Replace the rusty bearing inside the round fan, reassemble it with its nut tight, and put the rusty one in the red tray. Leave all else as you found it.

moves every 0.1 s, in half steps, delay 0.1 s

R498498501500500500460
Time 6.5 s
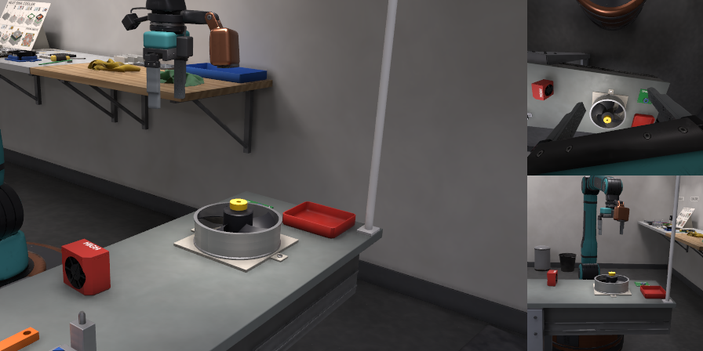C518 R461555519500600500524500597110

R502500499500512500460
R508504494500532500460
R520512486500562500466
R532520475500590500500
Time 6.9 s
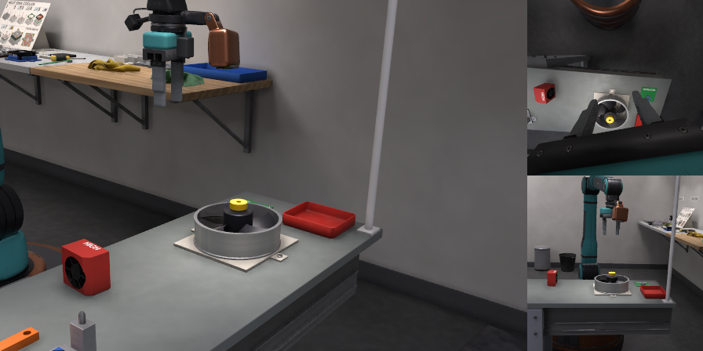C518 R463556518500600500538500593044

R542526468500608500500
R548530462500618500500
R550530461500620500500
R551530463498622501500
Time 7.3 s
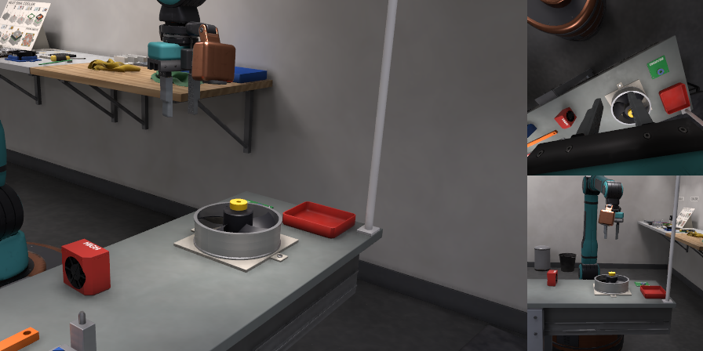C518 R470561512500600501586500551044

R551532463498622501500
R551532463498622501500
R550532461499622498500
R550532461499622498500
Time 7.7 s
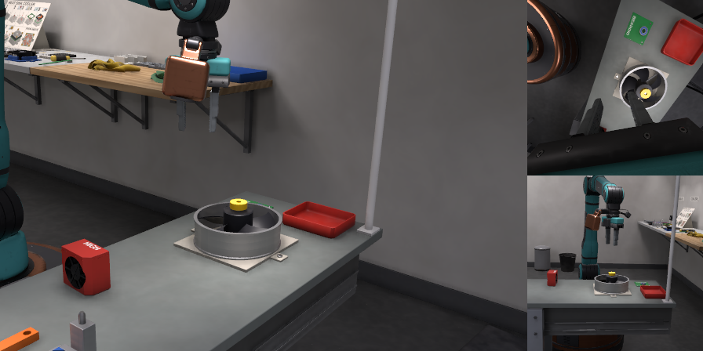C518 R479567506500600500598501482044

R550532461500622500500
R553530462500622500500
R553532462500620500500
R551530463500620500500
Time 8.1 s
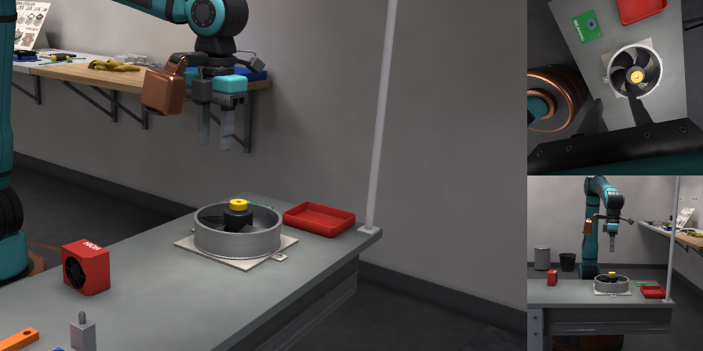C518 R488572499500600500563500423044

R547528465500620500500
R540526468500622500500
R533518477500610500500
R521514485500590500500
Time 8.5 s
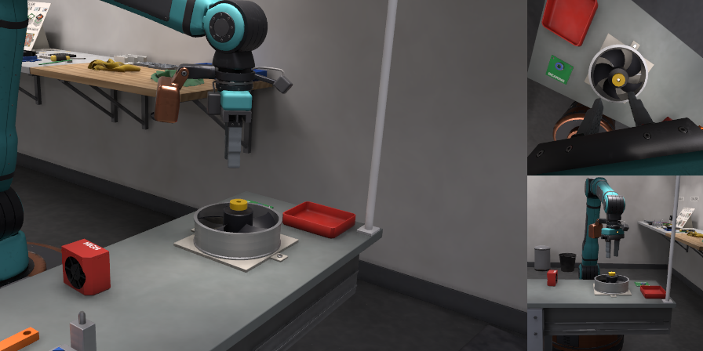C518 R495577493500600500499500400044

R512506492500560500500
R505500497500532500500
hold
hold
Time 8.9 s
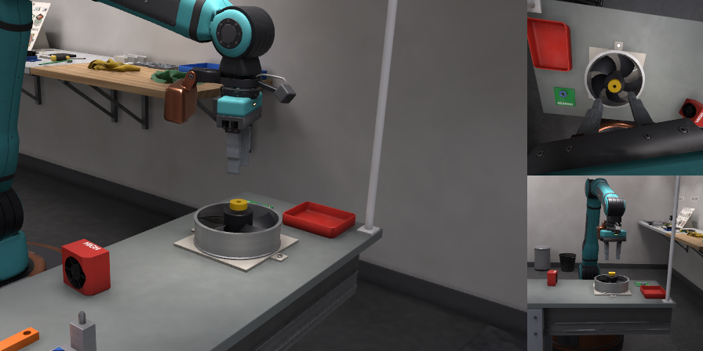C518 R497578492500600500473500404044

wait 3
R497496504
hold
hold
R496496502
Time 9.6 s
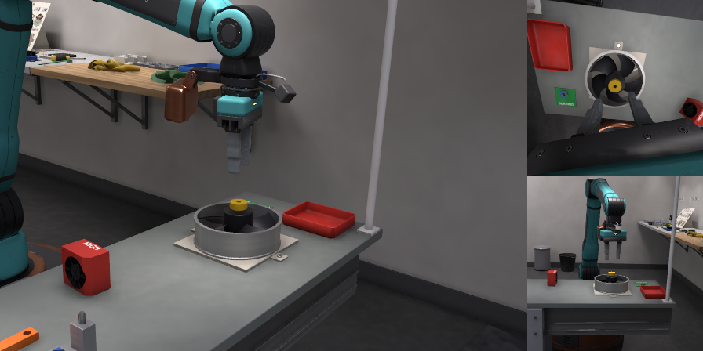C518 R497578492500600501473500404044

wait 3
R499504503
R499514503
R499532503
R501548502
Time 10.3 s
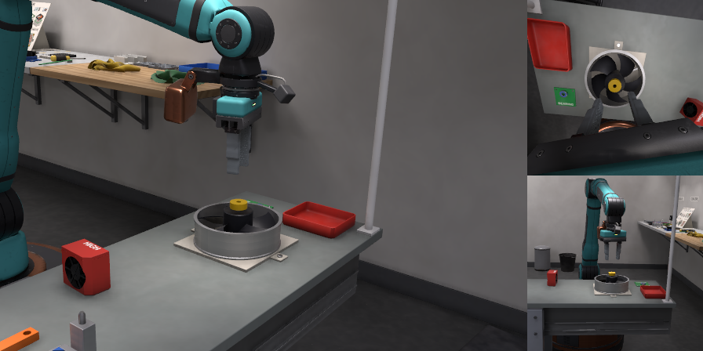C518 R497579492500600501473500404044

R501562502
R501566502
R501558502
R499548503
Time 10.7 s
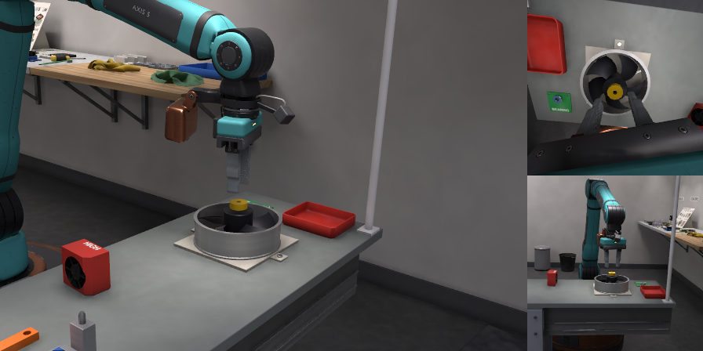C518 R497590492500600501473501404044

R499532503
R499522503
hold
hold
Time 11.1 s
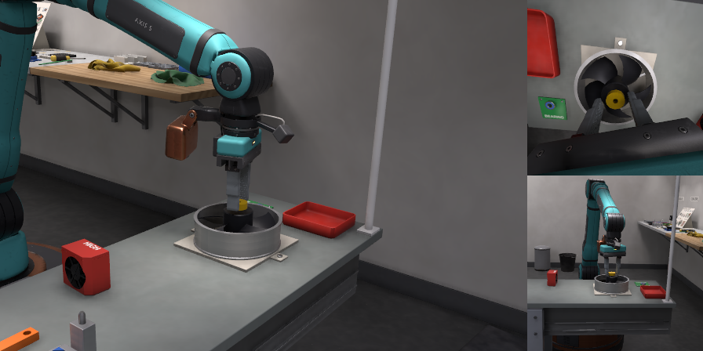C518 R497596493500600501473500404044

hold
R498498501500500500460
R498498501500500500460
R498498501500500500468
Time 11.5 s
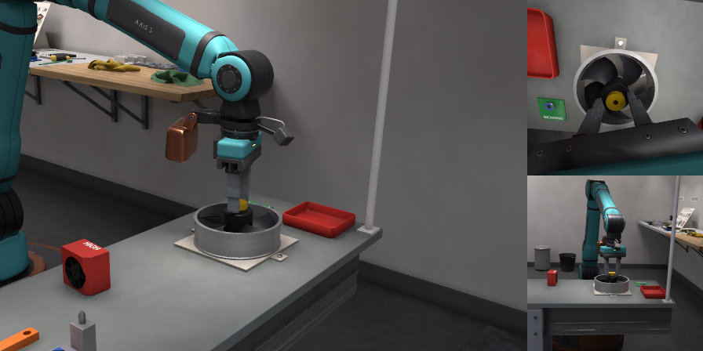C518 R497596492500600501473500404029

hold
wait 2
R499498503500454500500
R499498503500408500500
R499498503499370498500
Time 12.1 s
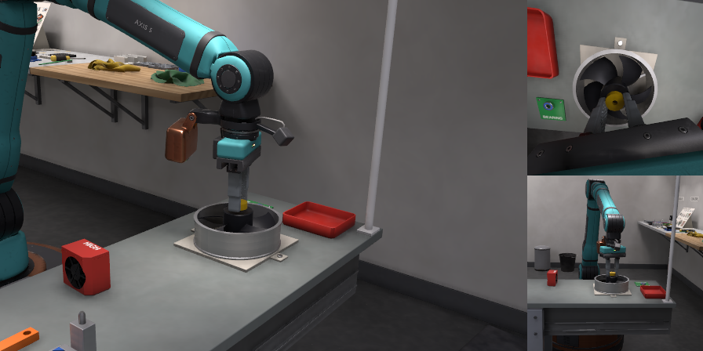C518 R497596492500600501483500401029

R499498503499356498500
R500498504499354498500
R500498504500354500500
R500498504500354500500
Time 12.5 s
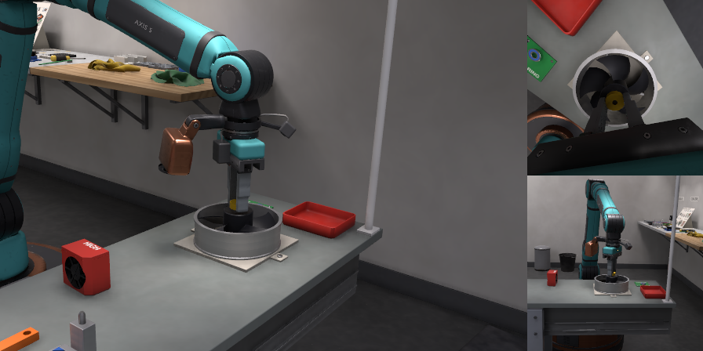C518 R497596492500600500560500420029

R498498505500354500500
R498498505500354500500
R498498505500356500500
R496498506500356500500
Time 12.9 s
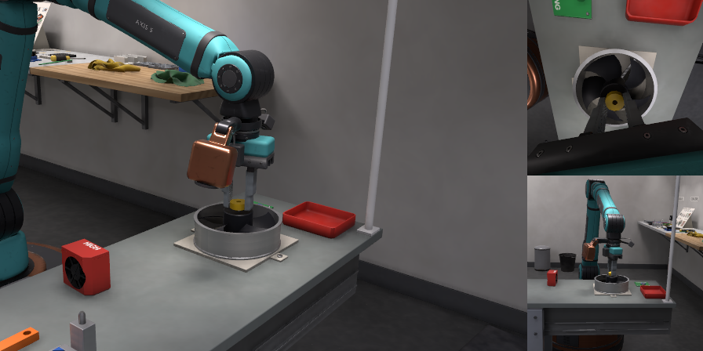C518 R498596492499600500600501491029

R496498506500356500500
R496498506500354500500
R496498506500354500500
R496498506501354502500
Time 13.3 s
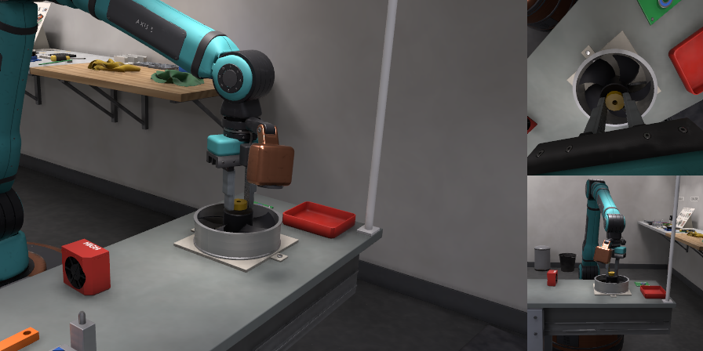C518 R498596492500600499574501567029

R494498505501354502500
R494498505501354502500
R494498505501354502500
R494498505501356502500
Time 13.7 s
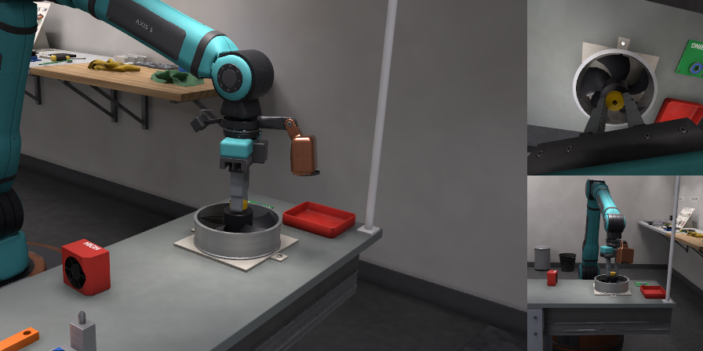C518 R498596492501600499499501600029

R495498503501356502500
R495498503501356502500
R495498503499354503500
R495498503499354503500
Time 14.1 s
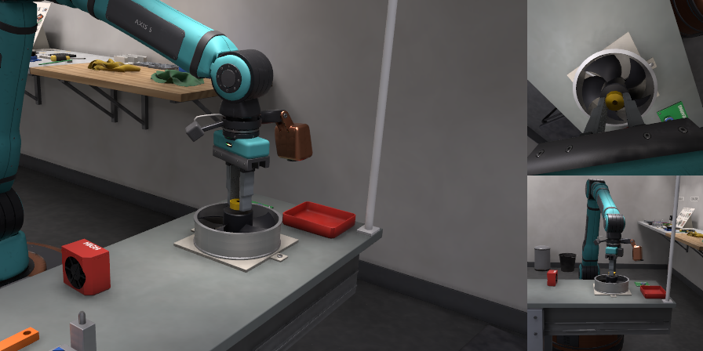C518 R498596493501600500426501567029

R495498503499354503500
R496498502498356501500
R496498502498356501500
R496498502498356501500
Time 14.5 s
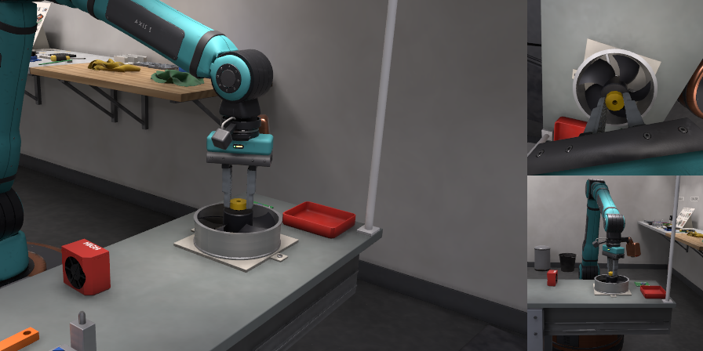C518 R498596493501600501401501490029

R498498501498362501500
R498498501498402501500
R498498501498446501500
hold
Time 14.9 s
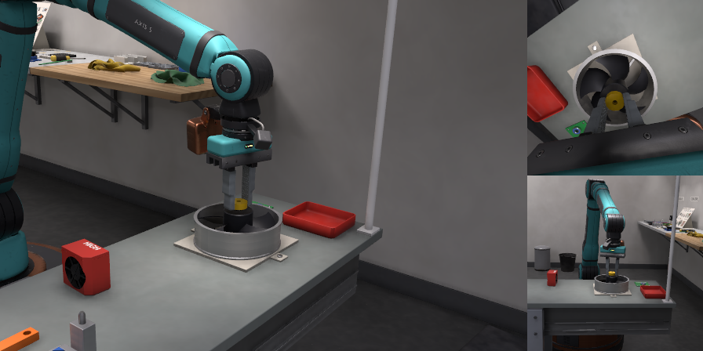C518 R497596493500600500432500427029

hold
hold
hold
R499498503500546500511
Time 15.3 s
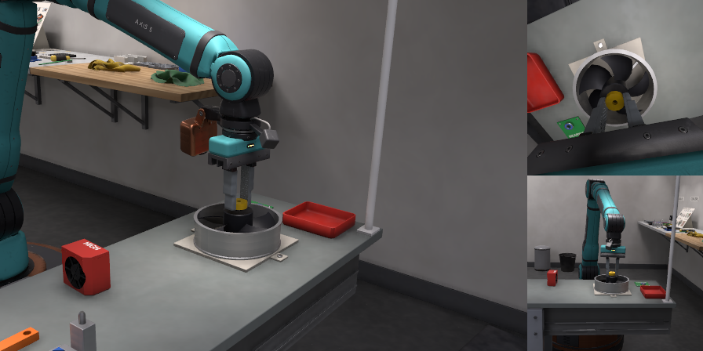C518 R497596492500600500435500424029

R499498503500594500500
R498498501499632498500
R498496501499642498500
R498496501499644498500
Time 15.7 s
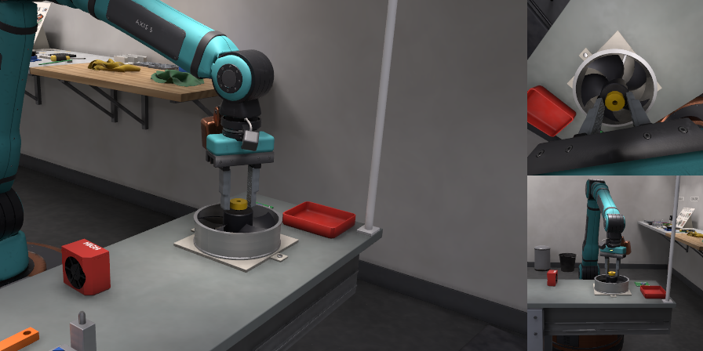C518 R497596493500600500403500476040

R498496501500644500500
R498496501500644500500
R498498501500644500500
R499498503499644498500
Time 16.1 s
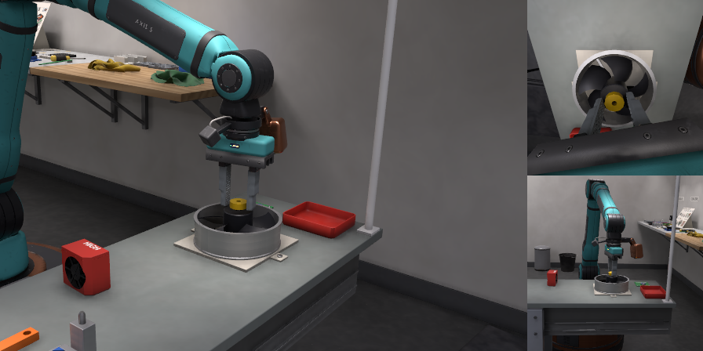C518 R497596492499600500417500556040

R499498503499644498500
R499496503499644498500
R498496501499644498500
R498496501500644500500
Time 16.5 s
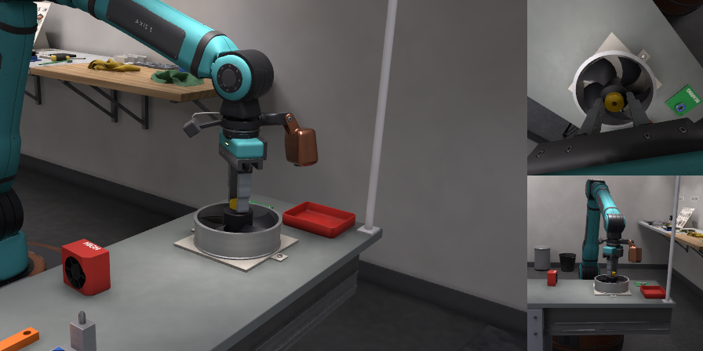C518 R497596492500600500486500599040

R498498501500644500500
R499498503500644500500
R499498503499644498500
R499498503499644498500
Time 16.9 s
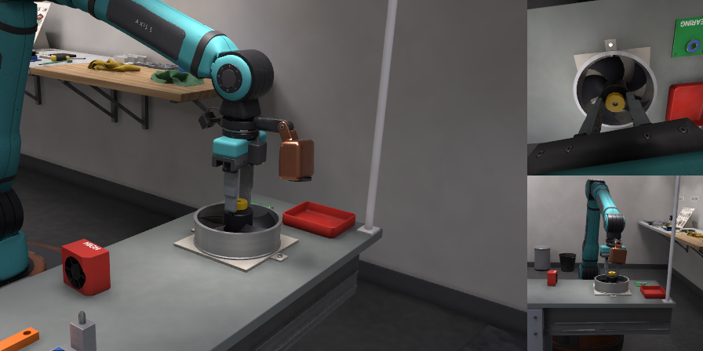C518 R497596492500600500564500577040

R498496501500644500500
R498496501500644500500
R498496501500642500500
R499498503498642501500
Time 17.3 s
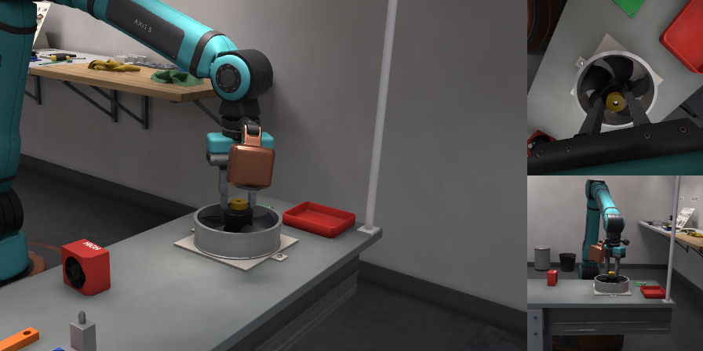C518 R497596492500600500600500505040

R499498503500644500500
R499498503501644502500
R498496501500644500500
R498496501500644500500
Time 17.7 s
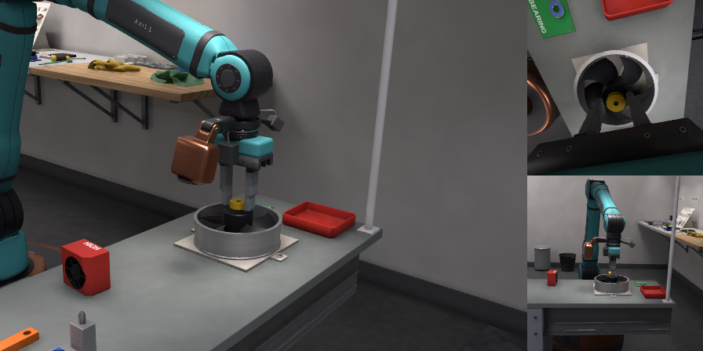C518 R497596492500600500571500429040

R501496502500644500500
R499498503500644500500
R499498503502636499500
R498498501500598500500
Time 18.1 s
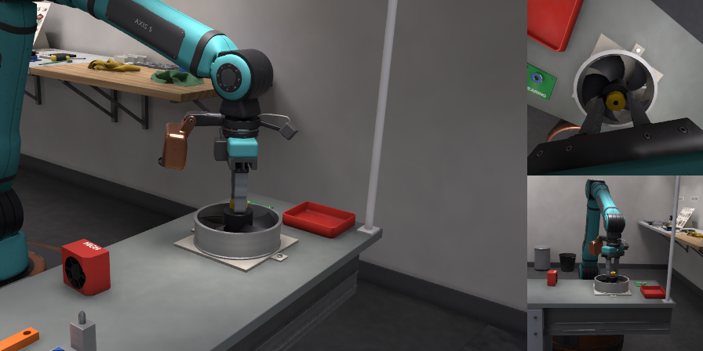C518 R497596493500600500496500400040

hold
hold
R498498501500502500460
hold
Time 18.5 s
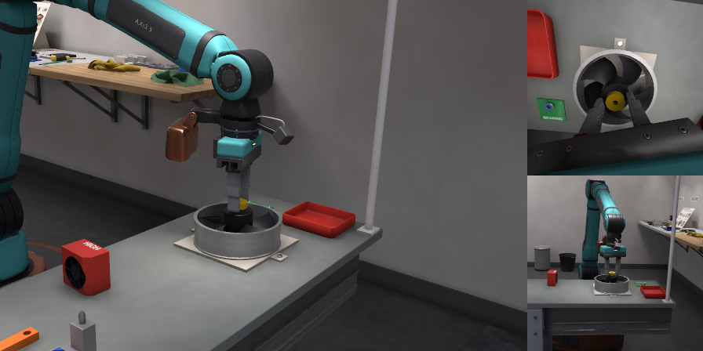C518 R497596492500600500473500404031

hold
R499498503
R499498503500492500500
R499498503500454500500
R499498503500410500500
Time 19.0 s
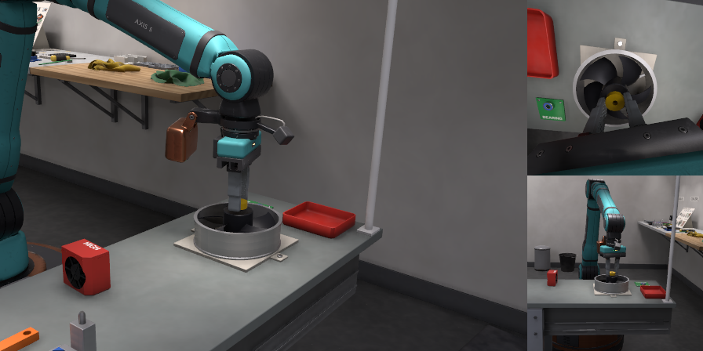C518 R497596492500600500479500402031

R499498503500374500500
R499498503500360500500
R499498503500356500500
R499498503500354500500
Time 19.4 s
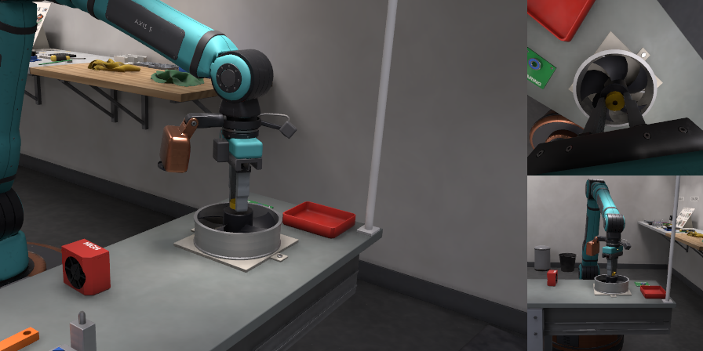C518 R497596492500600500551500414031

R497498504500354500500
R497498504500354500500
R497498504500356500500
R498498505500356500500
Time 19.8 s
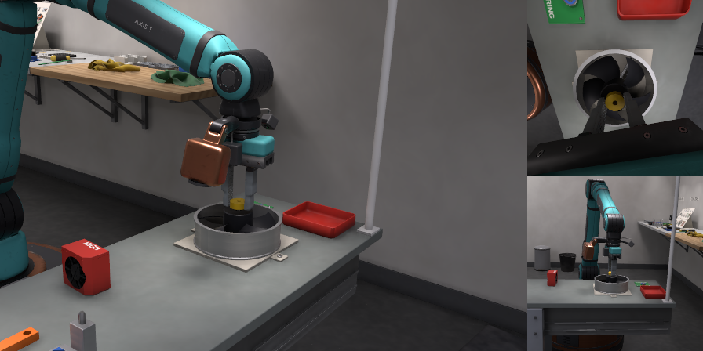C518 R498596492500600500598500481031

R498498505500356500500
R498498505500354500500
R497498504500354500500
R496498504500354500500
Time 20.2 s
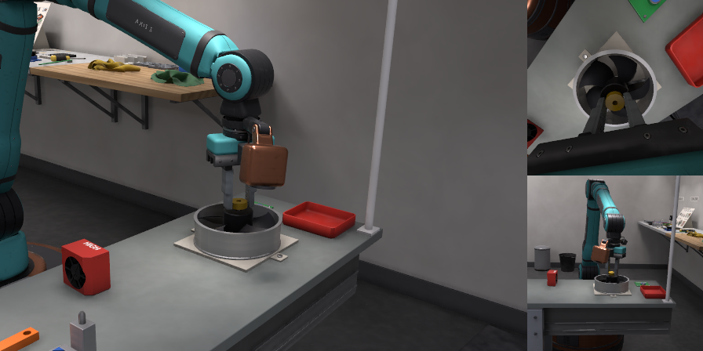C518 R498596492500600500580500560031

R496498504500356500500
R496498504498356501500
R496498504498356501500
R496498504500356500500
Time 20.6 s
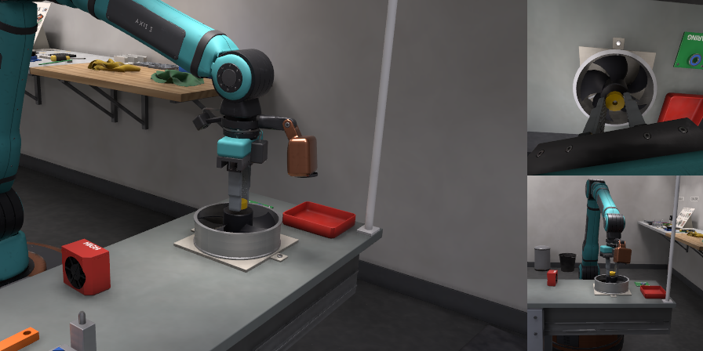C518 R498596492500600500510500600031

R496498504500354500500
R495498503500354500500
R496498502498354501500
R496498502498356501500
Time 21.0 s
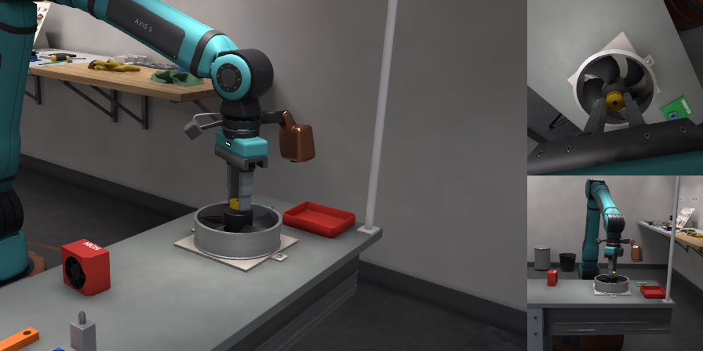C518 R498595492501600500432500574031

R496498502498356501500
R496498502498356501500
R496498502498356501500
R496498502500354500500
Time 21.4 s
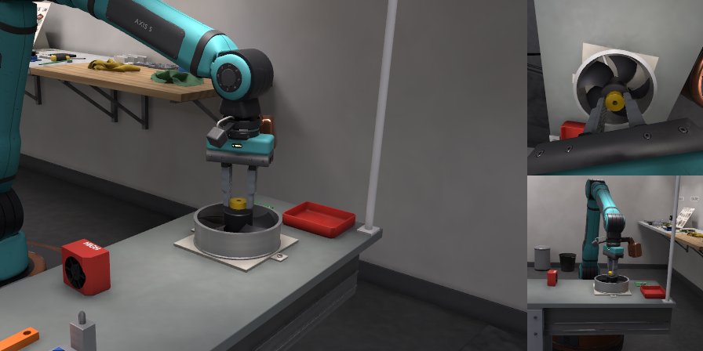C518 R498595492500600500400500500031

R496498502500354500500
R496498502500362500500
R498498501500402500500
R498498501500448500500
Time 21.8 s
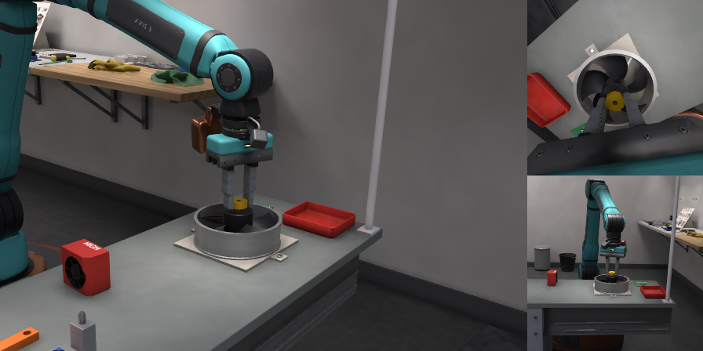C518 R497595492500600500429500430031

R499498503500482500500
hold
hold
hold
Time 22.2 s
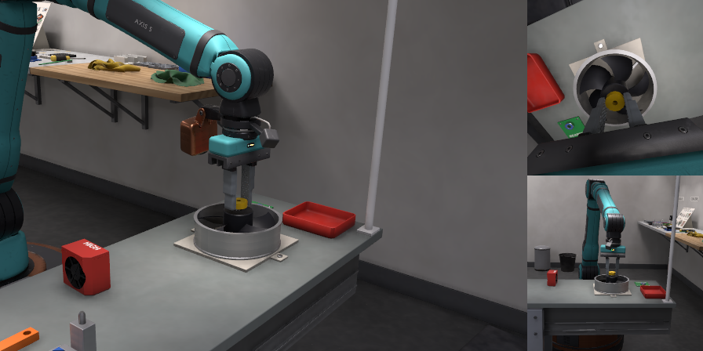C518 R497595492500600500435500424031

R498498501500546500510
R498498501500592500509
R498498501500632500500
R499496503500642500500
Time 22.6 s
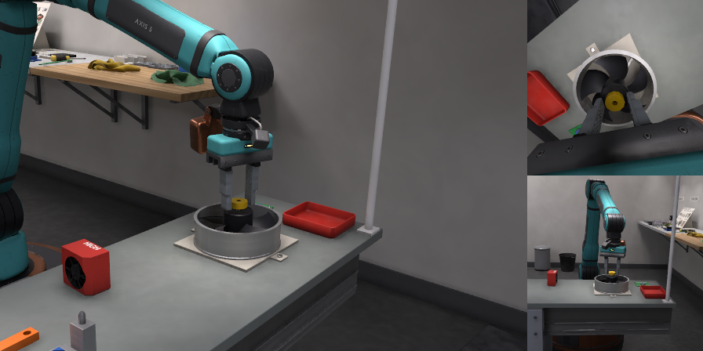C518 R497596492500600500410500456040

R499496503500644500500
R499496503499644498500
R498498501499644498500
R498498501499644498500
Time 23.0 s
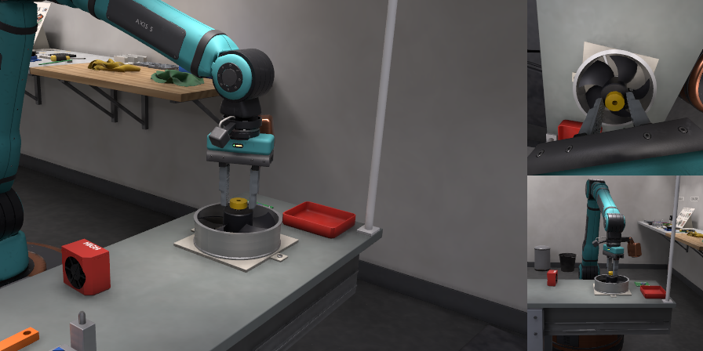C518 R498595492500600500407500537040

R498498501500644500500
R498496501500644500500
R498496501500644500500
R499496503499644498500
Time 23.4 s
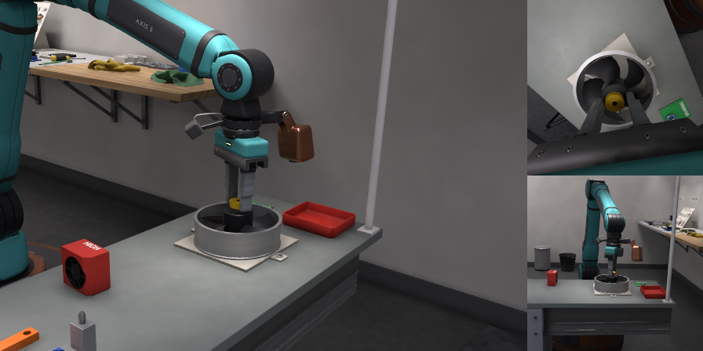C518 R497595492499600500465500594040

R499498503499644498500
R499498503499644498500
R498498501500644500500
R498496501500644500500
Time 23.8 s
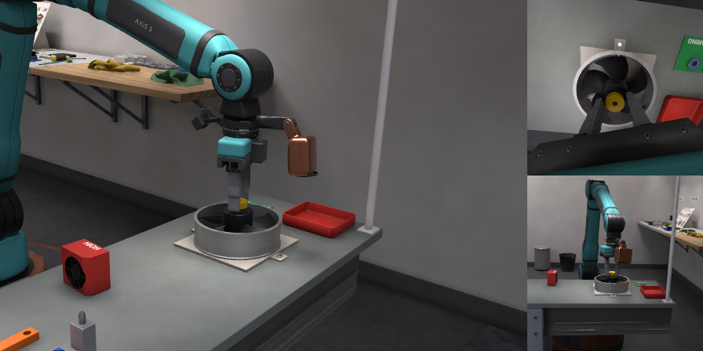C518 R497595492500600500546500589040

R498496501500644500500
R499498503500644500500
R499498503498644501500
R499498503498644501500
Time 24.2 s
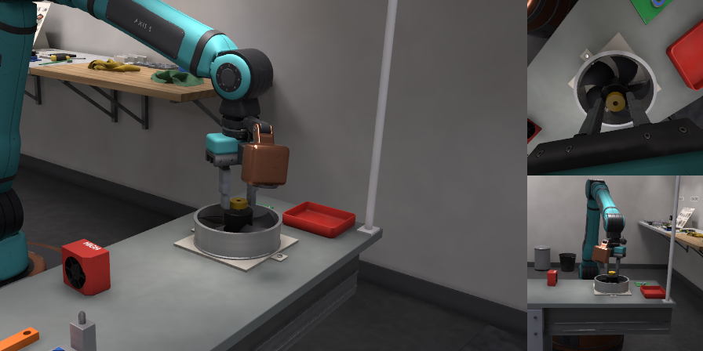C518 R497595492500600500597500525040

R499496503500644500500
R498496501500644500500
R498496501500644500500
R498498501500644500500
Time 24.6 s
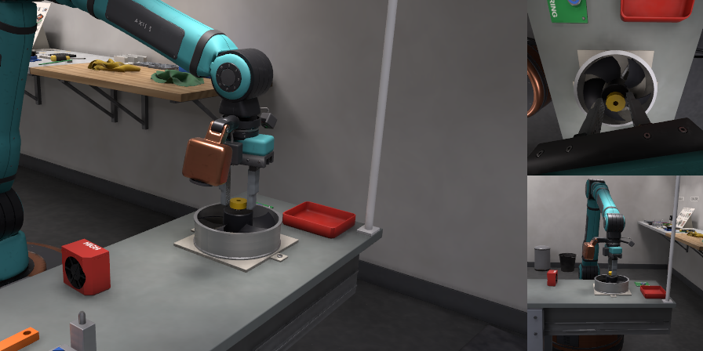C518 R497595492500600500584500445040

R499498503500644500500
R499498503500644500500
R499498503500644500500
R498498501500636500500
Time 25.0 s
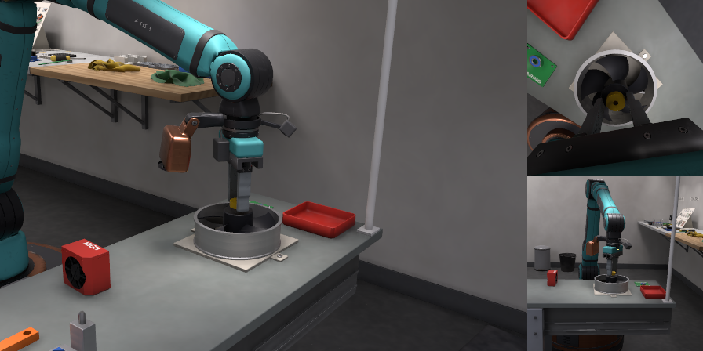C518 R497595492500600500515500401040

R498498501502596499500
R498496501502552499500
hold
R499496503500504500460
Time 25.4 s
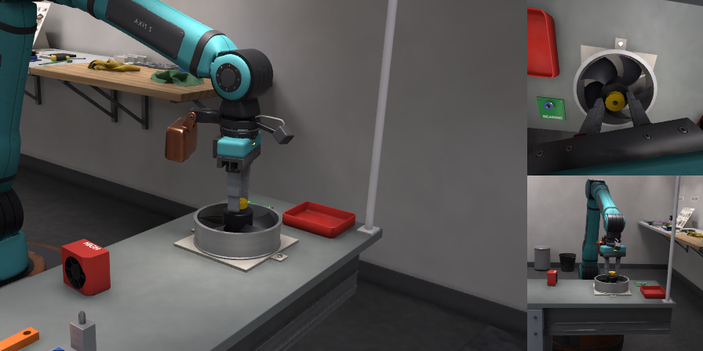C518 R497595492500600500473500404040

hold
hold
hold
R499498503500492500500
R499498503500452500500
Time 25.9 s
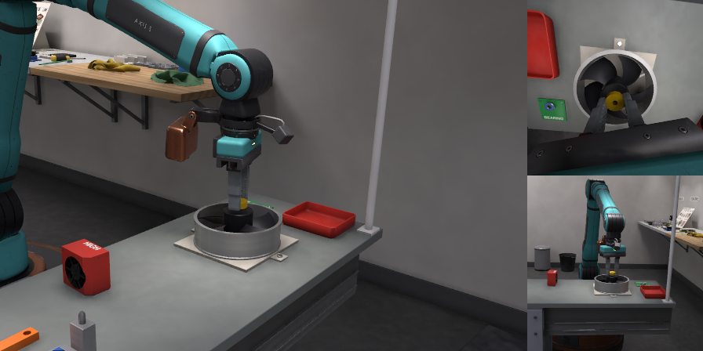C518 R497595492500600500472500404029

R499498503500408500500
R499498503500372500500
R499498503498358501500
R499498503498356501500
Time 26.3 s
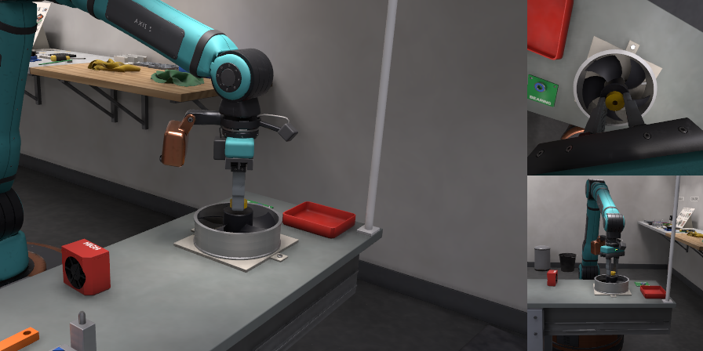C518 R497595492500600501522501403029

R499498503500354500500
R499498503500356500500
R497498504500354500500
R497498504500354500500
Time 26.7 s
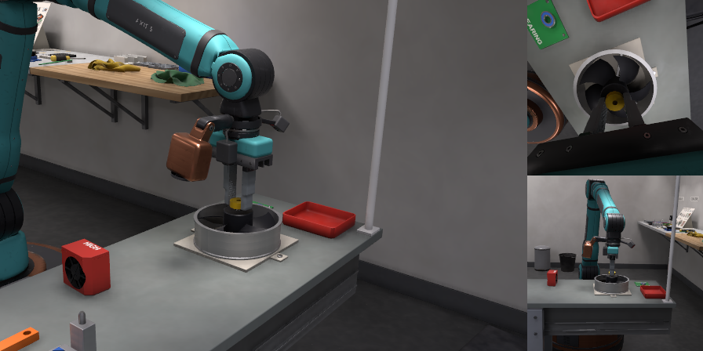C518 R497595492499600500587501451029

R498498505500354500500
R498498505500354500500
R497498504500356500500
R497498504500356500500
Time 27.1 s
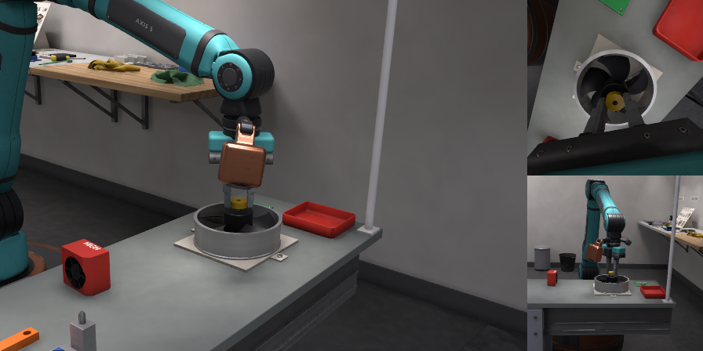C518 R498595492500600500595501532029

R497498504500356500500
R497498504500354500500
R497498504500354500500
R497498504500354500500
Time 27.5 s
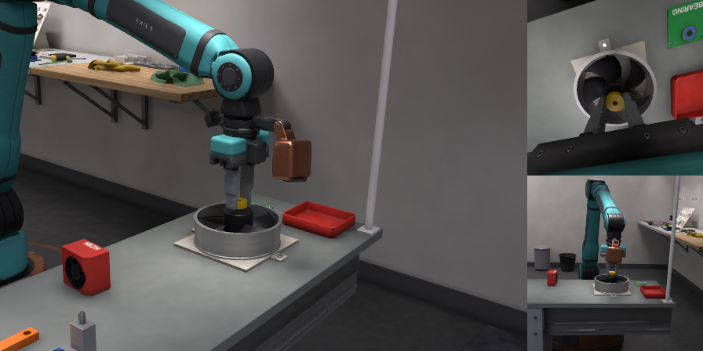C518 R498595492500600500540500592029

R497498504500354500500
R497498504500354500500
R497498504500354500500
R497498504500356500500
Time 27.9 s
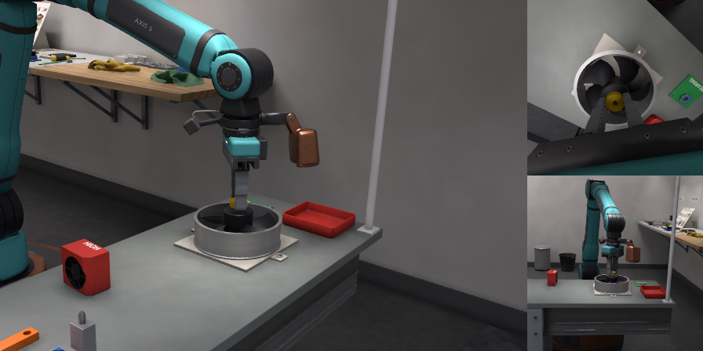C518 R498595492500600500458500591029

R497498504500356500500
R497498504500356500500
R497498504500354500500
R497498504500354500500
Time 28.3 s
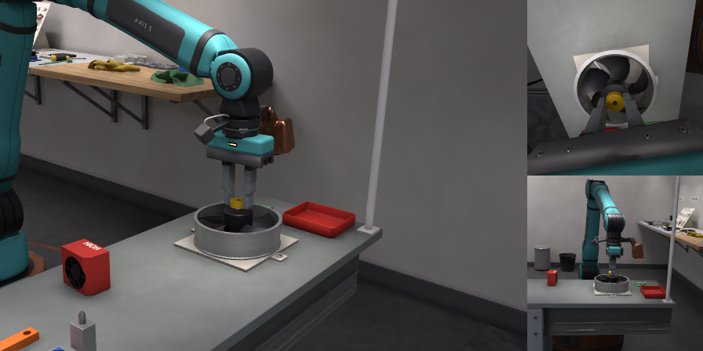C518 R498595492501600500405501531029

R497498504500354500500
R497498504498356501500
R497498504498362501500
R497498504499402503500
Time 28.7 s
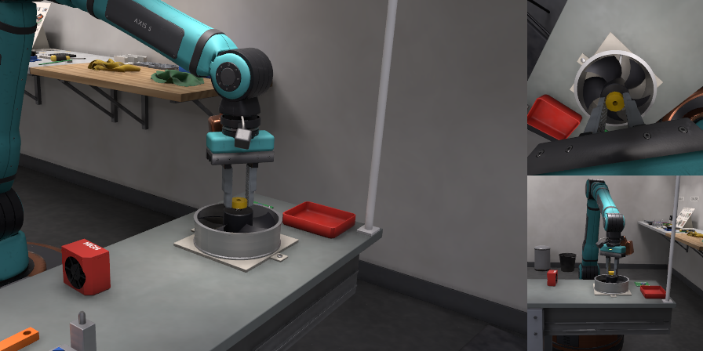C518 R498595492501600500413501450029

R497498504501446502500
hold
hold
hold
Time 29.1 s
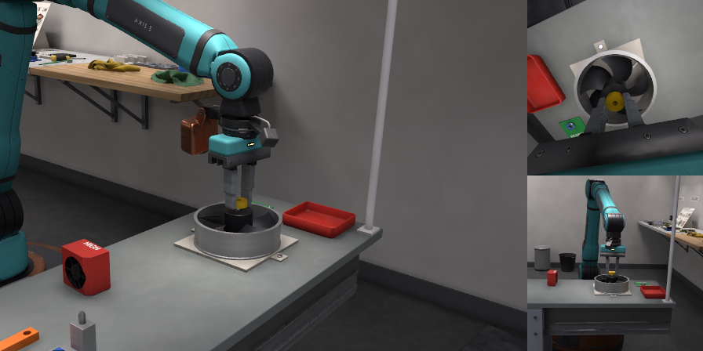C518 R498595492500600500434500425029

hold
R499498503500500500500
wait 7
R499498503500546500511
R497498504500592500500
R496498502500630500500
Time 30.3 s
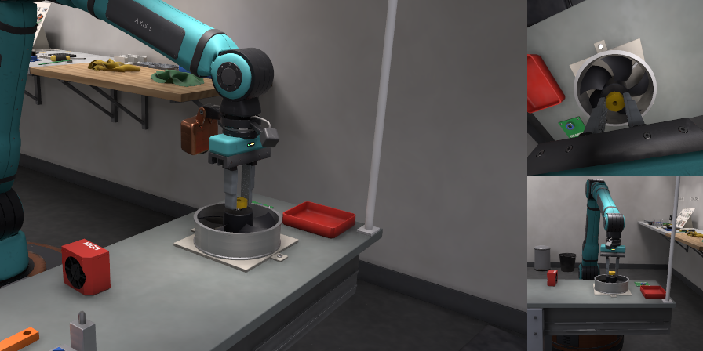C518 R498595492500600500426500432040

R496496502500642500500
R498496501500644500500
R498496501500644500500
R498498501499644498500
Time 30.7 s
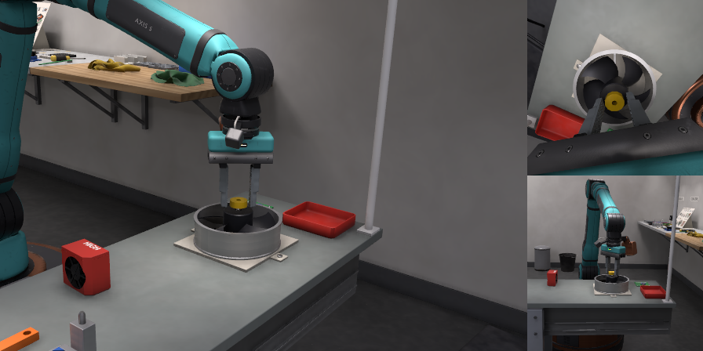C518 R497595492500600500400500507040

R498498501499644498500
R499498503499644498500
R499498503500644500500
R499498503500644500500
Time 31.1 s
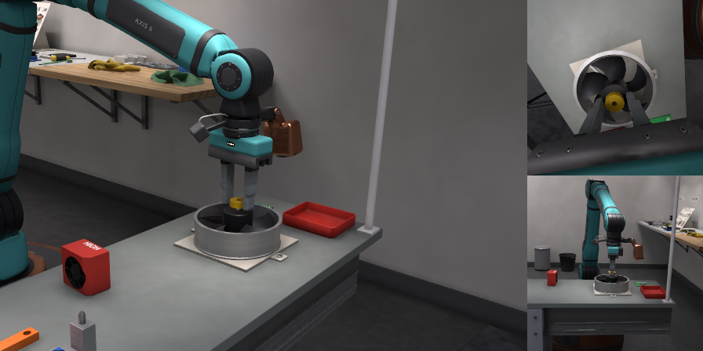C518 R497595492500600500438500578040

R498496501500644500500
R498496501499644498500
R498496501499644498500
R499498503499644498500
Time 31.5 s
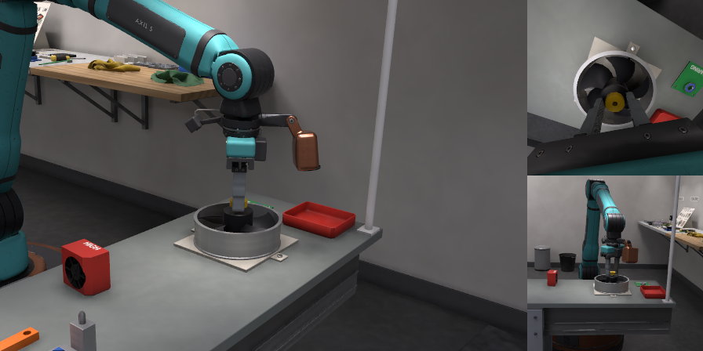C518 R497595492500600500516500599040

R499498503500644500500
R499498503500644500500
R498496501500644500500
R498496501498644501500
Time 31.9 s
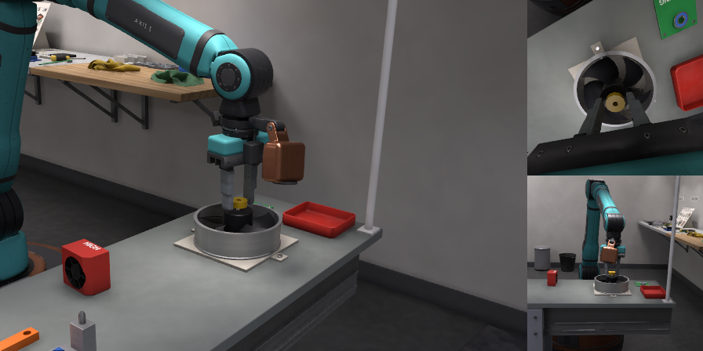C518 R497595492500600500584500554040

R498496501498644501500
R499498503500644500500
R499498503500644500500
R499498503500644500500
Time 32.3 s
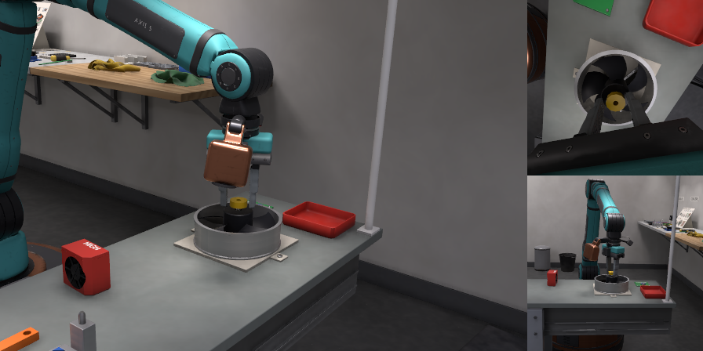C518 R497595492500600500596500474040

R499498503501644502500
R499498503500644500500
R498498501500644500500
R498496501500644500500
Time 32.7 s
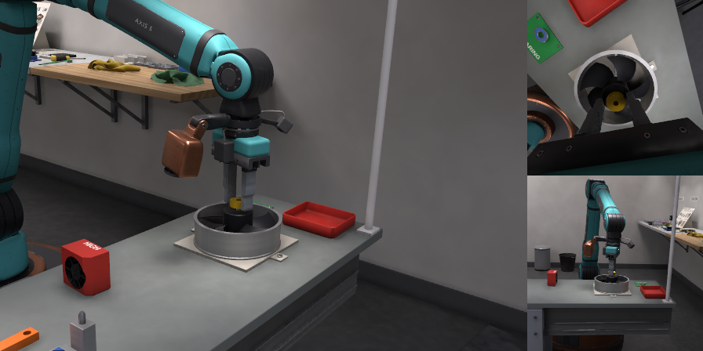C518 R497595492500600500545500411040

R498496501500636500500
R498496501502596499500
R499498503500552500500
hold
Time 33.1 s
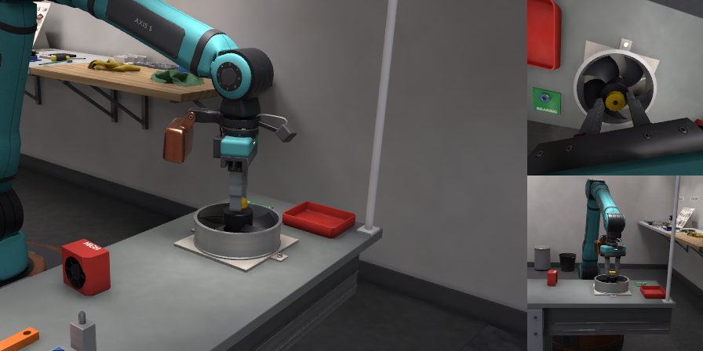C518 R497595492500600500476500403040

R499498503500504500460
hold
hold
hold
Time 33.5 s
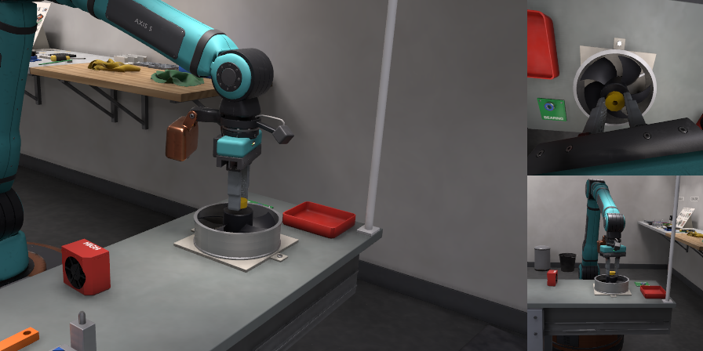C518 R497595492500600500472500404030

R499496503500490500500
R499496503500452500500
R499496503500408500500
R499496503500374500500
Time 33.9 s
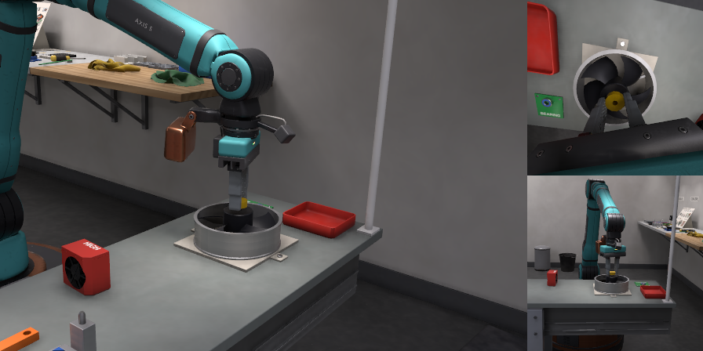C518 R497595492500600500493500400030

R499496503500360500500
R499496503500356500500
R499496503500354500500
R499496503500354500500
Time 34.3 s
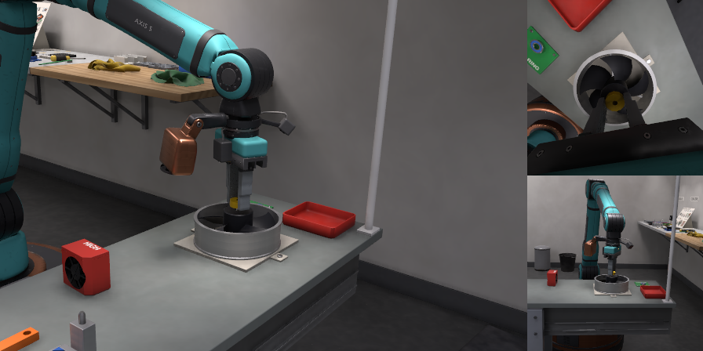C518 R497595492500600500568500426030

R497496504500354500500
R498496505500354500500
R498496505500354500500
R498496505500354500500
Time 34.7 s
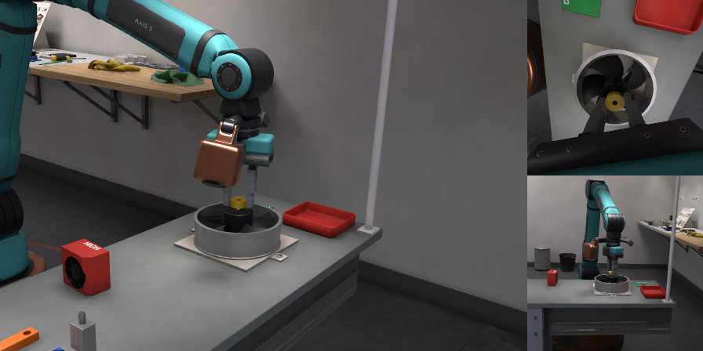C518 R498595492500600500600500501030

R497496504500354500500
R497496504500356500500
R496496504500356500500
R496496504500354500500
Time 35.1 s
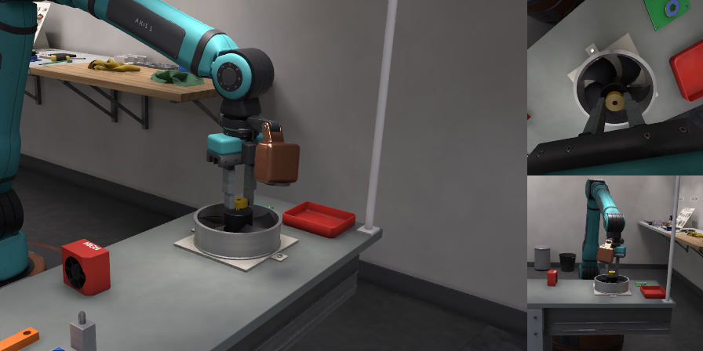C518 R498595492500600500566500575030

R496496504500354500500
R496496504500354500500
R496496504498354501500
R496496504498354501500
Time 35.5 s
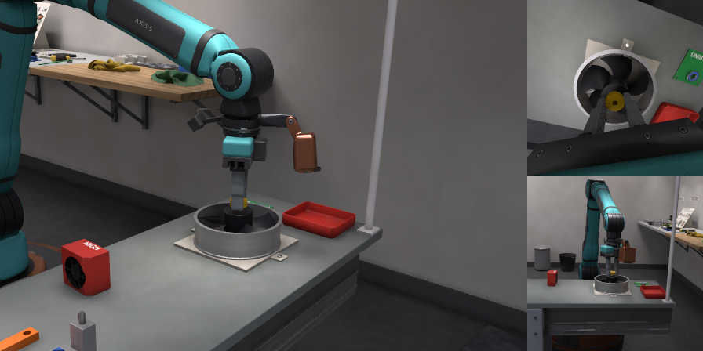C518 R498595492501600500489500599030

R495496503498354501500
R495496503499356503500
R496496502499356503500
R496496502498356501500
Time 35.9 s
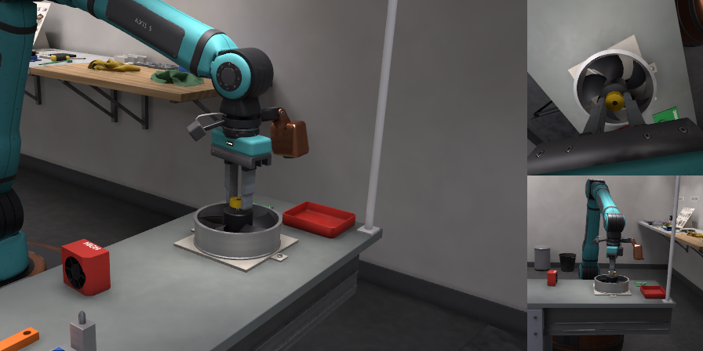C518 R498595492500600500419500559030

R496496502500354500500
R496496502500354500500
R496496502498354501500
R496496502498356501500
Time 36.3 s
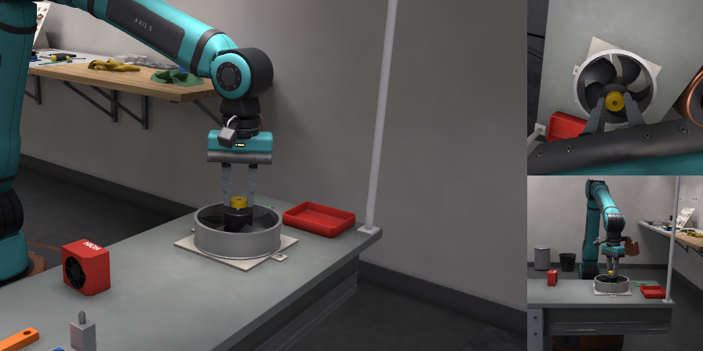C518 R498595492500600500402500479030

R498496501498364501500
R498496501500402500500
R498496501500446500500
hold
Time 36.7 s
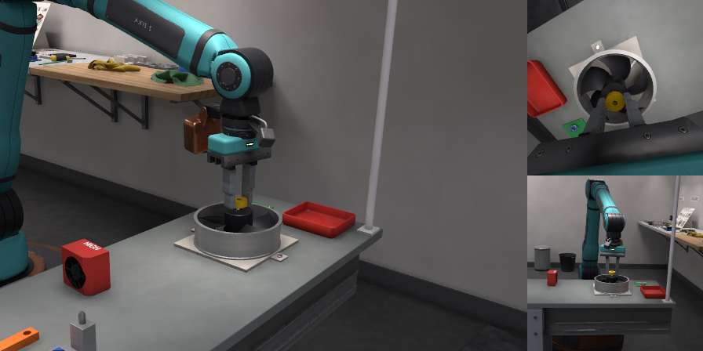C518 R497595492500600500433500425030

hold
hold
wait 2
R498496501500542500510
R498496501500584500500
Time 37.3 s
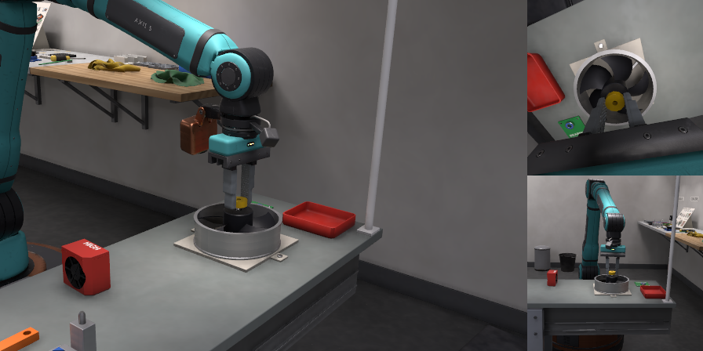C518 R497595492500600500434500424030

R499498503500618500500
R499498503500626500500
R499498503500628500500
R498498501500630500500
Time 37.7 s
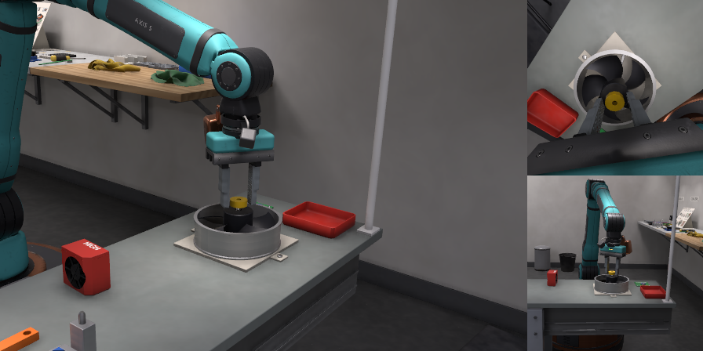C518 R497595492500600500402500478040

R498498501500630500500
R498498501499630498500
R499496503499628498500
R499496503499628498500
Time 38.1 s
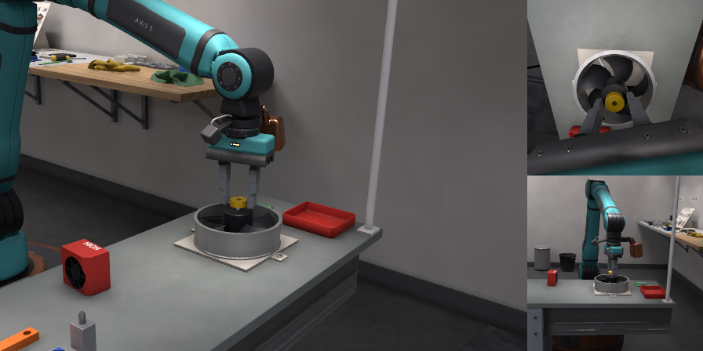C518 R497595492500600500414500551040

R499496503500628500500
R498498501500630500500
R498498501500630500500
R498498501500630500500
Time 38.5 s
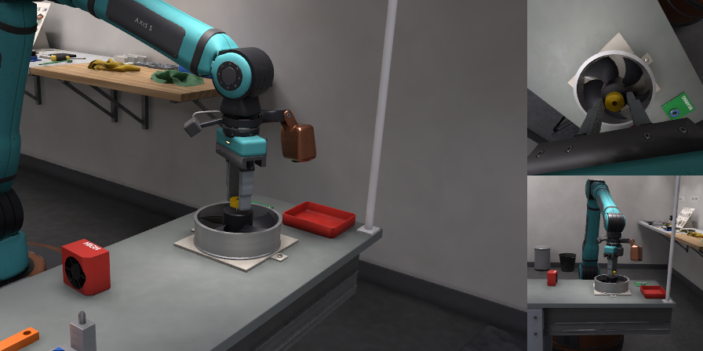C518 R497595492500600500472500596040

R499498503499628498500
R499498503499622498500
R499496503500588500500
R498496501500548500500
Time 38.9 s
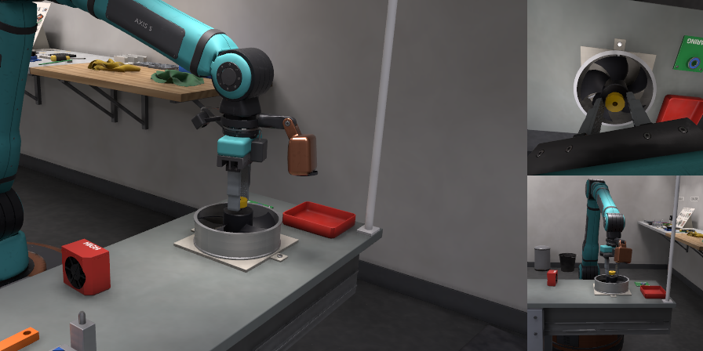C518 R497595492500600500543500590040

hold
R498498501498502501460
hold
hold
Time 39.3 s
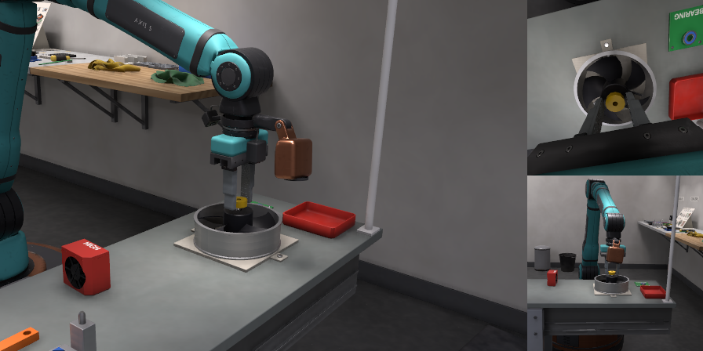C518 R497595492500600500554500584030

hold
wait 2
R499498503500458500500
R499496503500416500500
R499496503500382500500
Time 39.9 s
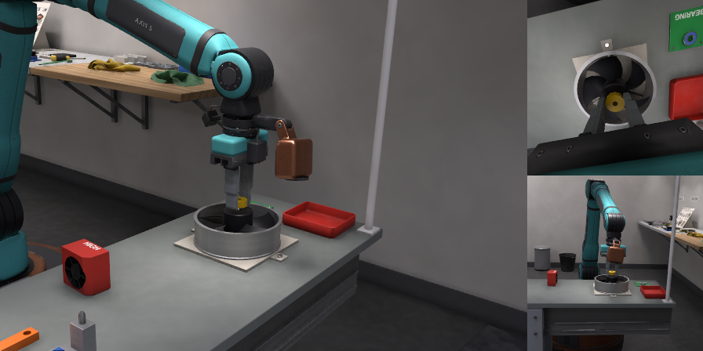C518 R497595492500600500545500589030

R499496503500374500500
R499496503500372500500
R499496503500372500500
R499496503500372500500
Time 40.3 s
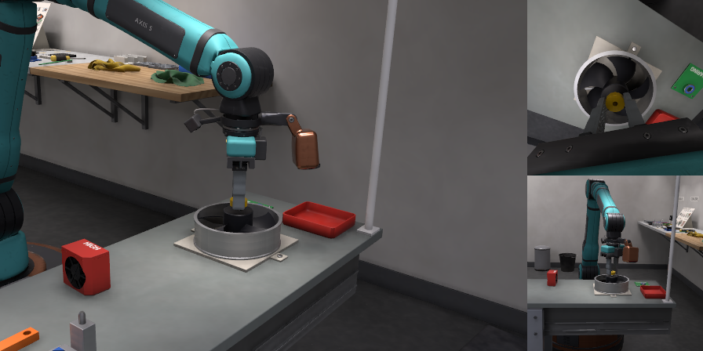C518 R497595492500600500475500597030

R499496503500372500500
R499496503500370500500
R497494504500370500500
R497494504500370500500
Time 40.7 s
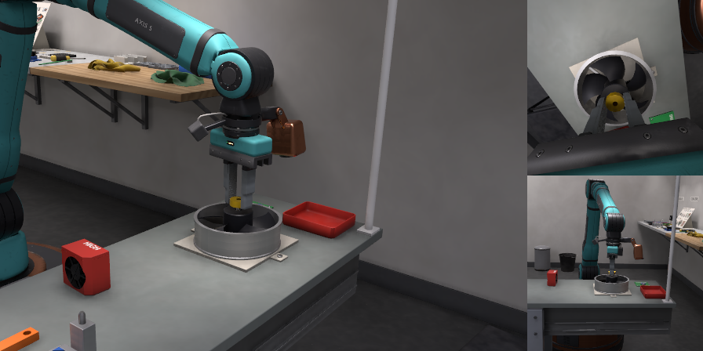C518 R497595492500600500416500554030

R497494504500372500500
R497494504500372500500
R497496504500378500500
R497496504500412500500
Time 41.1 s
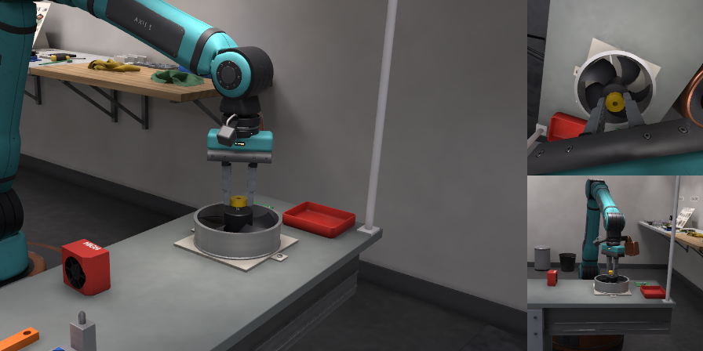C518 R498594492500600500402500482030

hold
hold
R497496504501498502500
hold
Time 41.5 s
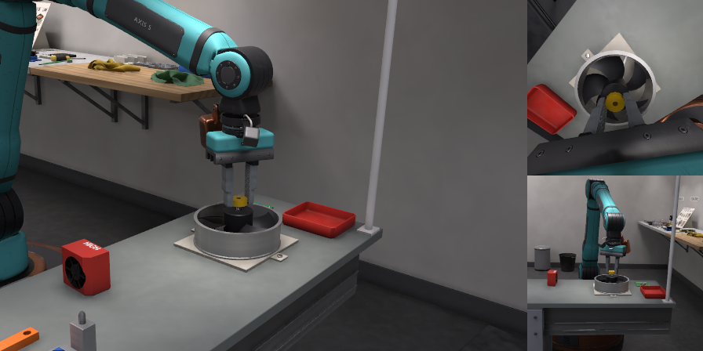C518 R498594492501600500411501454030

hold
R497498504
R497492504
R497484504
R500472496
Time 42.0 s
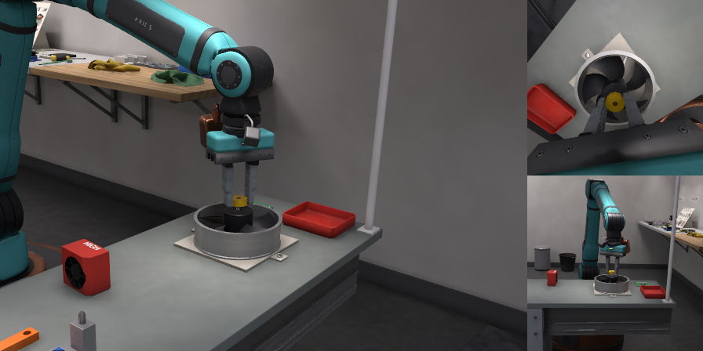C518 R498594492500600500411500454030

R507466483
R519470457
R531486428
R542504402
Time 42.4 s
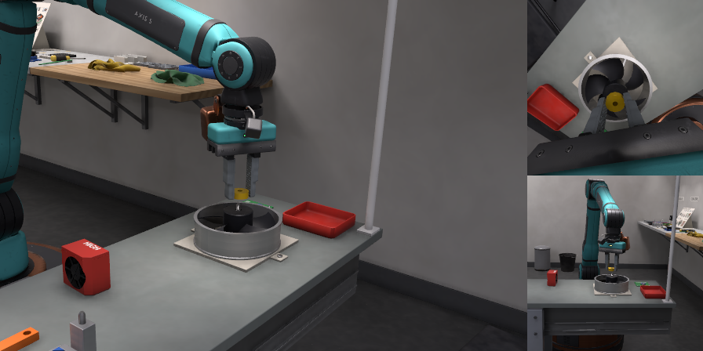C518 R499589488500600500411500454030

R549518385
R551536384
R546556392
R537572414
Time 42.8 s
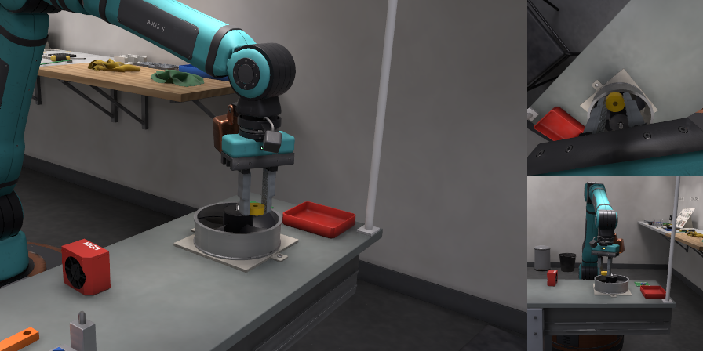C518 R507593470500600501411500454030

R526580440
R515578468
R506568486
R502554495
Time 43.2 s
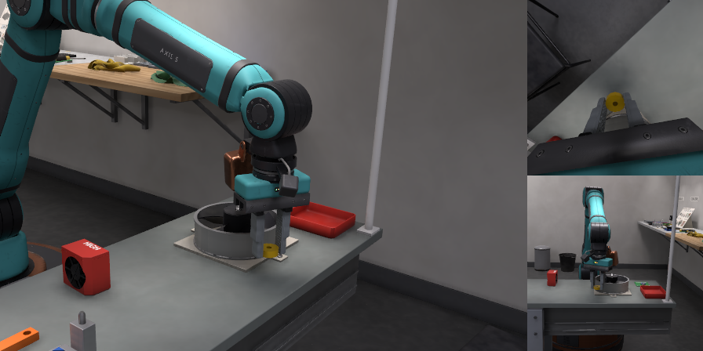C518 R512607460500600501411500454030

R499536498
R498520501
hold
hold
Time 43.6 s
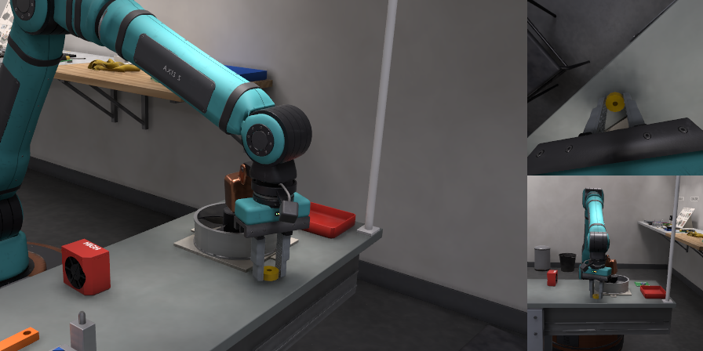C518 R512613459500600500411500454030

hold
R499498503500500500511
hold
hold
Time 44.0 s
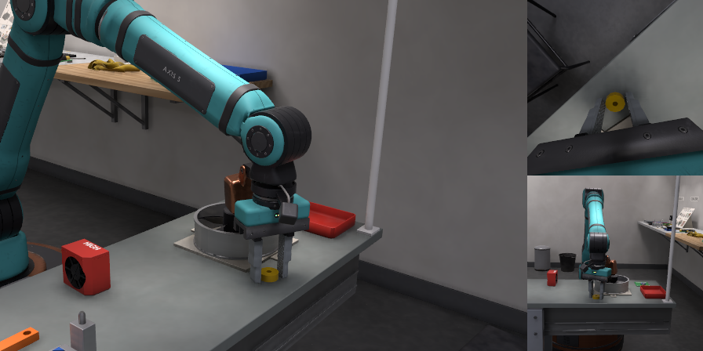C518 R512613459500600500411500454041

hold
R498492501
R498484501
R499466503
R498446505
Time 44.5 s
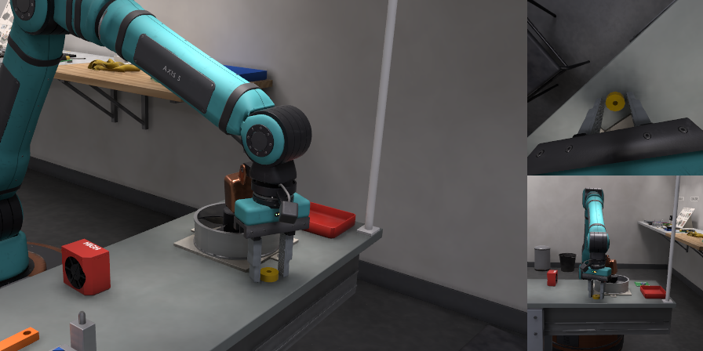C518 R512612459500600500411500454041

R493426517
R483412533
R474412558500500500525
R462422584
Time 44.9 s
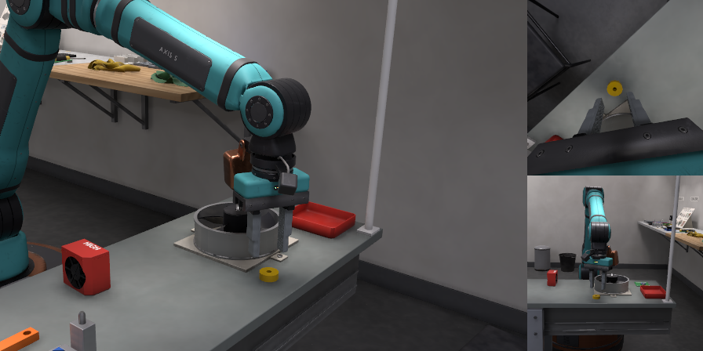C518 R510599463500600500411500454041

R454442604
R451460612
R451476608
R458488598
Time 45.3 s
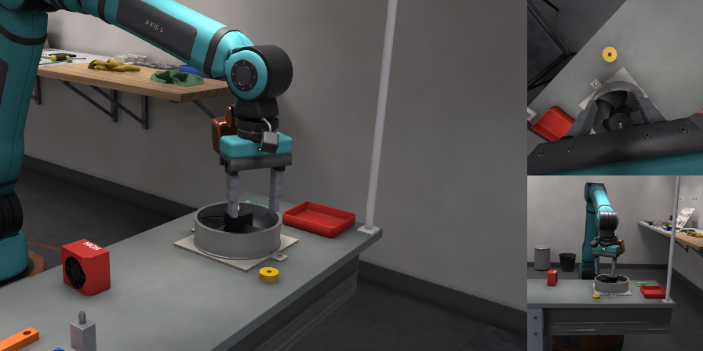C518 R503591481500600500411500454066

R464502579500500500500
R474518558
R483534538
R492542520
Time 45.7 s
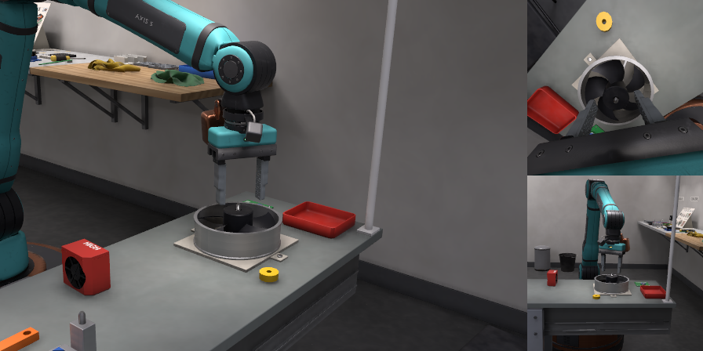C518 R498594492500600500411500454066

R497540508
R497532504
R498518501
R498508501
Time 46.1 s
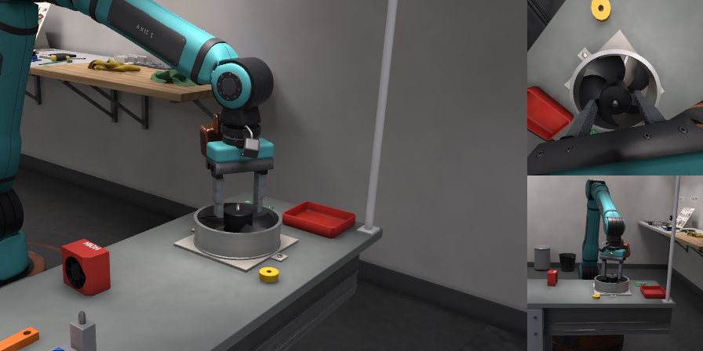C518 R498600492500600500411500454066

hold
hold
R499496503500500500460
R499496503500500500460
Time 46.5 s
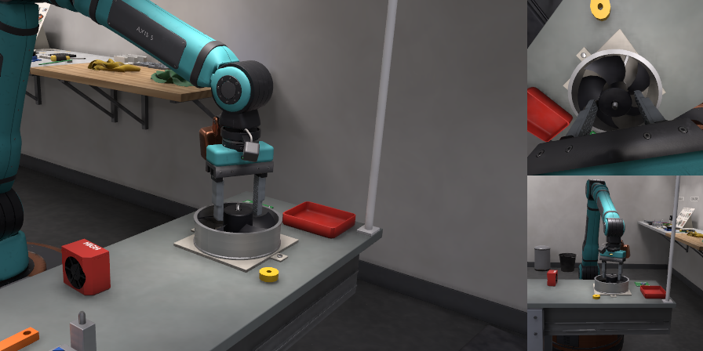C518 R498600492500600500411500454065

R499496503500500500460
R498498501500500500490
R498498501500500500490
R498498501500500500490
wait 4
R498490501
R498478501
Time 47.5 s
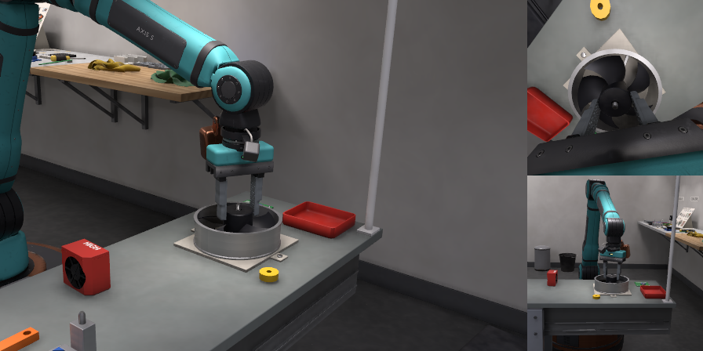C518 R497600492500600500411500454053

R498458501
R499440503
R499428503
R498426501
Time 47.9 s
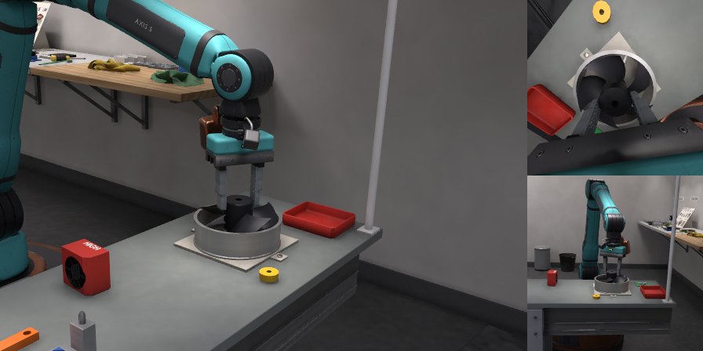C518 R497592492500600500411500454053

R496430497
R494438488
R486456469
R478474444
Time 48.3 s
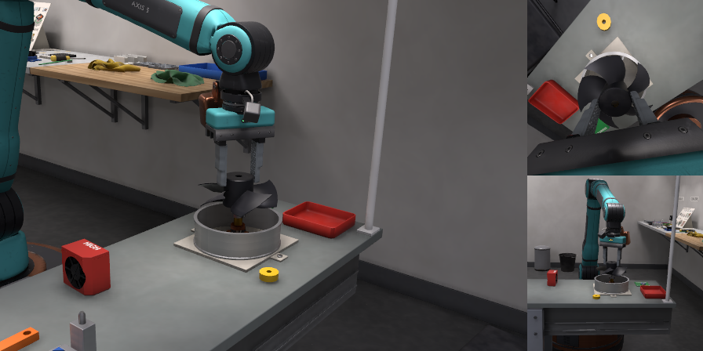C518 R497582491500600500411500454053

R468496415
R462508394
R456518383
R454522378
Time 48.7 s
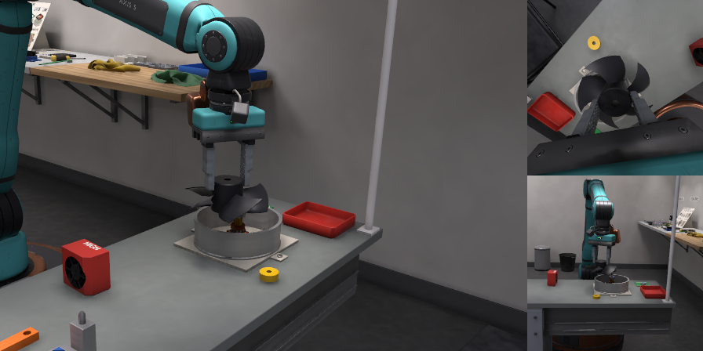C518 R491583475500600501411500454053

R453524376
R453522376
R453522376
R454524378
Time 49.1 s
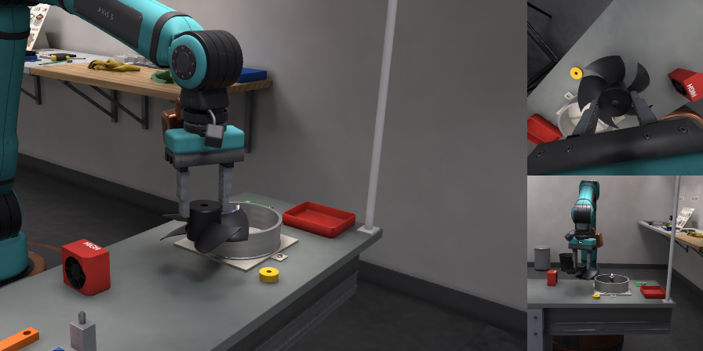C518 R483587454500600501411500454053

R455528384
R459534393
R466544414
R475552437
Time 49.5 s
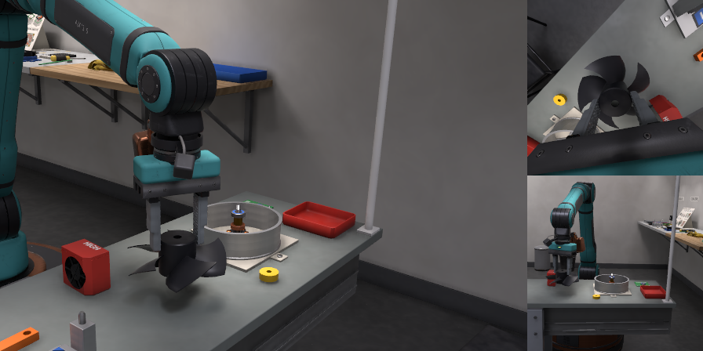C518 R476594435500600501411500454053

R485554463
R491548482
R497536495
R498524501
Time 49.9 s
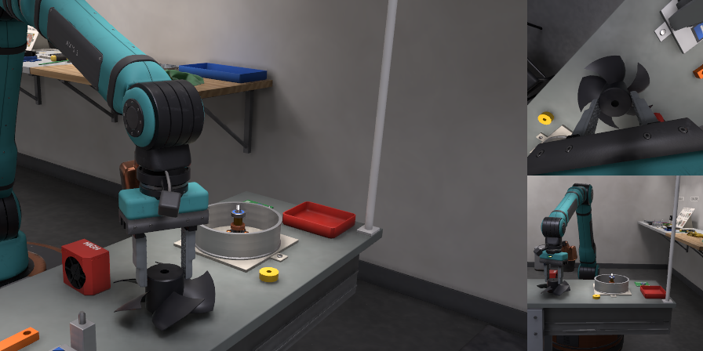C518 R475603430500600500411500454053

hold
hold
hold
R498498501500500500510
hold
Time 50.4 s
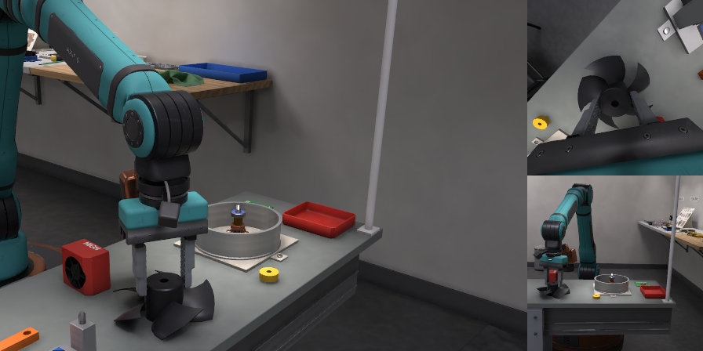C518 R475604430500600500411500454053

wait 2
R499496503
R499488503
R500478504
R501462511
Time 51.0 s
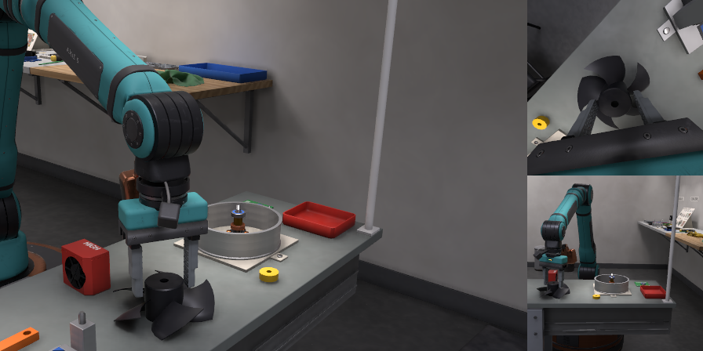C518 R475604430500600501411500454063

R505450520
R515450546
R524458573500500500475
R534470602
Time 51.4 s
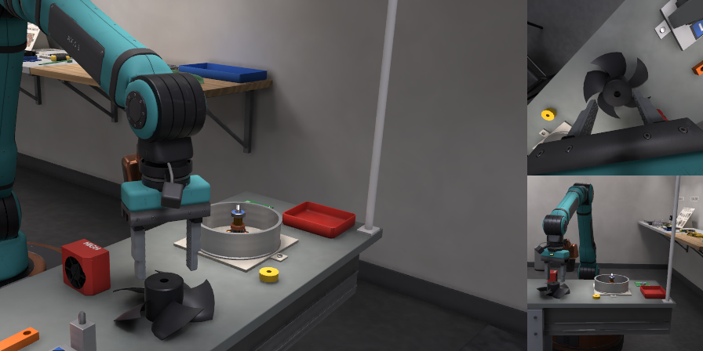C518 R476597434500600500411500454063

R541476621
R545478629
R546480631
R547480633
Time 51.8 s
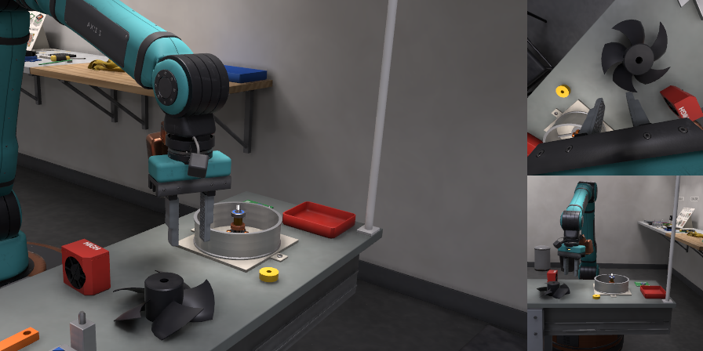C518 R483593453500600500411500454038

R545482632
R544482630
R542484622
R538490611
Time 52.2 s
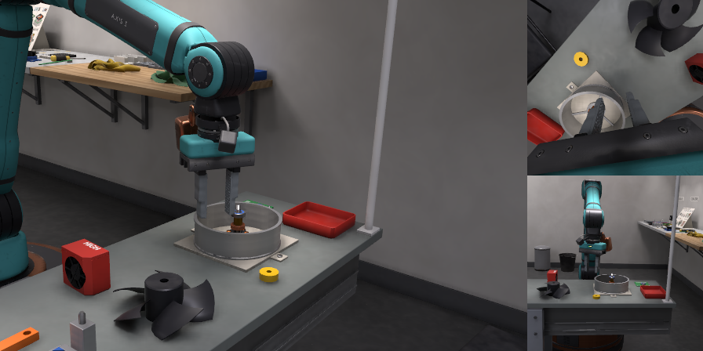C518 R491591475499600500411499454038

R534496597
R525514575
R517528552
R508540529
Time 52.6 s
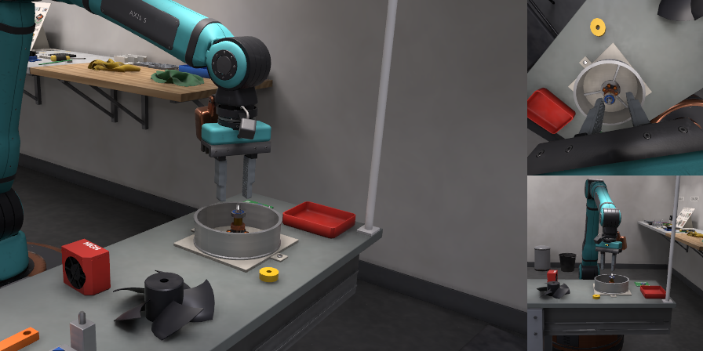C518 R497591490499600500411500454038

R505544513
R500538504
R499528503
hold
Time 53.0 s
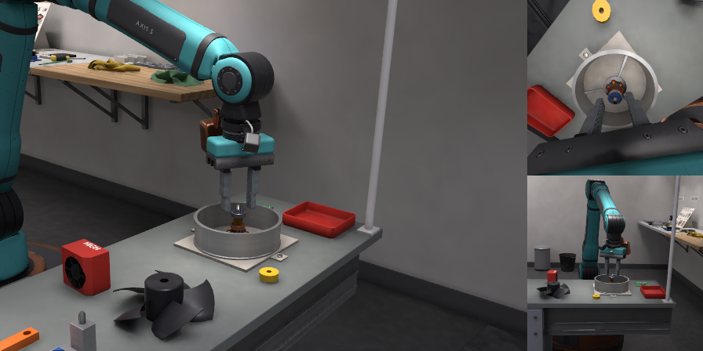C518 R498598492500600500411500454038

R498504501
hold
R498498501499500498461
hold
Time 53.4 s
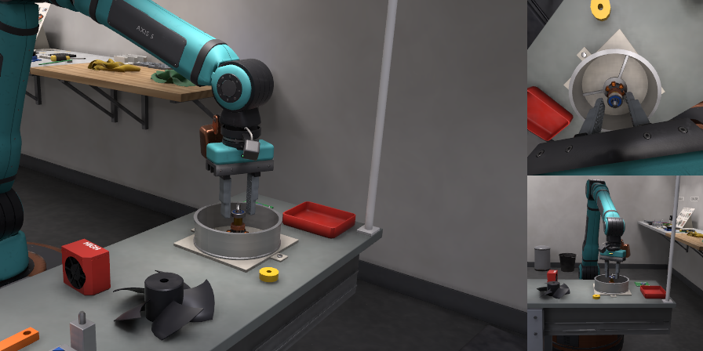C518 R498600492500600501411500454038

hold
hold
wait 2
R498488501
R498476501
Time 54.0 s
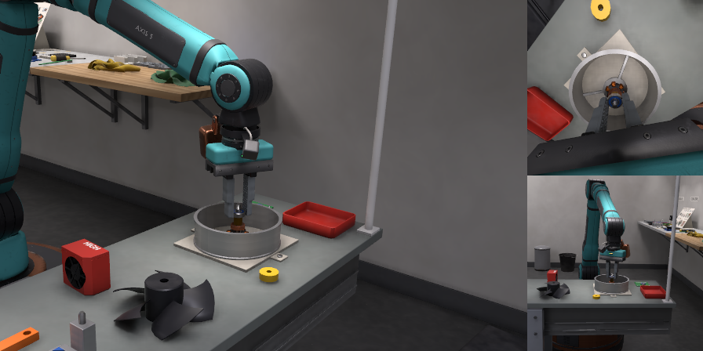C518 R497600492500600500411500454025

R498456501
R499444498
R495444482
R493454459
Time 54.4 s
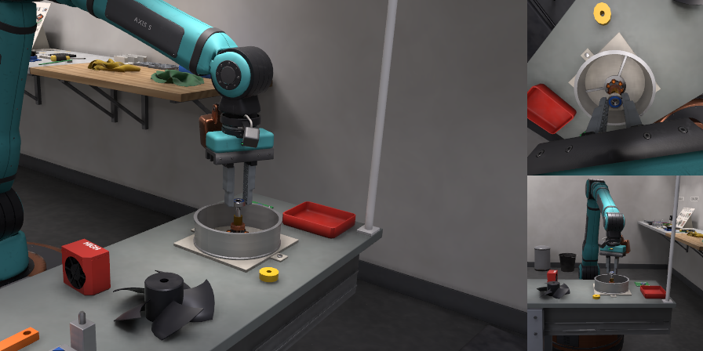C518 R497592492500600500411500454025

R487472426
R484490398
R481510379
R480526376
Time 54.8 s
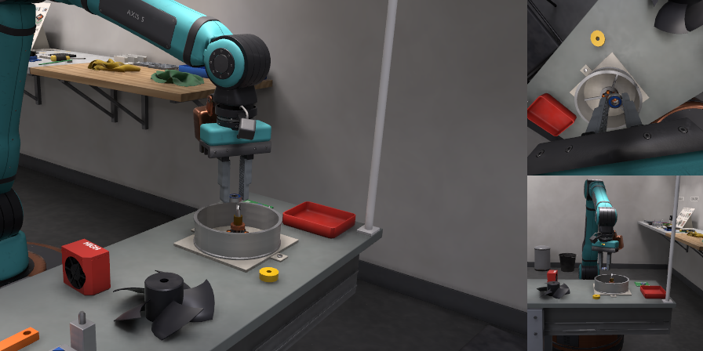C518 R495590477500600501411501454025

R482550390498500501500
R484570412
R491584442
R494586465
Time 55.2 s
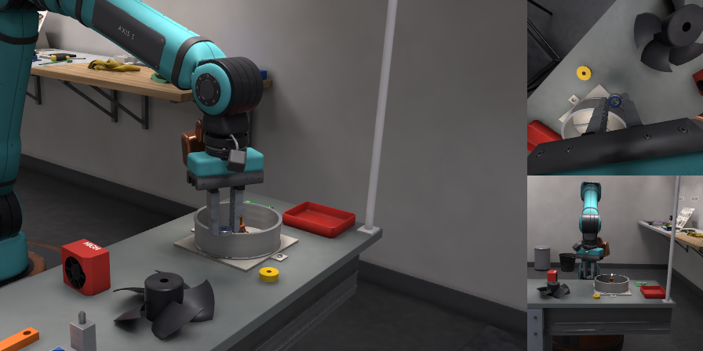C518 R493600460500600501411500454025

R496576484
R497564495
R497544499
R498528501
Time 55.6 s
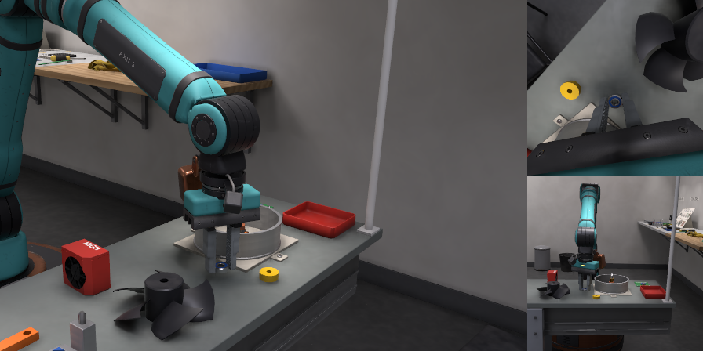C518 R492612458500600500411500454025

R498512501
hold
hold
hold
R499498503500500500511
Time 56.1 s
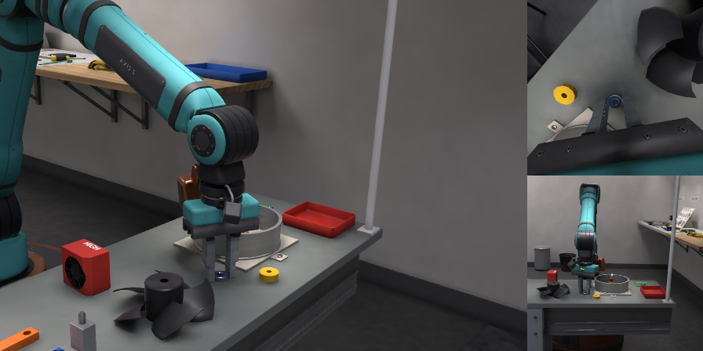C518 R492614458500600500411500454025

hold
hold
hold
R498492501
R498484501
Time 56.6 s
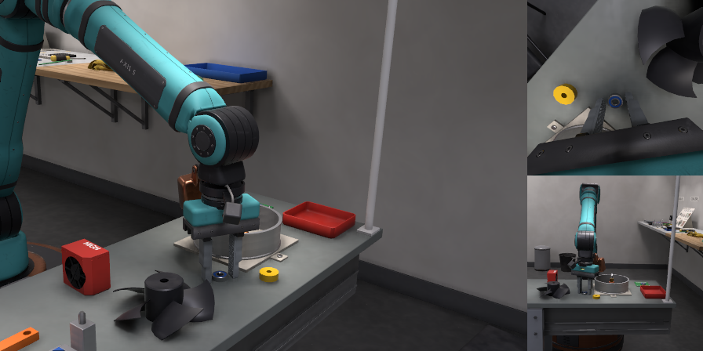C518 R492614458500600500411500454036

R499468503
R500448504
R502426513
R501406524
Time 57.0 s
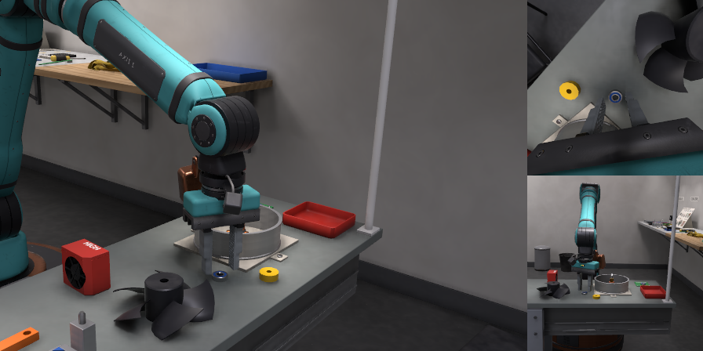C518 R492607458500600500411500454036

R505402545500500500494
R508408568
R512430590
R514452607
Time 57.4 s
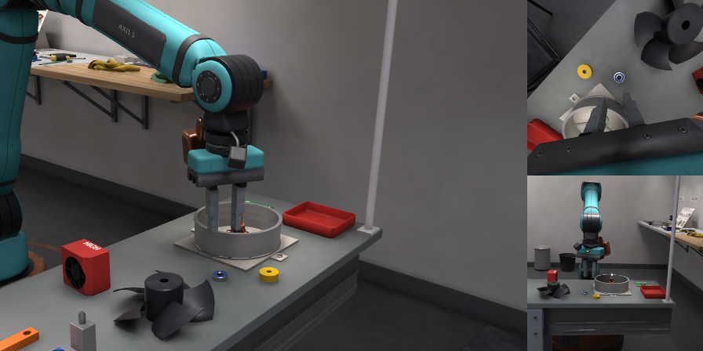C518 R494592468500600500411500454030

R515474614
R515488609
R512500595
R510512578
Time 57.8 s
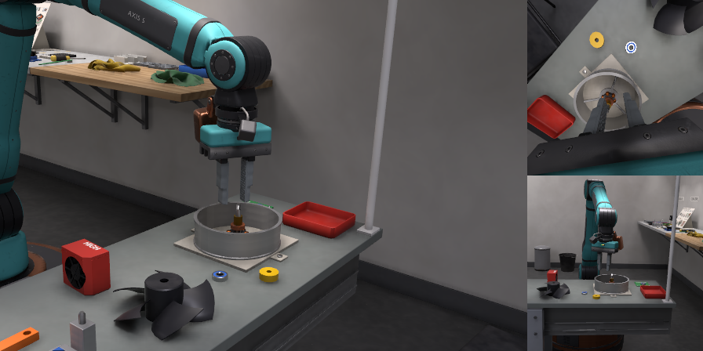C518 R496590485500600500411500454030

R507530555
R503548532
R500556513
R498554505
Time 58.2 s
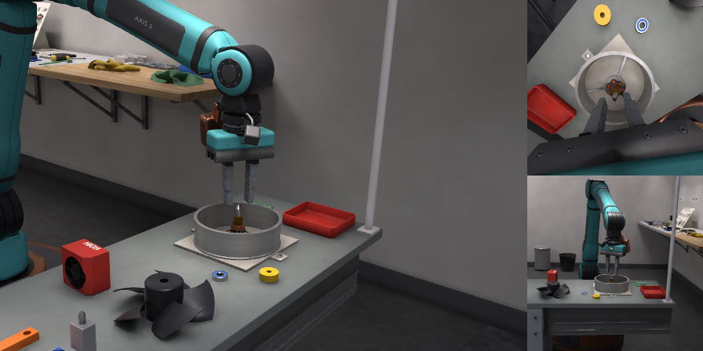C518 R497596492500600500411500454030

R498544501
R498530501
R498518501
hold
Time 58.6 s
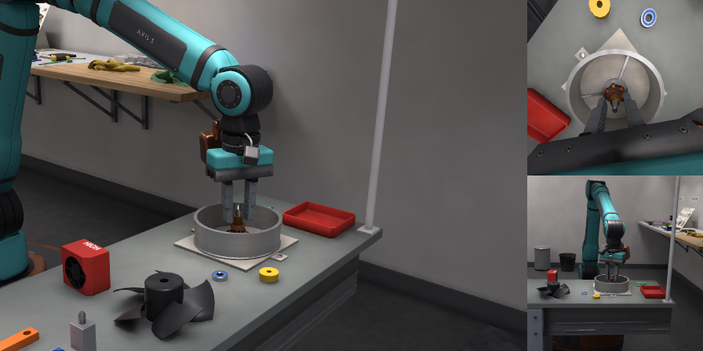C518 R497603492500600500411500454030

hold
hold
R499496503500500500470
hold
hold
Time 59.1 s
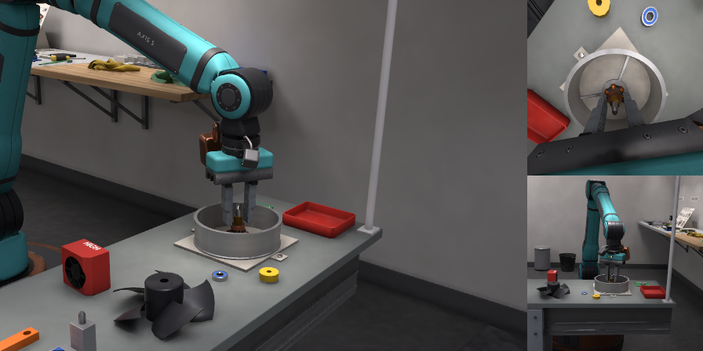C518 R497603492500600500411500454016

hold
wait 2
R498488501
R498478501
R498458501
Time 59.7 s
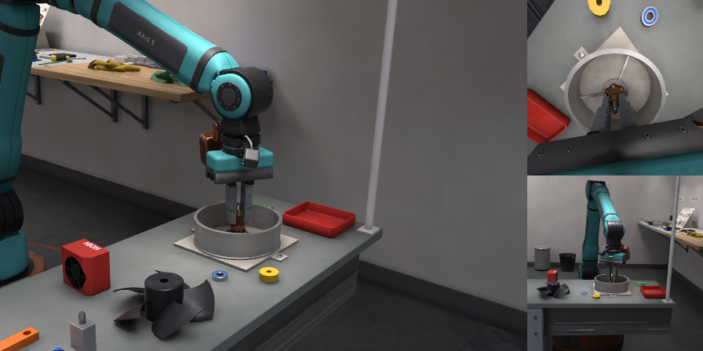C518 R498602492500600500411500454015

R498442501
R495432503
R488432504
R467444510
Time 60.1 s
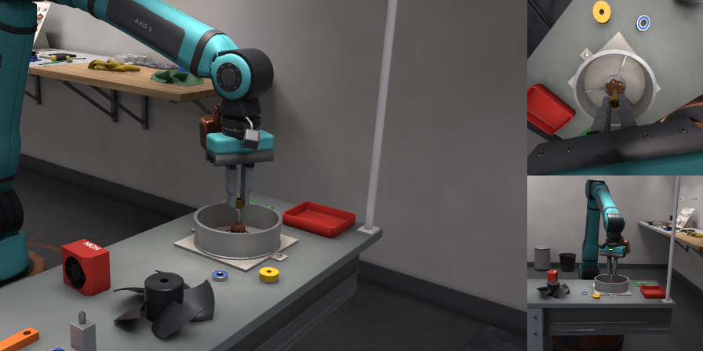C518 R497593492500600500411500454015

R438458516
R408472522
R387486528
R384508528
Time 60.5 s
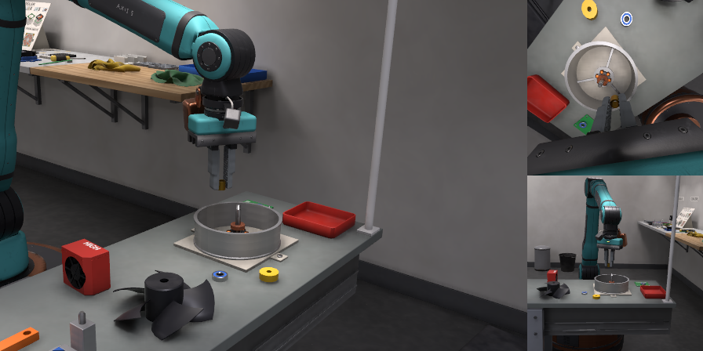C518 R485587495500600500411500454015

R393532527
R412562522
R435584517
R456592511
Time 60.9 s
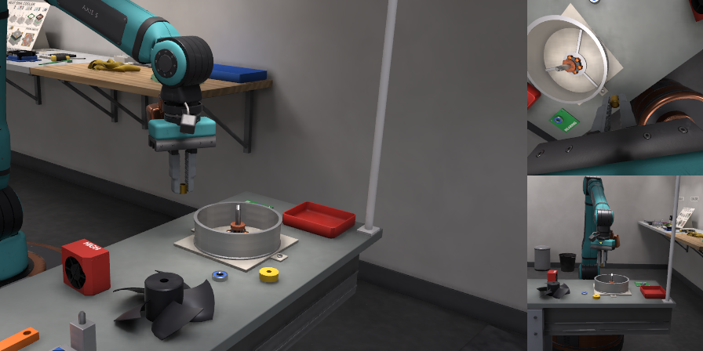C518 R469596499500600500411500454015

R472590507
R487576505
R493562504
R496542502
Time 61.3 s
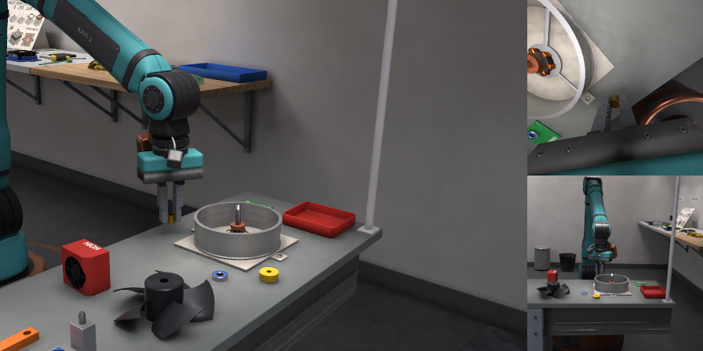C518 R466610500500600500411500454015

R498526501
R498512501
hold
hold
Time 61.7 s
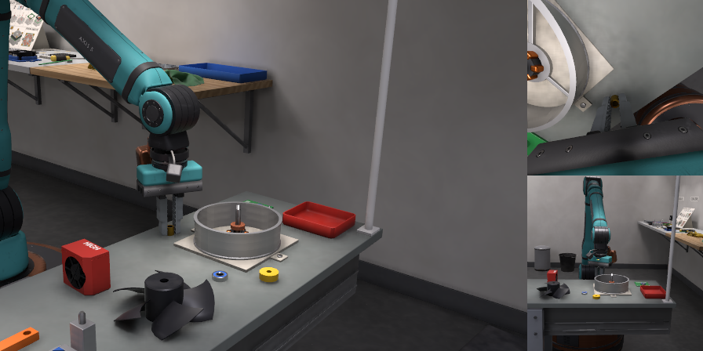C518 R465613500500600500411500454015

hold
R499498503500500500512
hold
hold
hold
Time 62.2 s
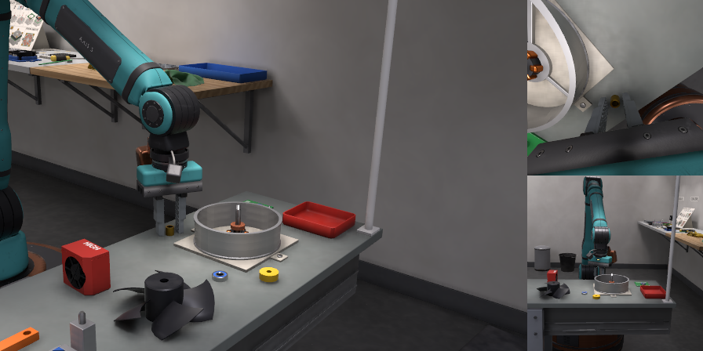C518 R465613500500600500411500454027

R498492501
R498484501
R500468500
R500446500
R508422498
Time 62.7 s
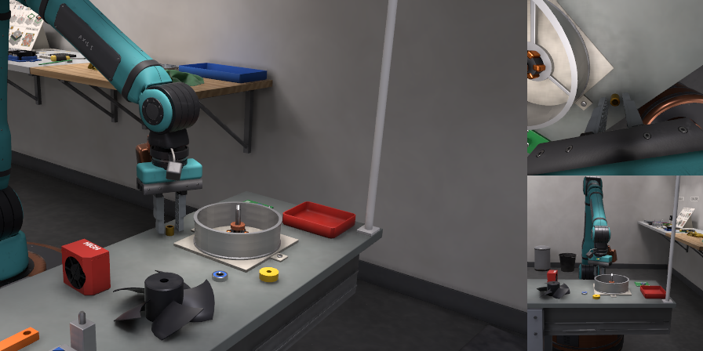C518 R465611500500600500411500454027

R519402497
R538398492499500498512
R561408487
R582432481
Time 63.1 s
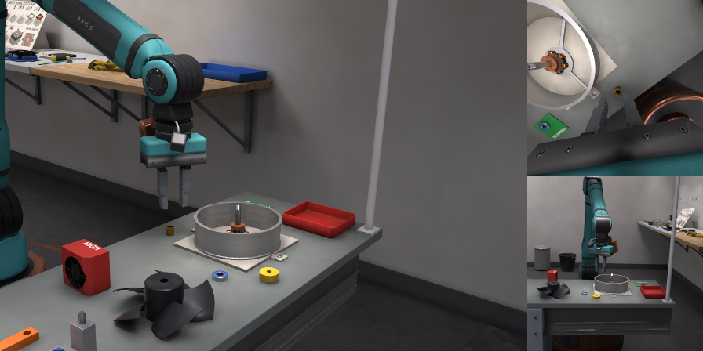C518 R469596499500600500411500454038

R603458477
R609482476
R607498477500500500500
R588512480
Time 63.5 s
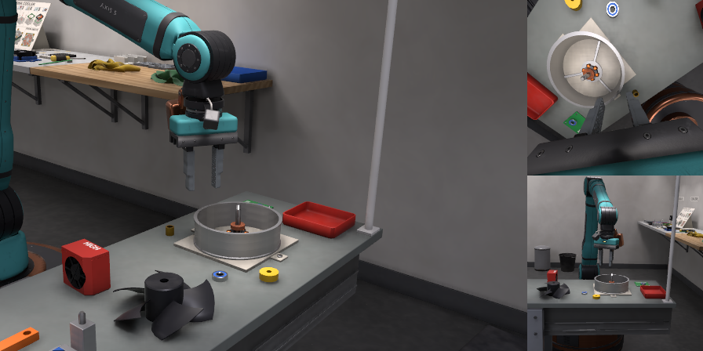C518 R486589495500600500411500454039

R566524484
R542540490
R521556496
R507564501
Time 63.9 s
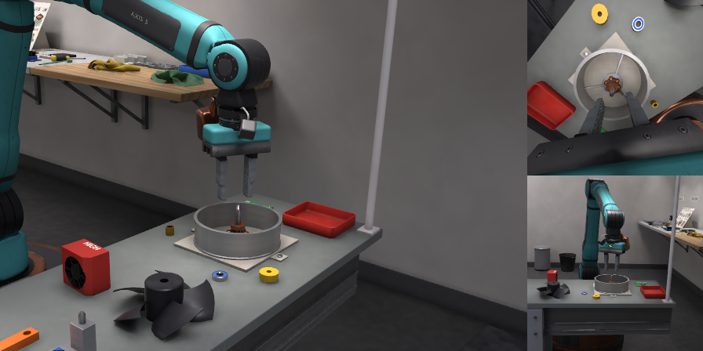C518 R497594492500600500411500454039

R499562503
R499550503
R499534503
R498518501
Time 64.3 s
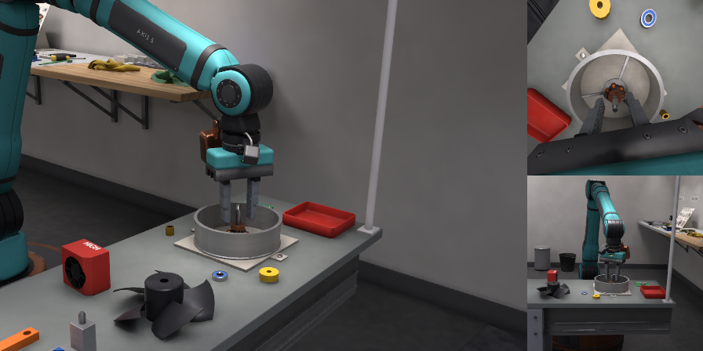C518 R497604492500600500411500454039

R498506501
hold
hold
R499498503500500500461
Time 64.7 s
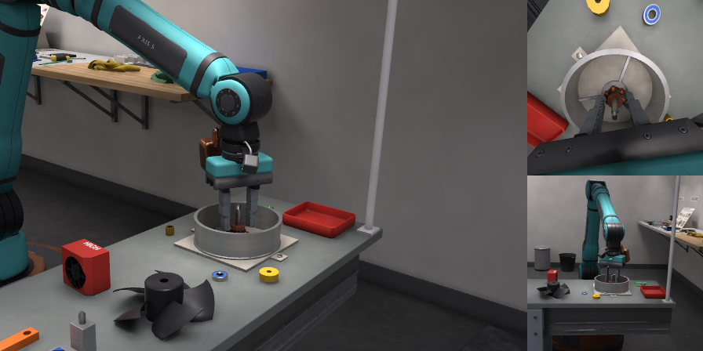C518 R497606492500600500411500454039

hold
hold
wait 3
R498488501
R498476501
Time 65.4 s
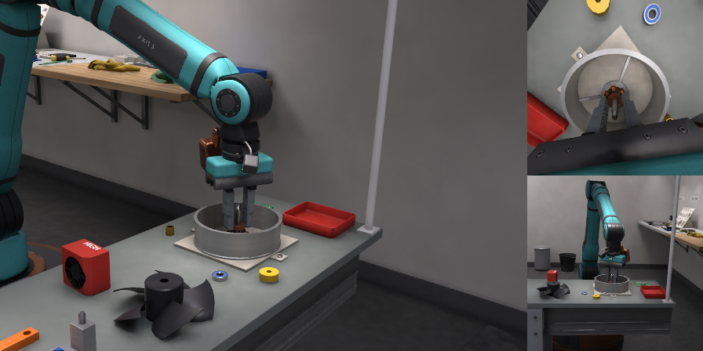C518 R498606492500600500411500454025

R498454501
R499438503
R499428503
R503430505500498500500
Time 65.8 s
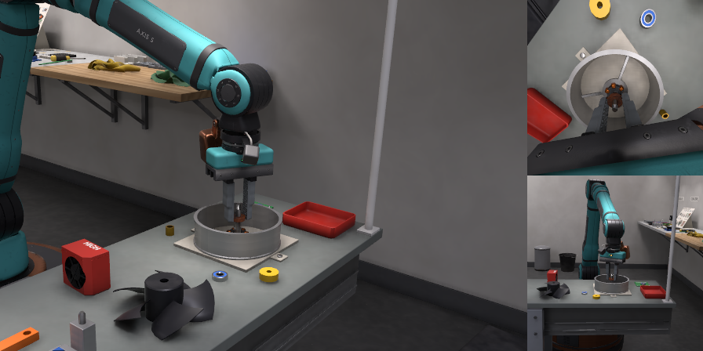C518 R497599492500600500411500454025

R516444514
R535462529500496500500
R560486548500496500500
R579504563500496500500
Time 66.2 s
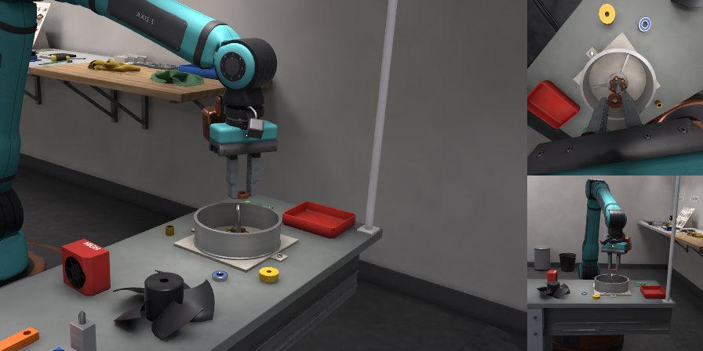C518 R501590495500600500412500453025

R595518577500496500500
R602524583500496500500
R604528586499494498500
R600528582
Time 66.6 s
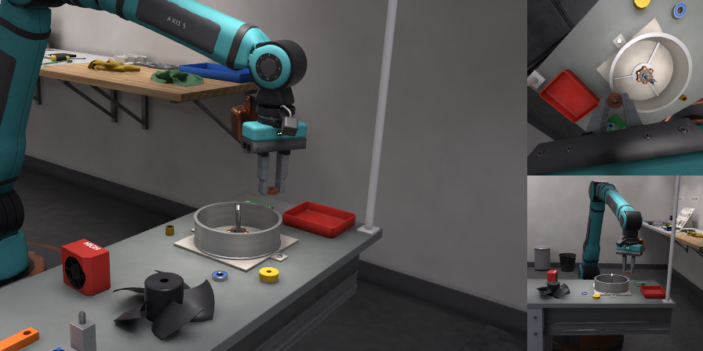C518 R517593507499600500413499451025

R589530574499496498500
R575532560502496499500
R557536545502496499500
R539538532502494499500
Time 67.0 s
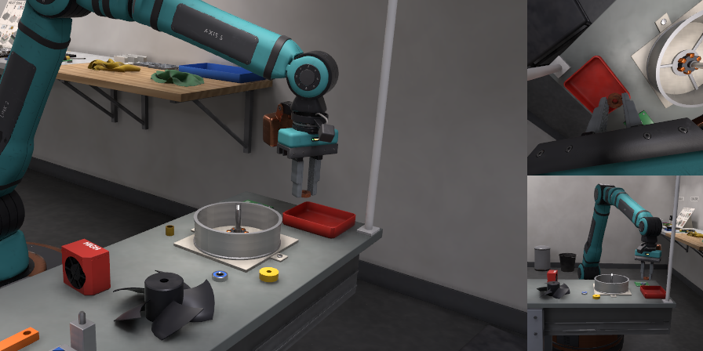C518 R532599519500600500414500449025

R520530517
R509524509
hold
hold
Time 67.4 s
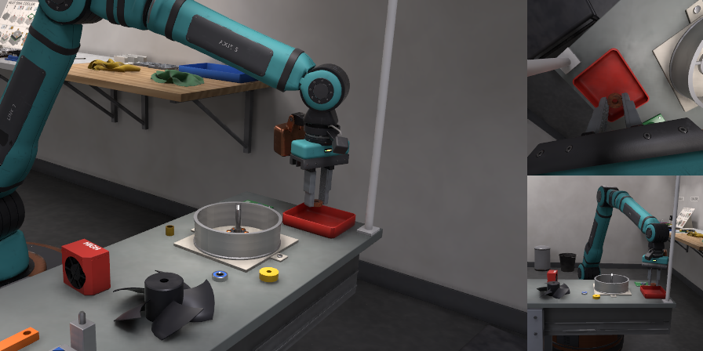C518 R536604522500600500415500447025

R498498501
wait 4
R497496499
hold
hold
R500506500
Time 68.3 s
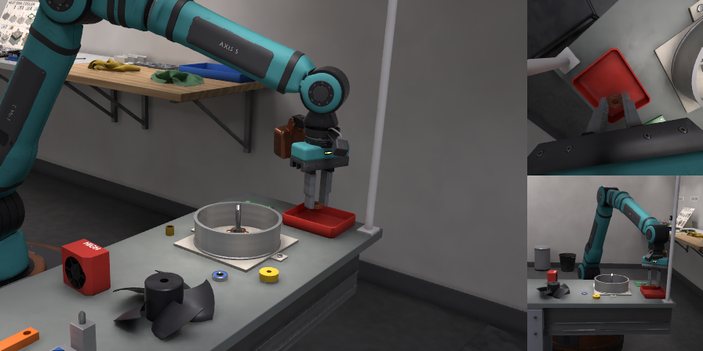C518 R536605522500600500415500447025

R500516500
R500532500
R497538499
R497536499
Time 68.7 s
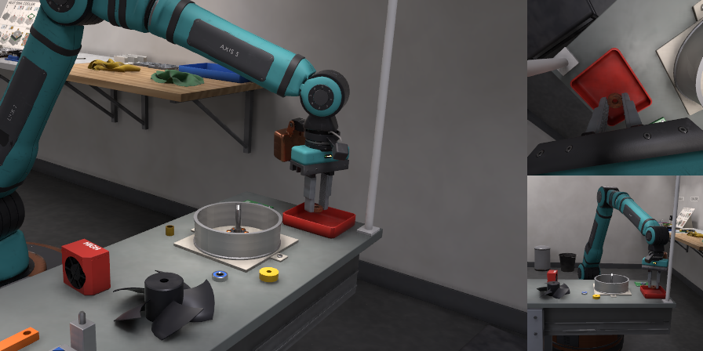C518 R536608522500600500415500447025

R498526501
R498514501
hold
hold
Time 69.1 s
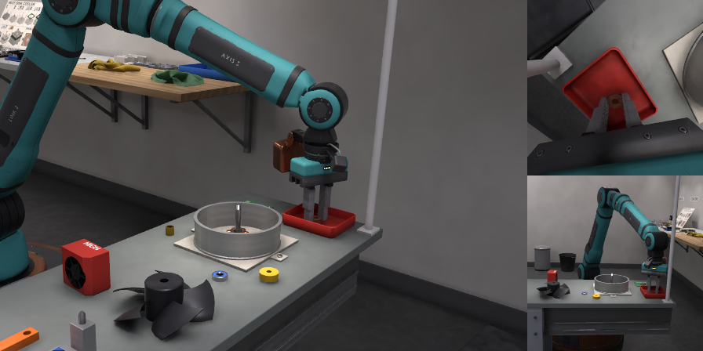C518 R536613521500600500415500447025

hold
R498498501500500500511
hold
hold
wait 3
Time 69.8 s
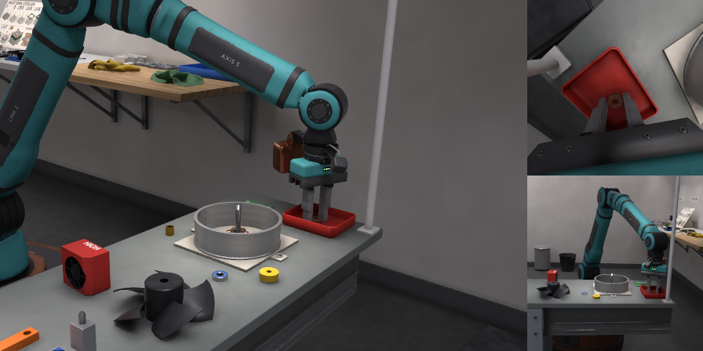C518 R536613521500600500415500447036

R498492501
R498486501
R498472501
R498456501
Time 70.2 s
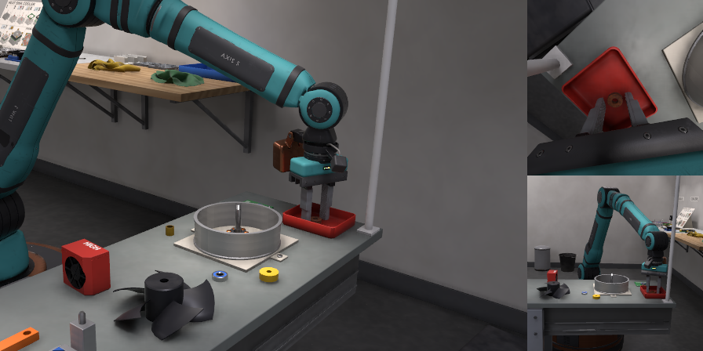C518 R536611522500600500415500447036

R488448506500502500500
R471450514
R446460527500504500503
R424470541499506498500
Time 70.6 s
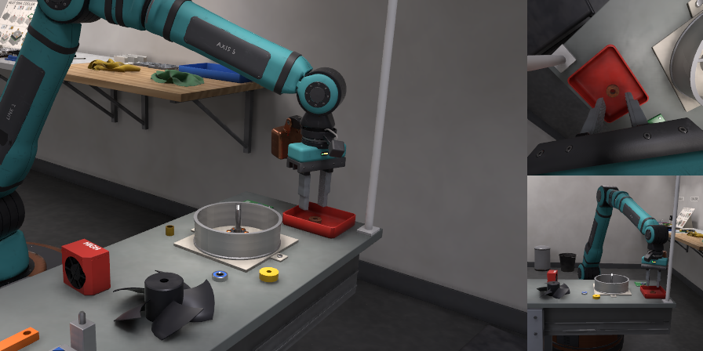C518 R532604523500600500415500448039

R408480549
R403486552500506500500
R408494549
R419500543501506502500
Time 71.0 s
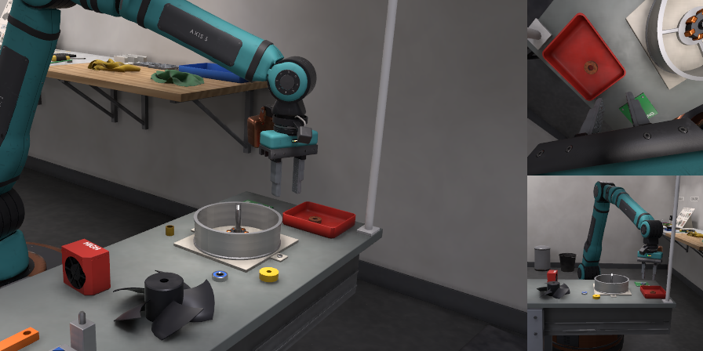C518 R517601532500600500413500451039

R433508536
R446514527500506500500
R464518518
R480516510500504500500
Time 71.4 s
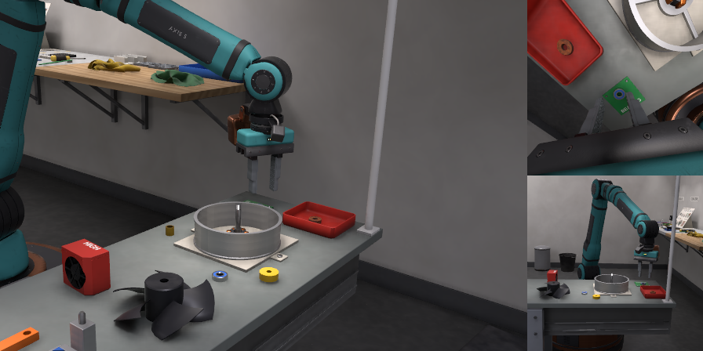C518 R507603537500600500412500453039

R491512505
hold
hold
hold
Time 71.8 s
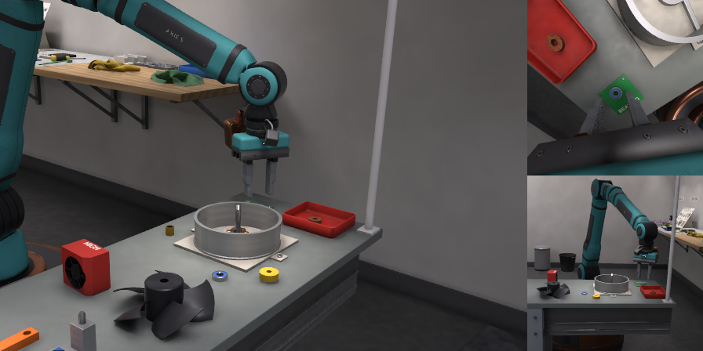C518 R506605537500600500411500454039

R497506499
R497516499
R496528497
R498534496
R496530497
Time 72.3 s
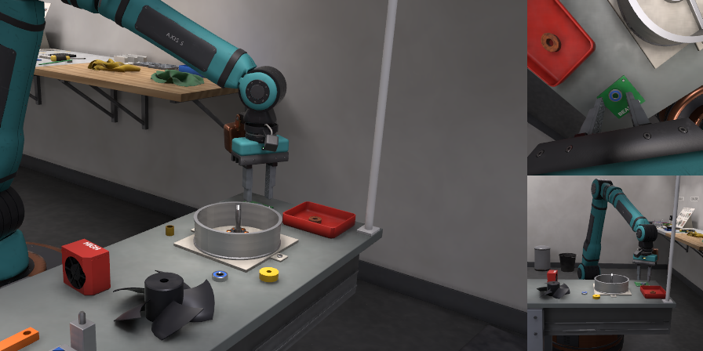C518 R506609537500600500411500454039

R499522498
R498510501
hold
hold
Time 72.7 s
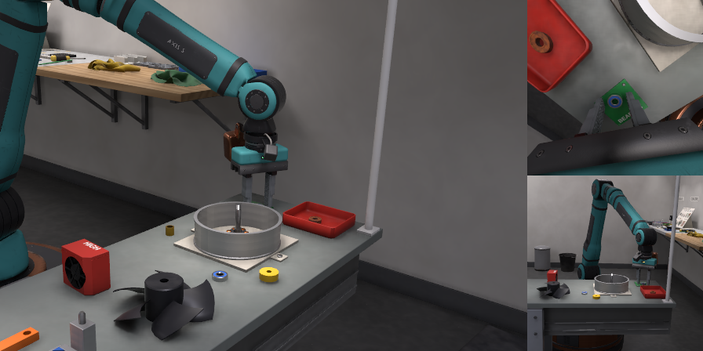C518 R506613537500600500411500454039

R498498501500500500461
hold
hold
hold
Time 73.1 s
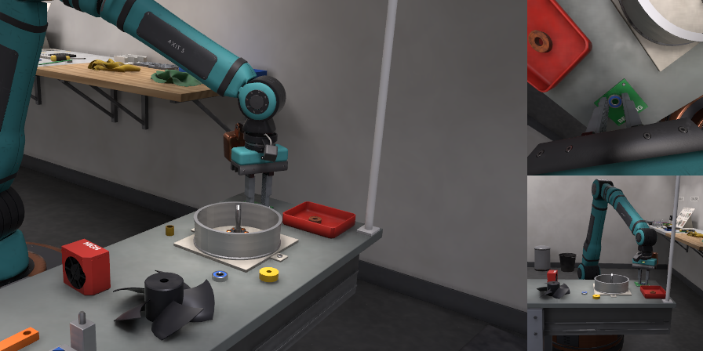C518 R506613537500600500411500454025

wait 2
R498488501
R499476498
R498454492
R494434479
R488422450
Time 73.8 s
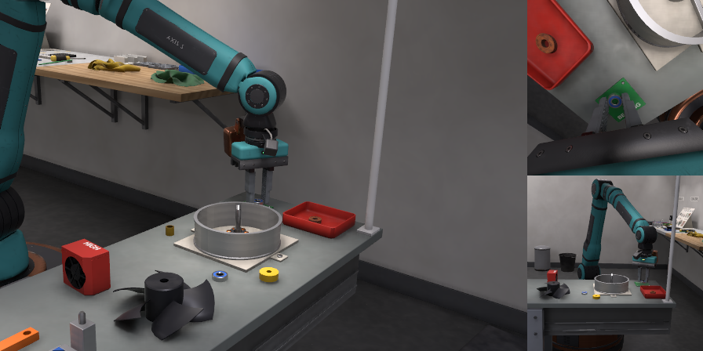C518 R506607536500600500411500454025

R482422420
R478432390
R477444375
R475454371
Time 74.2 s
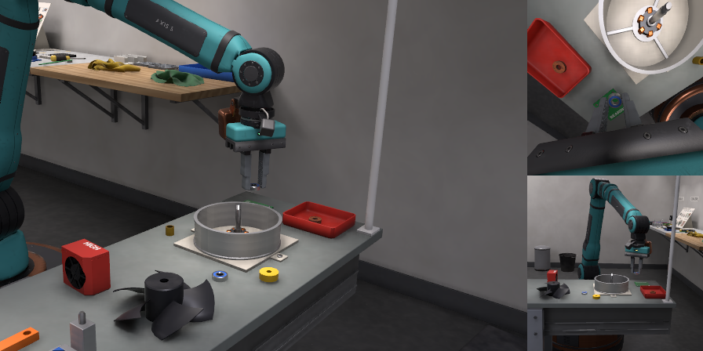C518 R503595520500600501411501454025

R474462374
R476468387
R478478399
R483492421
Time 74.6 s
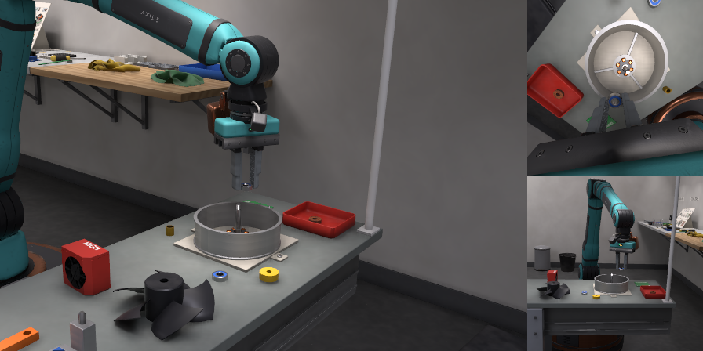C518 R499590500500600501411500454025

R487506439
R494514465
R495516482
hold
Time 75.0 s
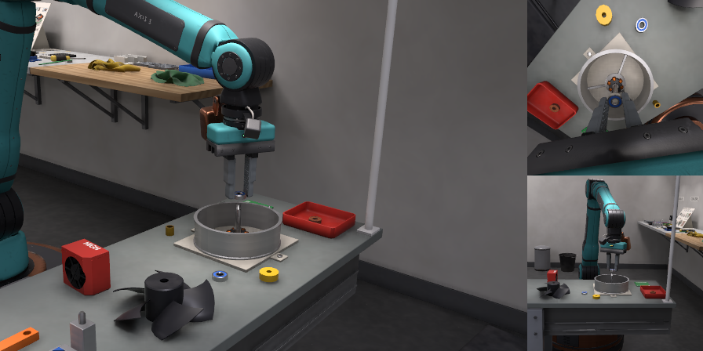C518 R498592492500600500411500454025

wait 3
R499498503
hold
R500498504
hold
hold
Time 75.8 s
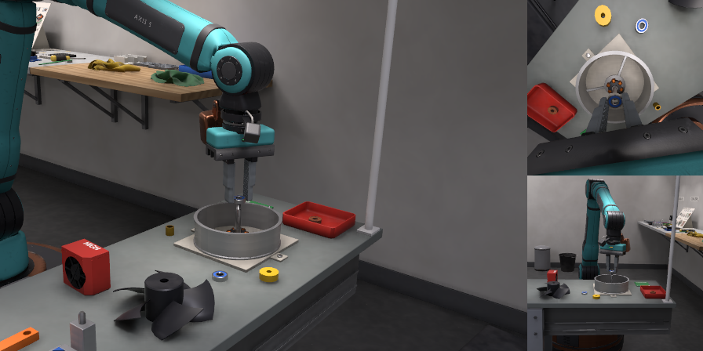C518 R498593492500600500411500454025

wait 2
R498500501
R498502501
R498506501
R499508503
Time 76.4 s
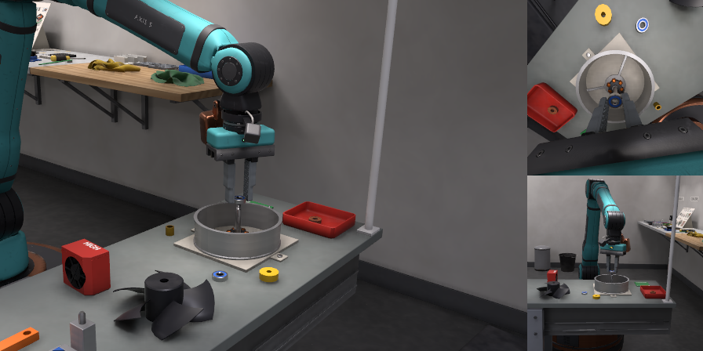C518 R498593492500600500411500454025

R499510503
R499512503
R498512501
R498510501
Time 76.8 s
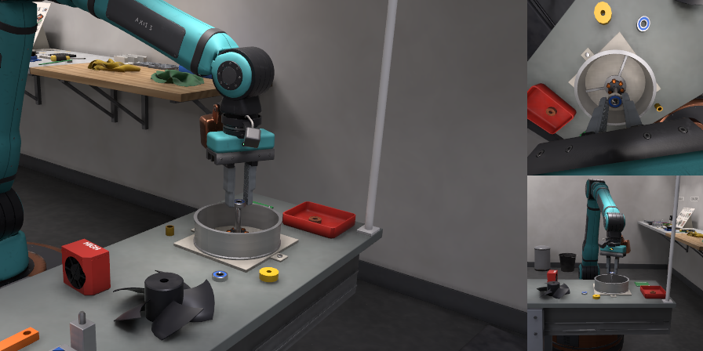C518 R498595492500600500411500454025

R498508501
R499506503
R499506503
R499508503
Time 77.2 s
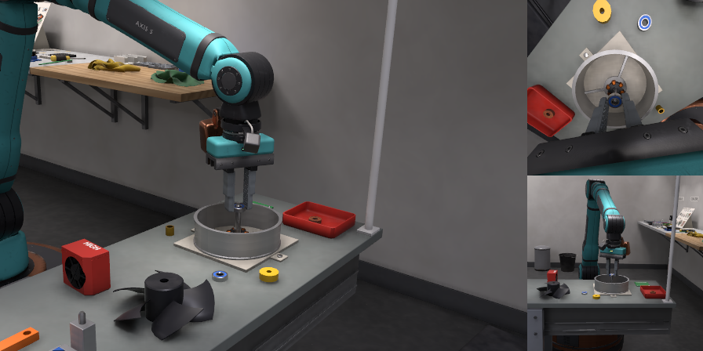C518 R498597492500600500411500454025

R498510501
R498512501
R498512501
R499512503
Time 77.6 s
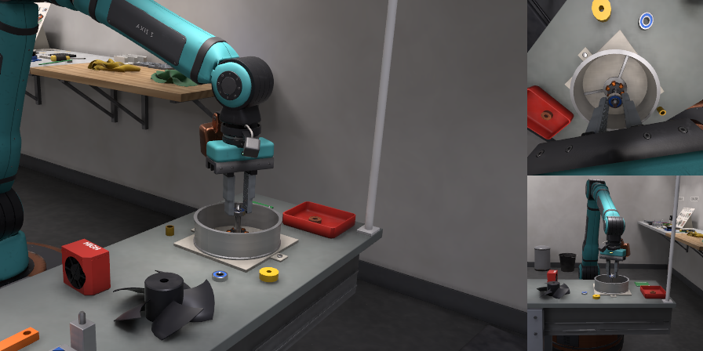C518 R498599492500600500411500454025

R499512503
R499512503
R498512501
R498512501
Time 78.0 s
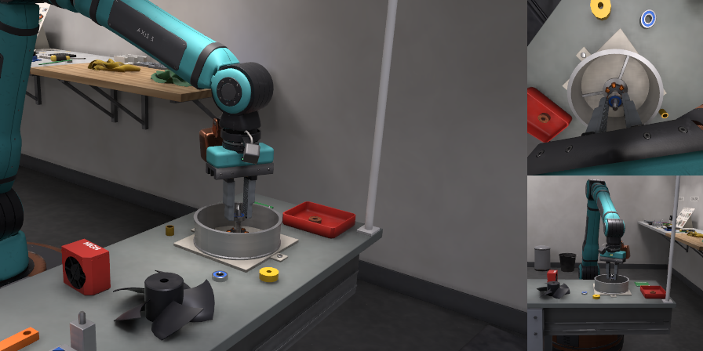C518 R498602492500600500411500454025

R498512501
R499512503
R499510503
R499508503
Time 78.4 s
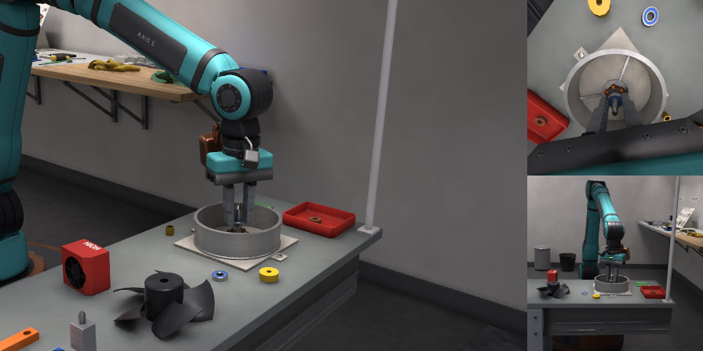C518 R498604492500600500411500454025

R498506501
hold
hold
hold
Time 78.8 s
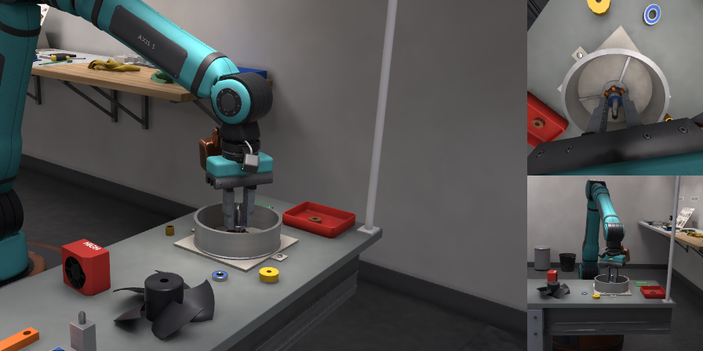C518 R498606492500600500411500454025

R499498503500500500511
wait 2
R498498501
R498492501
R498484501
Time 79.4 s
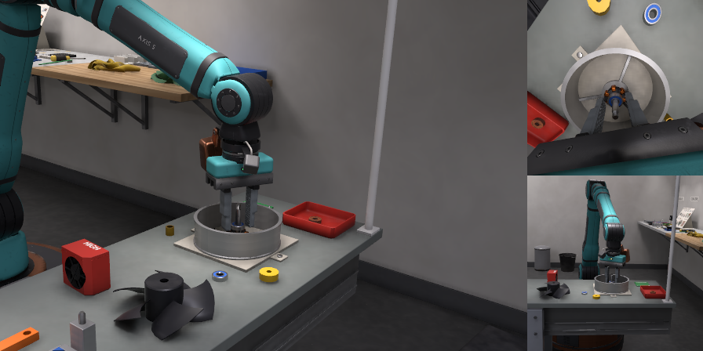C518 R498606492500600500411500454036

R498468501
R498448501
R498434501
R495428503
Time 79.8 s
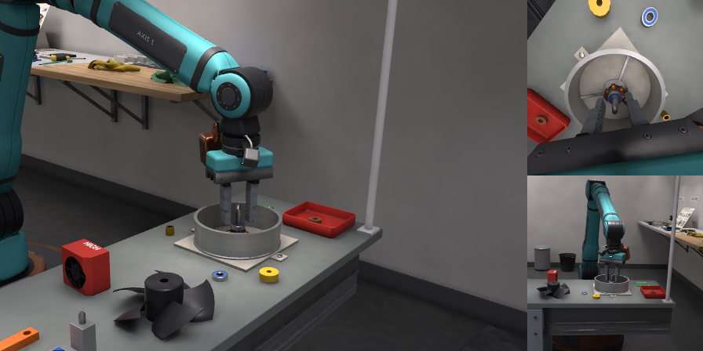C518 R498600492500600500411500454036

R481438507
R459454512
R429472518500500500494
R403488525
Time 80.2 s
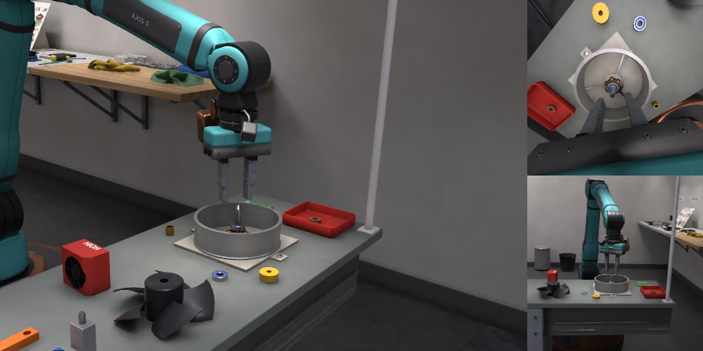C518 R494591493500600500411500454036

R387504528
R384518528
R395532527
R414546521
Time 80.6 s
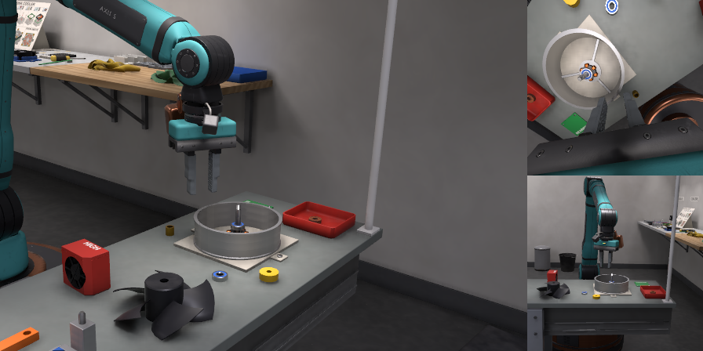C518 R476592498500600500411500454030

R440552515
R462554510
R480544505
R491532505
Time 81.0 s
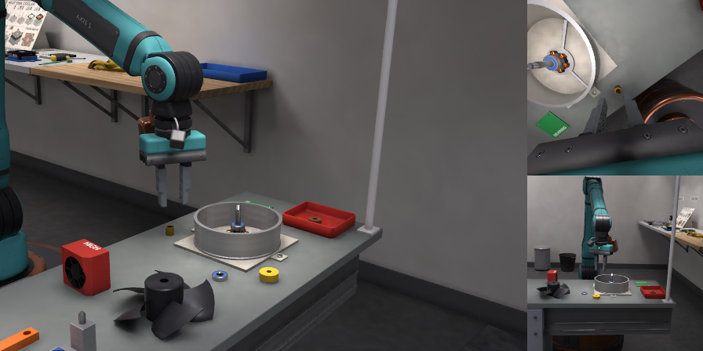C518 R466601500500600500411500454030

R496518502
hold
hold
R498498501
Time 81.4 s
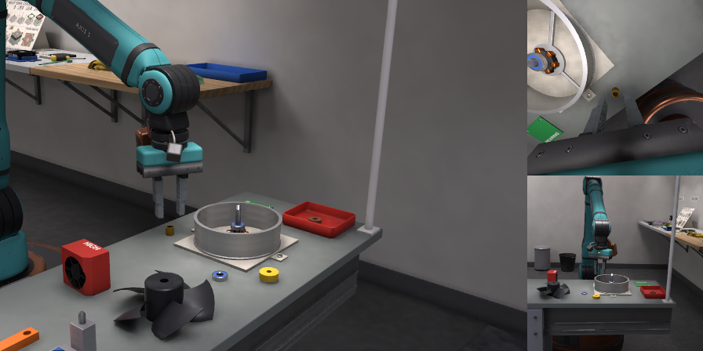C518 R465605500500600500411500454030

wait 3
R499506503
R498518501
R498534501
R500542500
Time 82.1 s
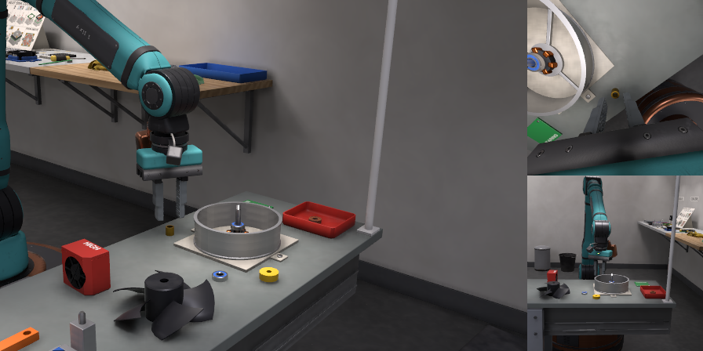C518 R465607500500600500411500454030

R498540501
R498528501
R498514501
hold
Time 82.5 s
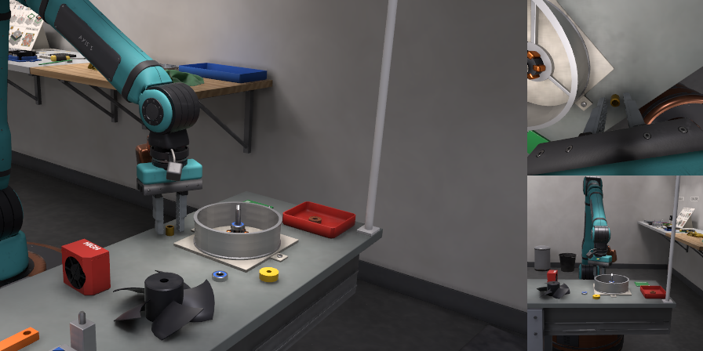C518 R465613500500600500411500454030

hold
R499498503500500500470
hold
hold
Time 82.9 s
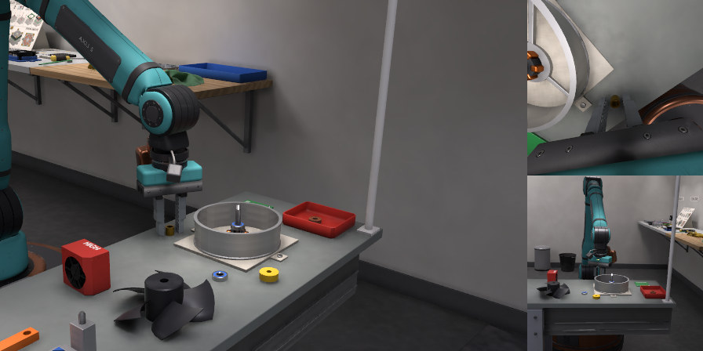C518 R465613500500600500411500454015

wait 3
R498488501
R498476501
R500452500
R504430500
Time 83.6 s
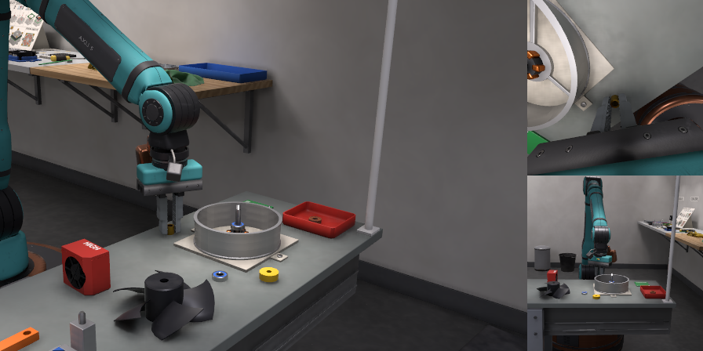C518 R465611500500600500411500454015

R514404497
R527390495
R551394490
R571412484
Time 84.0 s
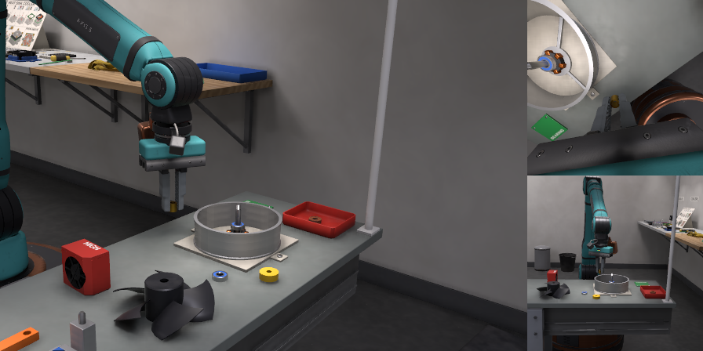C518 R468596499500600500411500454015

R595444479
R606470475
R607494477
R597506480
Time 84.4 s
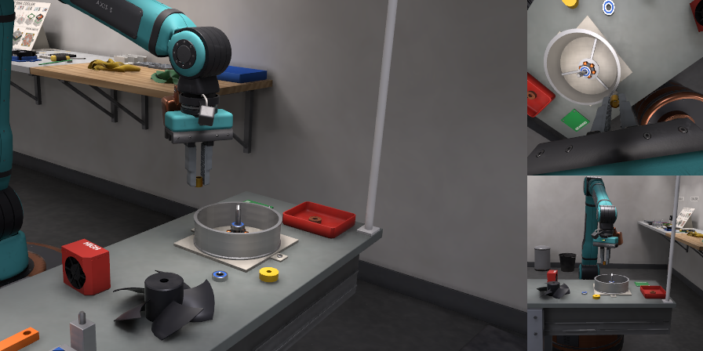C518 R484587496499600501411500454015

R575516484
R554522488
R530524494
R514520497
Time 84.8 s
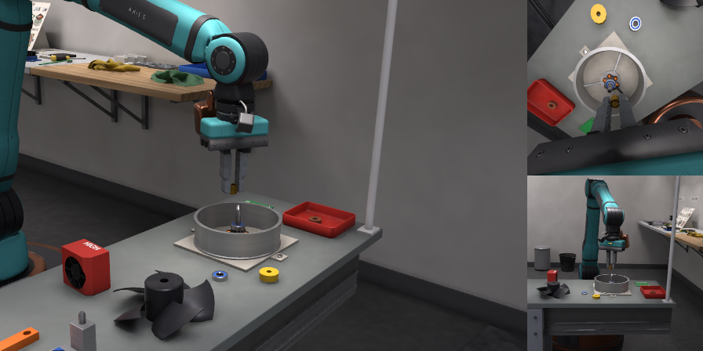C518 R496590493499600501411500454015

R504510500
hold
R499500503
hold
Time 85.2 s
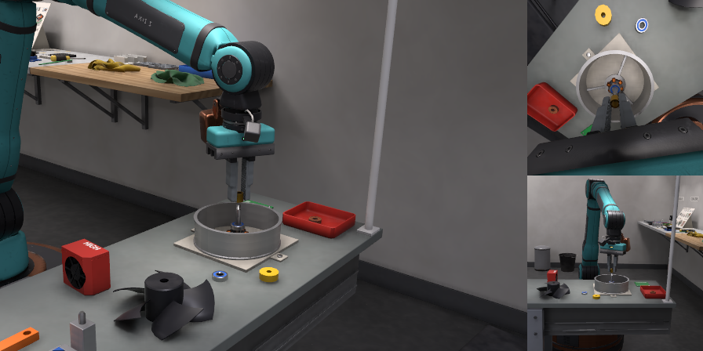C518 R498592492500600500411500454015

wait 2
R498498501
R498502501
R498506501
R498508501
R499510503
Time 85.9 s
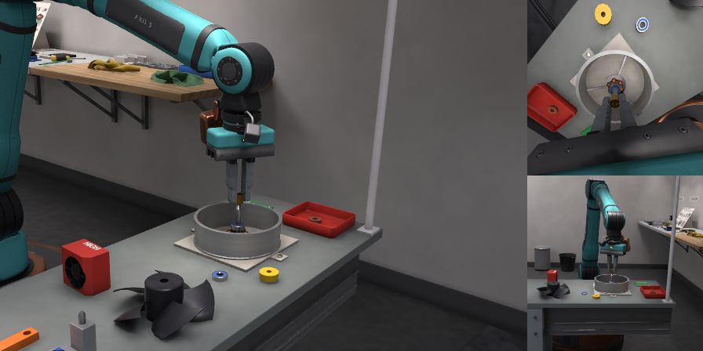C518 R498593492500600500411500454015

R499512503
R499512503
R498510501
R498508501
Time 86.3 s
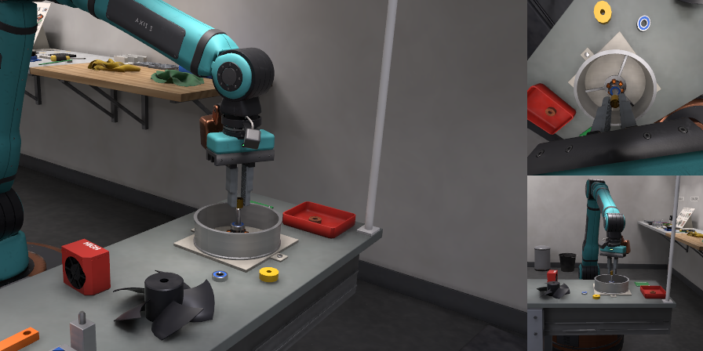C518 R498596492500600500411500454015

R498506501
R499506503
R499508503
R499510503
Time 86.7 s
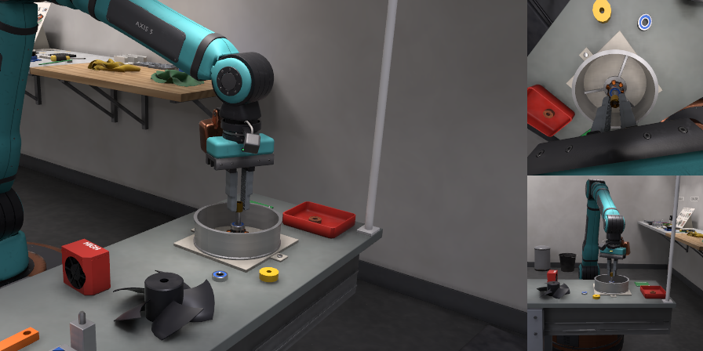C518 R498597492500600500411500454015

R498512501
R498512501
R498512501
R498512501
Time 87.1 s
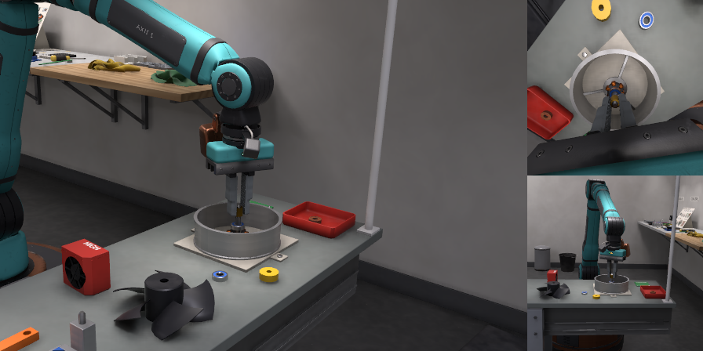C518 R498600492500600501411500454015

R498512501
R499512503
R499510503
R499508503
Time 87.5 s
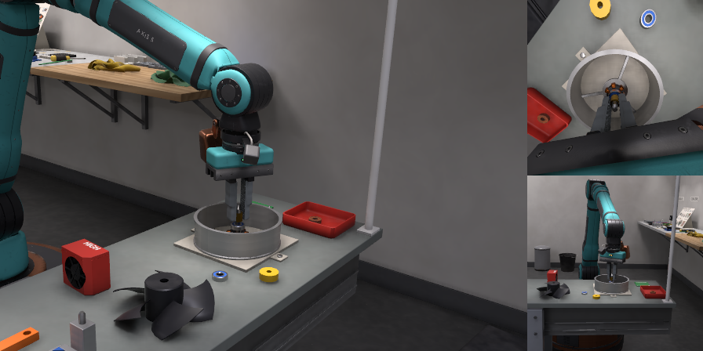C518 R498602492500600500411500454015

hold
R498502501
hold
hold
hold
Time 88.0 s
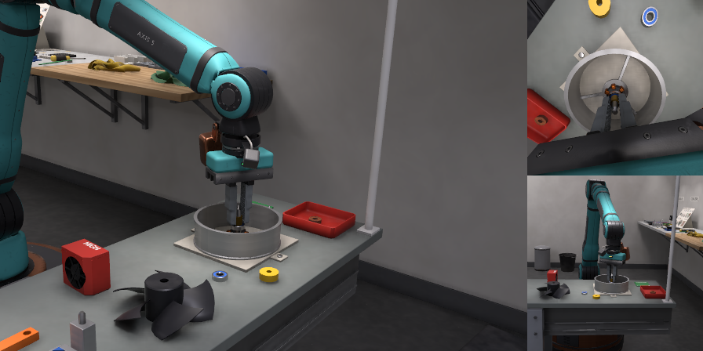C518 R497603492500600500411500454015

hold
R499498503500500500512
hold
hold
hold
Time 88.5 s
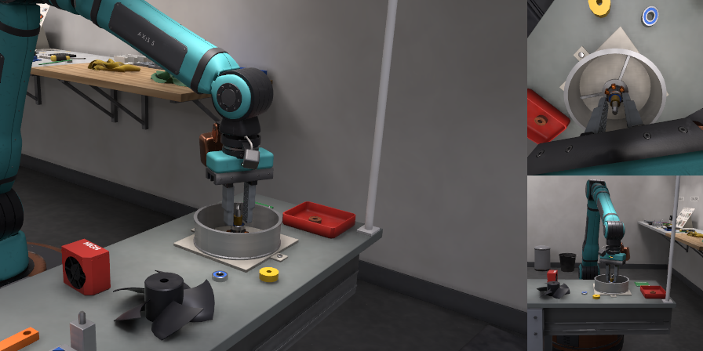C518 R498603492500600501411500454027

R498492501
R498484501
R498468501
R498450501
R499440498
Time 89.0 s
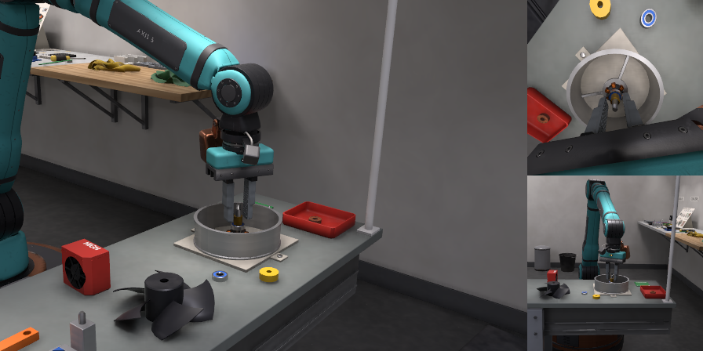C518 R497600492500600501411500454027

R497438490
R495450473
R492468448
R486488420500500500512
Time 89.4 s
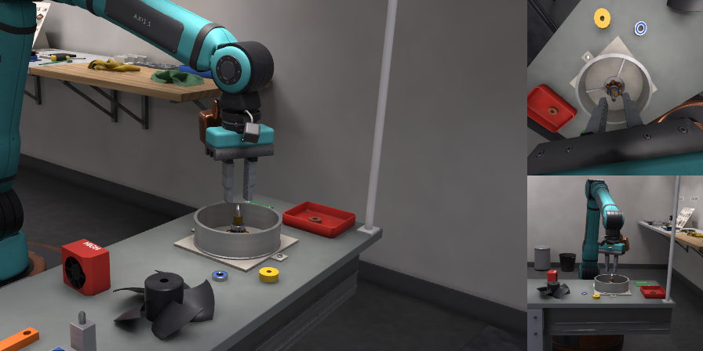C518 R497591489500600501411500454027

R482504395
R481516384
R481526384
R482540399
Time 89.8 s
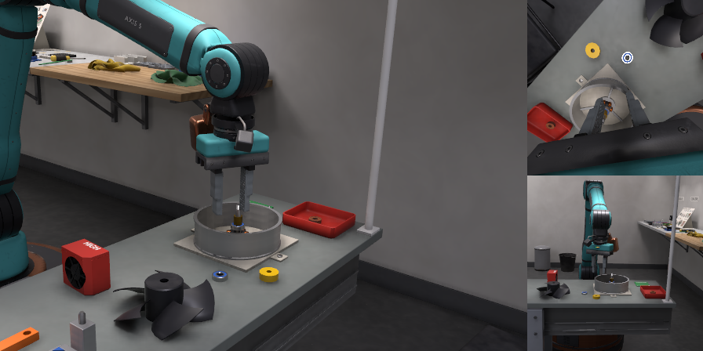C518 R494593470500600501411500454039

R486548420
R489554447
R493552468
R495544485
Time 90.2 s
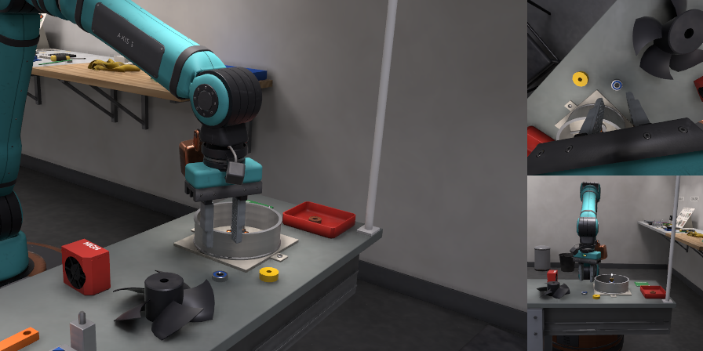C518 R492602459500600501411500454039

R497530495
R499516498
hold
hold
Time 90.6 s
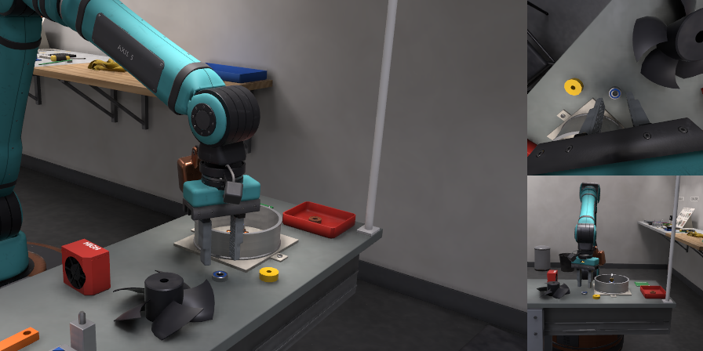C518 R492606458500600501411500454039

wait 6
R497504504
R497512504
R498526501
R498534501
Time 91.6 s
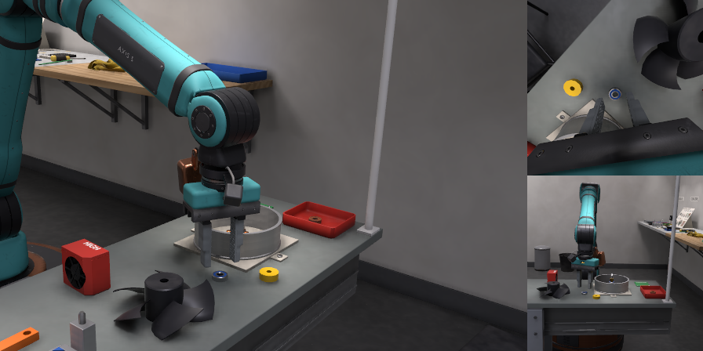C518 R492608458500600501411500454039

R498532501
R499522503
R499510503
hold
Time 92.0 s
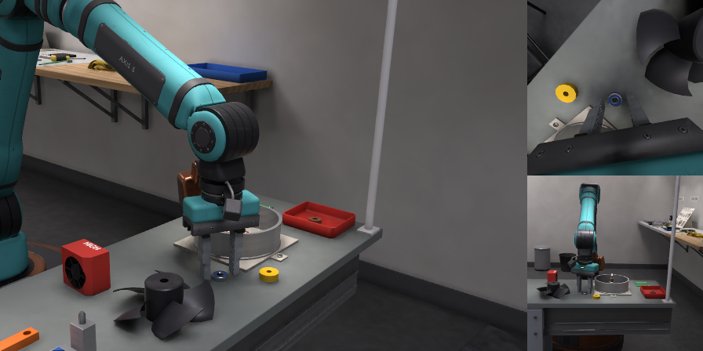C518 R492613458500600501411500454039

hold
R498498501499500498461
hold
hold
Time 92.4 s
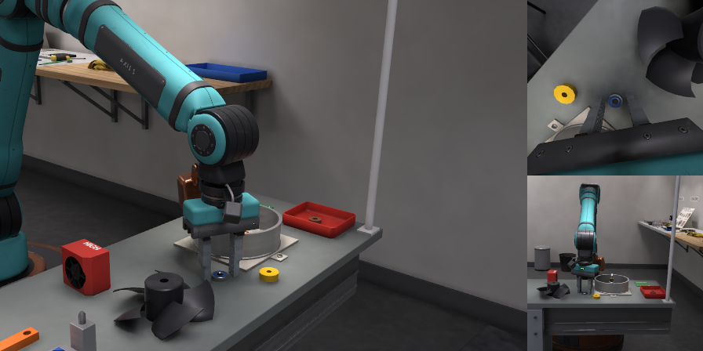C518 R492614458500600501411500454025

hold
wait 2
R499488503
R499476503
R500452504
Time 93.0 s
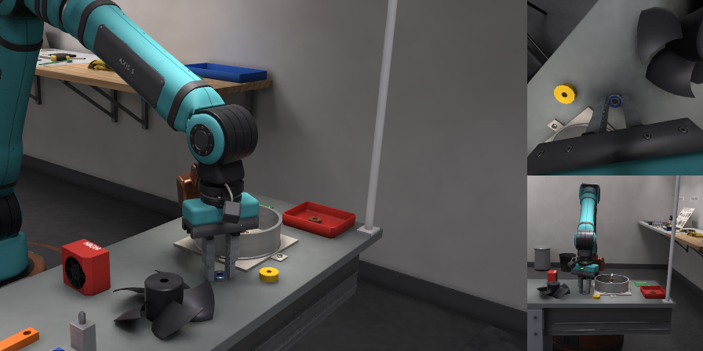C518 R492613458500600500411501454025

R500432509
R502408521
R504396538
R508400565
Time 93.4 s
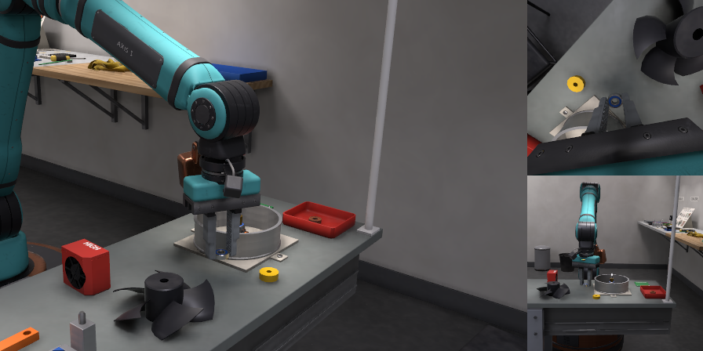C518 R493600461501600500411501454025

R511418588
R515444609
R516466615
R516484611
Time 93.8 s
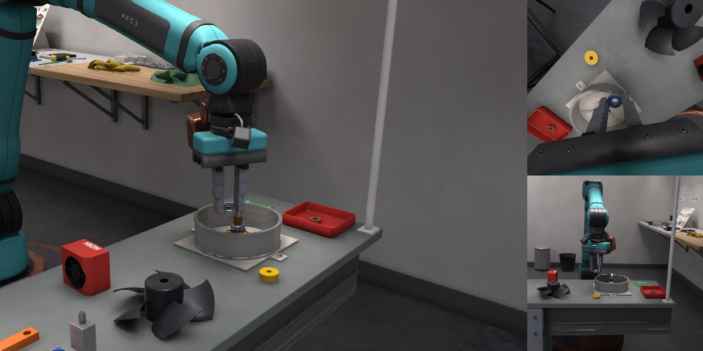C518 R495589476500600500411500454025

R514496598
R510508578
R507518557
R504520534
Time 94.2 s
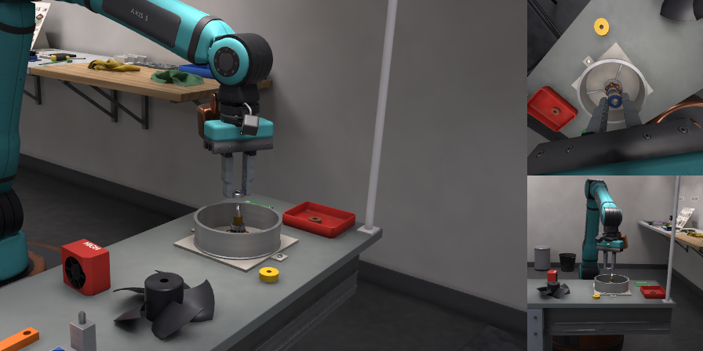C518 R497590490500600500411500454025

R499518516
R498510505
hold
hold
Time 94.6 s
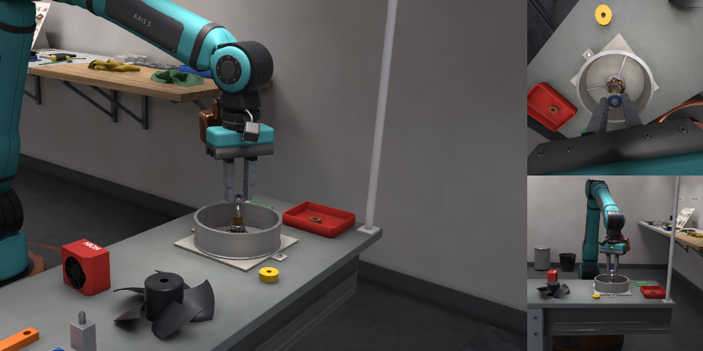C518 R497593492500600500411501454025

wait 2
R499500503
R499504503
R499508503
R498510501
R498510501
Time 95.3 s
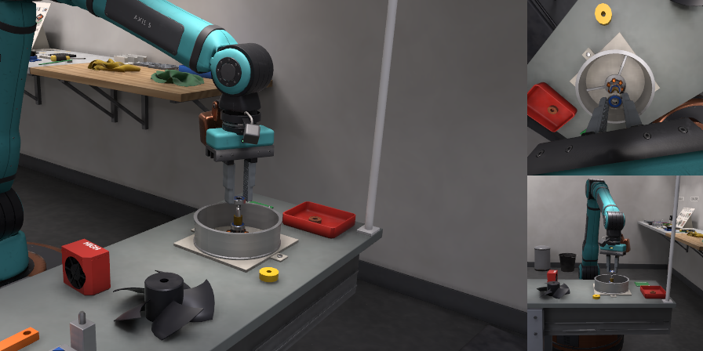C518 R498594492500600500411501454025

R498512501
R499510503
R499508503
R499506503
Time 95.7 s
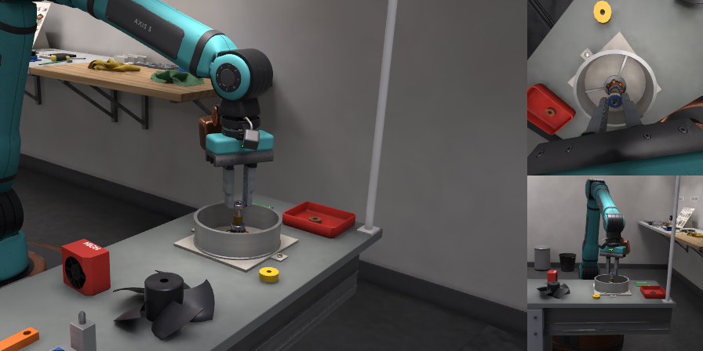C518 R497596492500600500411501454025

R498506501
R498508501
R498510501
R499510503
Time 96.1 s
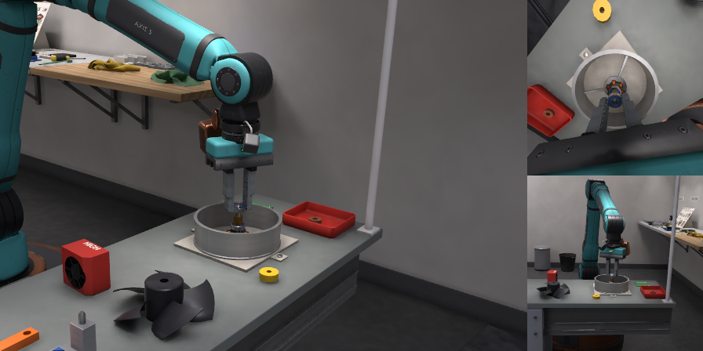C518 R497598492500600500411501454025

R499510503
hold
R498502501
hold
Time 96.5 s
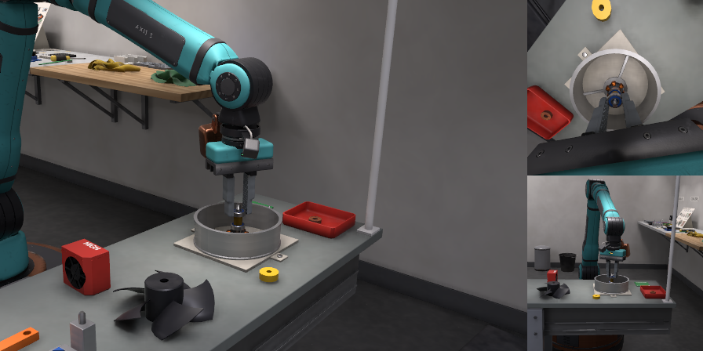C518 R498599492500600500411501454025

hold
hold
R499498503500500500511
hold
hold
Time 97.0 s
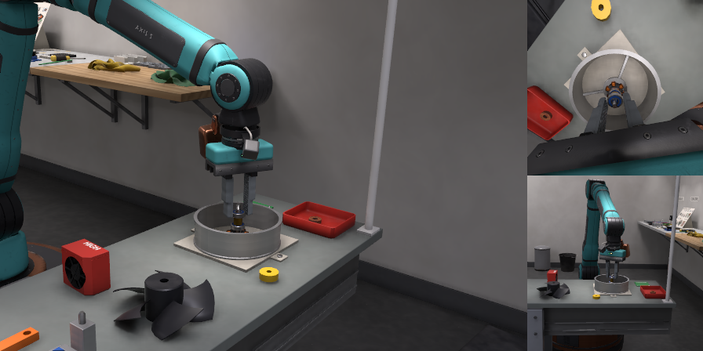C518 R497600492500600500411501454036

hold
R498496501
R498488501
R498476501
R497458499
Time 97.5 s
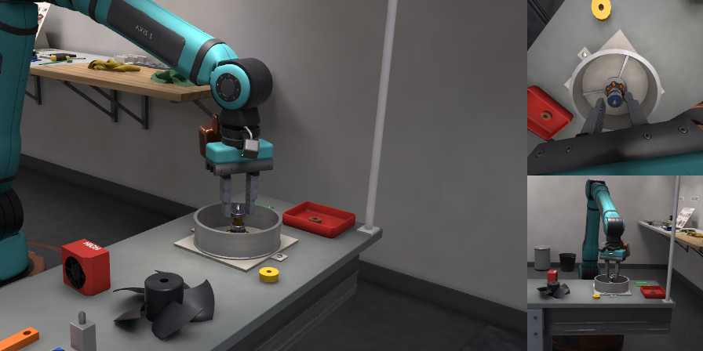C518 R497598492500600500411501454036

R496446493
R488446472
R479458446498500501530
R467476413
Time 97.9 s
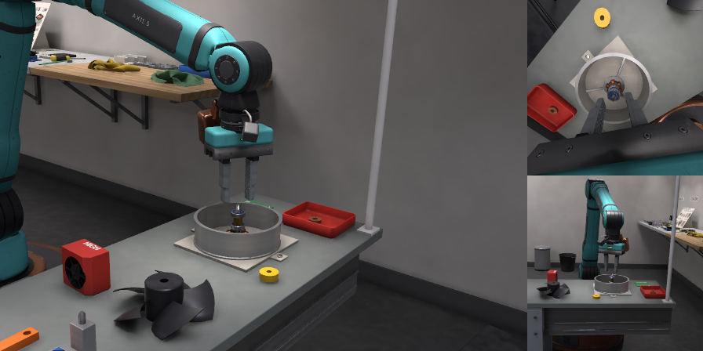C518 R496591489500600500411500454039

R459488388
R452498374500502500500
R450500366
R450502366
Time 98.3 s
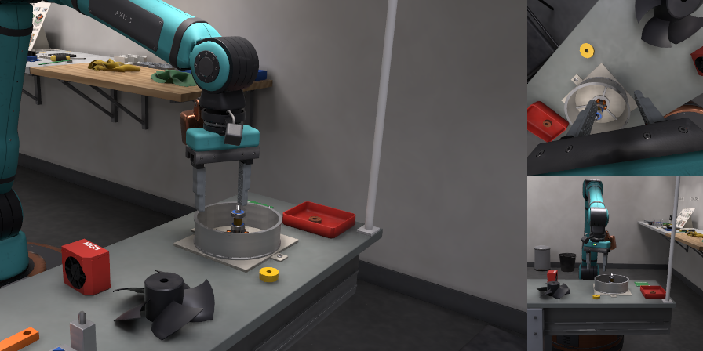C518 R489590469500600501411501454066

R450500366
R450500371
R453500376
R456504388
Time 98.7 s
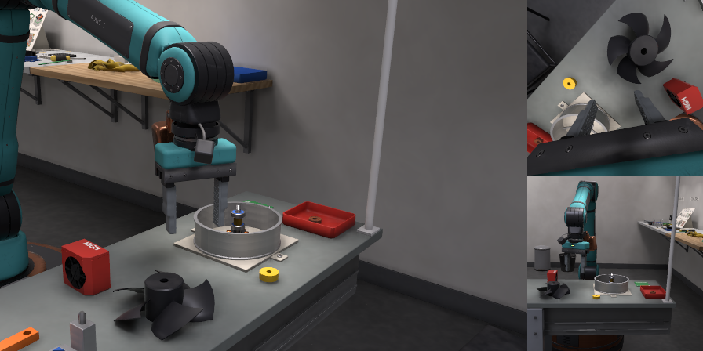C518 R481590447500600501411501454066

R464508402
R471514425
R478520444
R486520469
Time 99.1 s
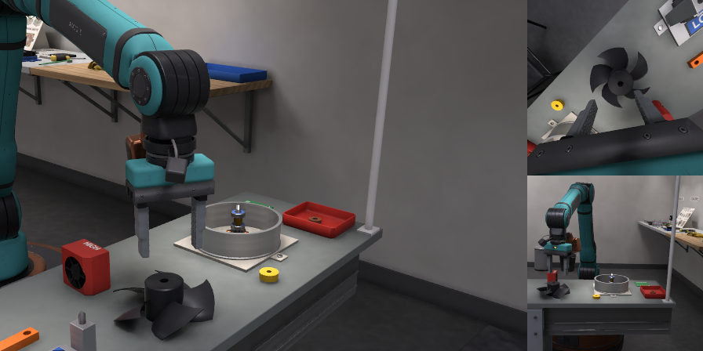C518 R476593432500600501411501454066

R492518484
R496510496
R498504501
hold
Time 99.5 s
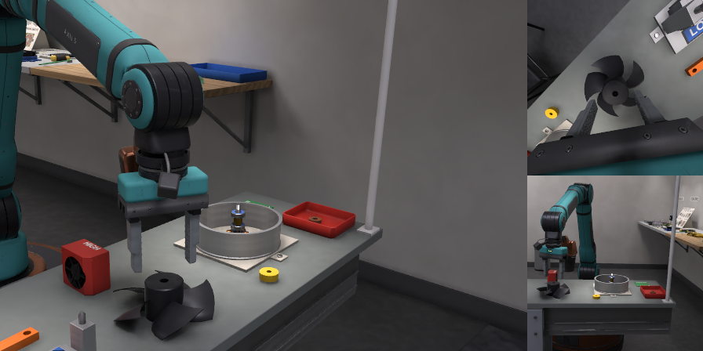C518 R475595430500600500411500454066

hold
R499506503
R499518503
R498534501
R500542500
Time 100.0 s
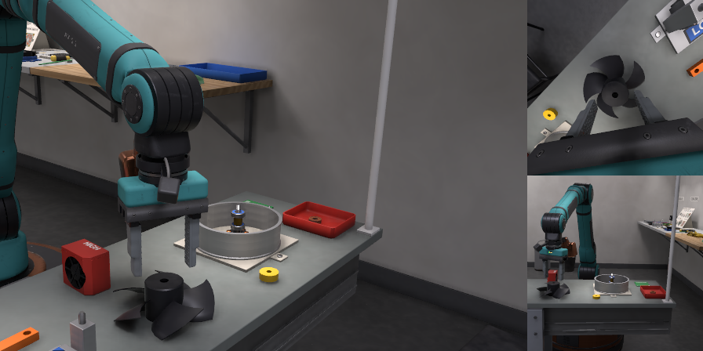C518 R475598430500600500411500454066

R500538500
R499526503
R499512503
hold
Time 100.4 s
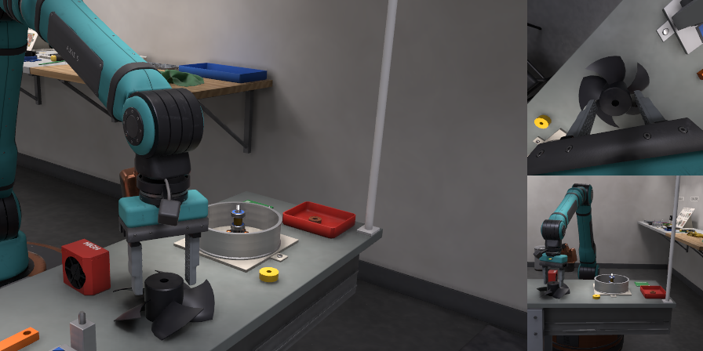C518 R475604430500600500411500454066

hold
R499498503500500500460
R499496503500500500460
R499496503500500500460
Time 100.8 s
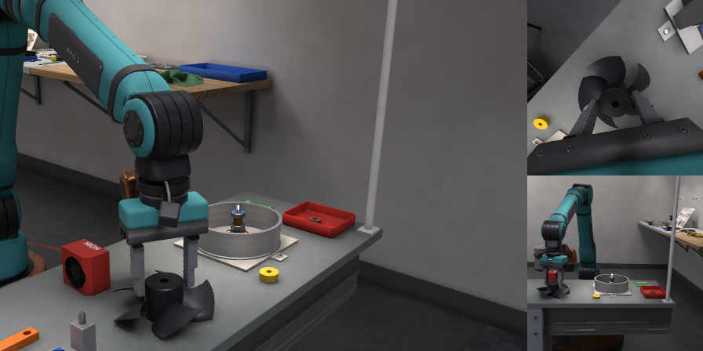C518 R475604430500600500411500454053

R498496501500500500490
R498496501500500500490
R498496501500500500490
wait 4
R499488503
R499476503
R501454511
R505436522
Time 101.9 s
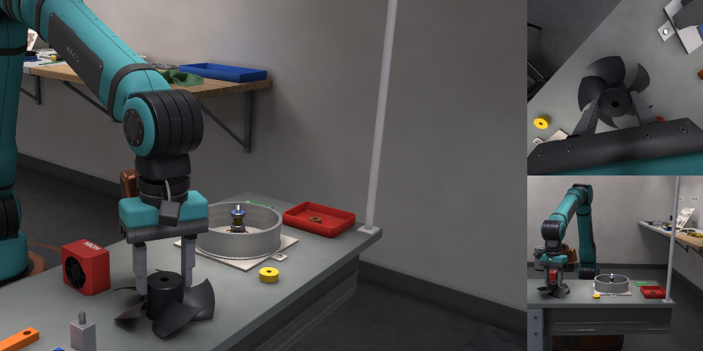C518 R475603430500600500411500454053

R515428551
R526430579
R537442604
R544454621
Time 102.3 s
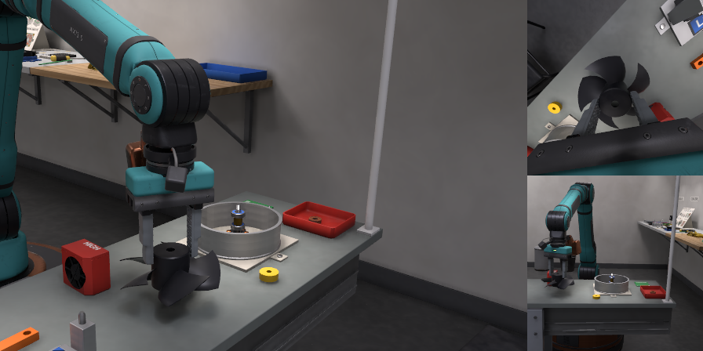C518 R478592438500600500411500454053

R545464628
R545468632
R545468632
R545468632
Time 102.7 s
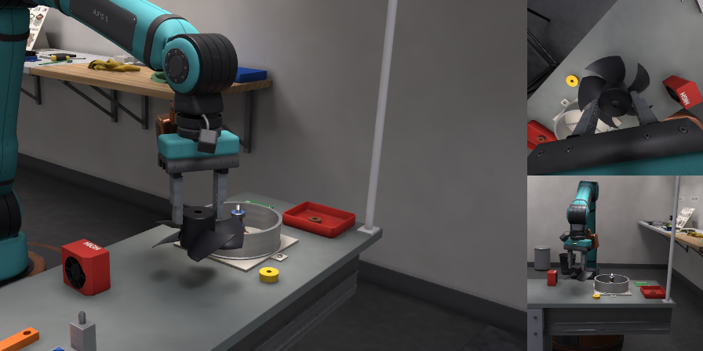C518 R486586459500600500411500455053

R544470626
R541472621
R537478609
R533488596
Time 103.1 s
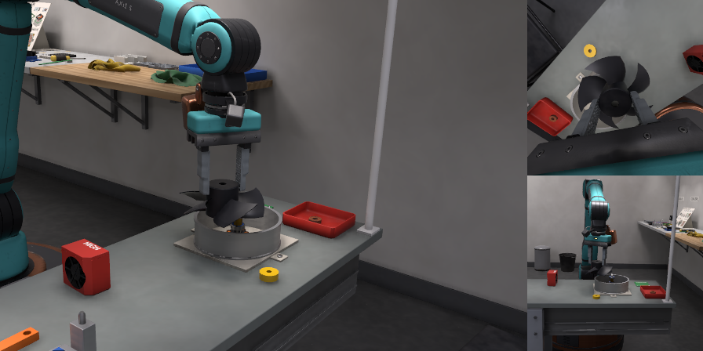C518 R493582480500600500411500454053

R524504573
R516520550
R508538529
R503550514
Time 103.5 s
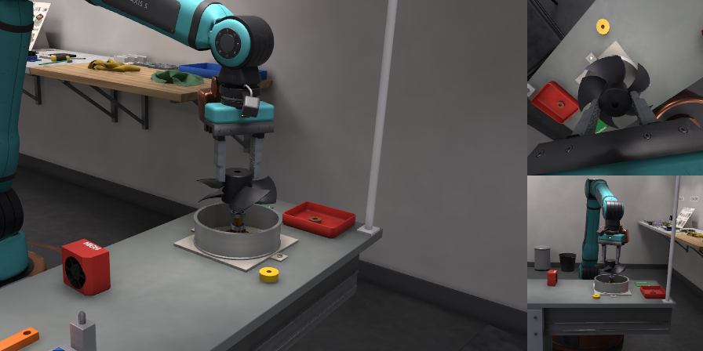C518 R497583491500600500411500454053

R500556504
R499550503
R498540501
R498524501
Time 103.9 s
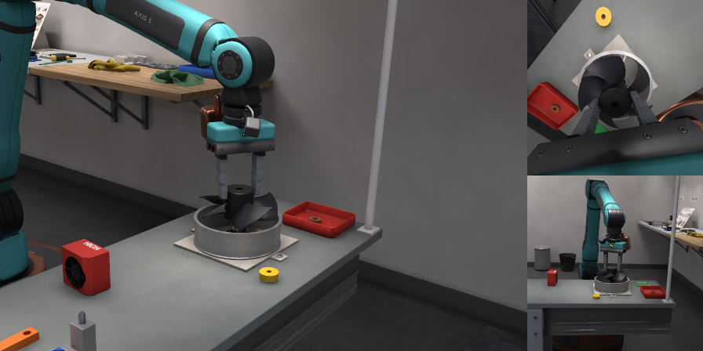C518 R498593492500600500411500454053

R498512501
hold
hold
hold
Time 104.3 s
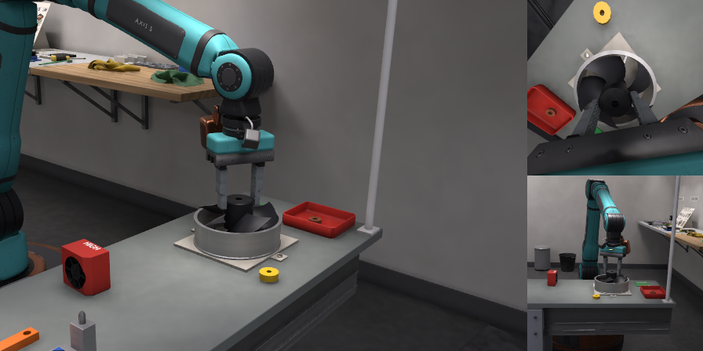C518 R498595492500600500411500454053

hold
R499500503
R499502503
R499506503
R498508501
R498510501
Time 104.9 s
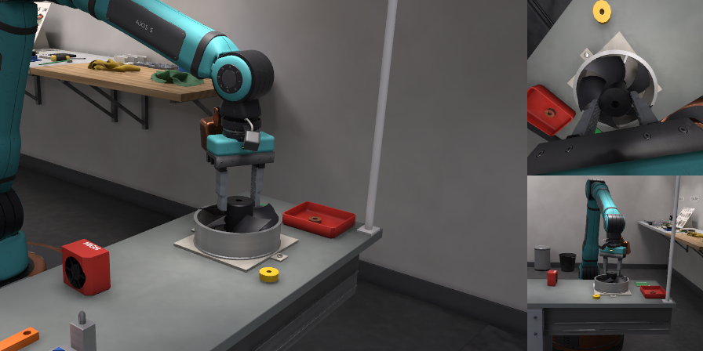C518 R498596492500600500411500454053

R498510501
R498510501
R498508501
R499506503
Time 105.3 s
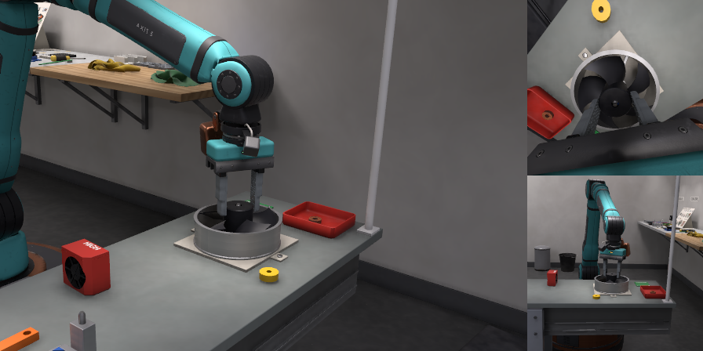C518 R498599492500600500411500454053

R499504503
R499504503
hold
R498500501
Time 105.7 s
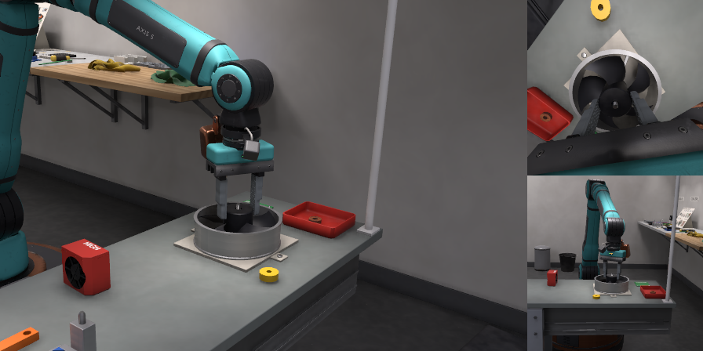C518 R498600492500600500411500454053

hold
hold
R498498501500500500510
hold
hold
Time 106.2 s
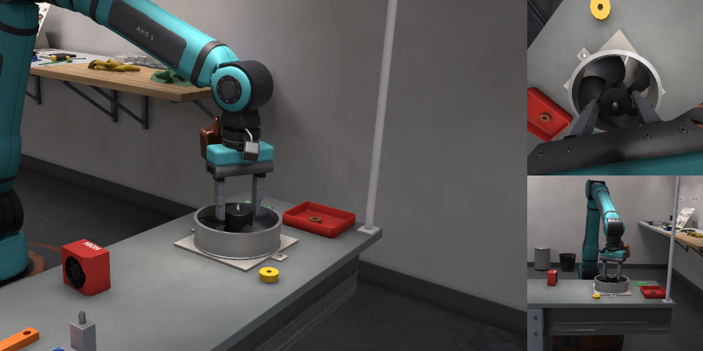C518 R498600492500600500411500454063

R499498503
R499492503
R499484503
R498468501500498500500
R500450500500496500500
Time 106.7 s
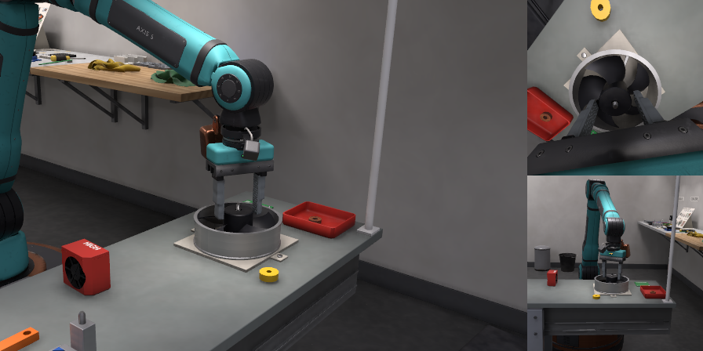C518 R498599492500600500411500454063

R505446488500492500500
R513454469500490500500
R525476443500486500480
R537496414500486500500
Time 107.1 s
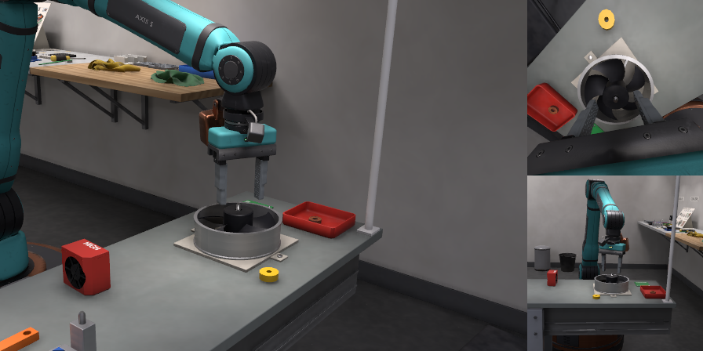C518 R499591488500600501414500449058

R545512394499484498500
R549522385497486499500
R546530392497484499500
R540536406498486501500
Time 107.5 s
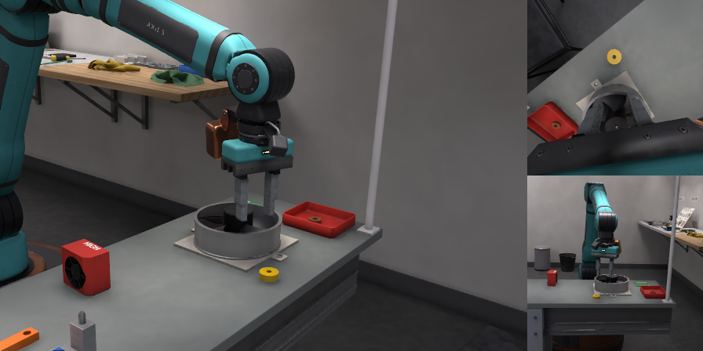C518 R507594470500600500419500442043

R531542428500484500500
R520546452500486500500
R511542474499486498500
R505532488497488499500
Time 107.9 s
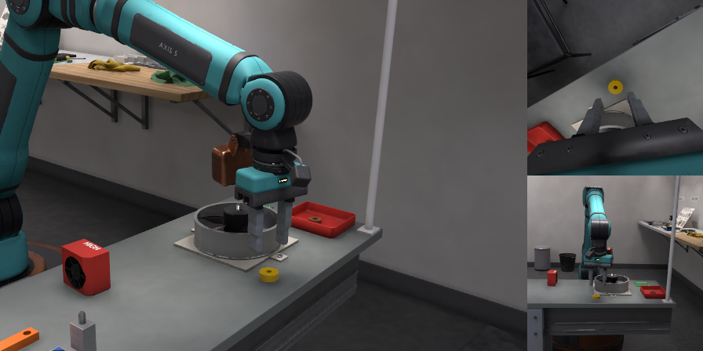C518 R512602460500600501424500435043

R501518497
R500508500
hold
hold
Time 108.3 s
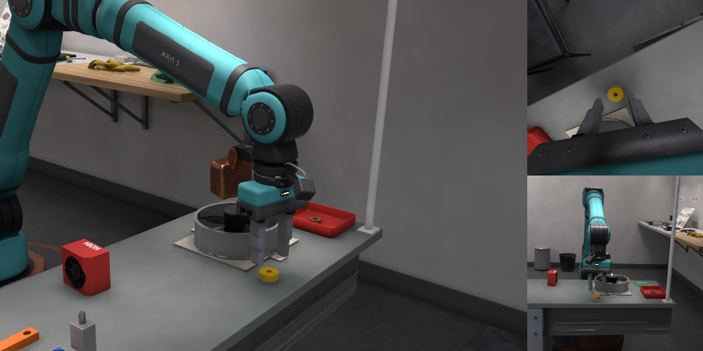C518 R512605459500600500426500433043

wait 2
R497504504
R497514504
R497530504
R497538504
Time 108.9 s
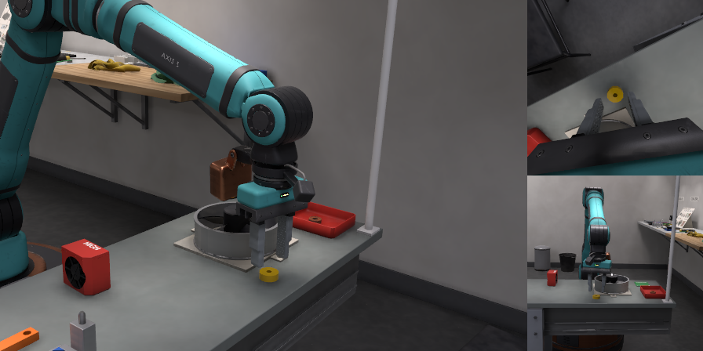C518 R512607459500600500426500433043

R499536503
R499526503
hold
R498504501
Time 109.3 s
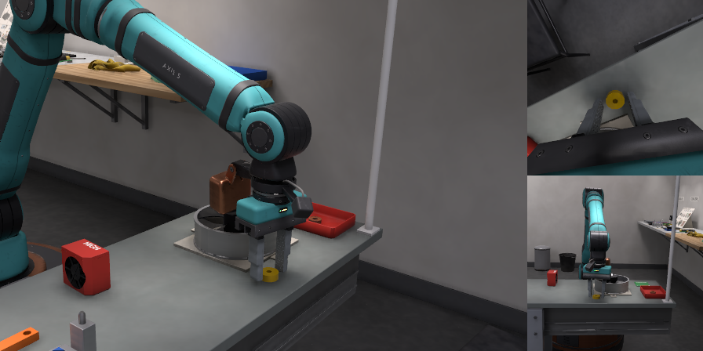C518 R512613459500600500426500433043

hold
R498498501500500500460
R499498503500500500460
R499496503500500500470
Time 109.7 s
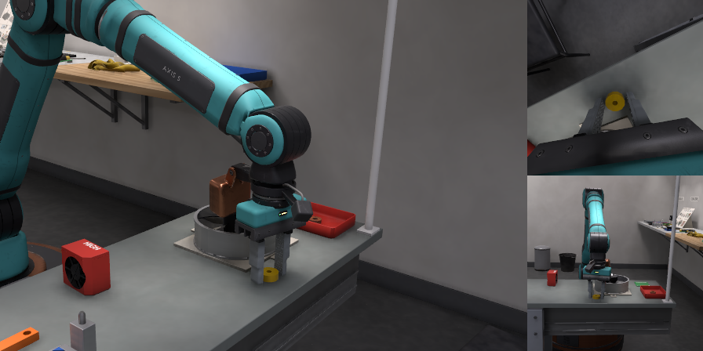C518 R512613459500600500426500433030

hold
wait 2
R498488501
R498478501
R497456504500498500500
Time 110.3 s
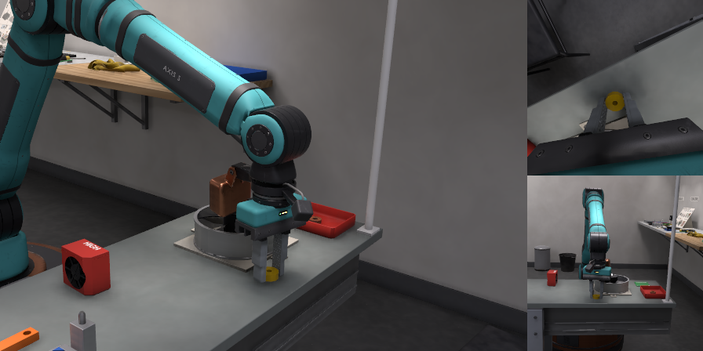C518 R512612459500600500426500433029

R496436509
R489414526500496500500
R480404544500494500500
R467408573500494500500
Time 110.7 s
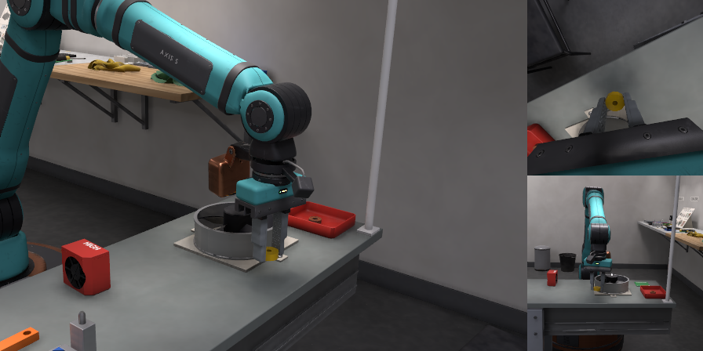C518 R510600462500600500427500431029

R459424592500492500500
R455446606500494500500
R453462607500492500500
R456478599
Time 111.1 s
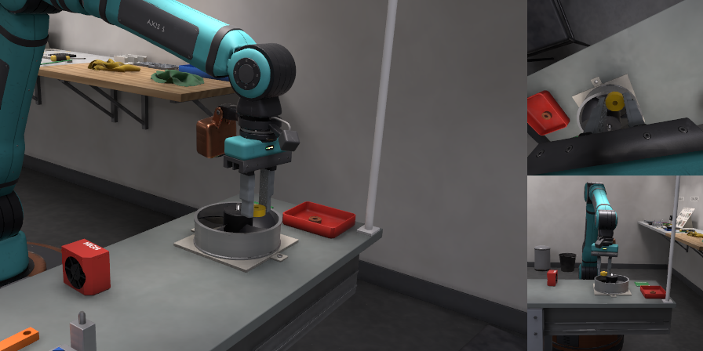C518 R504590478500600500430500428029

R461488587500494500500
R470500569502494499500
R477512552502492499500
R484516531
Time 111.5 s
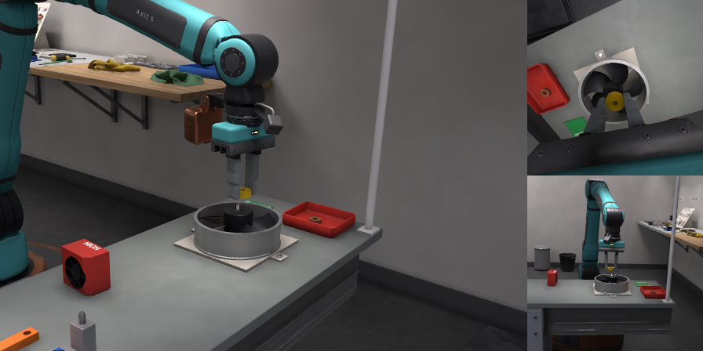C518 R498590491500600500433500426029

R492516515500496500500
R496510506
hold
hold
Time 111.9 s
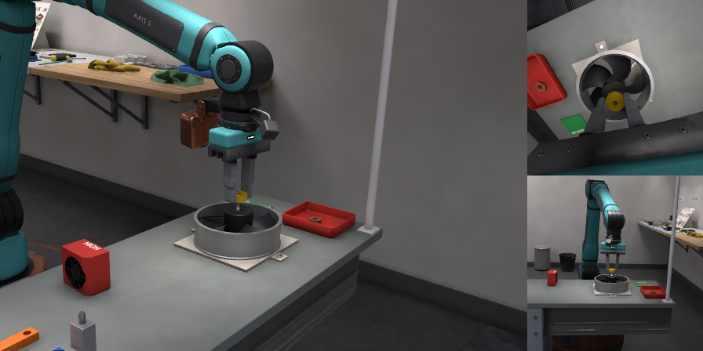C518 R497592492500600500434500425029

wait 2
R500500500
R500502500
R501506502
R499506503
R499506503
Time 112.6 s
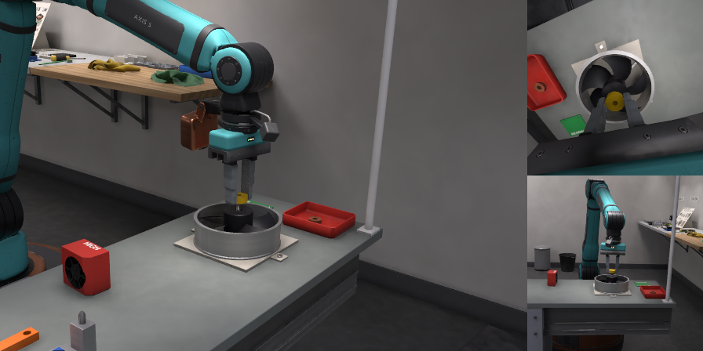C518 R498593492500600500434500425029

R498506501
R498504501
R498504501
hold
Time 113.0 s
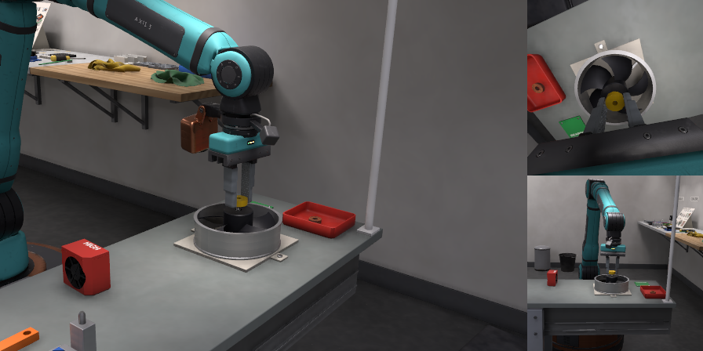C518 R498595492500600500434500425029

R499498503500498500500
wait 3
R498498501500546500500
R498498501500592500500
R498498501500630500500
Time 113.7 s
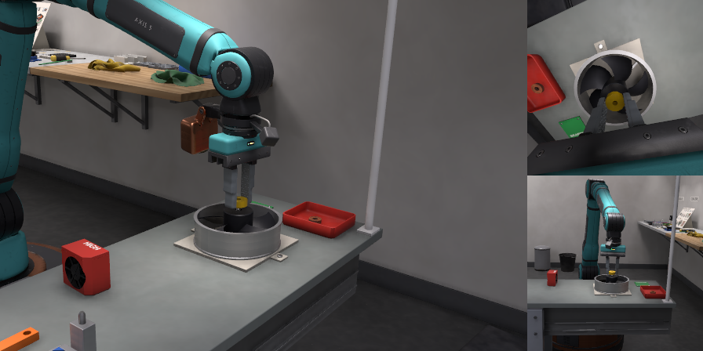C518 R498595492500600500426500432029

R498498501500640500500
R498498501500644500500
R498498501500644500500
R498498501499644498500
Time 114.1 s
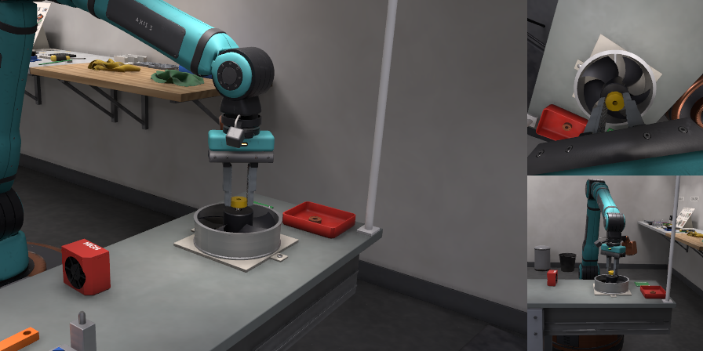C518 R498595492500600500400500506029

R498498501499644498500
R498498501499644498500
R498498501500644500500
R498498501500644500500
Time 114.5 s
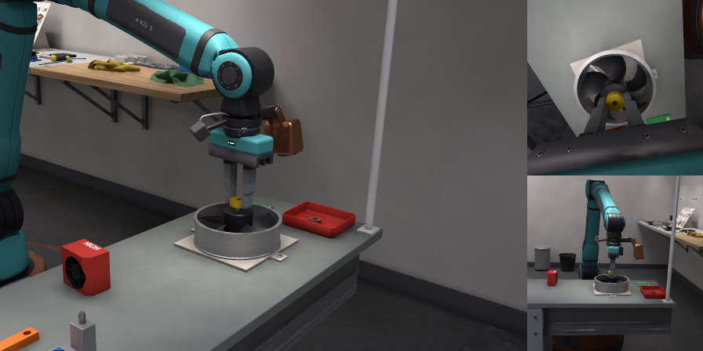C518 R498595492500600500438500578029

R498498501500644500500
R496498502499644498500
R496498502498644501500
R496498502498644501500
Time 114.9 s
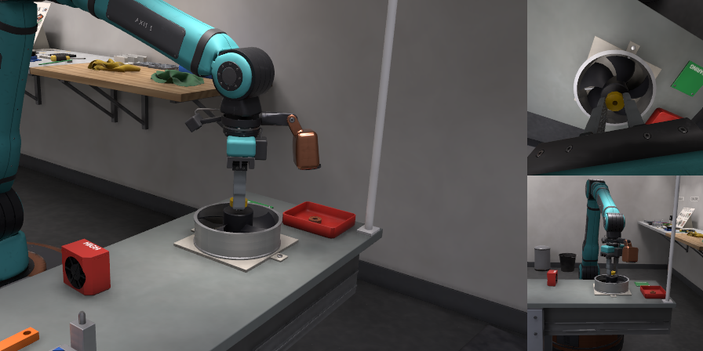C518 R498595492500600500516500599029

R496498502500644500500
R496498502500644500500
R497498504500644500500
R497498504500644500500
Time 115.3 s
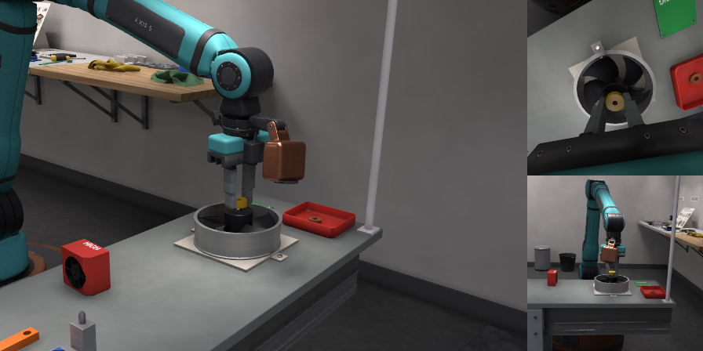C518 R498595492500600500584500554029

R497498504500644500500
R497498504501644502500
R497498504501644502500
R497498504501644502500
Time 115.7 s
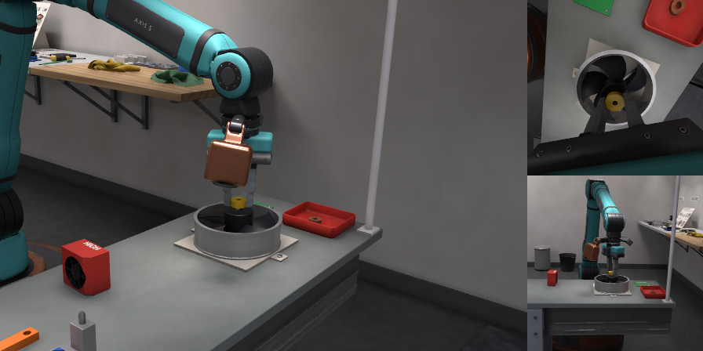C518 R498595492500600500597500474029

R499498503501644502500
R499498503500644500500
R499498503500644500500
R499498503502644499500
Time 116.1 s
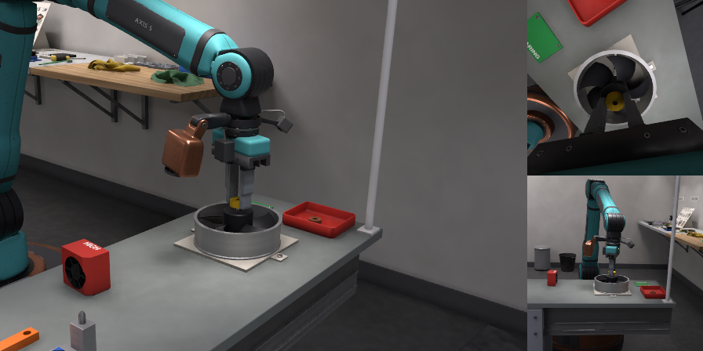C518 R497595492500600500546500411029

R499498503502636499500
R499498503502598499500
hold
R499498503502518499500
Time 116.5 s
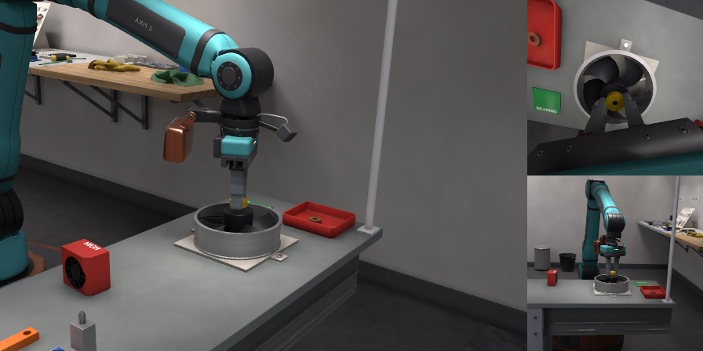C518 R497595492500600500477500403029

hold
hold
hold
R499498503500454500511
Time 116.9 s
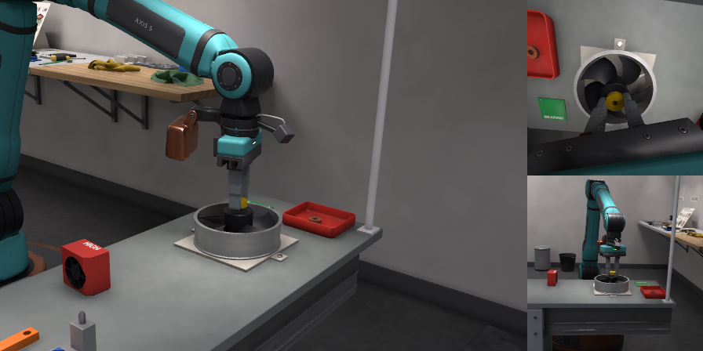C518 R497595492500600500473500404029

R499498503500408500500
R499498503500368500500
R498498501500358500500
R498498501500356500500
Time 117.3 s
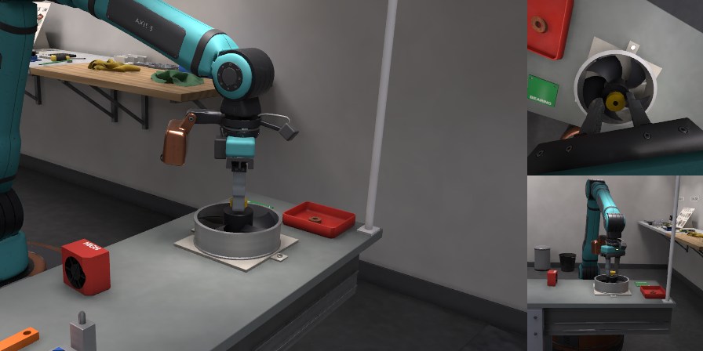C518 R498595492500600500523500403040

R498498501500356500500
R498498501500356500500
R499496503499356498500
R499496503499356498500
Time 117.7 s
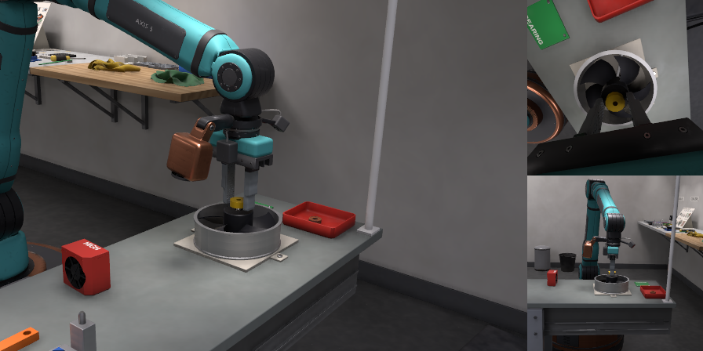C518 R498595492499600501588501452040

R499496503499356498500
R498498501500356500500
R498498501500356500500
R498498501500356500500
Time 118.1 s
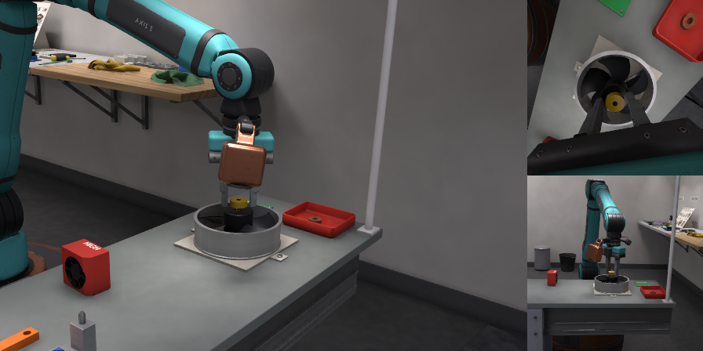C518 R498595492500600500595500533040

R498498501499356498500
R498496501499356498500
R499496503499356498500
R499496503500356500500
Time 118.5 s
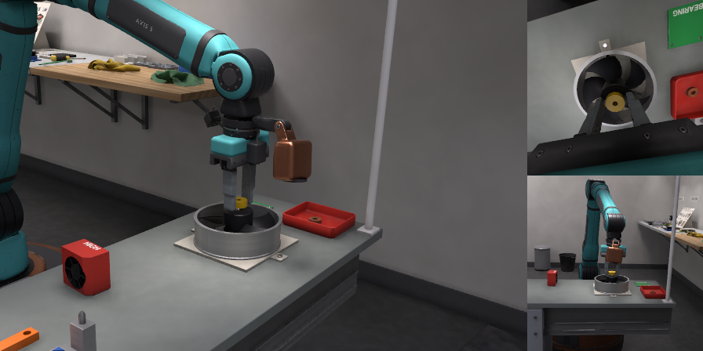C518 R498595492500600500539500592040

R499498503500356500500
R498498501500356500500
R498498501500356500500
R498496501500356500500
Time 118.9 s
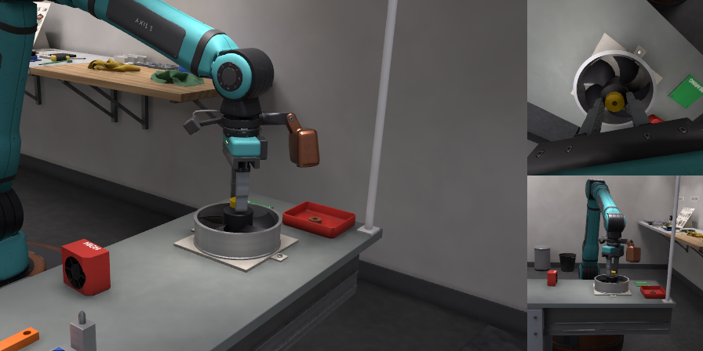C518 R498595492500600500458500591040

R498496501500356500500
R498498501500356500500
R498498501501356502500
R499498503501356502500
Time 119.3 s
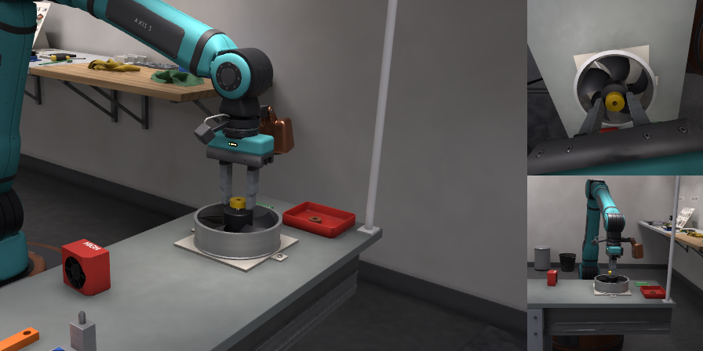C518 R497595492501600500405501530040

R499496503500356500500
R499498503500356500500
R498498501500364500500
R498498501498404501500
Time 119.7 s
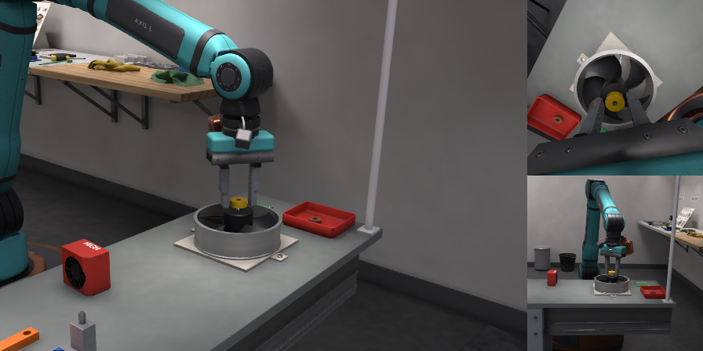C518 R497595492500600500414501449040

R500498500498448501500
R499496503
R499496503500496500460
hold
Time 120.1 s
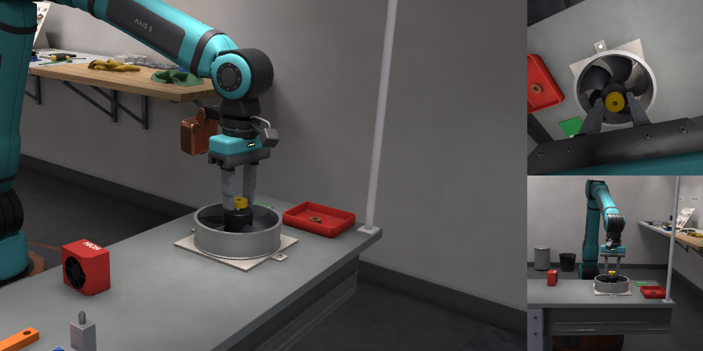C518 R498595492500600500435500424040

hold
hold
R498498501500508500500
R498498501500548500500
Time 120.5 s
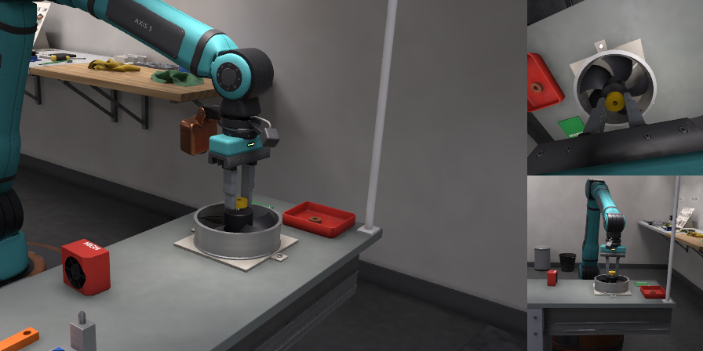C518 R498595492500600500435500424031

R498498501500592500500
R498498501500628500500
R498498501500640500500
R498498501500644500500
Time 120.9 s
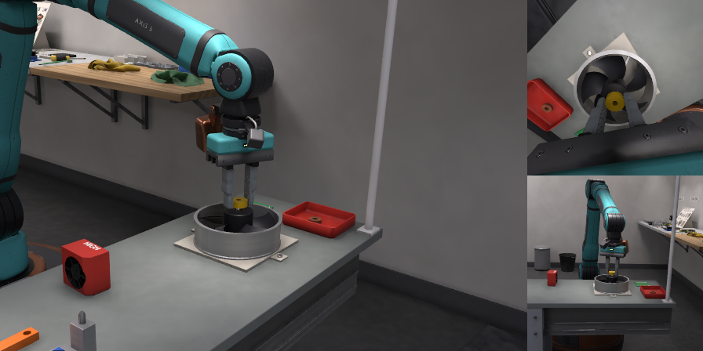C518 R498595492500600500406500466031

R498498501500644500500
R498498501500644500500
R498498501500644500500
R498498501500644500500
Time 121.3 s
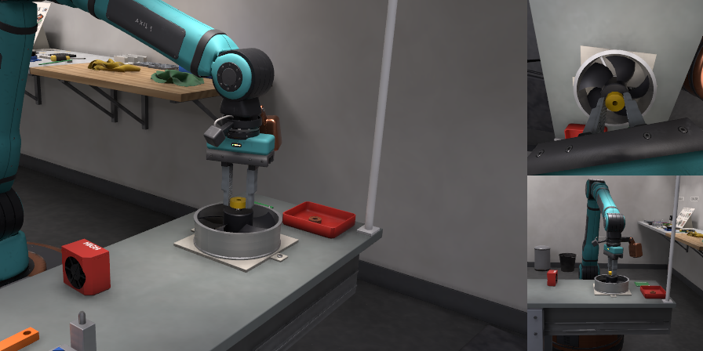C518 R498595492500600500411500547031

R498498501500644500500
R498498501500644500500
R498498501500644500500
R498498501500644500500
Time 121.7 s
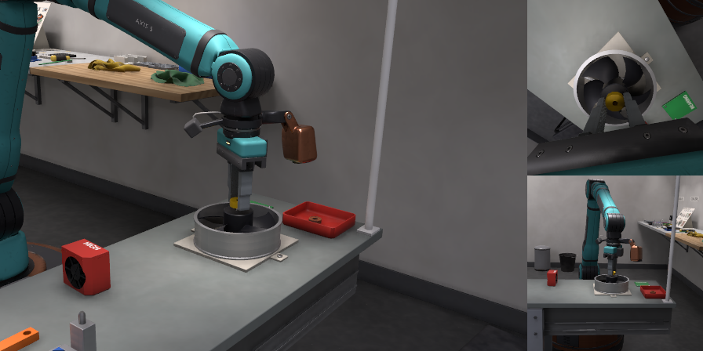C518 R498595492500600500475500597031

R496498502500644500500
R496498502500644500500
R496498502500644500500
R496498502500644500500
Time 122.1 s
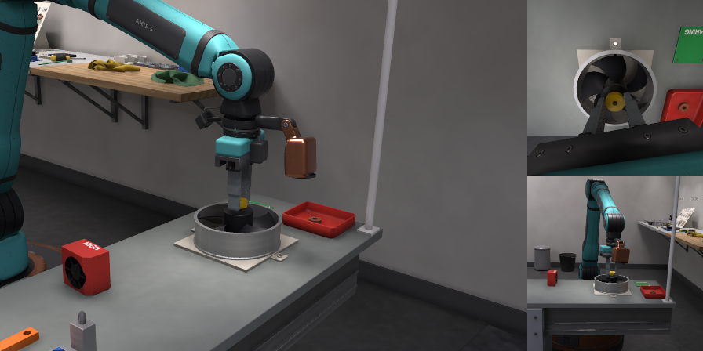C518 R498595492500600500555500583031

R497498504500644500500
R497498504500644500500
R497498504500644500500
R499498503500644500500
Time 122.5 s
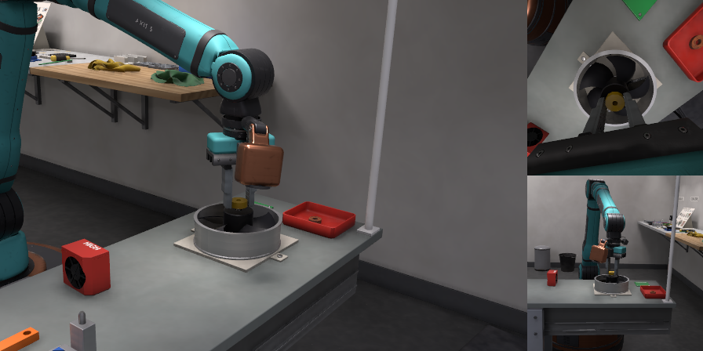C518 R498595492500600500599500515031

R499498503500644500500
R499498503500644500500
R499498503500644500500
R499498503500644500500
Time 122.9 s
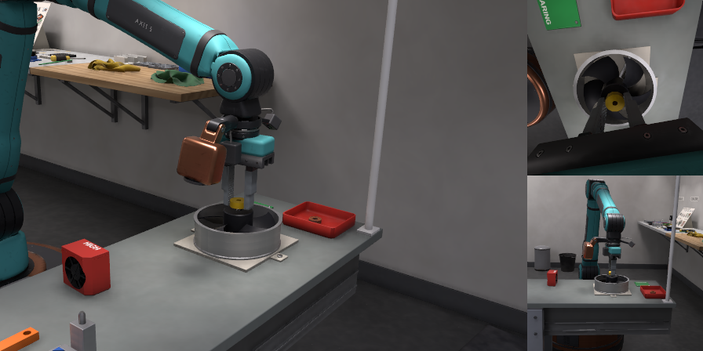C518 R498595492500600500578500437031

R499498503500644500500
R499498503500644500500
R499498503500636500500
R499498503500598500500
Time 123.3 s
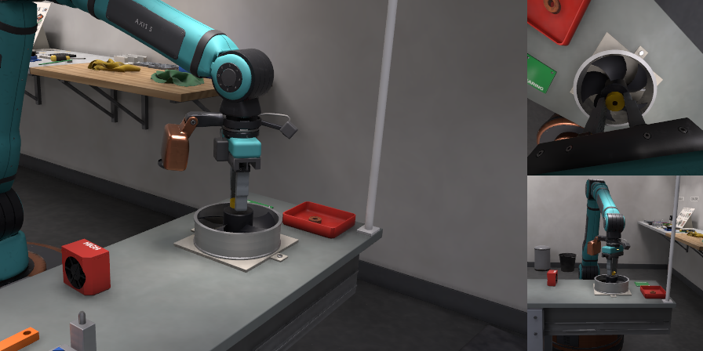C518 R497595492500600500505500400031

hold
hold
R499498503500504500500
hold
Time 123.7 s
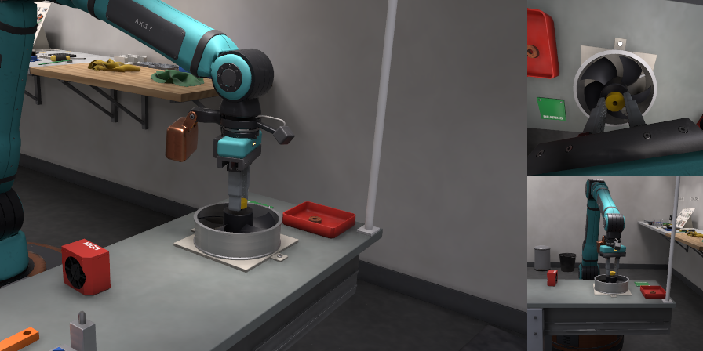C518 R497595492500600500473500404031

hold
hold
R499498503500454500510
R499498503500406500509
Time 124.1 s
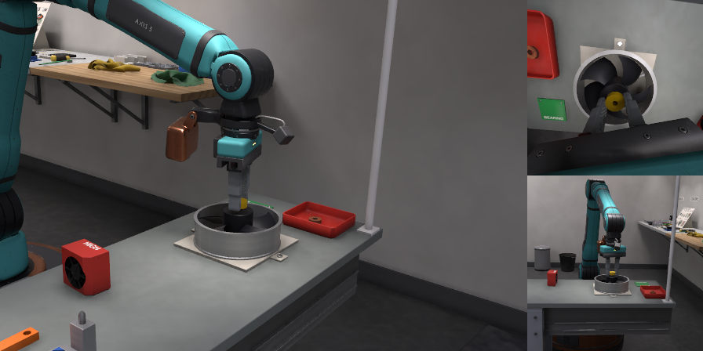C518 R497595492500600500473500404031

R499498503500368500500
R499498503500356500500
R499498503500354500500
R499498503500354500500
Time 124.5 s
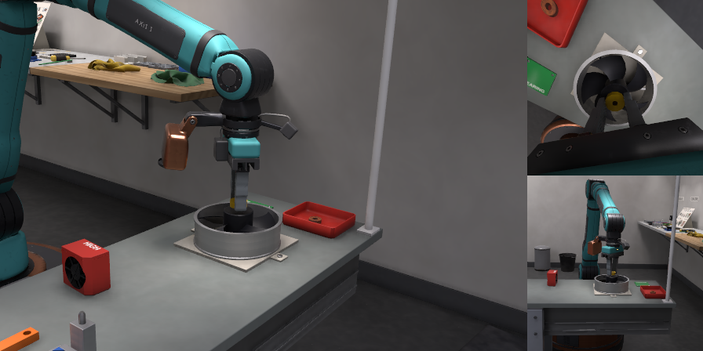C518 R497595492500600500542500409031

R498498501500354500500
R498496501499356498500
R498496501499356498500
R499496503499356498500
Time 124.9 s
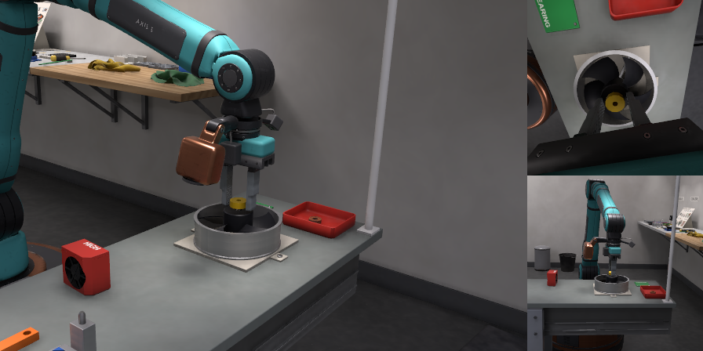C518 R498595492500600500596501471040

R499498503500356500500
R498498501500356500500
R498498501500356500500
R498496501499356498500
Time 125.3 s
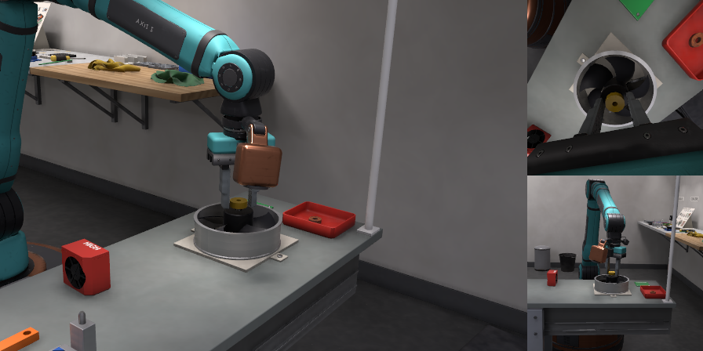C518 R498596492499600500586501551040

R498496501499356498500
R498496501499356498500
R498498501500356500500
R499498503500356500500
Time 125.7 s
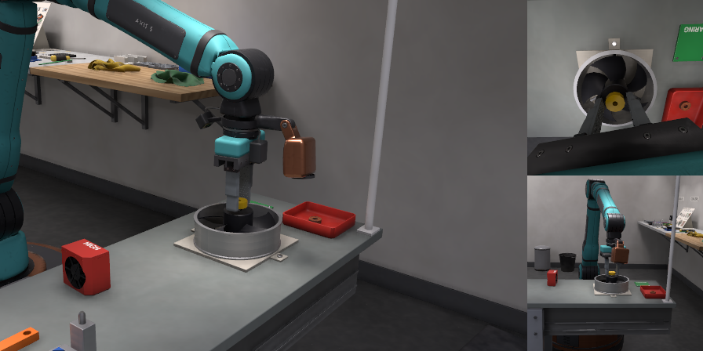C518 R498595492500600500519500598040

R499498503500356500500
R499496503500356500500
R498496501500356500500
R498496501500356500500
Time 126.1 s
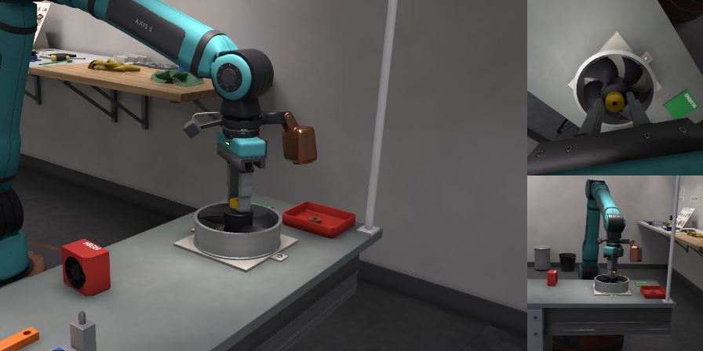C518 R498595492500600500440501580040

R498498501501356502500
R498498501501356502500
R498498501501356502500
R498498501500356500500
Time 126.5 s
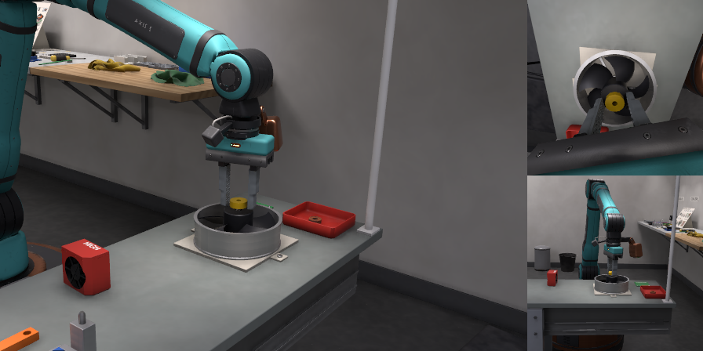C518 R497595492500600500400500509040

R499498503500358500500
R499498503500364500500
R499496503500402500500
hold
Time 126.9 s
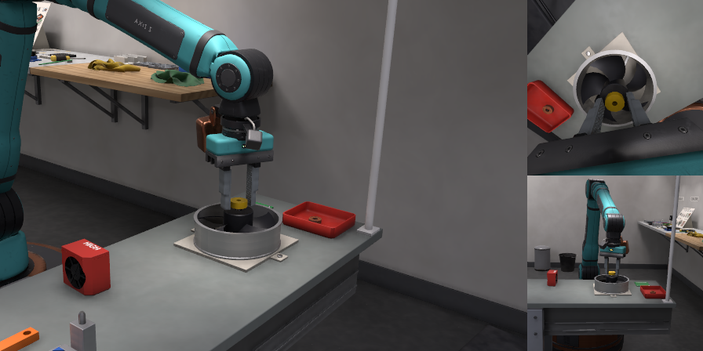C518 R497596492500600500425500434040

hold
R498498501498498501460
hold
hold
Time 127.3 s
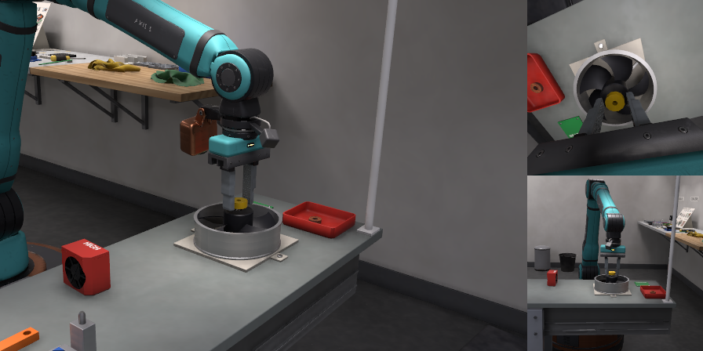C518 R497595492500600500435500424029

hold
R498498501500508500500
R498498501500546500500
R498498501500592500500
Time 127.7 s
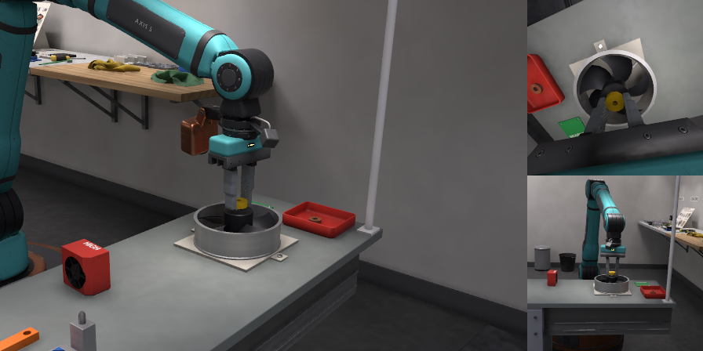C518 R498595492500600500430500428029

R498498501500626500500
R498498501500640500500
R498498501500644500500
R498498501500644500500
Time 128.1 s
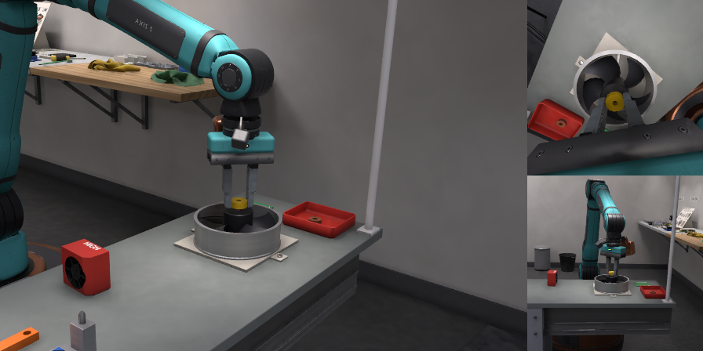C518 R498595492500600500400500496029

R498498501500644500500
R498498501500644500500
R498498501500644500500
R498498501500644500500
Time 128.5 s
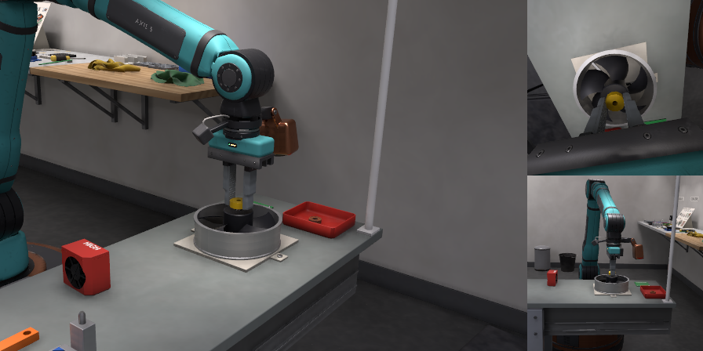C518 R498595492500600500430500571028

R498498501500644500500
R498498501500644500500
R498498501500644500500
R496498502500644500500
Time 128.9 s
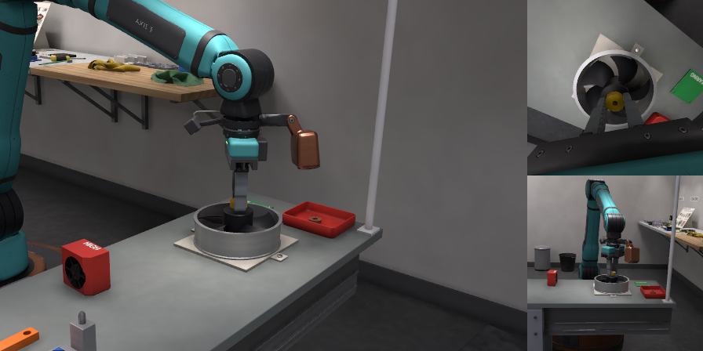C518 R498595492500600500506500600028

R496498502500644500500
R496498502500644500500
R496498502500644500500
R496498502500644500500
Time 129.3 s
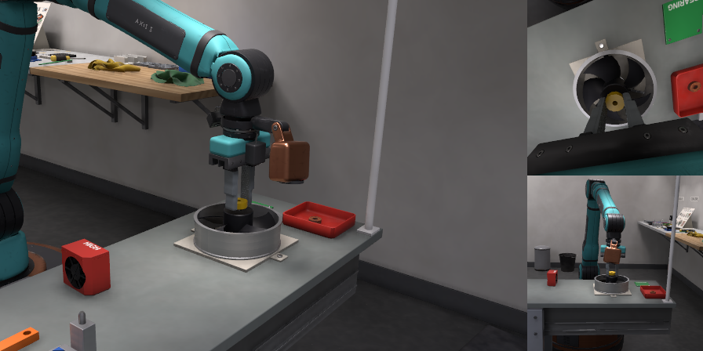C518 R498596492500600500578500563028

R497498504500644500500
R497498504500644500500
R499498503500644500500
R499498503500644500500
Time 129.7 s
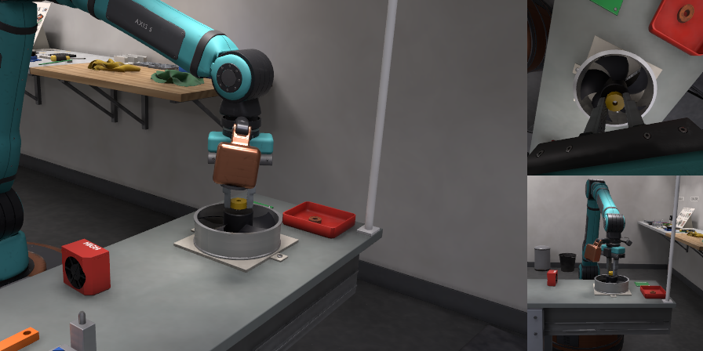C518 R498596492500600500599500484028

R499498503500644500500
R499498503500644500500
R499498503500644500500
R499498503500644500500
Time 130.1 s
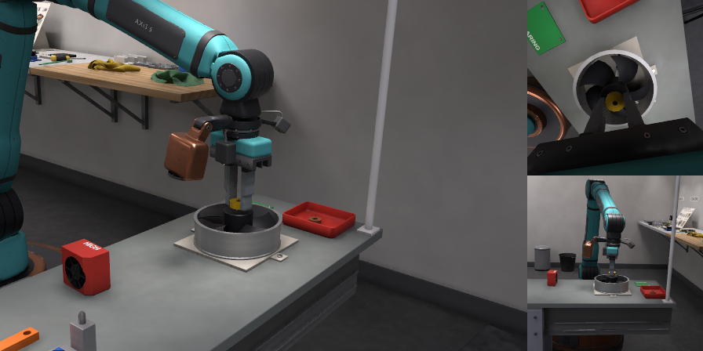C518 R497596492500600500555500416028

R499498503500644500500
R499498503500636500500
R499498503500598500500
hold
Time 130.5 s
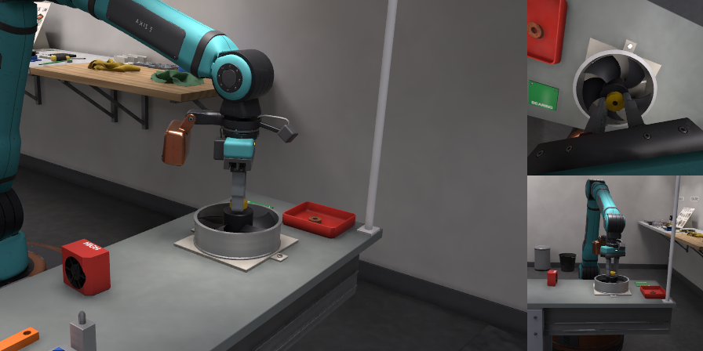C518 R497596492500600500480500402028

R498498501500518500500
hold
hold
hold
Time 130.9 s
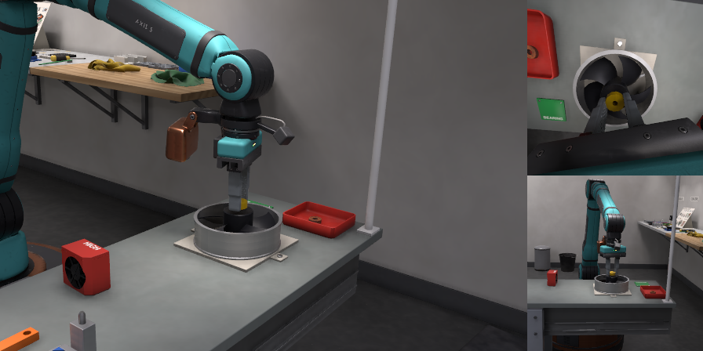C518 R497596492500600500473500404028

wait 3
R498500501
hold
hold
R498500501500454500511
R498500501500408500500
R498498501500368500500
R498496501500358500500
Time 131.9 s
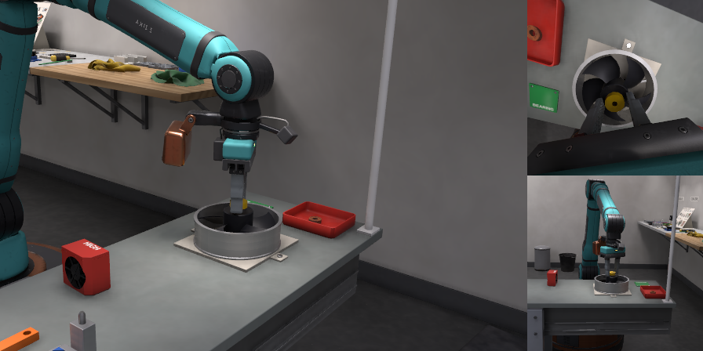C518 R497596492500600500512500401039

R498496501500356500500
R498496501500356500500
R499498503499356498500
R499496503499356498500
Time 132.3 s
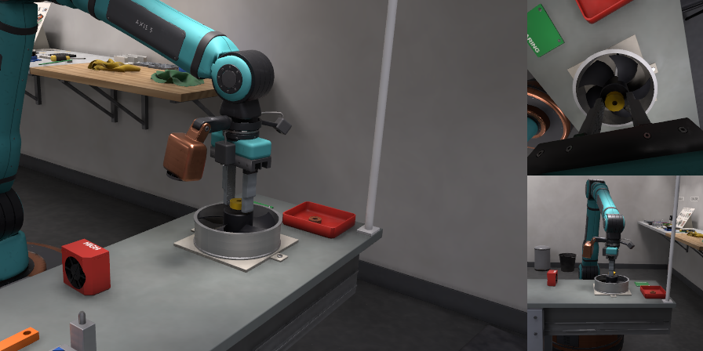C518 R497596492499600501582501443039

R499498503499356498500
R498496501500356500500
R498498501500356500500
R498496501500356500500
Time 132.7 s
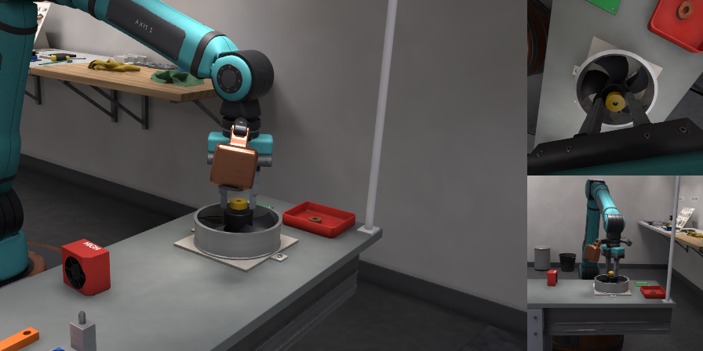C518 R497596492499600500597501522039

R499498503499356498500
R499496503499356498500
R499498503499356498500
R498496501500356500500
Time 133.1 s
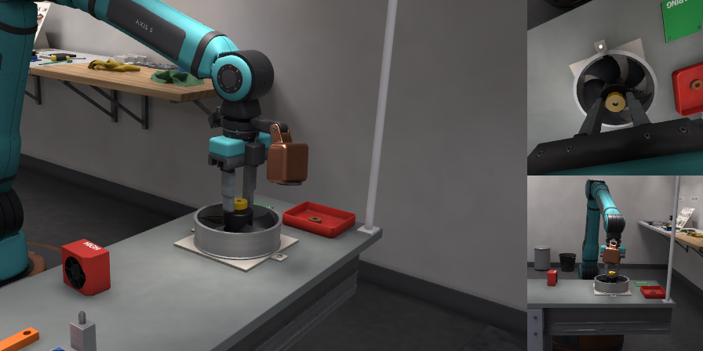C518 R497596492500600500549500587039

R498498501500356500500
R498496501500356500500
R498498501500356500500
R498496501500356500500
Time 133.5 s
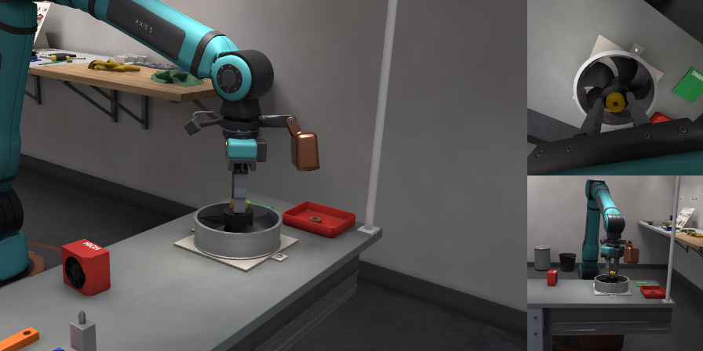C518 R497596492500600500468500595039

R498498501500356500500
R499496503500356500500
R499498503500356500500
R499496503501356502500
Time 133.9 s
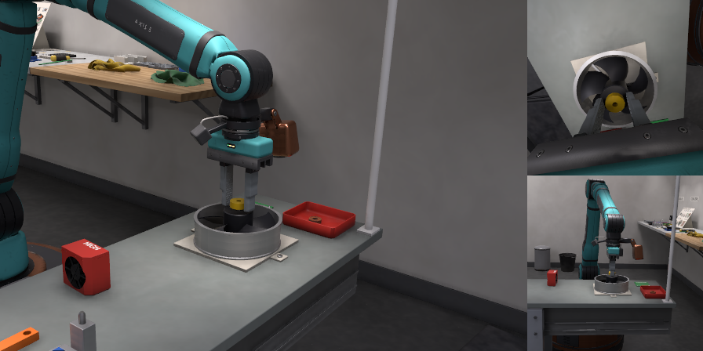C518 R497596492501600500408501540039

R498498501501356502500
R498496501501356502500
R498498501500356500500
R499496503500364500500
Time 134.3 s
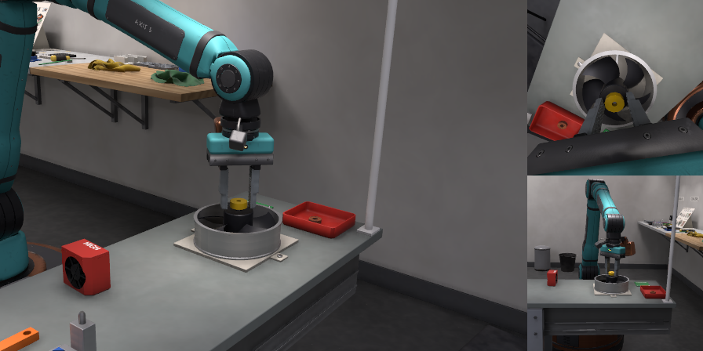C518 R497596492500600500409500458039

R499498503500404500500
R499498503500448500500
hold
R498498501498496501460
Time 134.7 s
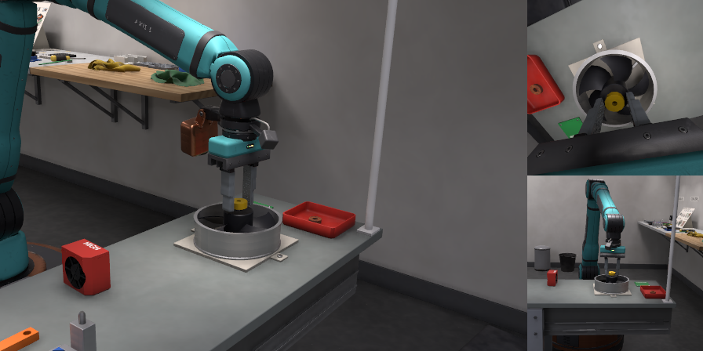C518 R497596492500600501435501424039

hold
hold
hold
R498496501500508500500
R498496501500548500500
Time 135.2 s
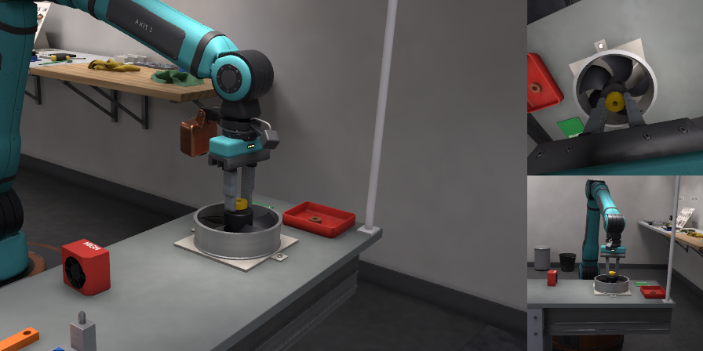C518 R497596492500600500435500424030

R498496501500592500500
R498496501500628500500
R498496501500642500500
R497496499500644500500
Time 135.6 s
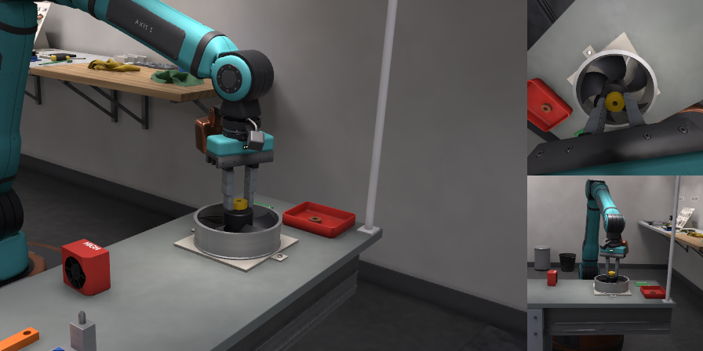C518 R498596492500600500406500465030

R497496499500646500500
R497496499500646500500
R497496499500646500500
R497496499500644500500
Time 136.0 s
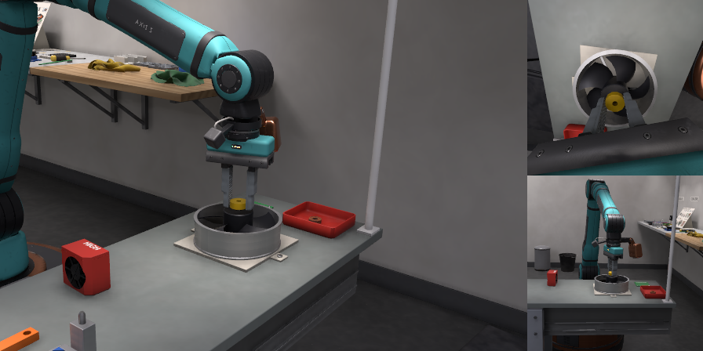C518 R498596492500600500411500546030

R497496499500644500500
R497496499500646500500
R497496499500646500500
R496496500500646500500
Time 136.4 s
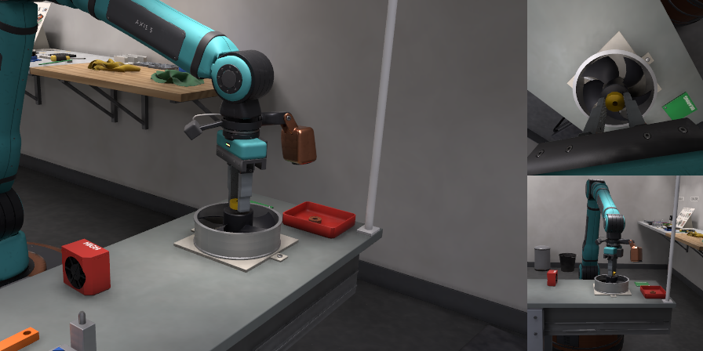C518 R498596492500600500474500597030

R496496500500646500500
R496496502500646500500
R496496502500646500500
R496496502500646500500
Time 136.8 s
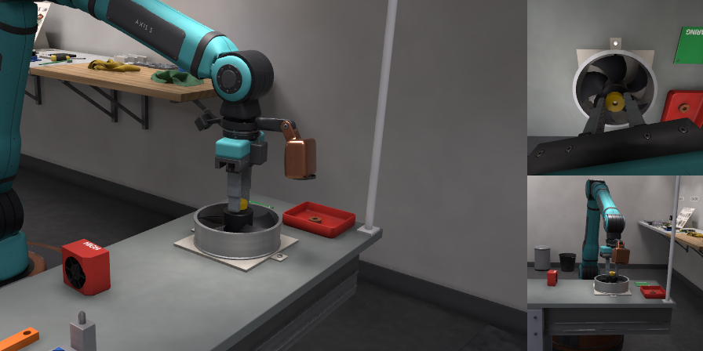C518 R498596492500600500555500584030

R496496502500646500500
R496496502500646500500
R496496502500644500500
R496496502500644500500
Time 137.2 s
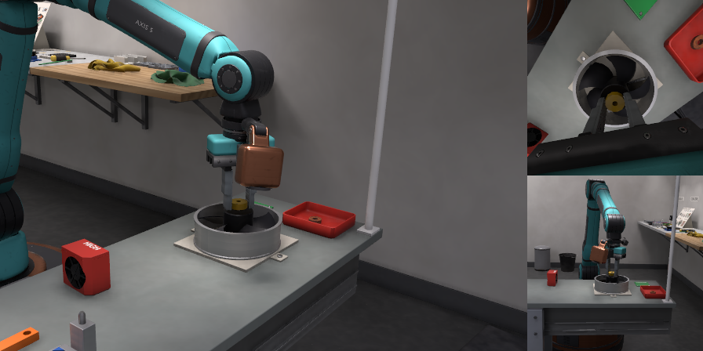C518 R498596492500600500599500516030

R498496501500644500500
R498496501500646500500
R498496501500646500500
R498496501500646500500
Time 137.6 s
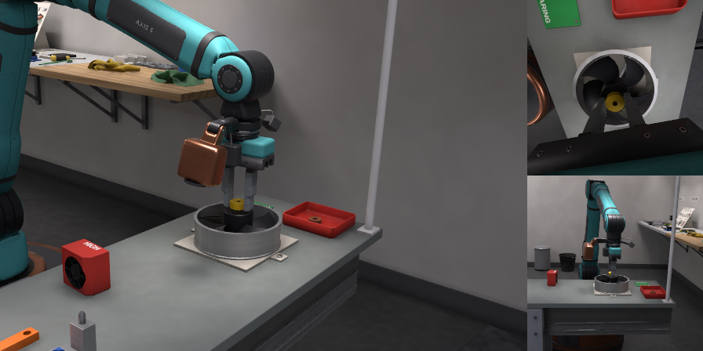C518 R497596492500600500578500437030

R498496501500644500500
R498496501500644500500
R498496501500636500500
R498496501499598498500
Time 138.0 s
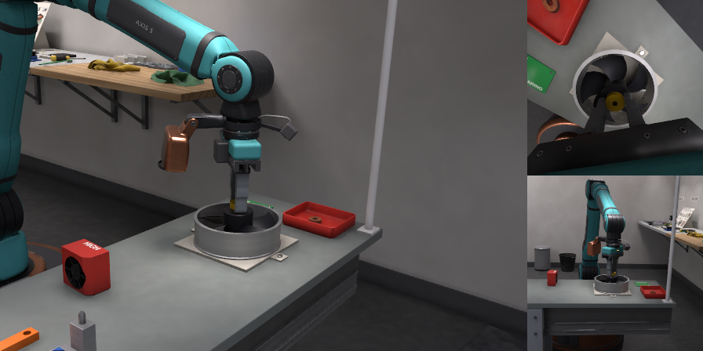C518 R497596492500600500506500400030

hold
R498496501500518500500
hold
hold
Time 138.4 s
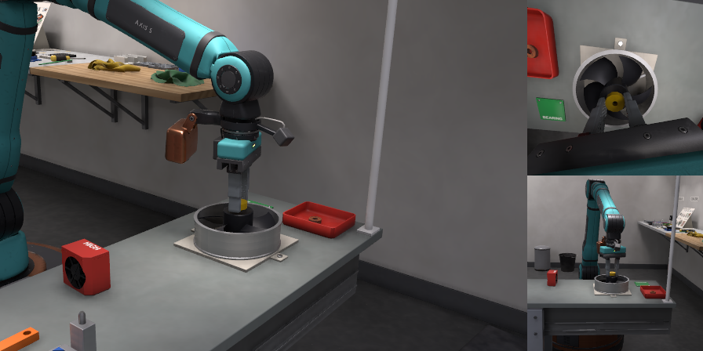C518 R497596492500600501473501404030

hold
R498496501500456500510
R498496501500412500500
R498496501499378498500
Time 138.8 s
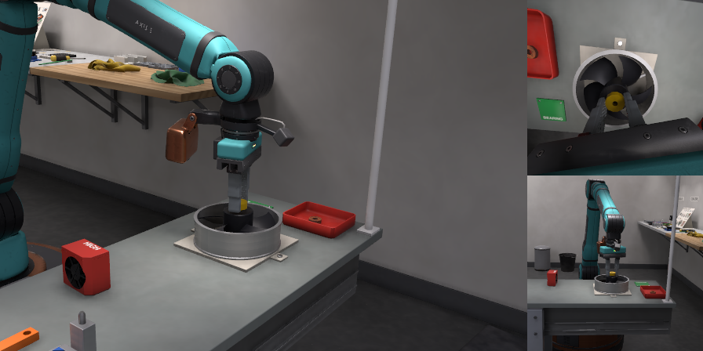C518 R497596492500600501483501401040

R498498501497368499500
R499498503497366499500
R499498503498366501500
R499496503500366500500
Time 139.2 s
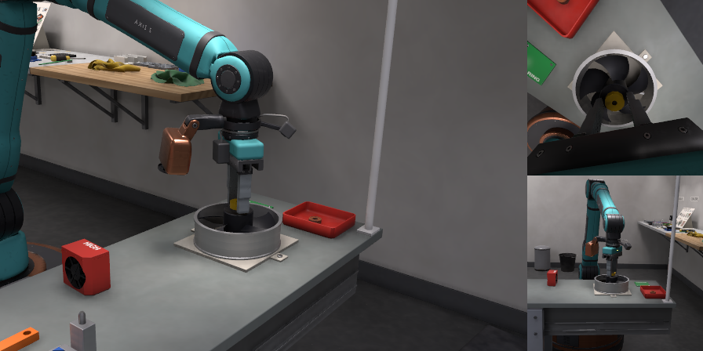C518 R497596492500600500555500417040

R498498501500366500500
R498496501500366500500
R498498501500366500500
R499498503499366498500
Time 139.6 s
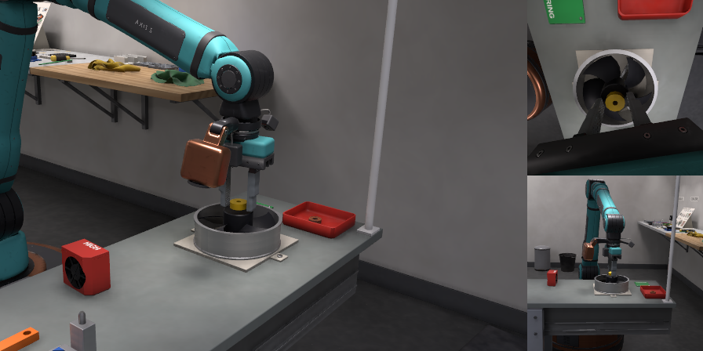C518 R497596492499600500598501479040

R499498503499366498500
R499496503499366498500
R498496501500366500500
R498496501500368500500
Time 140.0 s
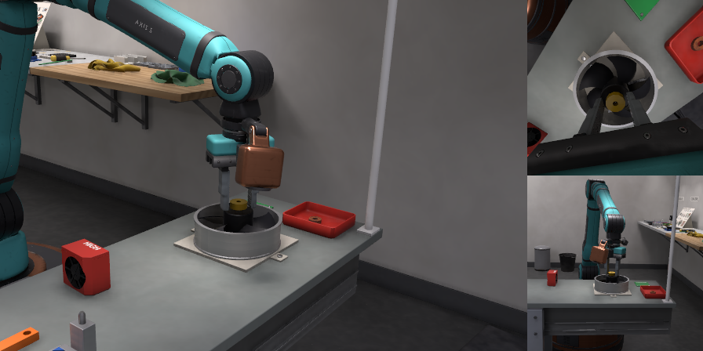C518 R497596492500600500584500554040

R498498501500374500500
R499496503499410498500
hold
R498496501500484500500
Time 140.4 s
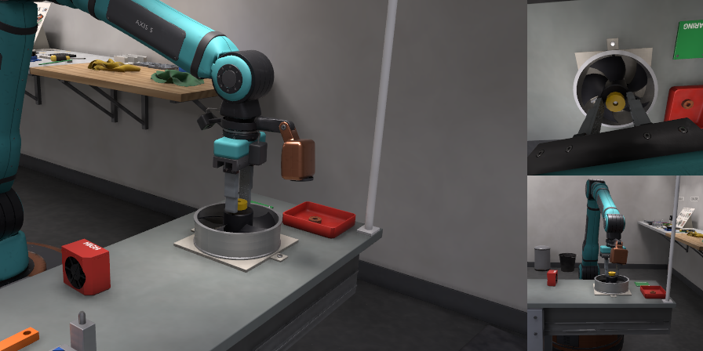C518 R497596492500600500534500594040

R498498501500498500460
hold
hold
hold
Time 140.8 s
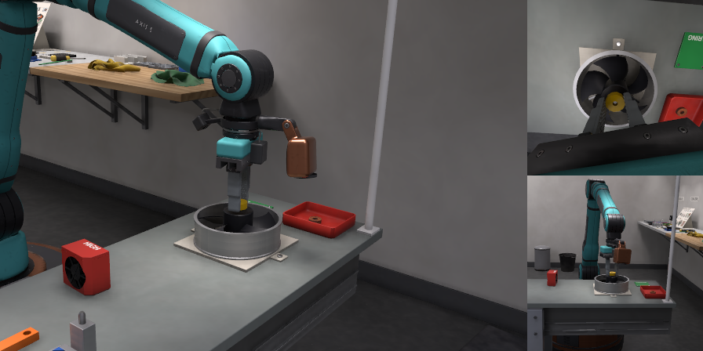C518 R497596492500600500531500595030

R498498501500506500500
R498498501500544500500
R498498501500586500500
R498498501500620500500
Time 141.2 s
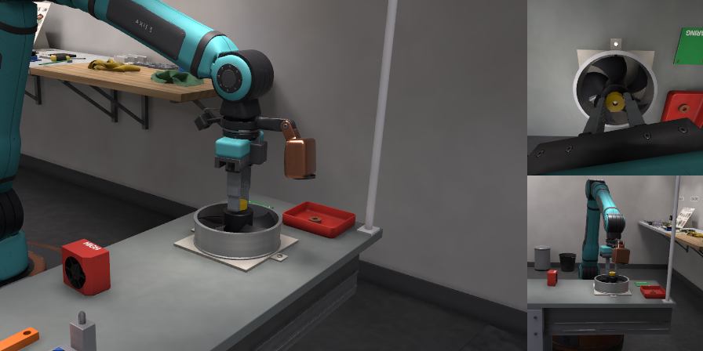C518 R497596492500600500549500587030

R498498501500632500500
R498498501500634500500
R498498501500634500500
R498498501500634500500
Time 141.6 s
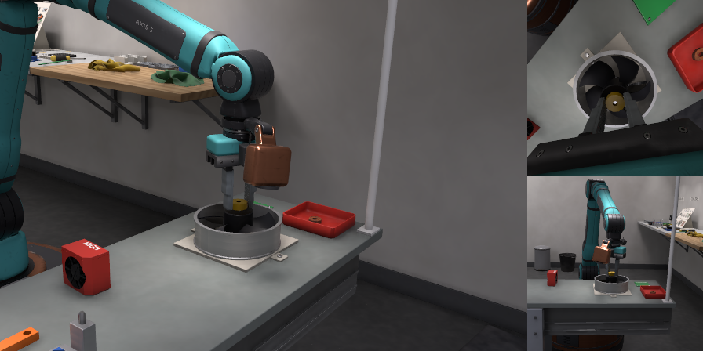C518 R498596492500600500596500529030

R498498501500632500500
R498498501500610500500
R498498501500584500500
R498498501500564500500
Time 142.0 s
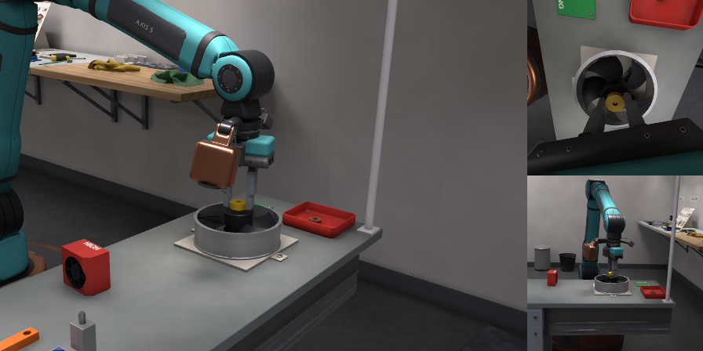C518 R498596492500600500593501463030

R498498501499556498500
R497498499499554498500
R497498499499552498500
R497498499500552500500
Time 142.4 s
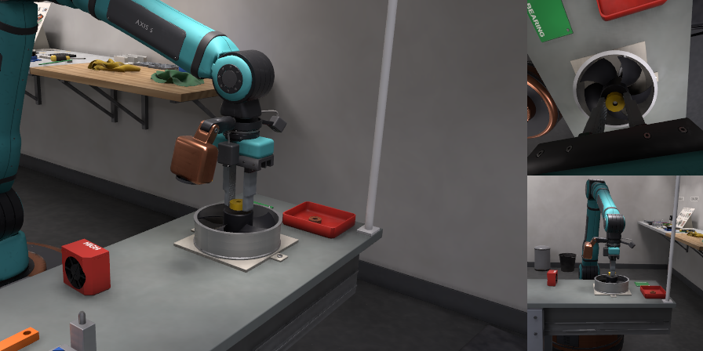C518 R498596492500600500577500436030

R498498501500552500500
R498498501500552500500
R498498501498552501500
R498498501498554501500
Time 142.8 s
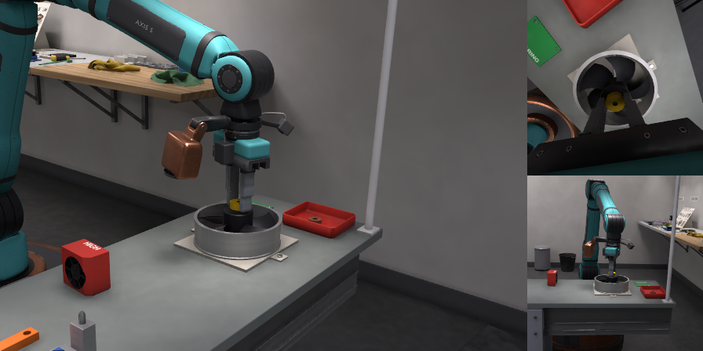C518 R498596492500600501554501416030

R496498502500554500500
R496498502500554500500
R496498502500554500500
R498498501500554500500
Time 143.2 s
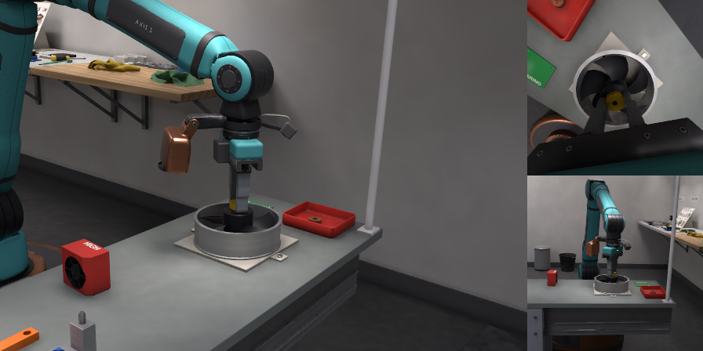C518 R497596492500600500525500403030

R498498501500554500500
R498498501500552500500
R500498500500550500500
R500498500500538500500
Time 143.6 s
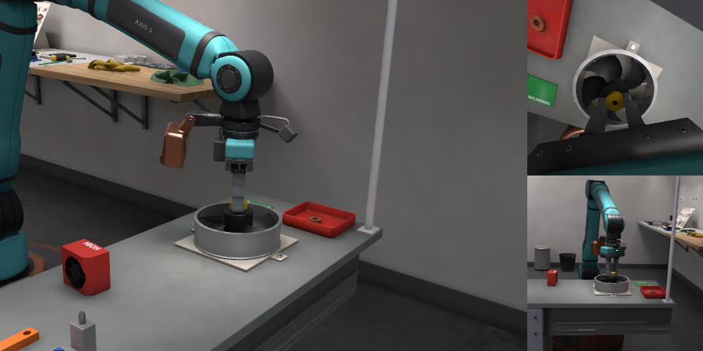C518 R497596492500600500496500400029

hold
R498498501500500500500
hold
hold
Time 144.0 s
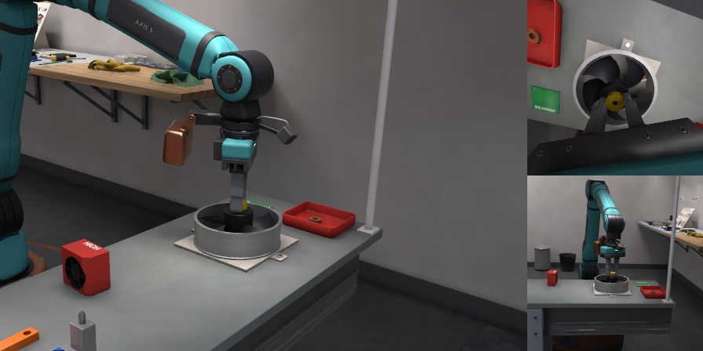C518 R497596492500600501490501401029

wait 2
R498498501500508500500
R498498501500518500500
R498498501500520500500
hold
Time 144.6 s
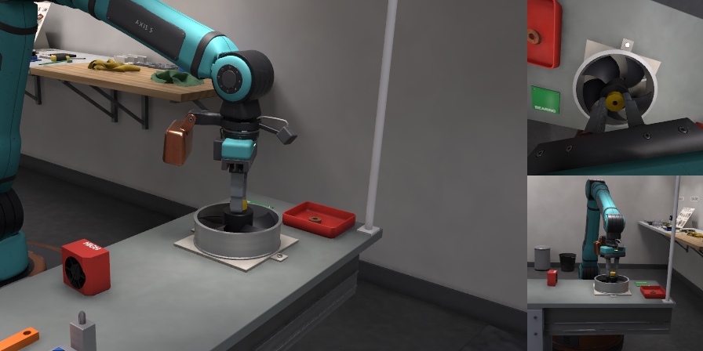C518 R497596492500600501487501401029

hold
hold
hold
R498498501500504500517
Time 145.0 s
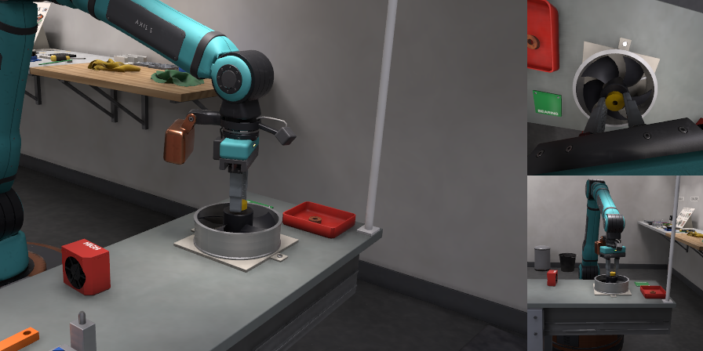C518 R497596492500600501483501401029

hold
hold
R499496503
R499492503499502498514
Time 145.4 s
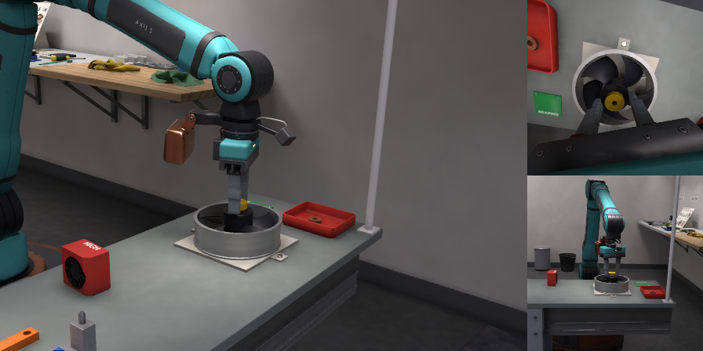C518 R497596492499600501481501402046

R499486503
R498470501
R498452501
R498432501
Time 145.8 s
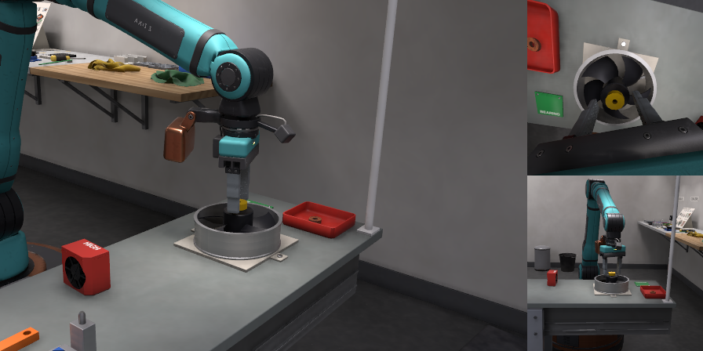C518 R497594492500600501481501402060

R499414503
R499406503
R499410503
R498422501
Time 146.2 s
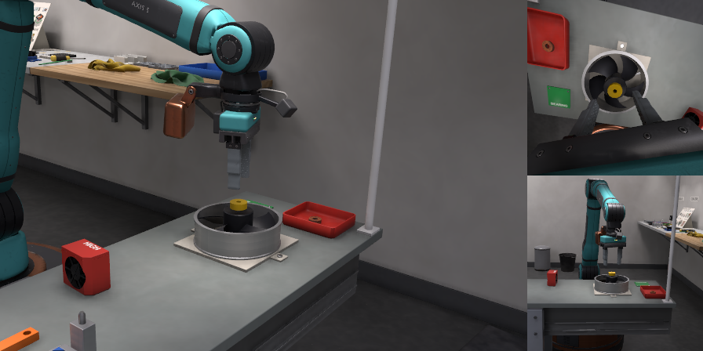C518 R497580492500600500481501402060

R498436501
R498452501
R499466503
R499480503
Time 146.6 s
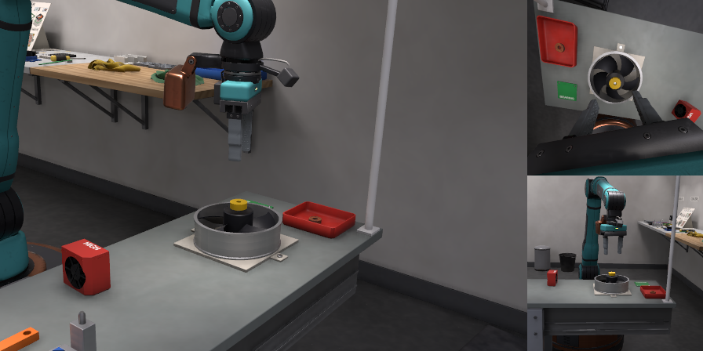C518 R497570492500600500481501402060

hold
hold
hold
hold
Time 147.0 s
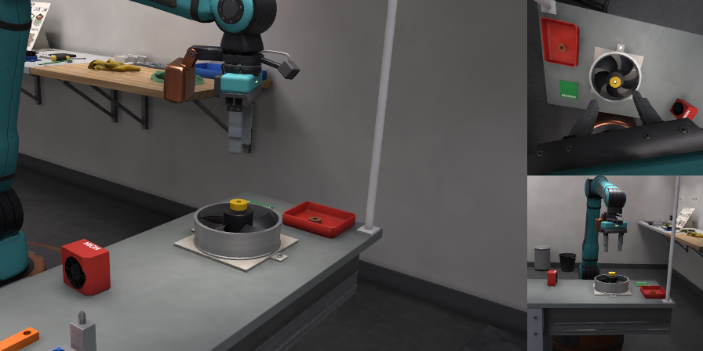C518 R497569492500600501481501402060

hold
hold
hold
hold
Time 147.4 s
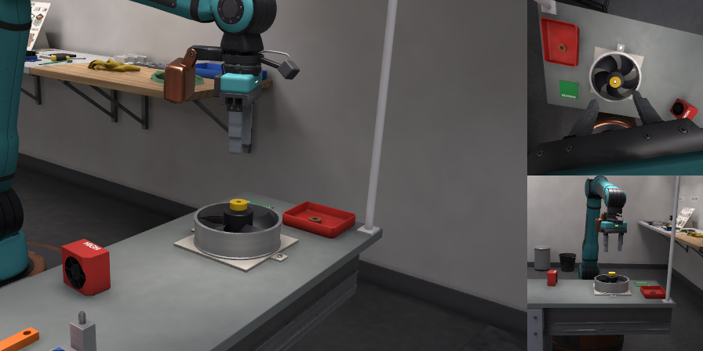C518 R497569492500600501481501402060

hold
hold
hold
hold
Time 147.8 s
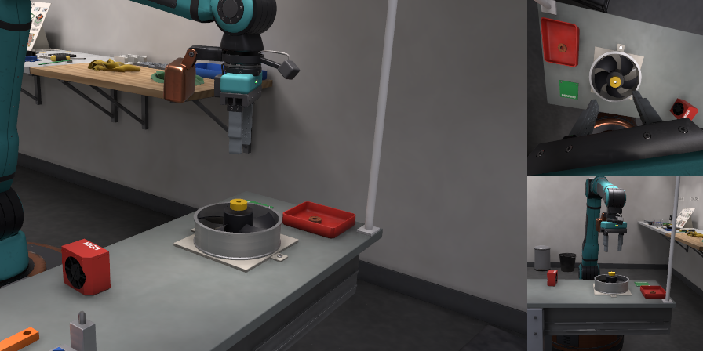C518 R497569492500600501481501402060

done
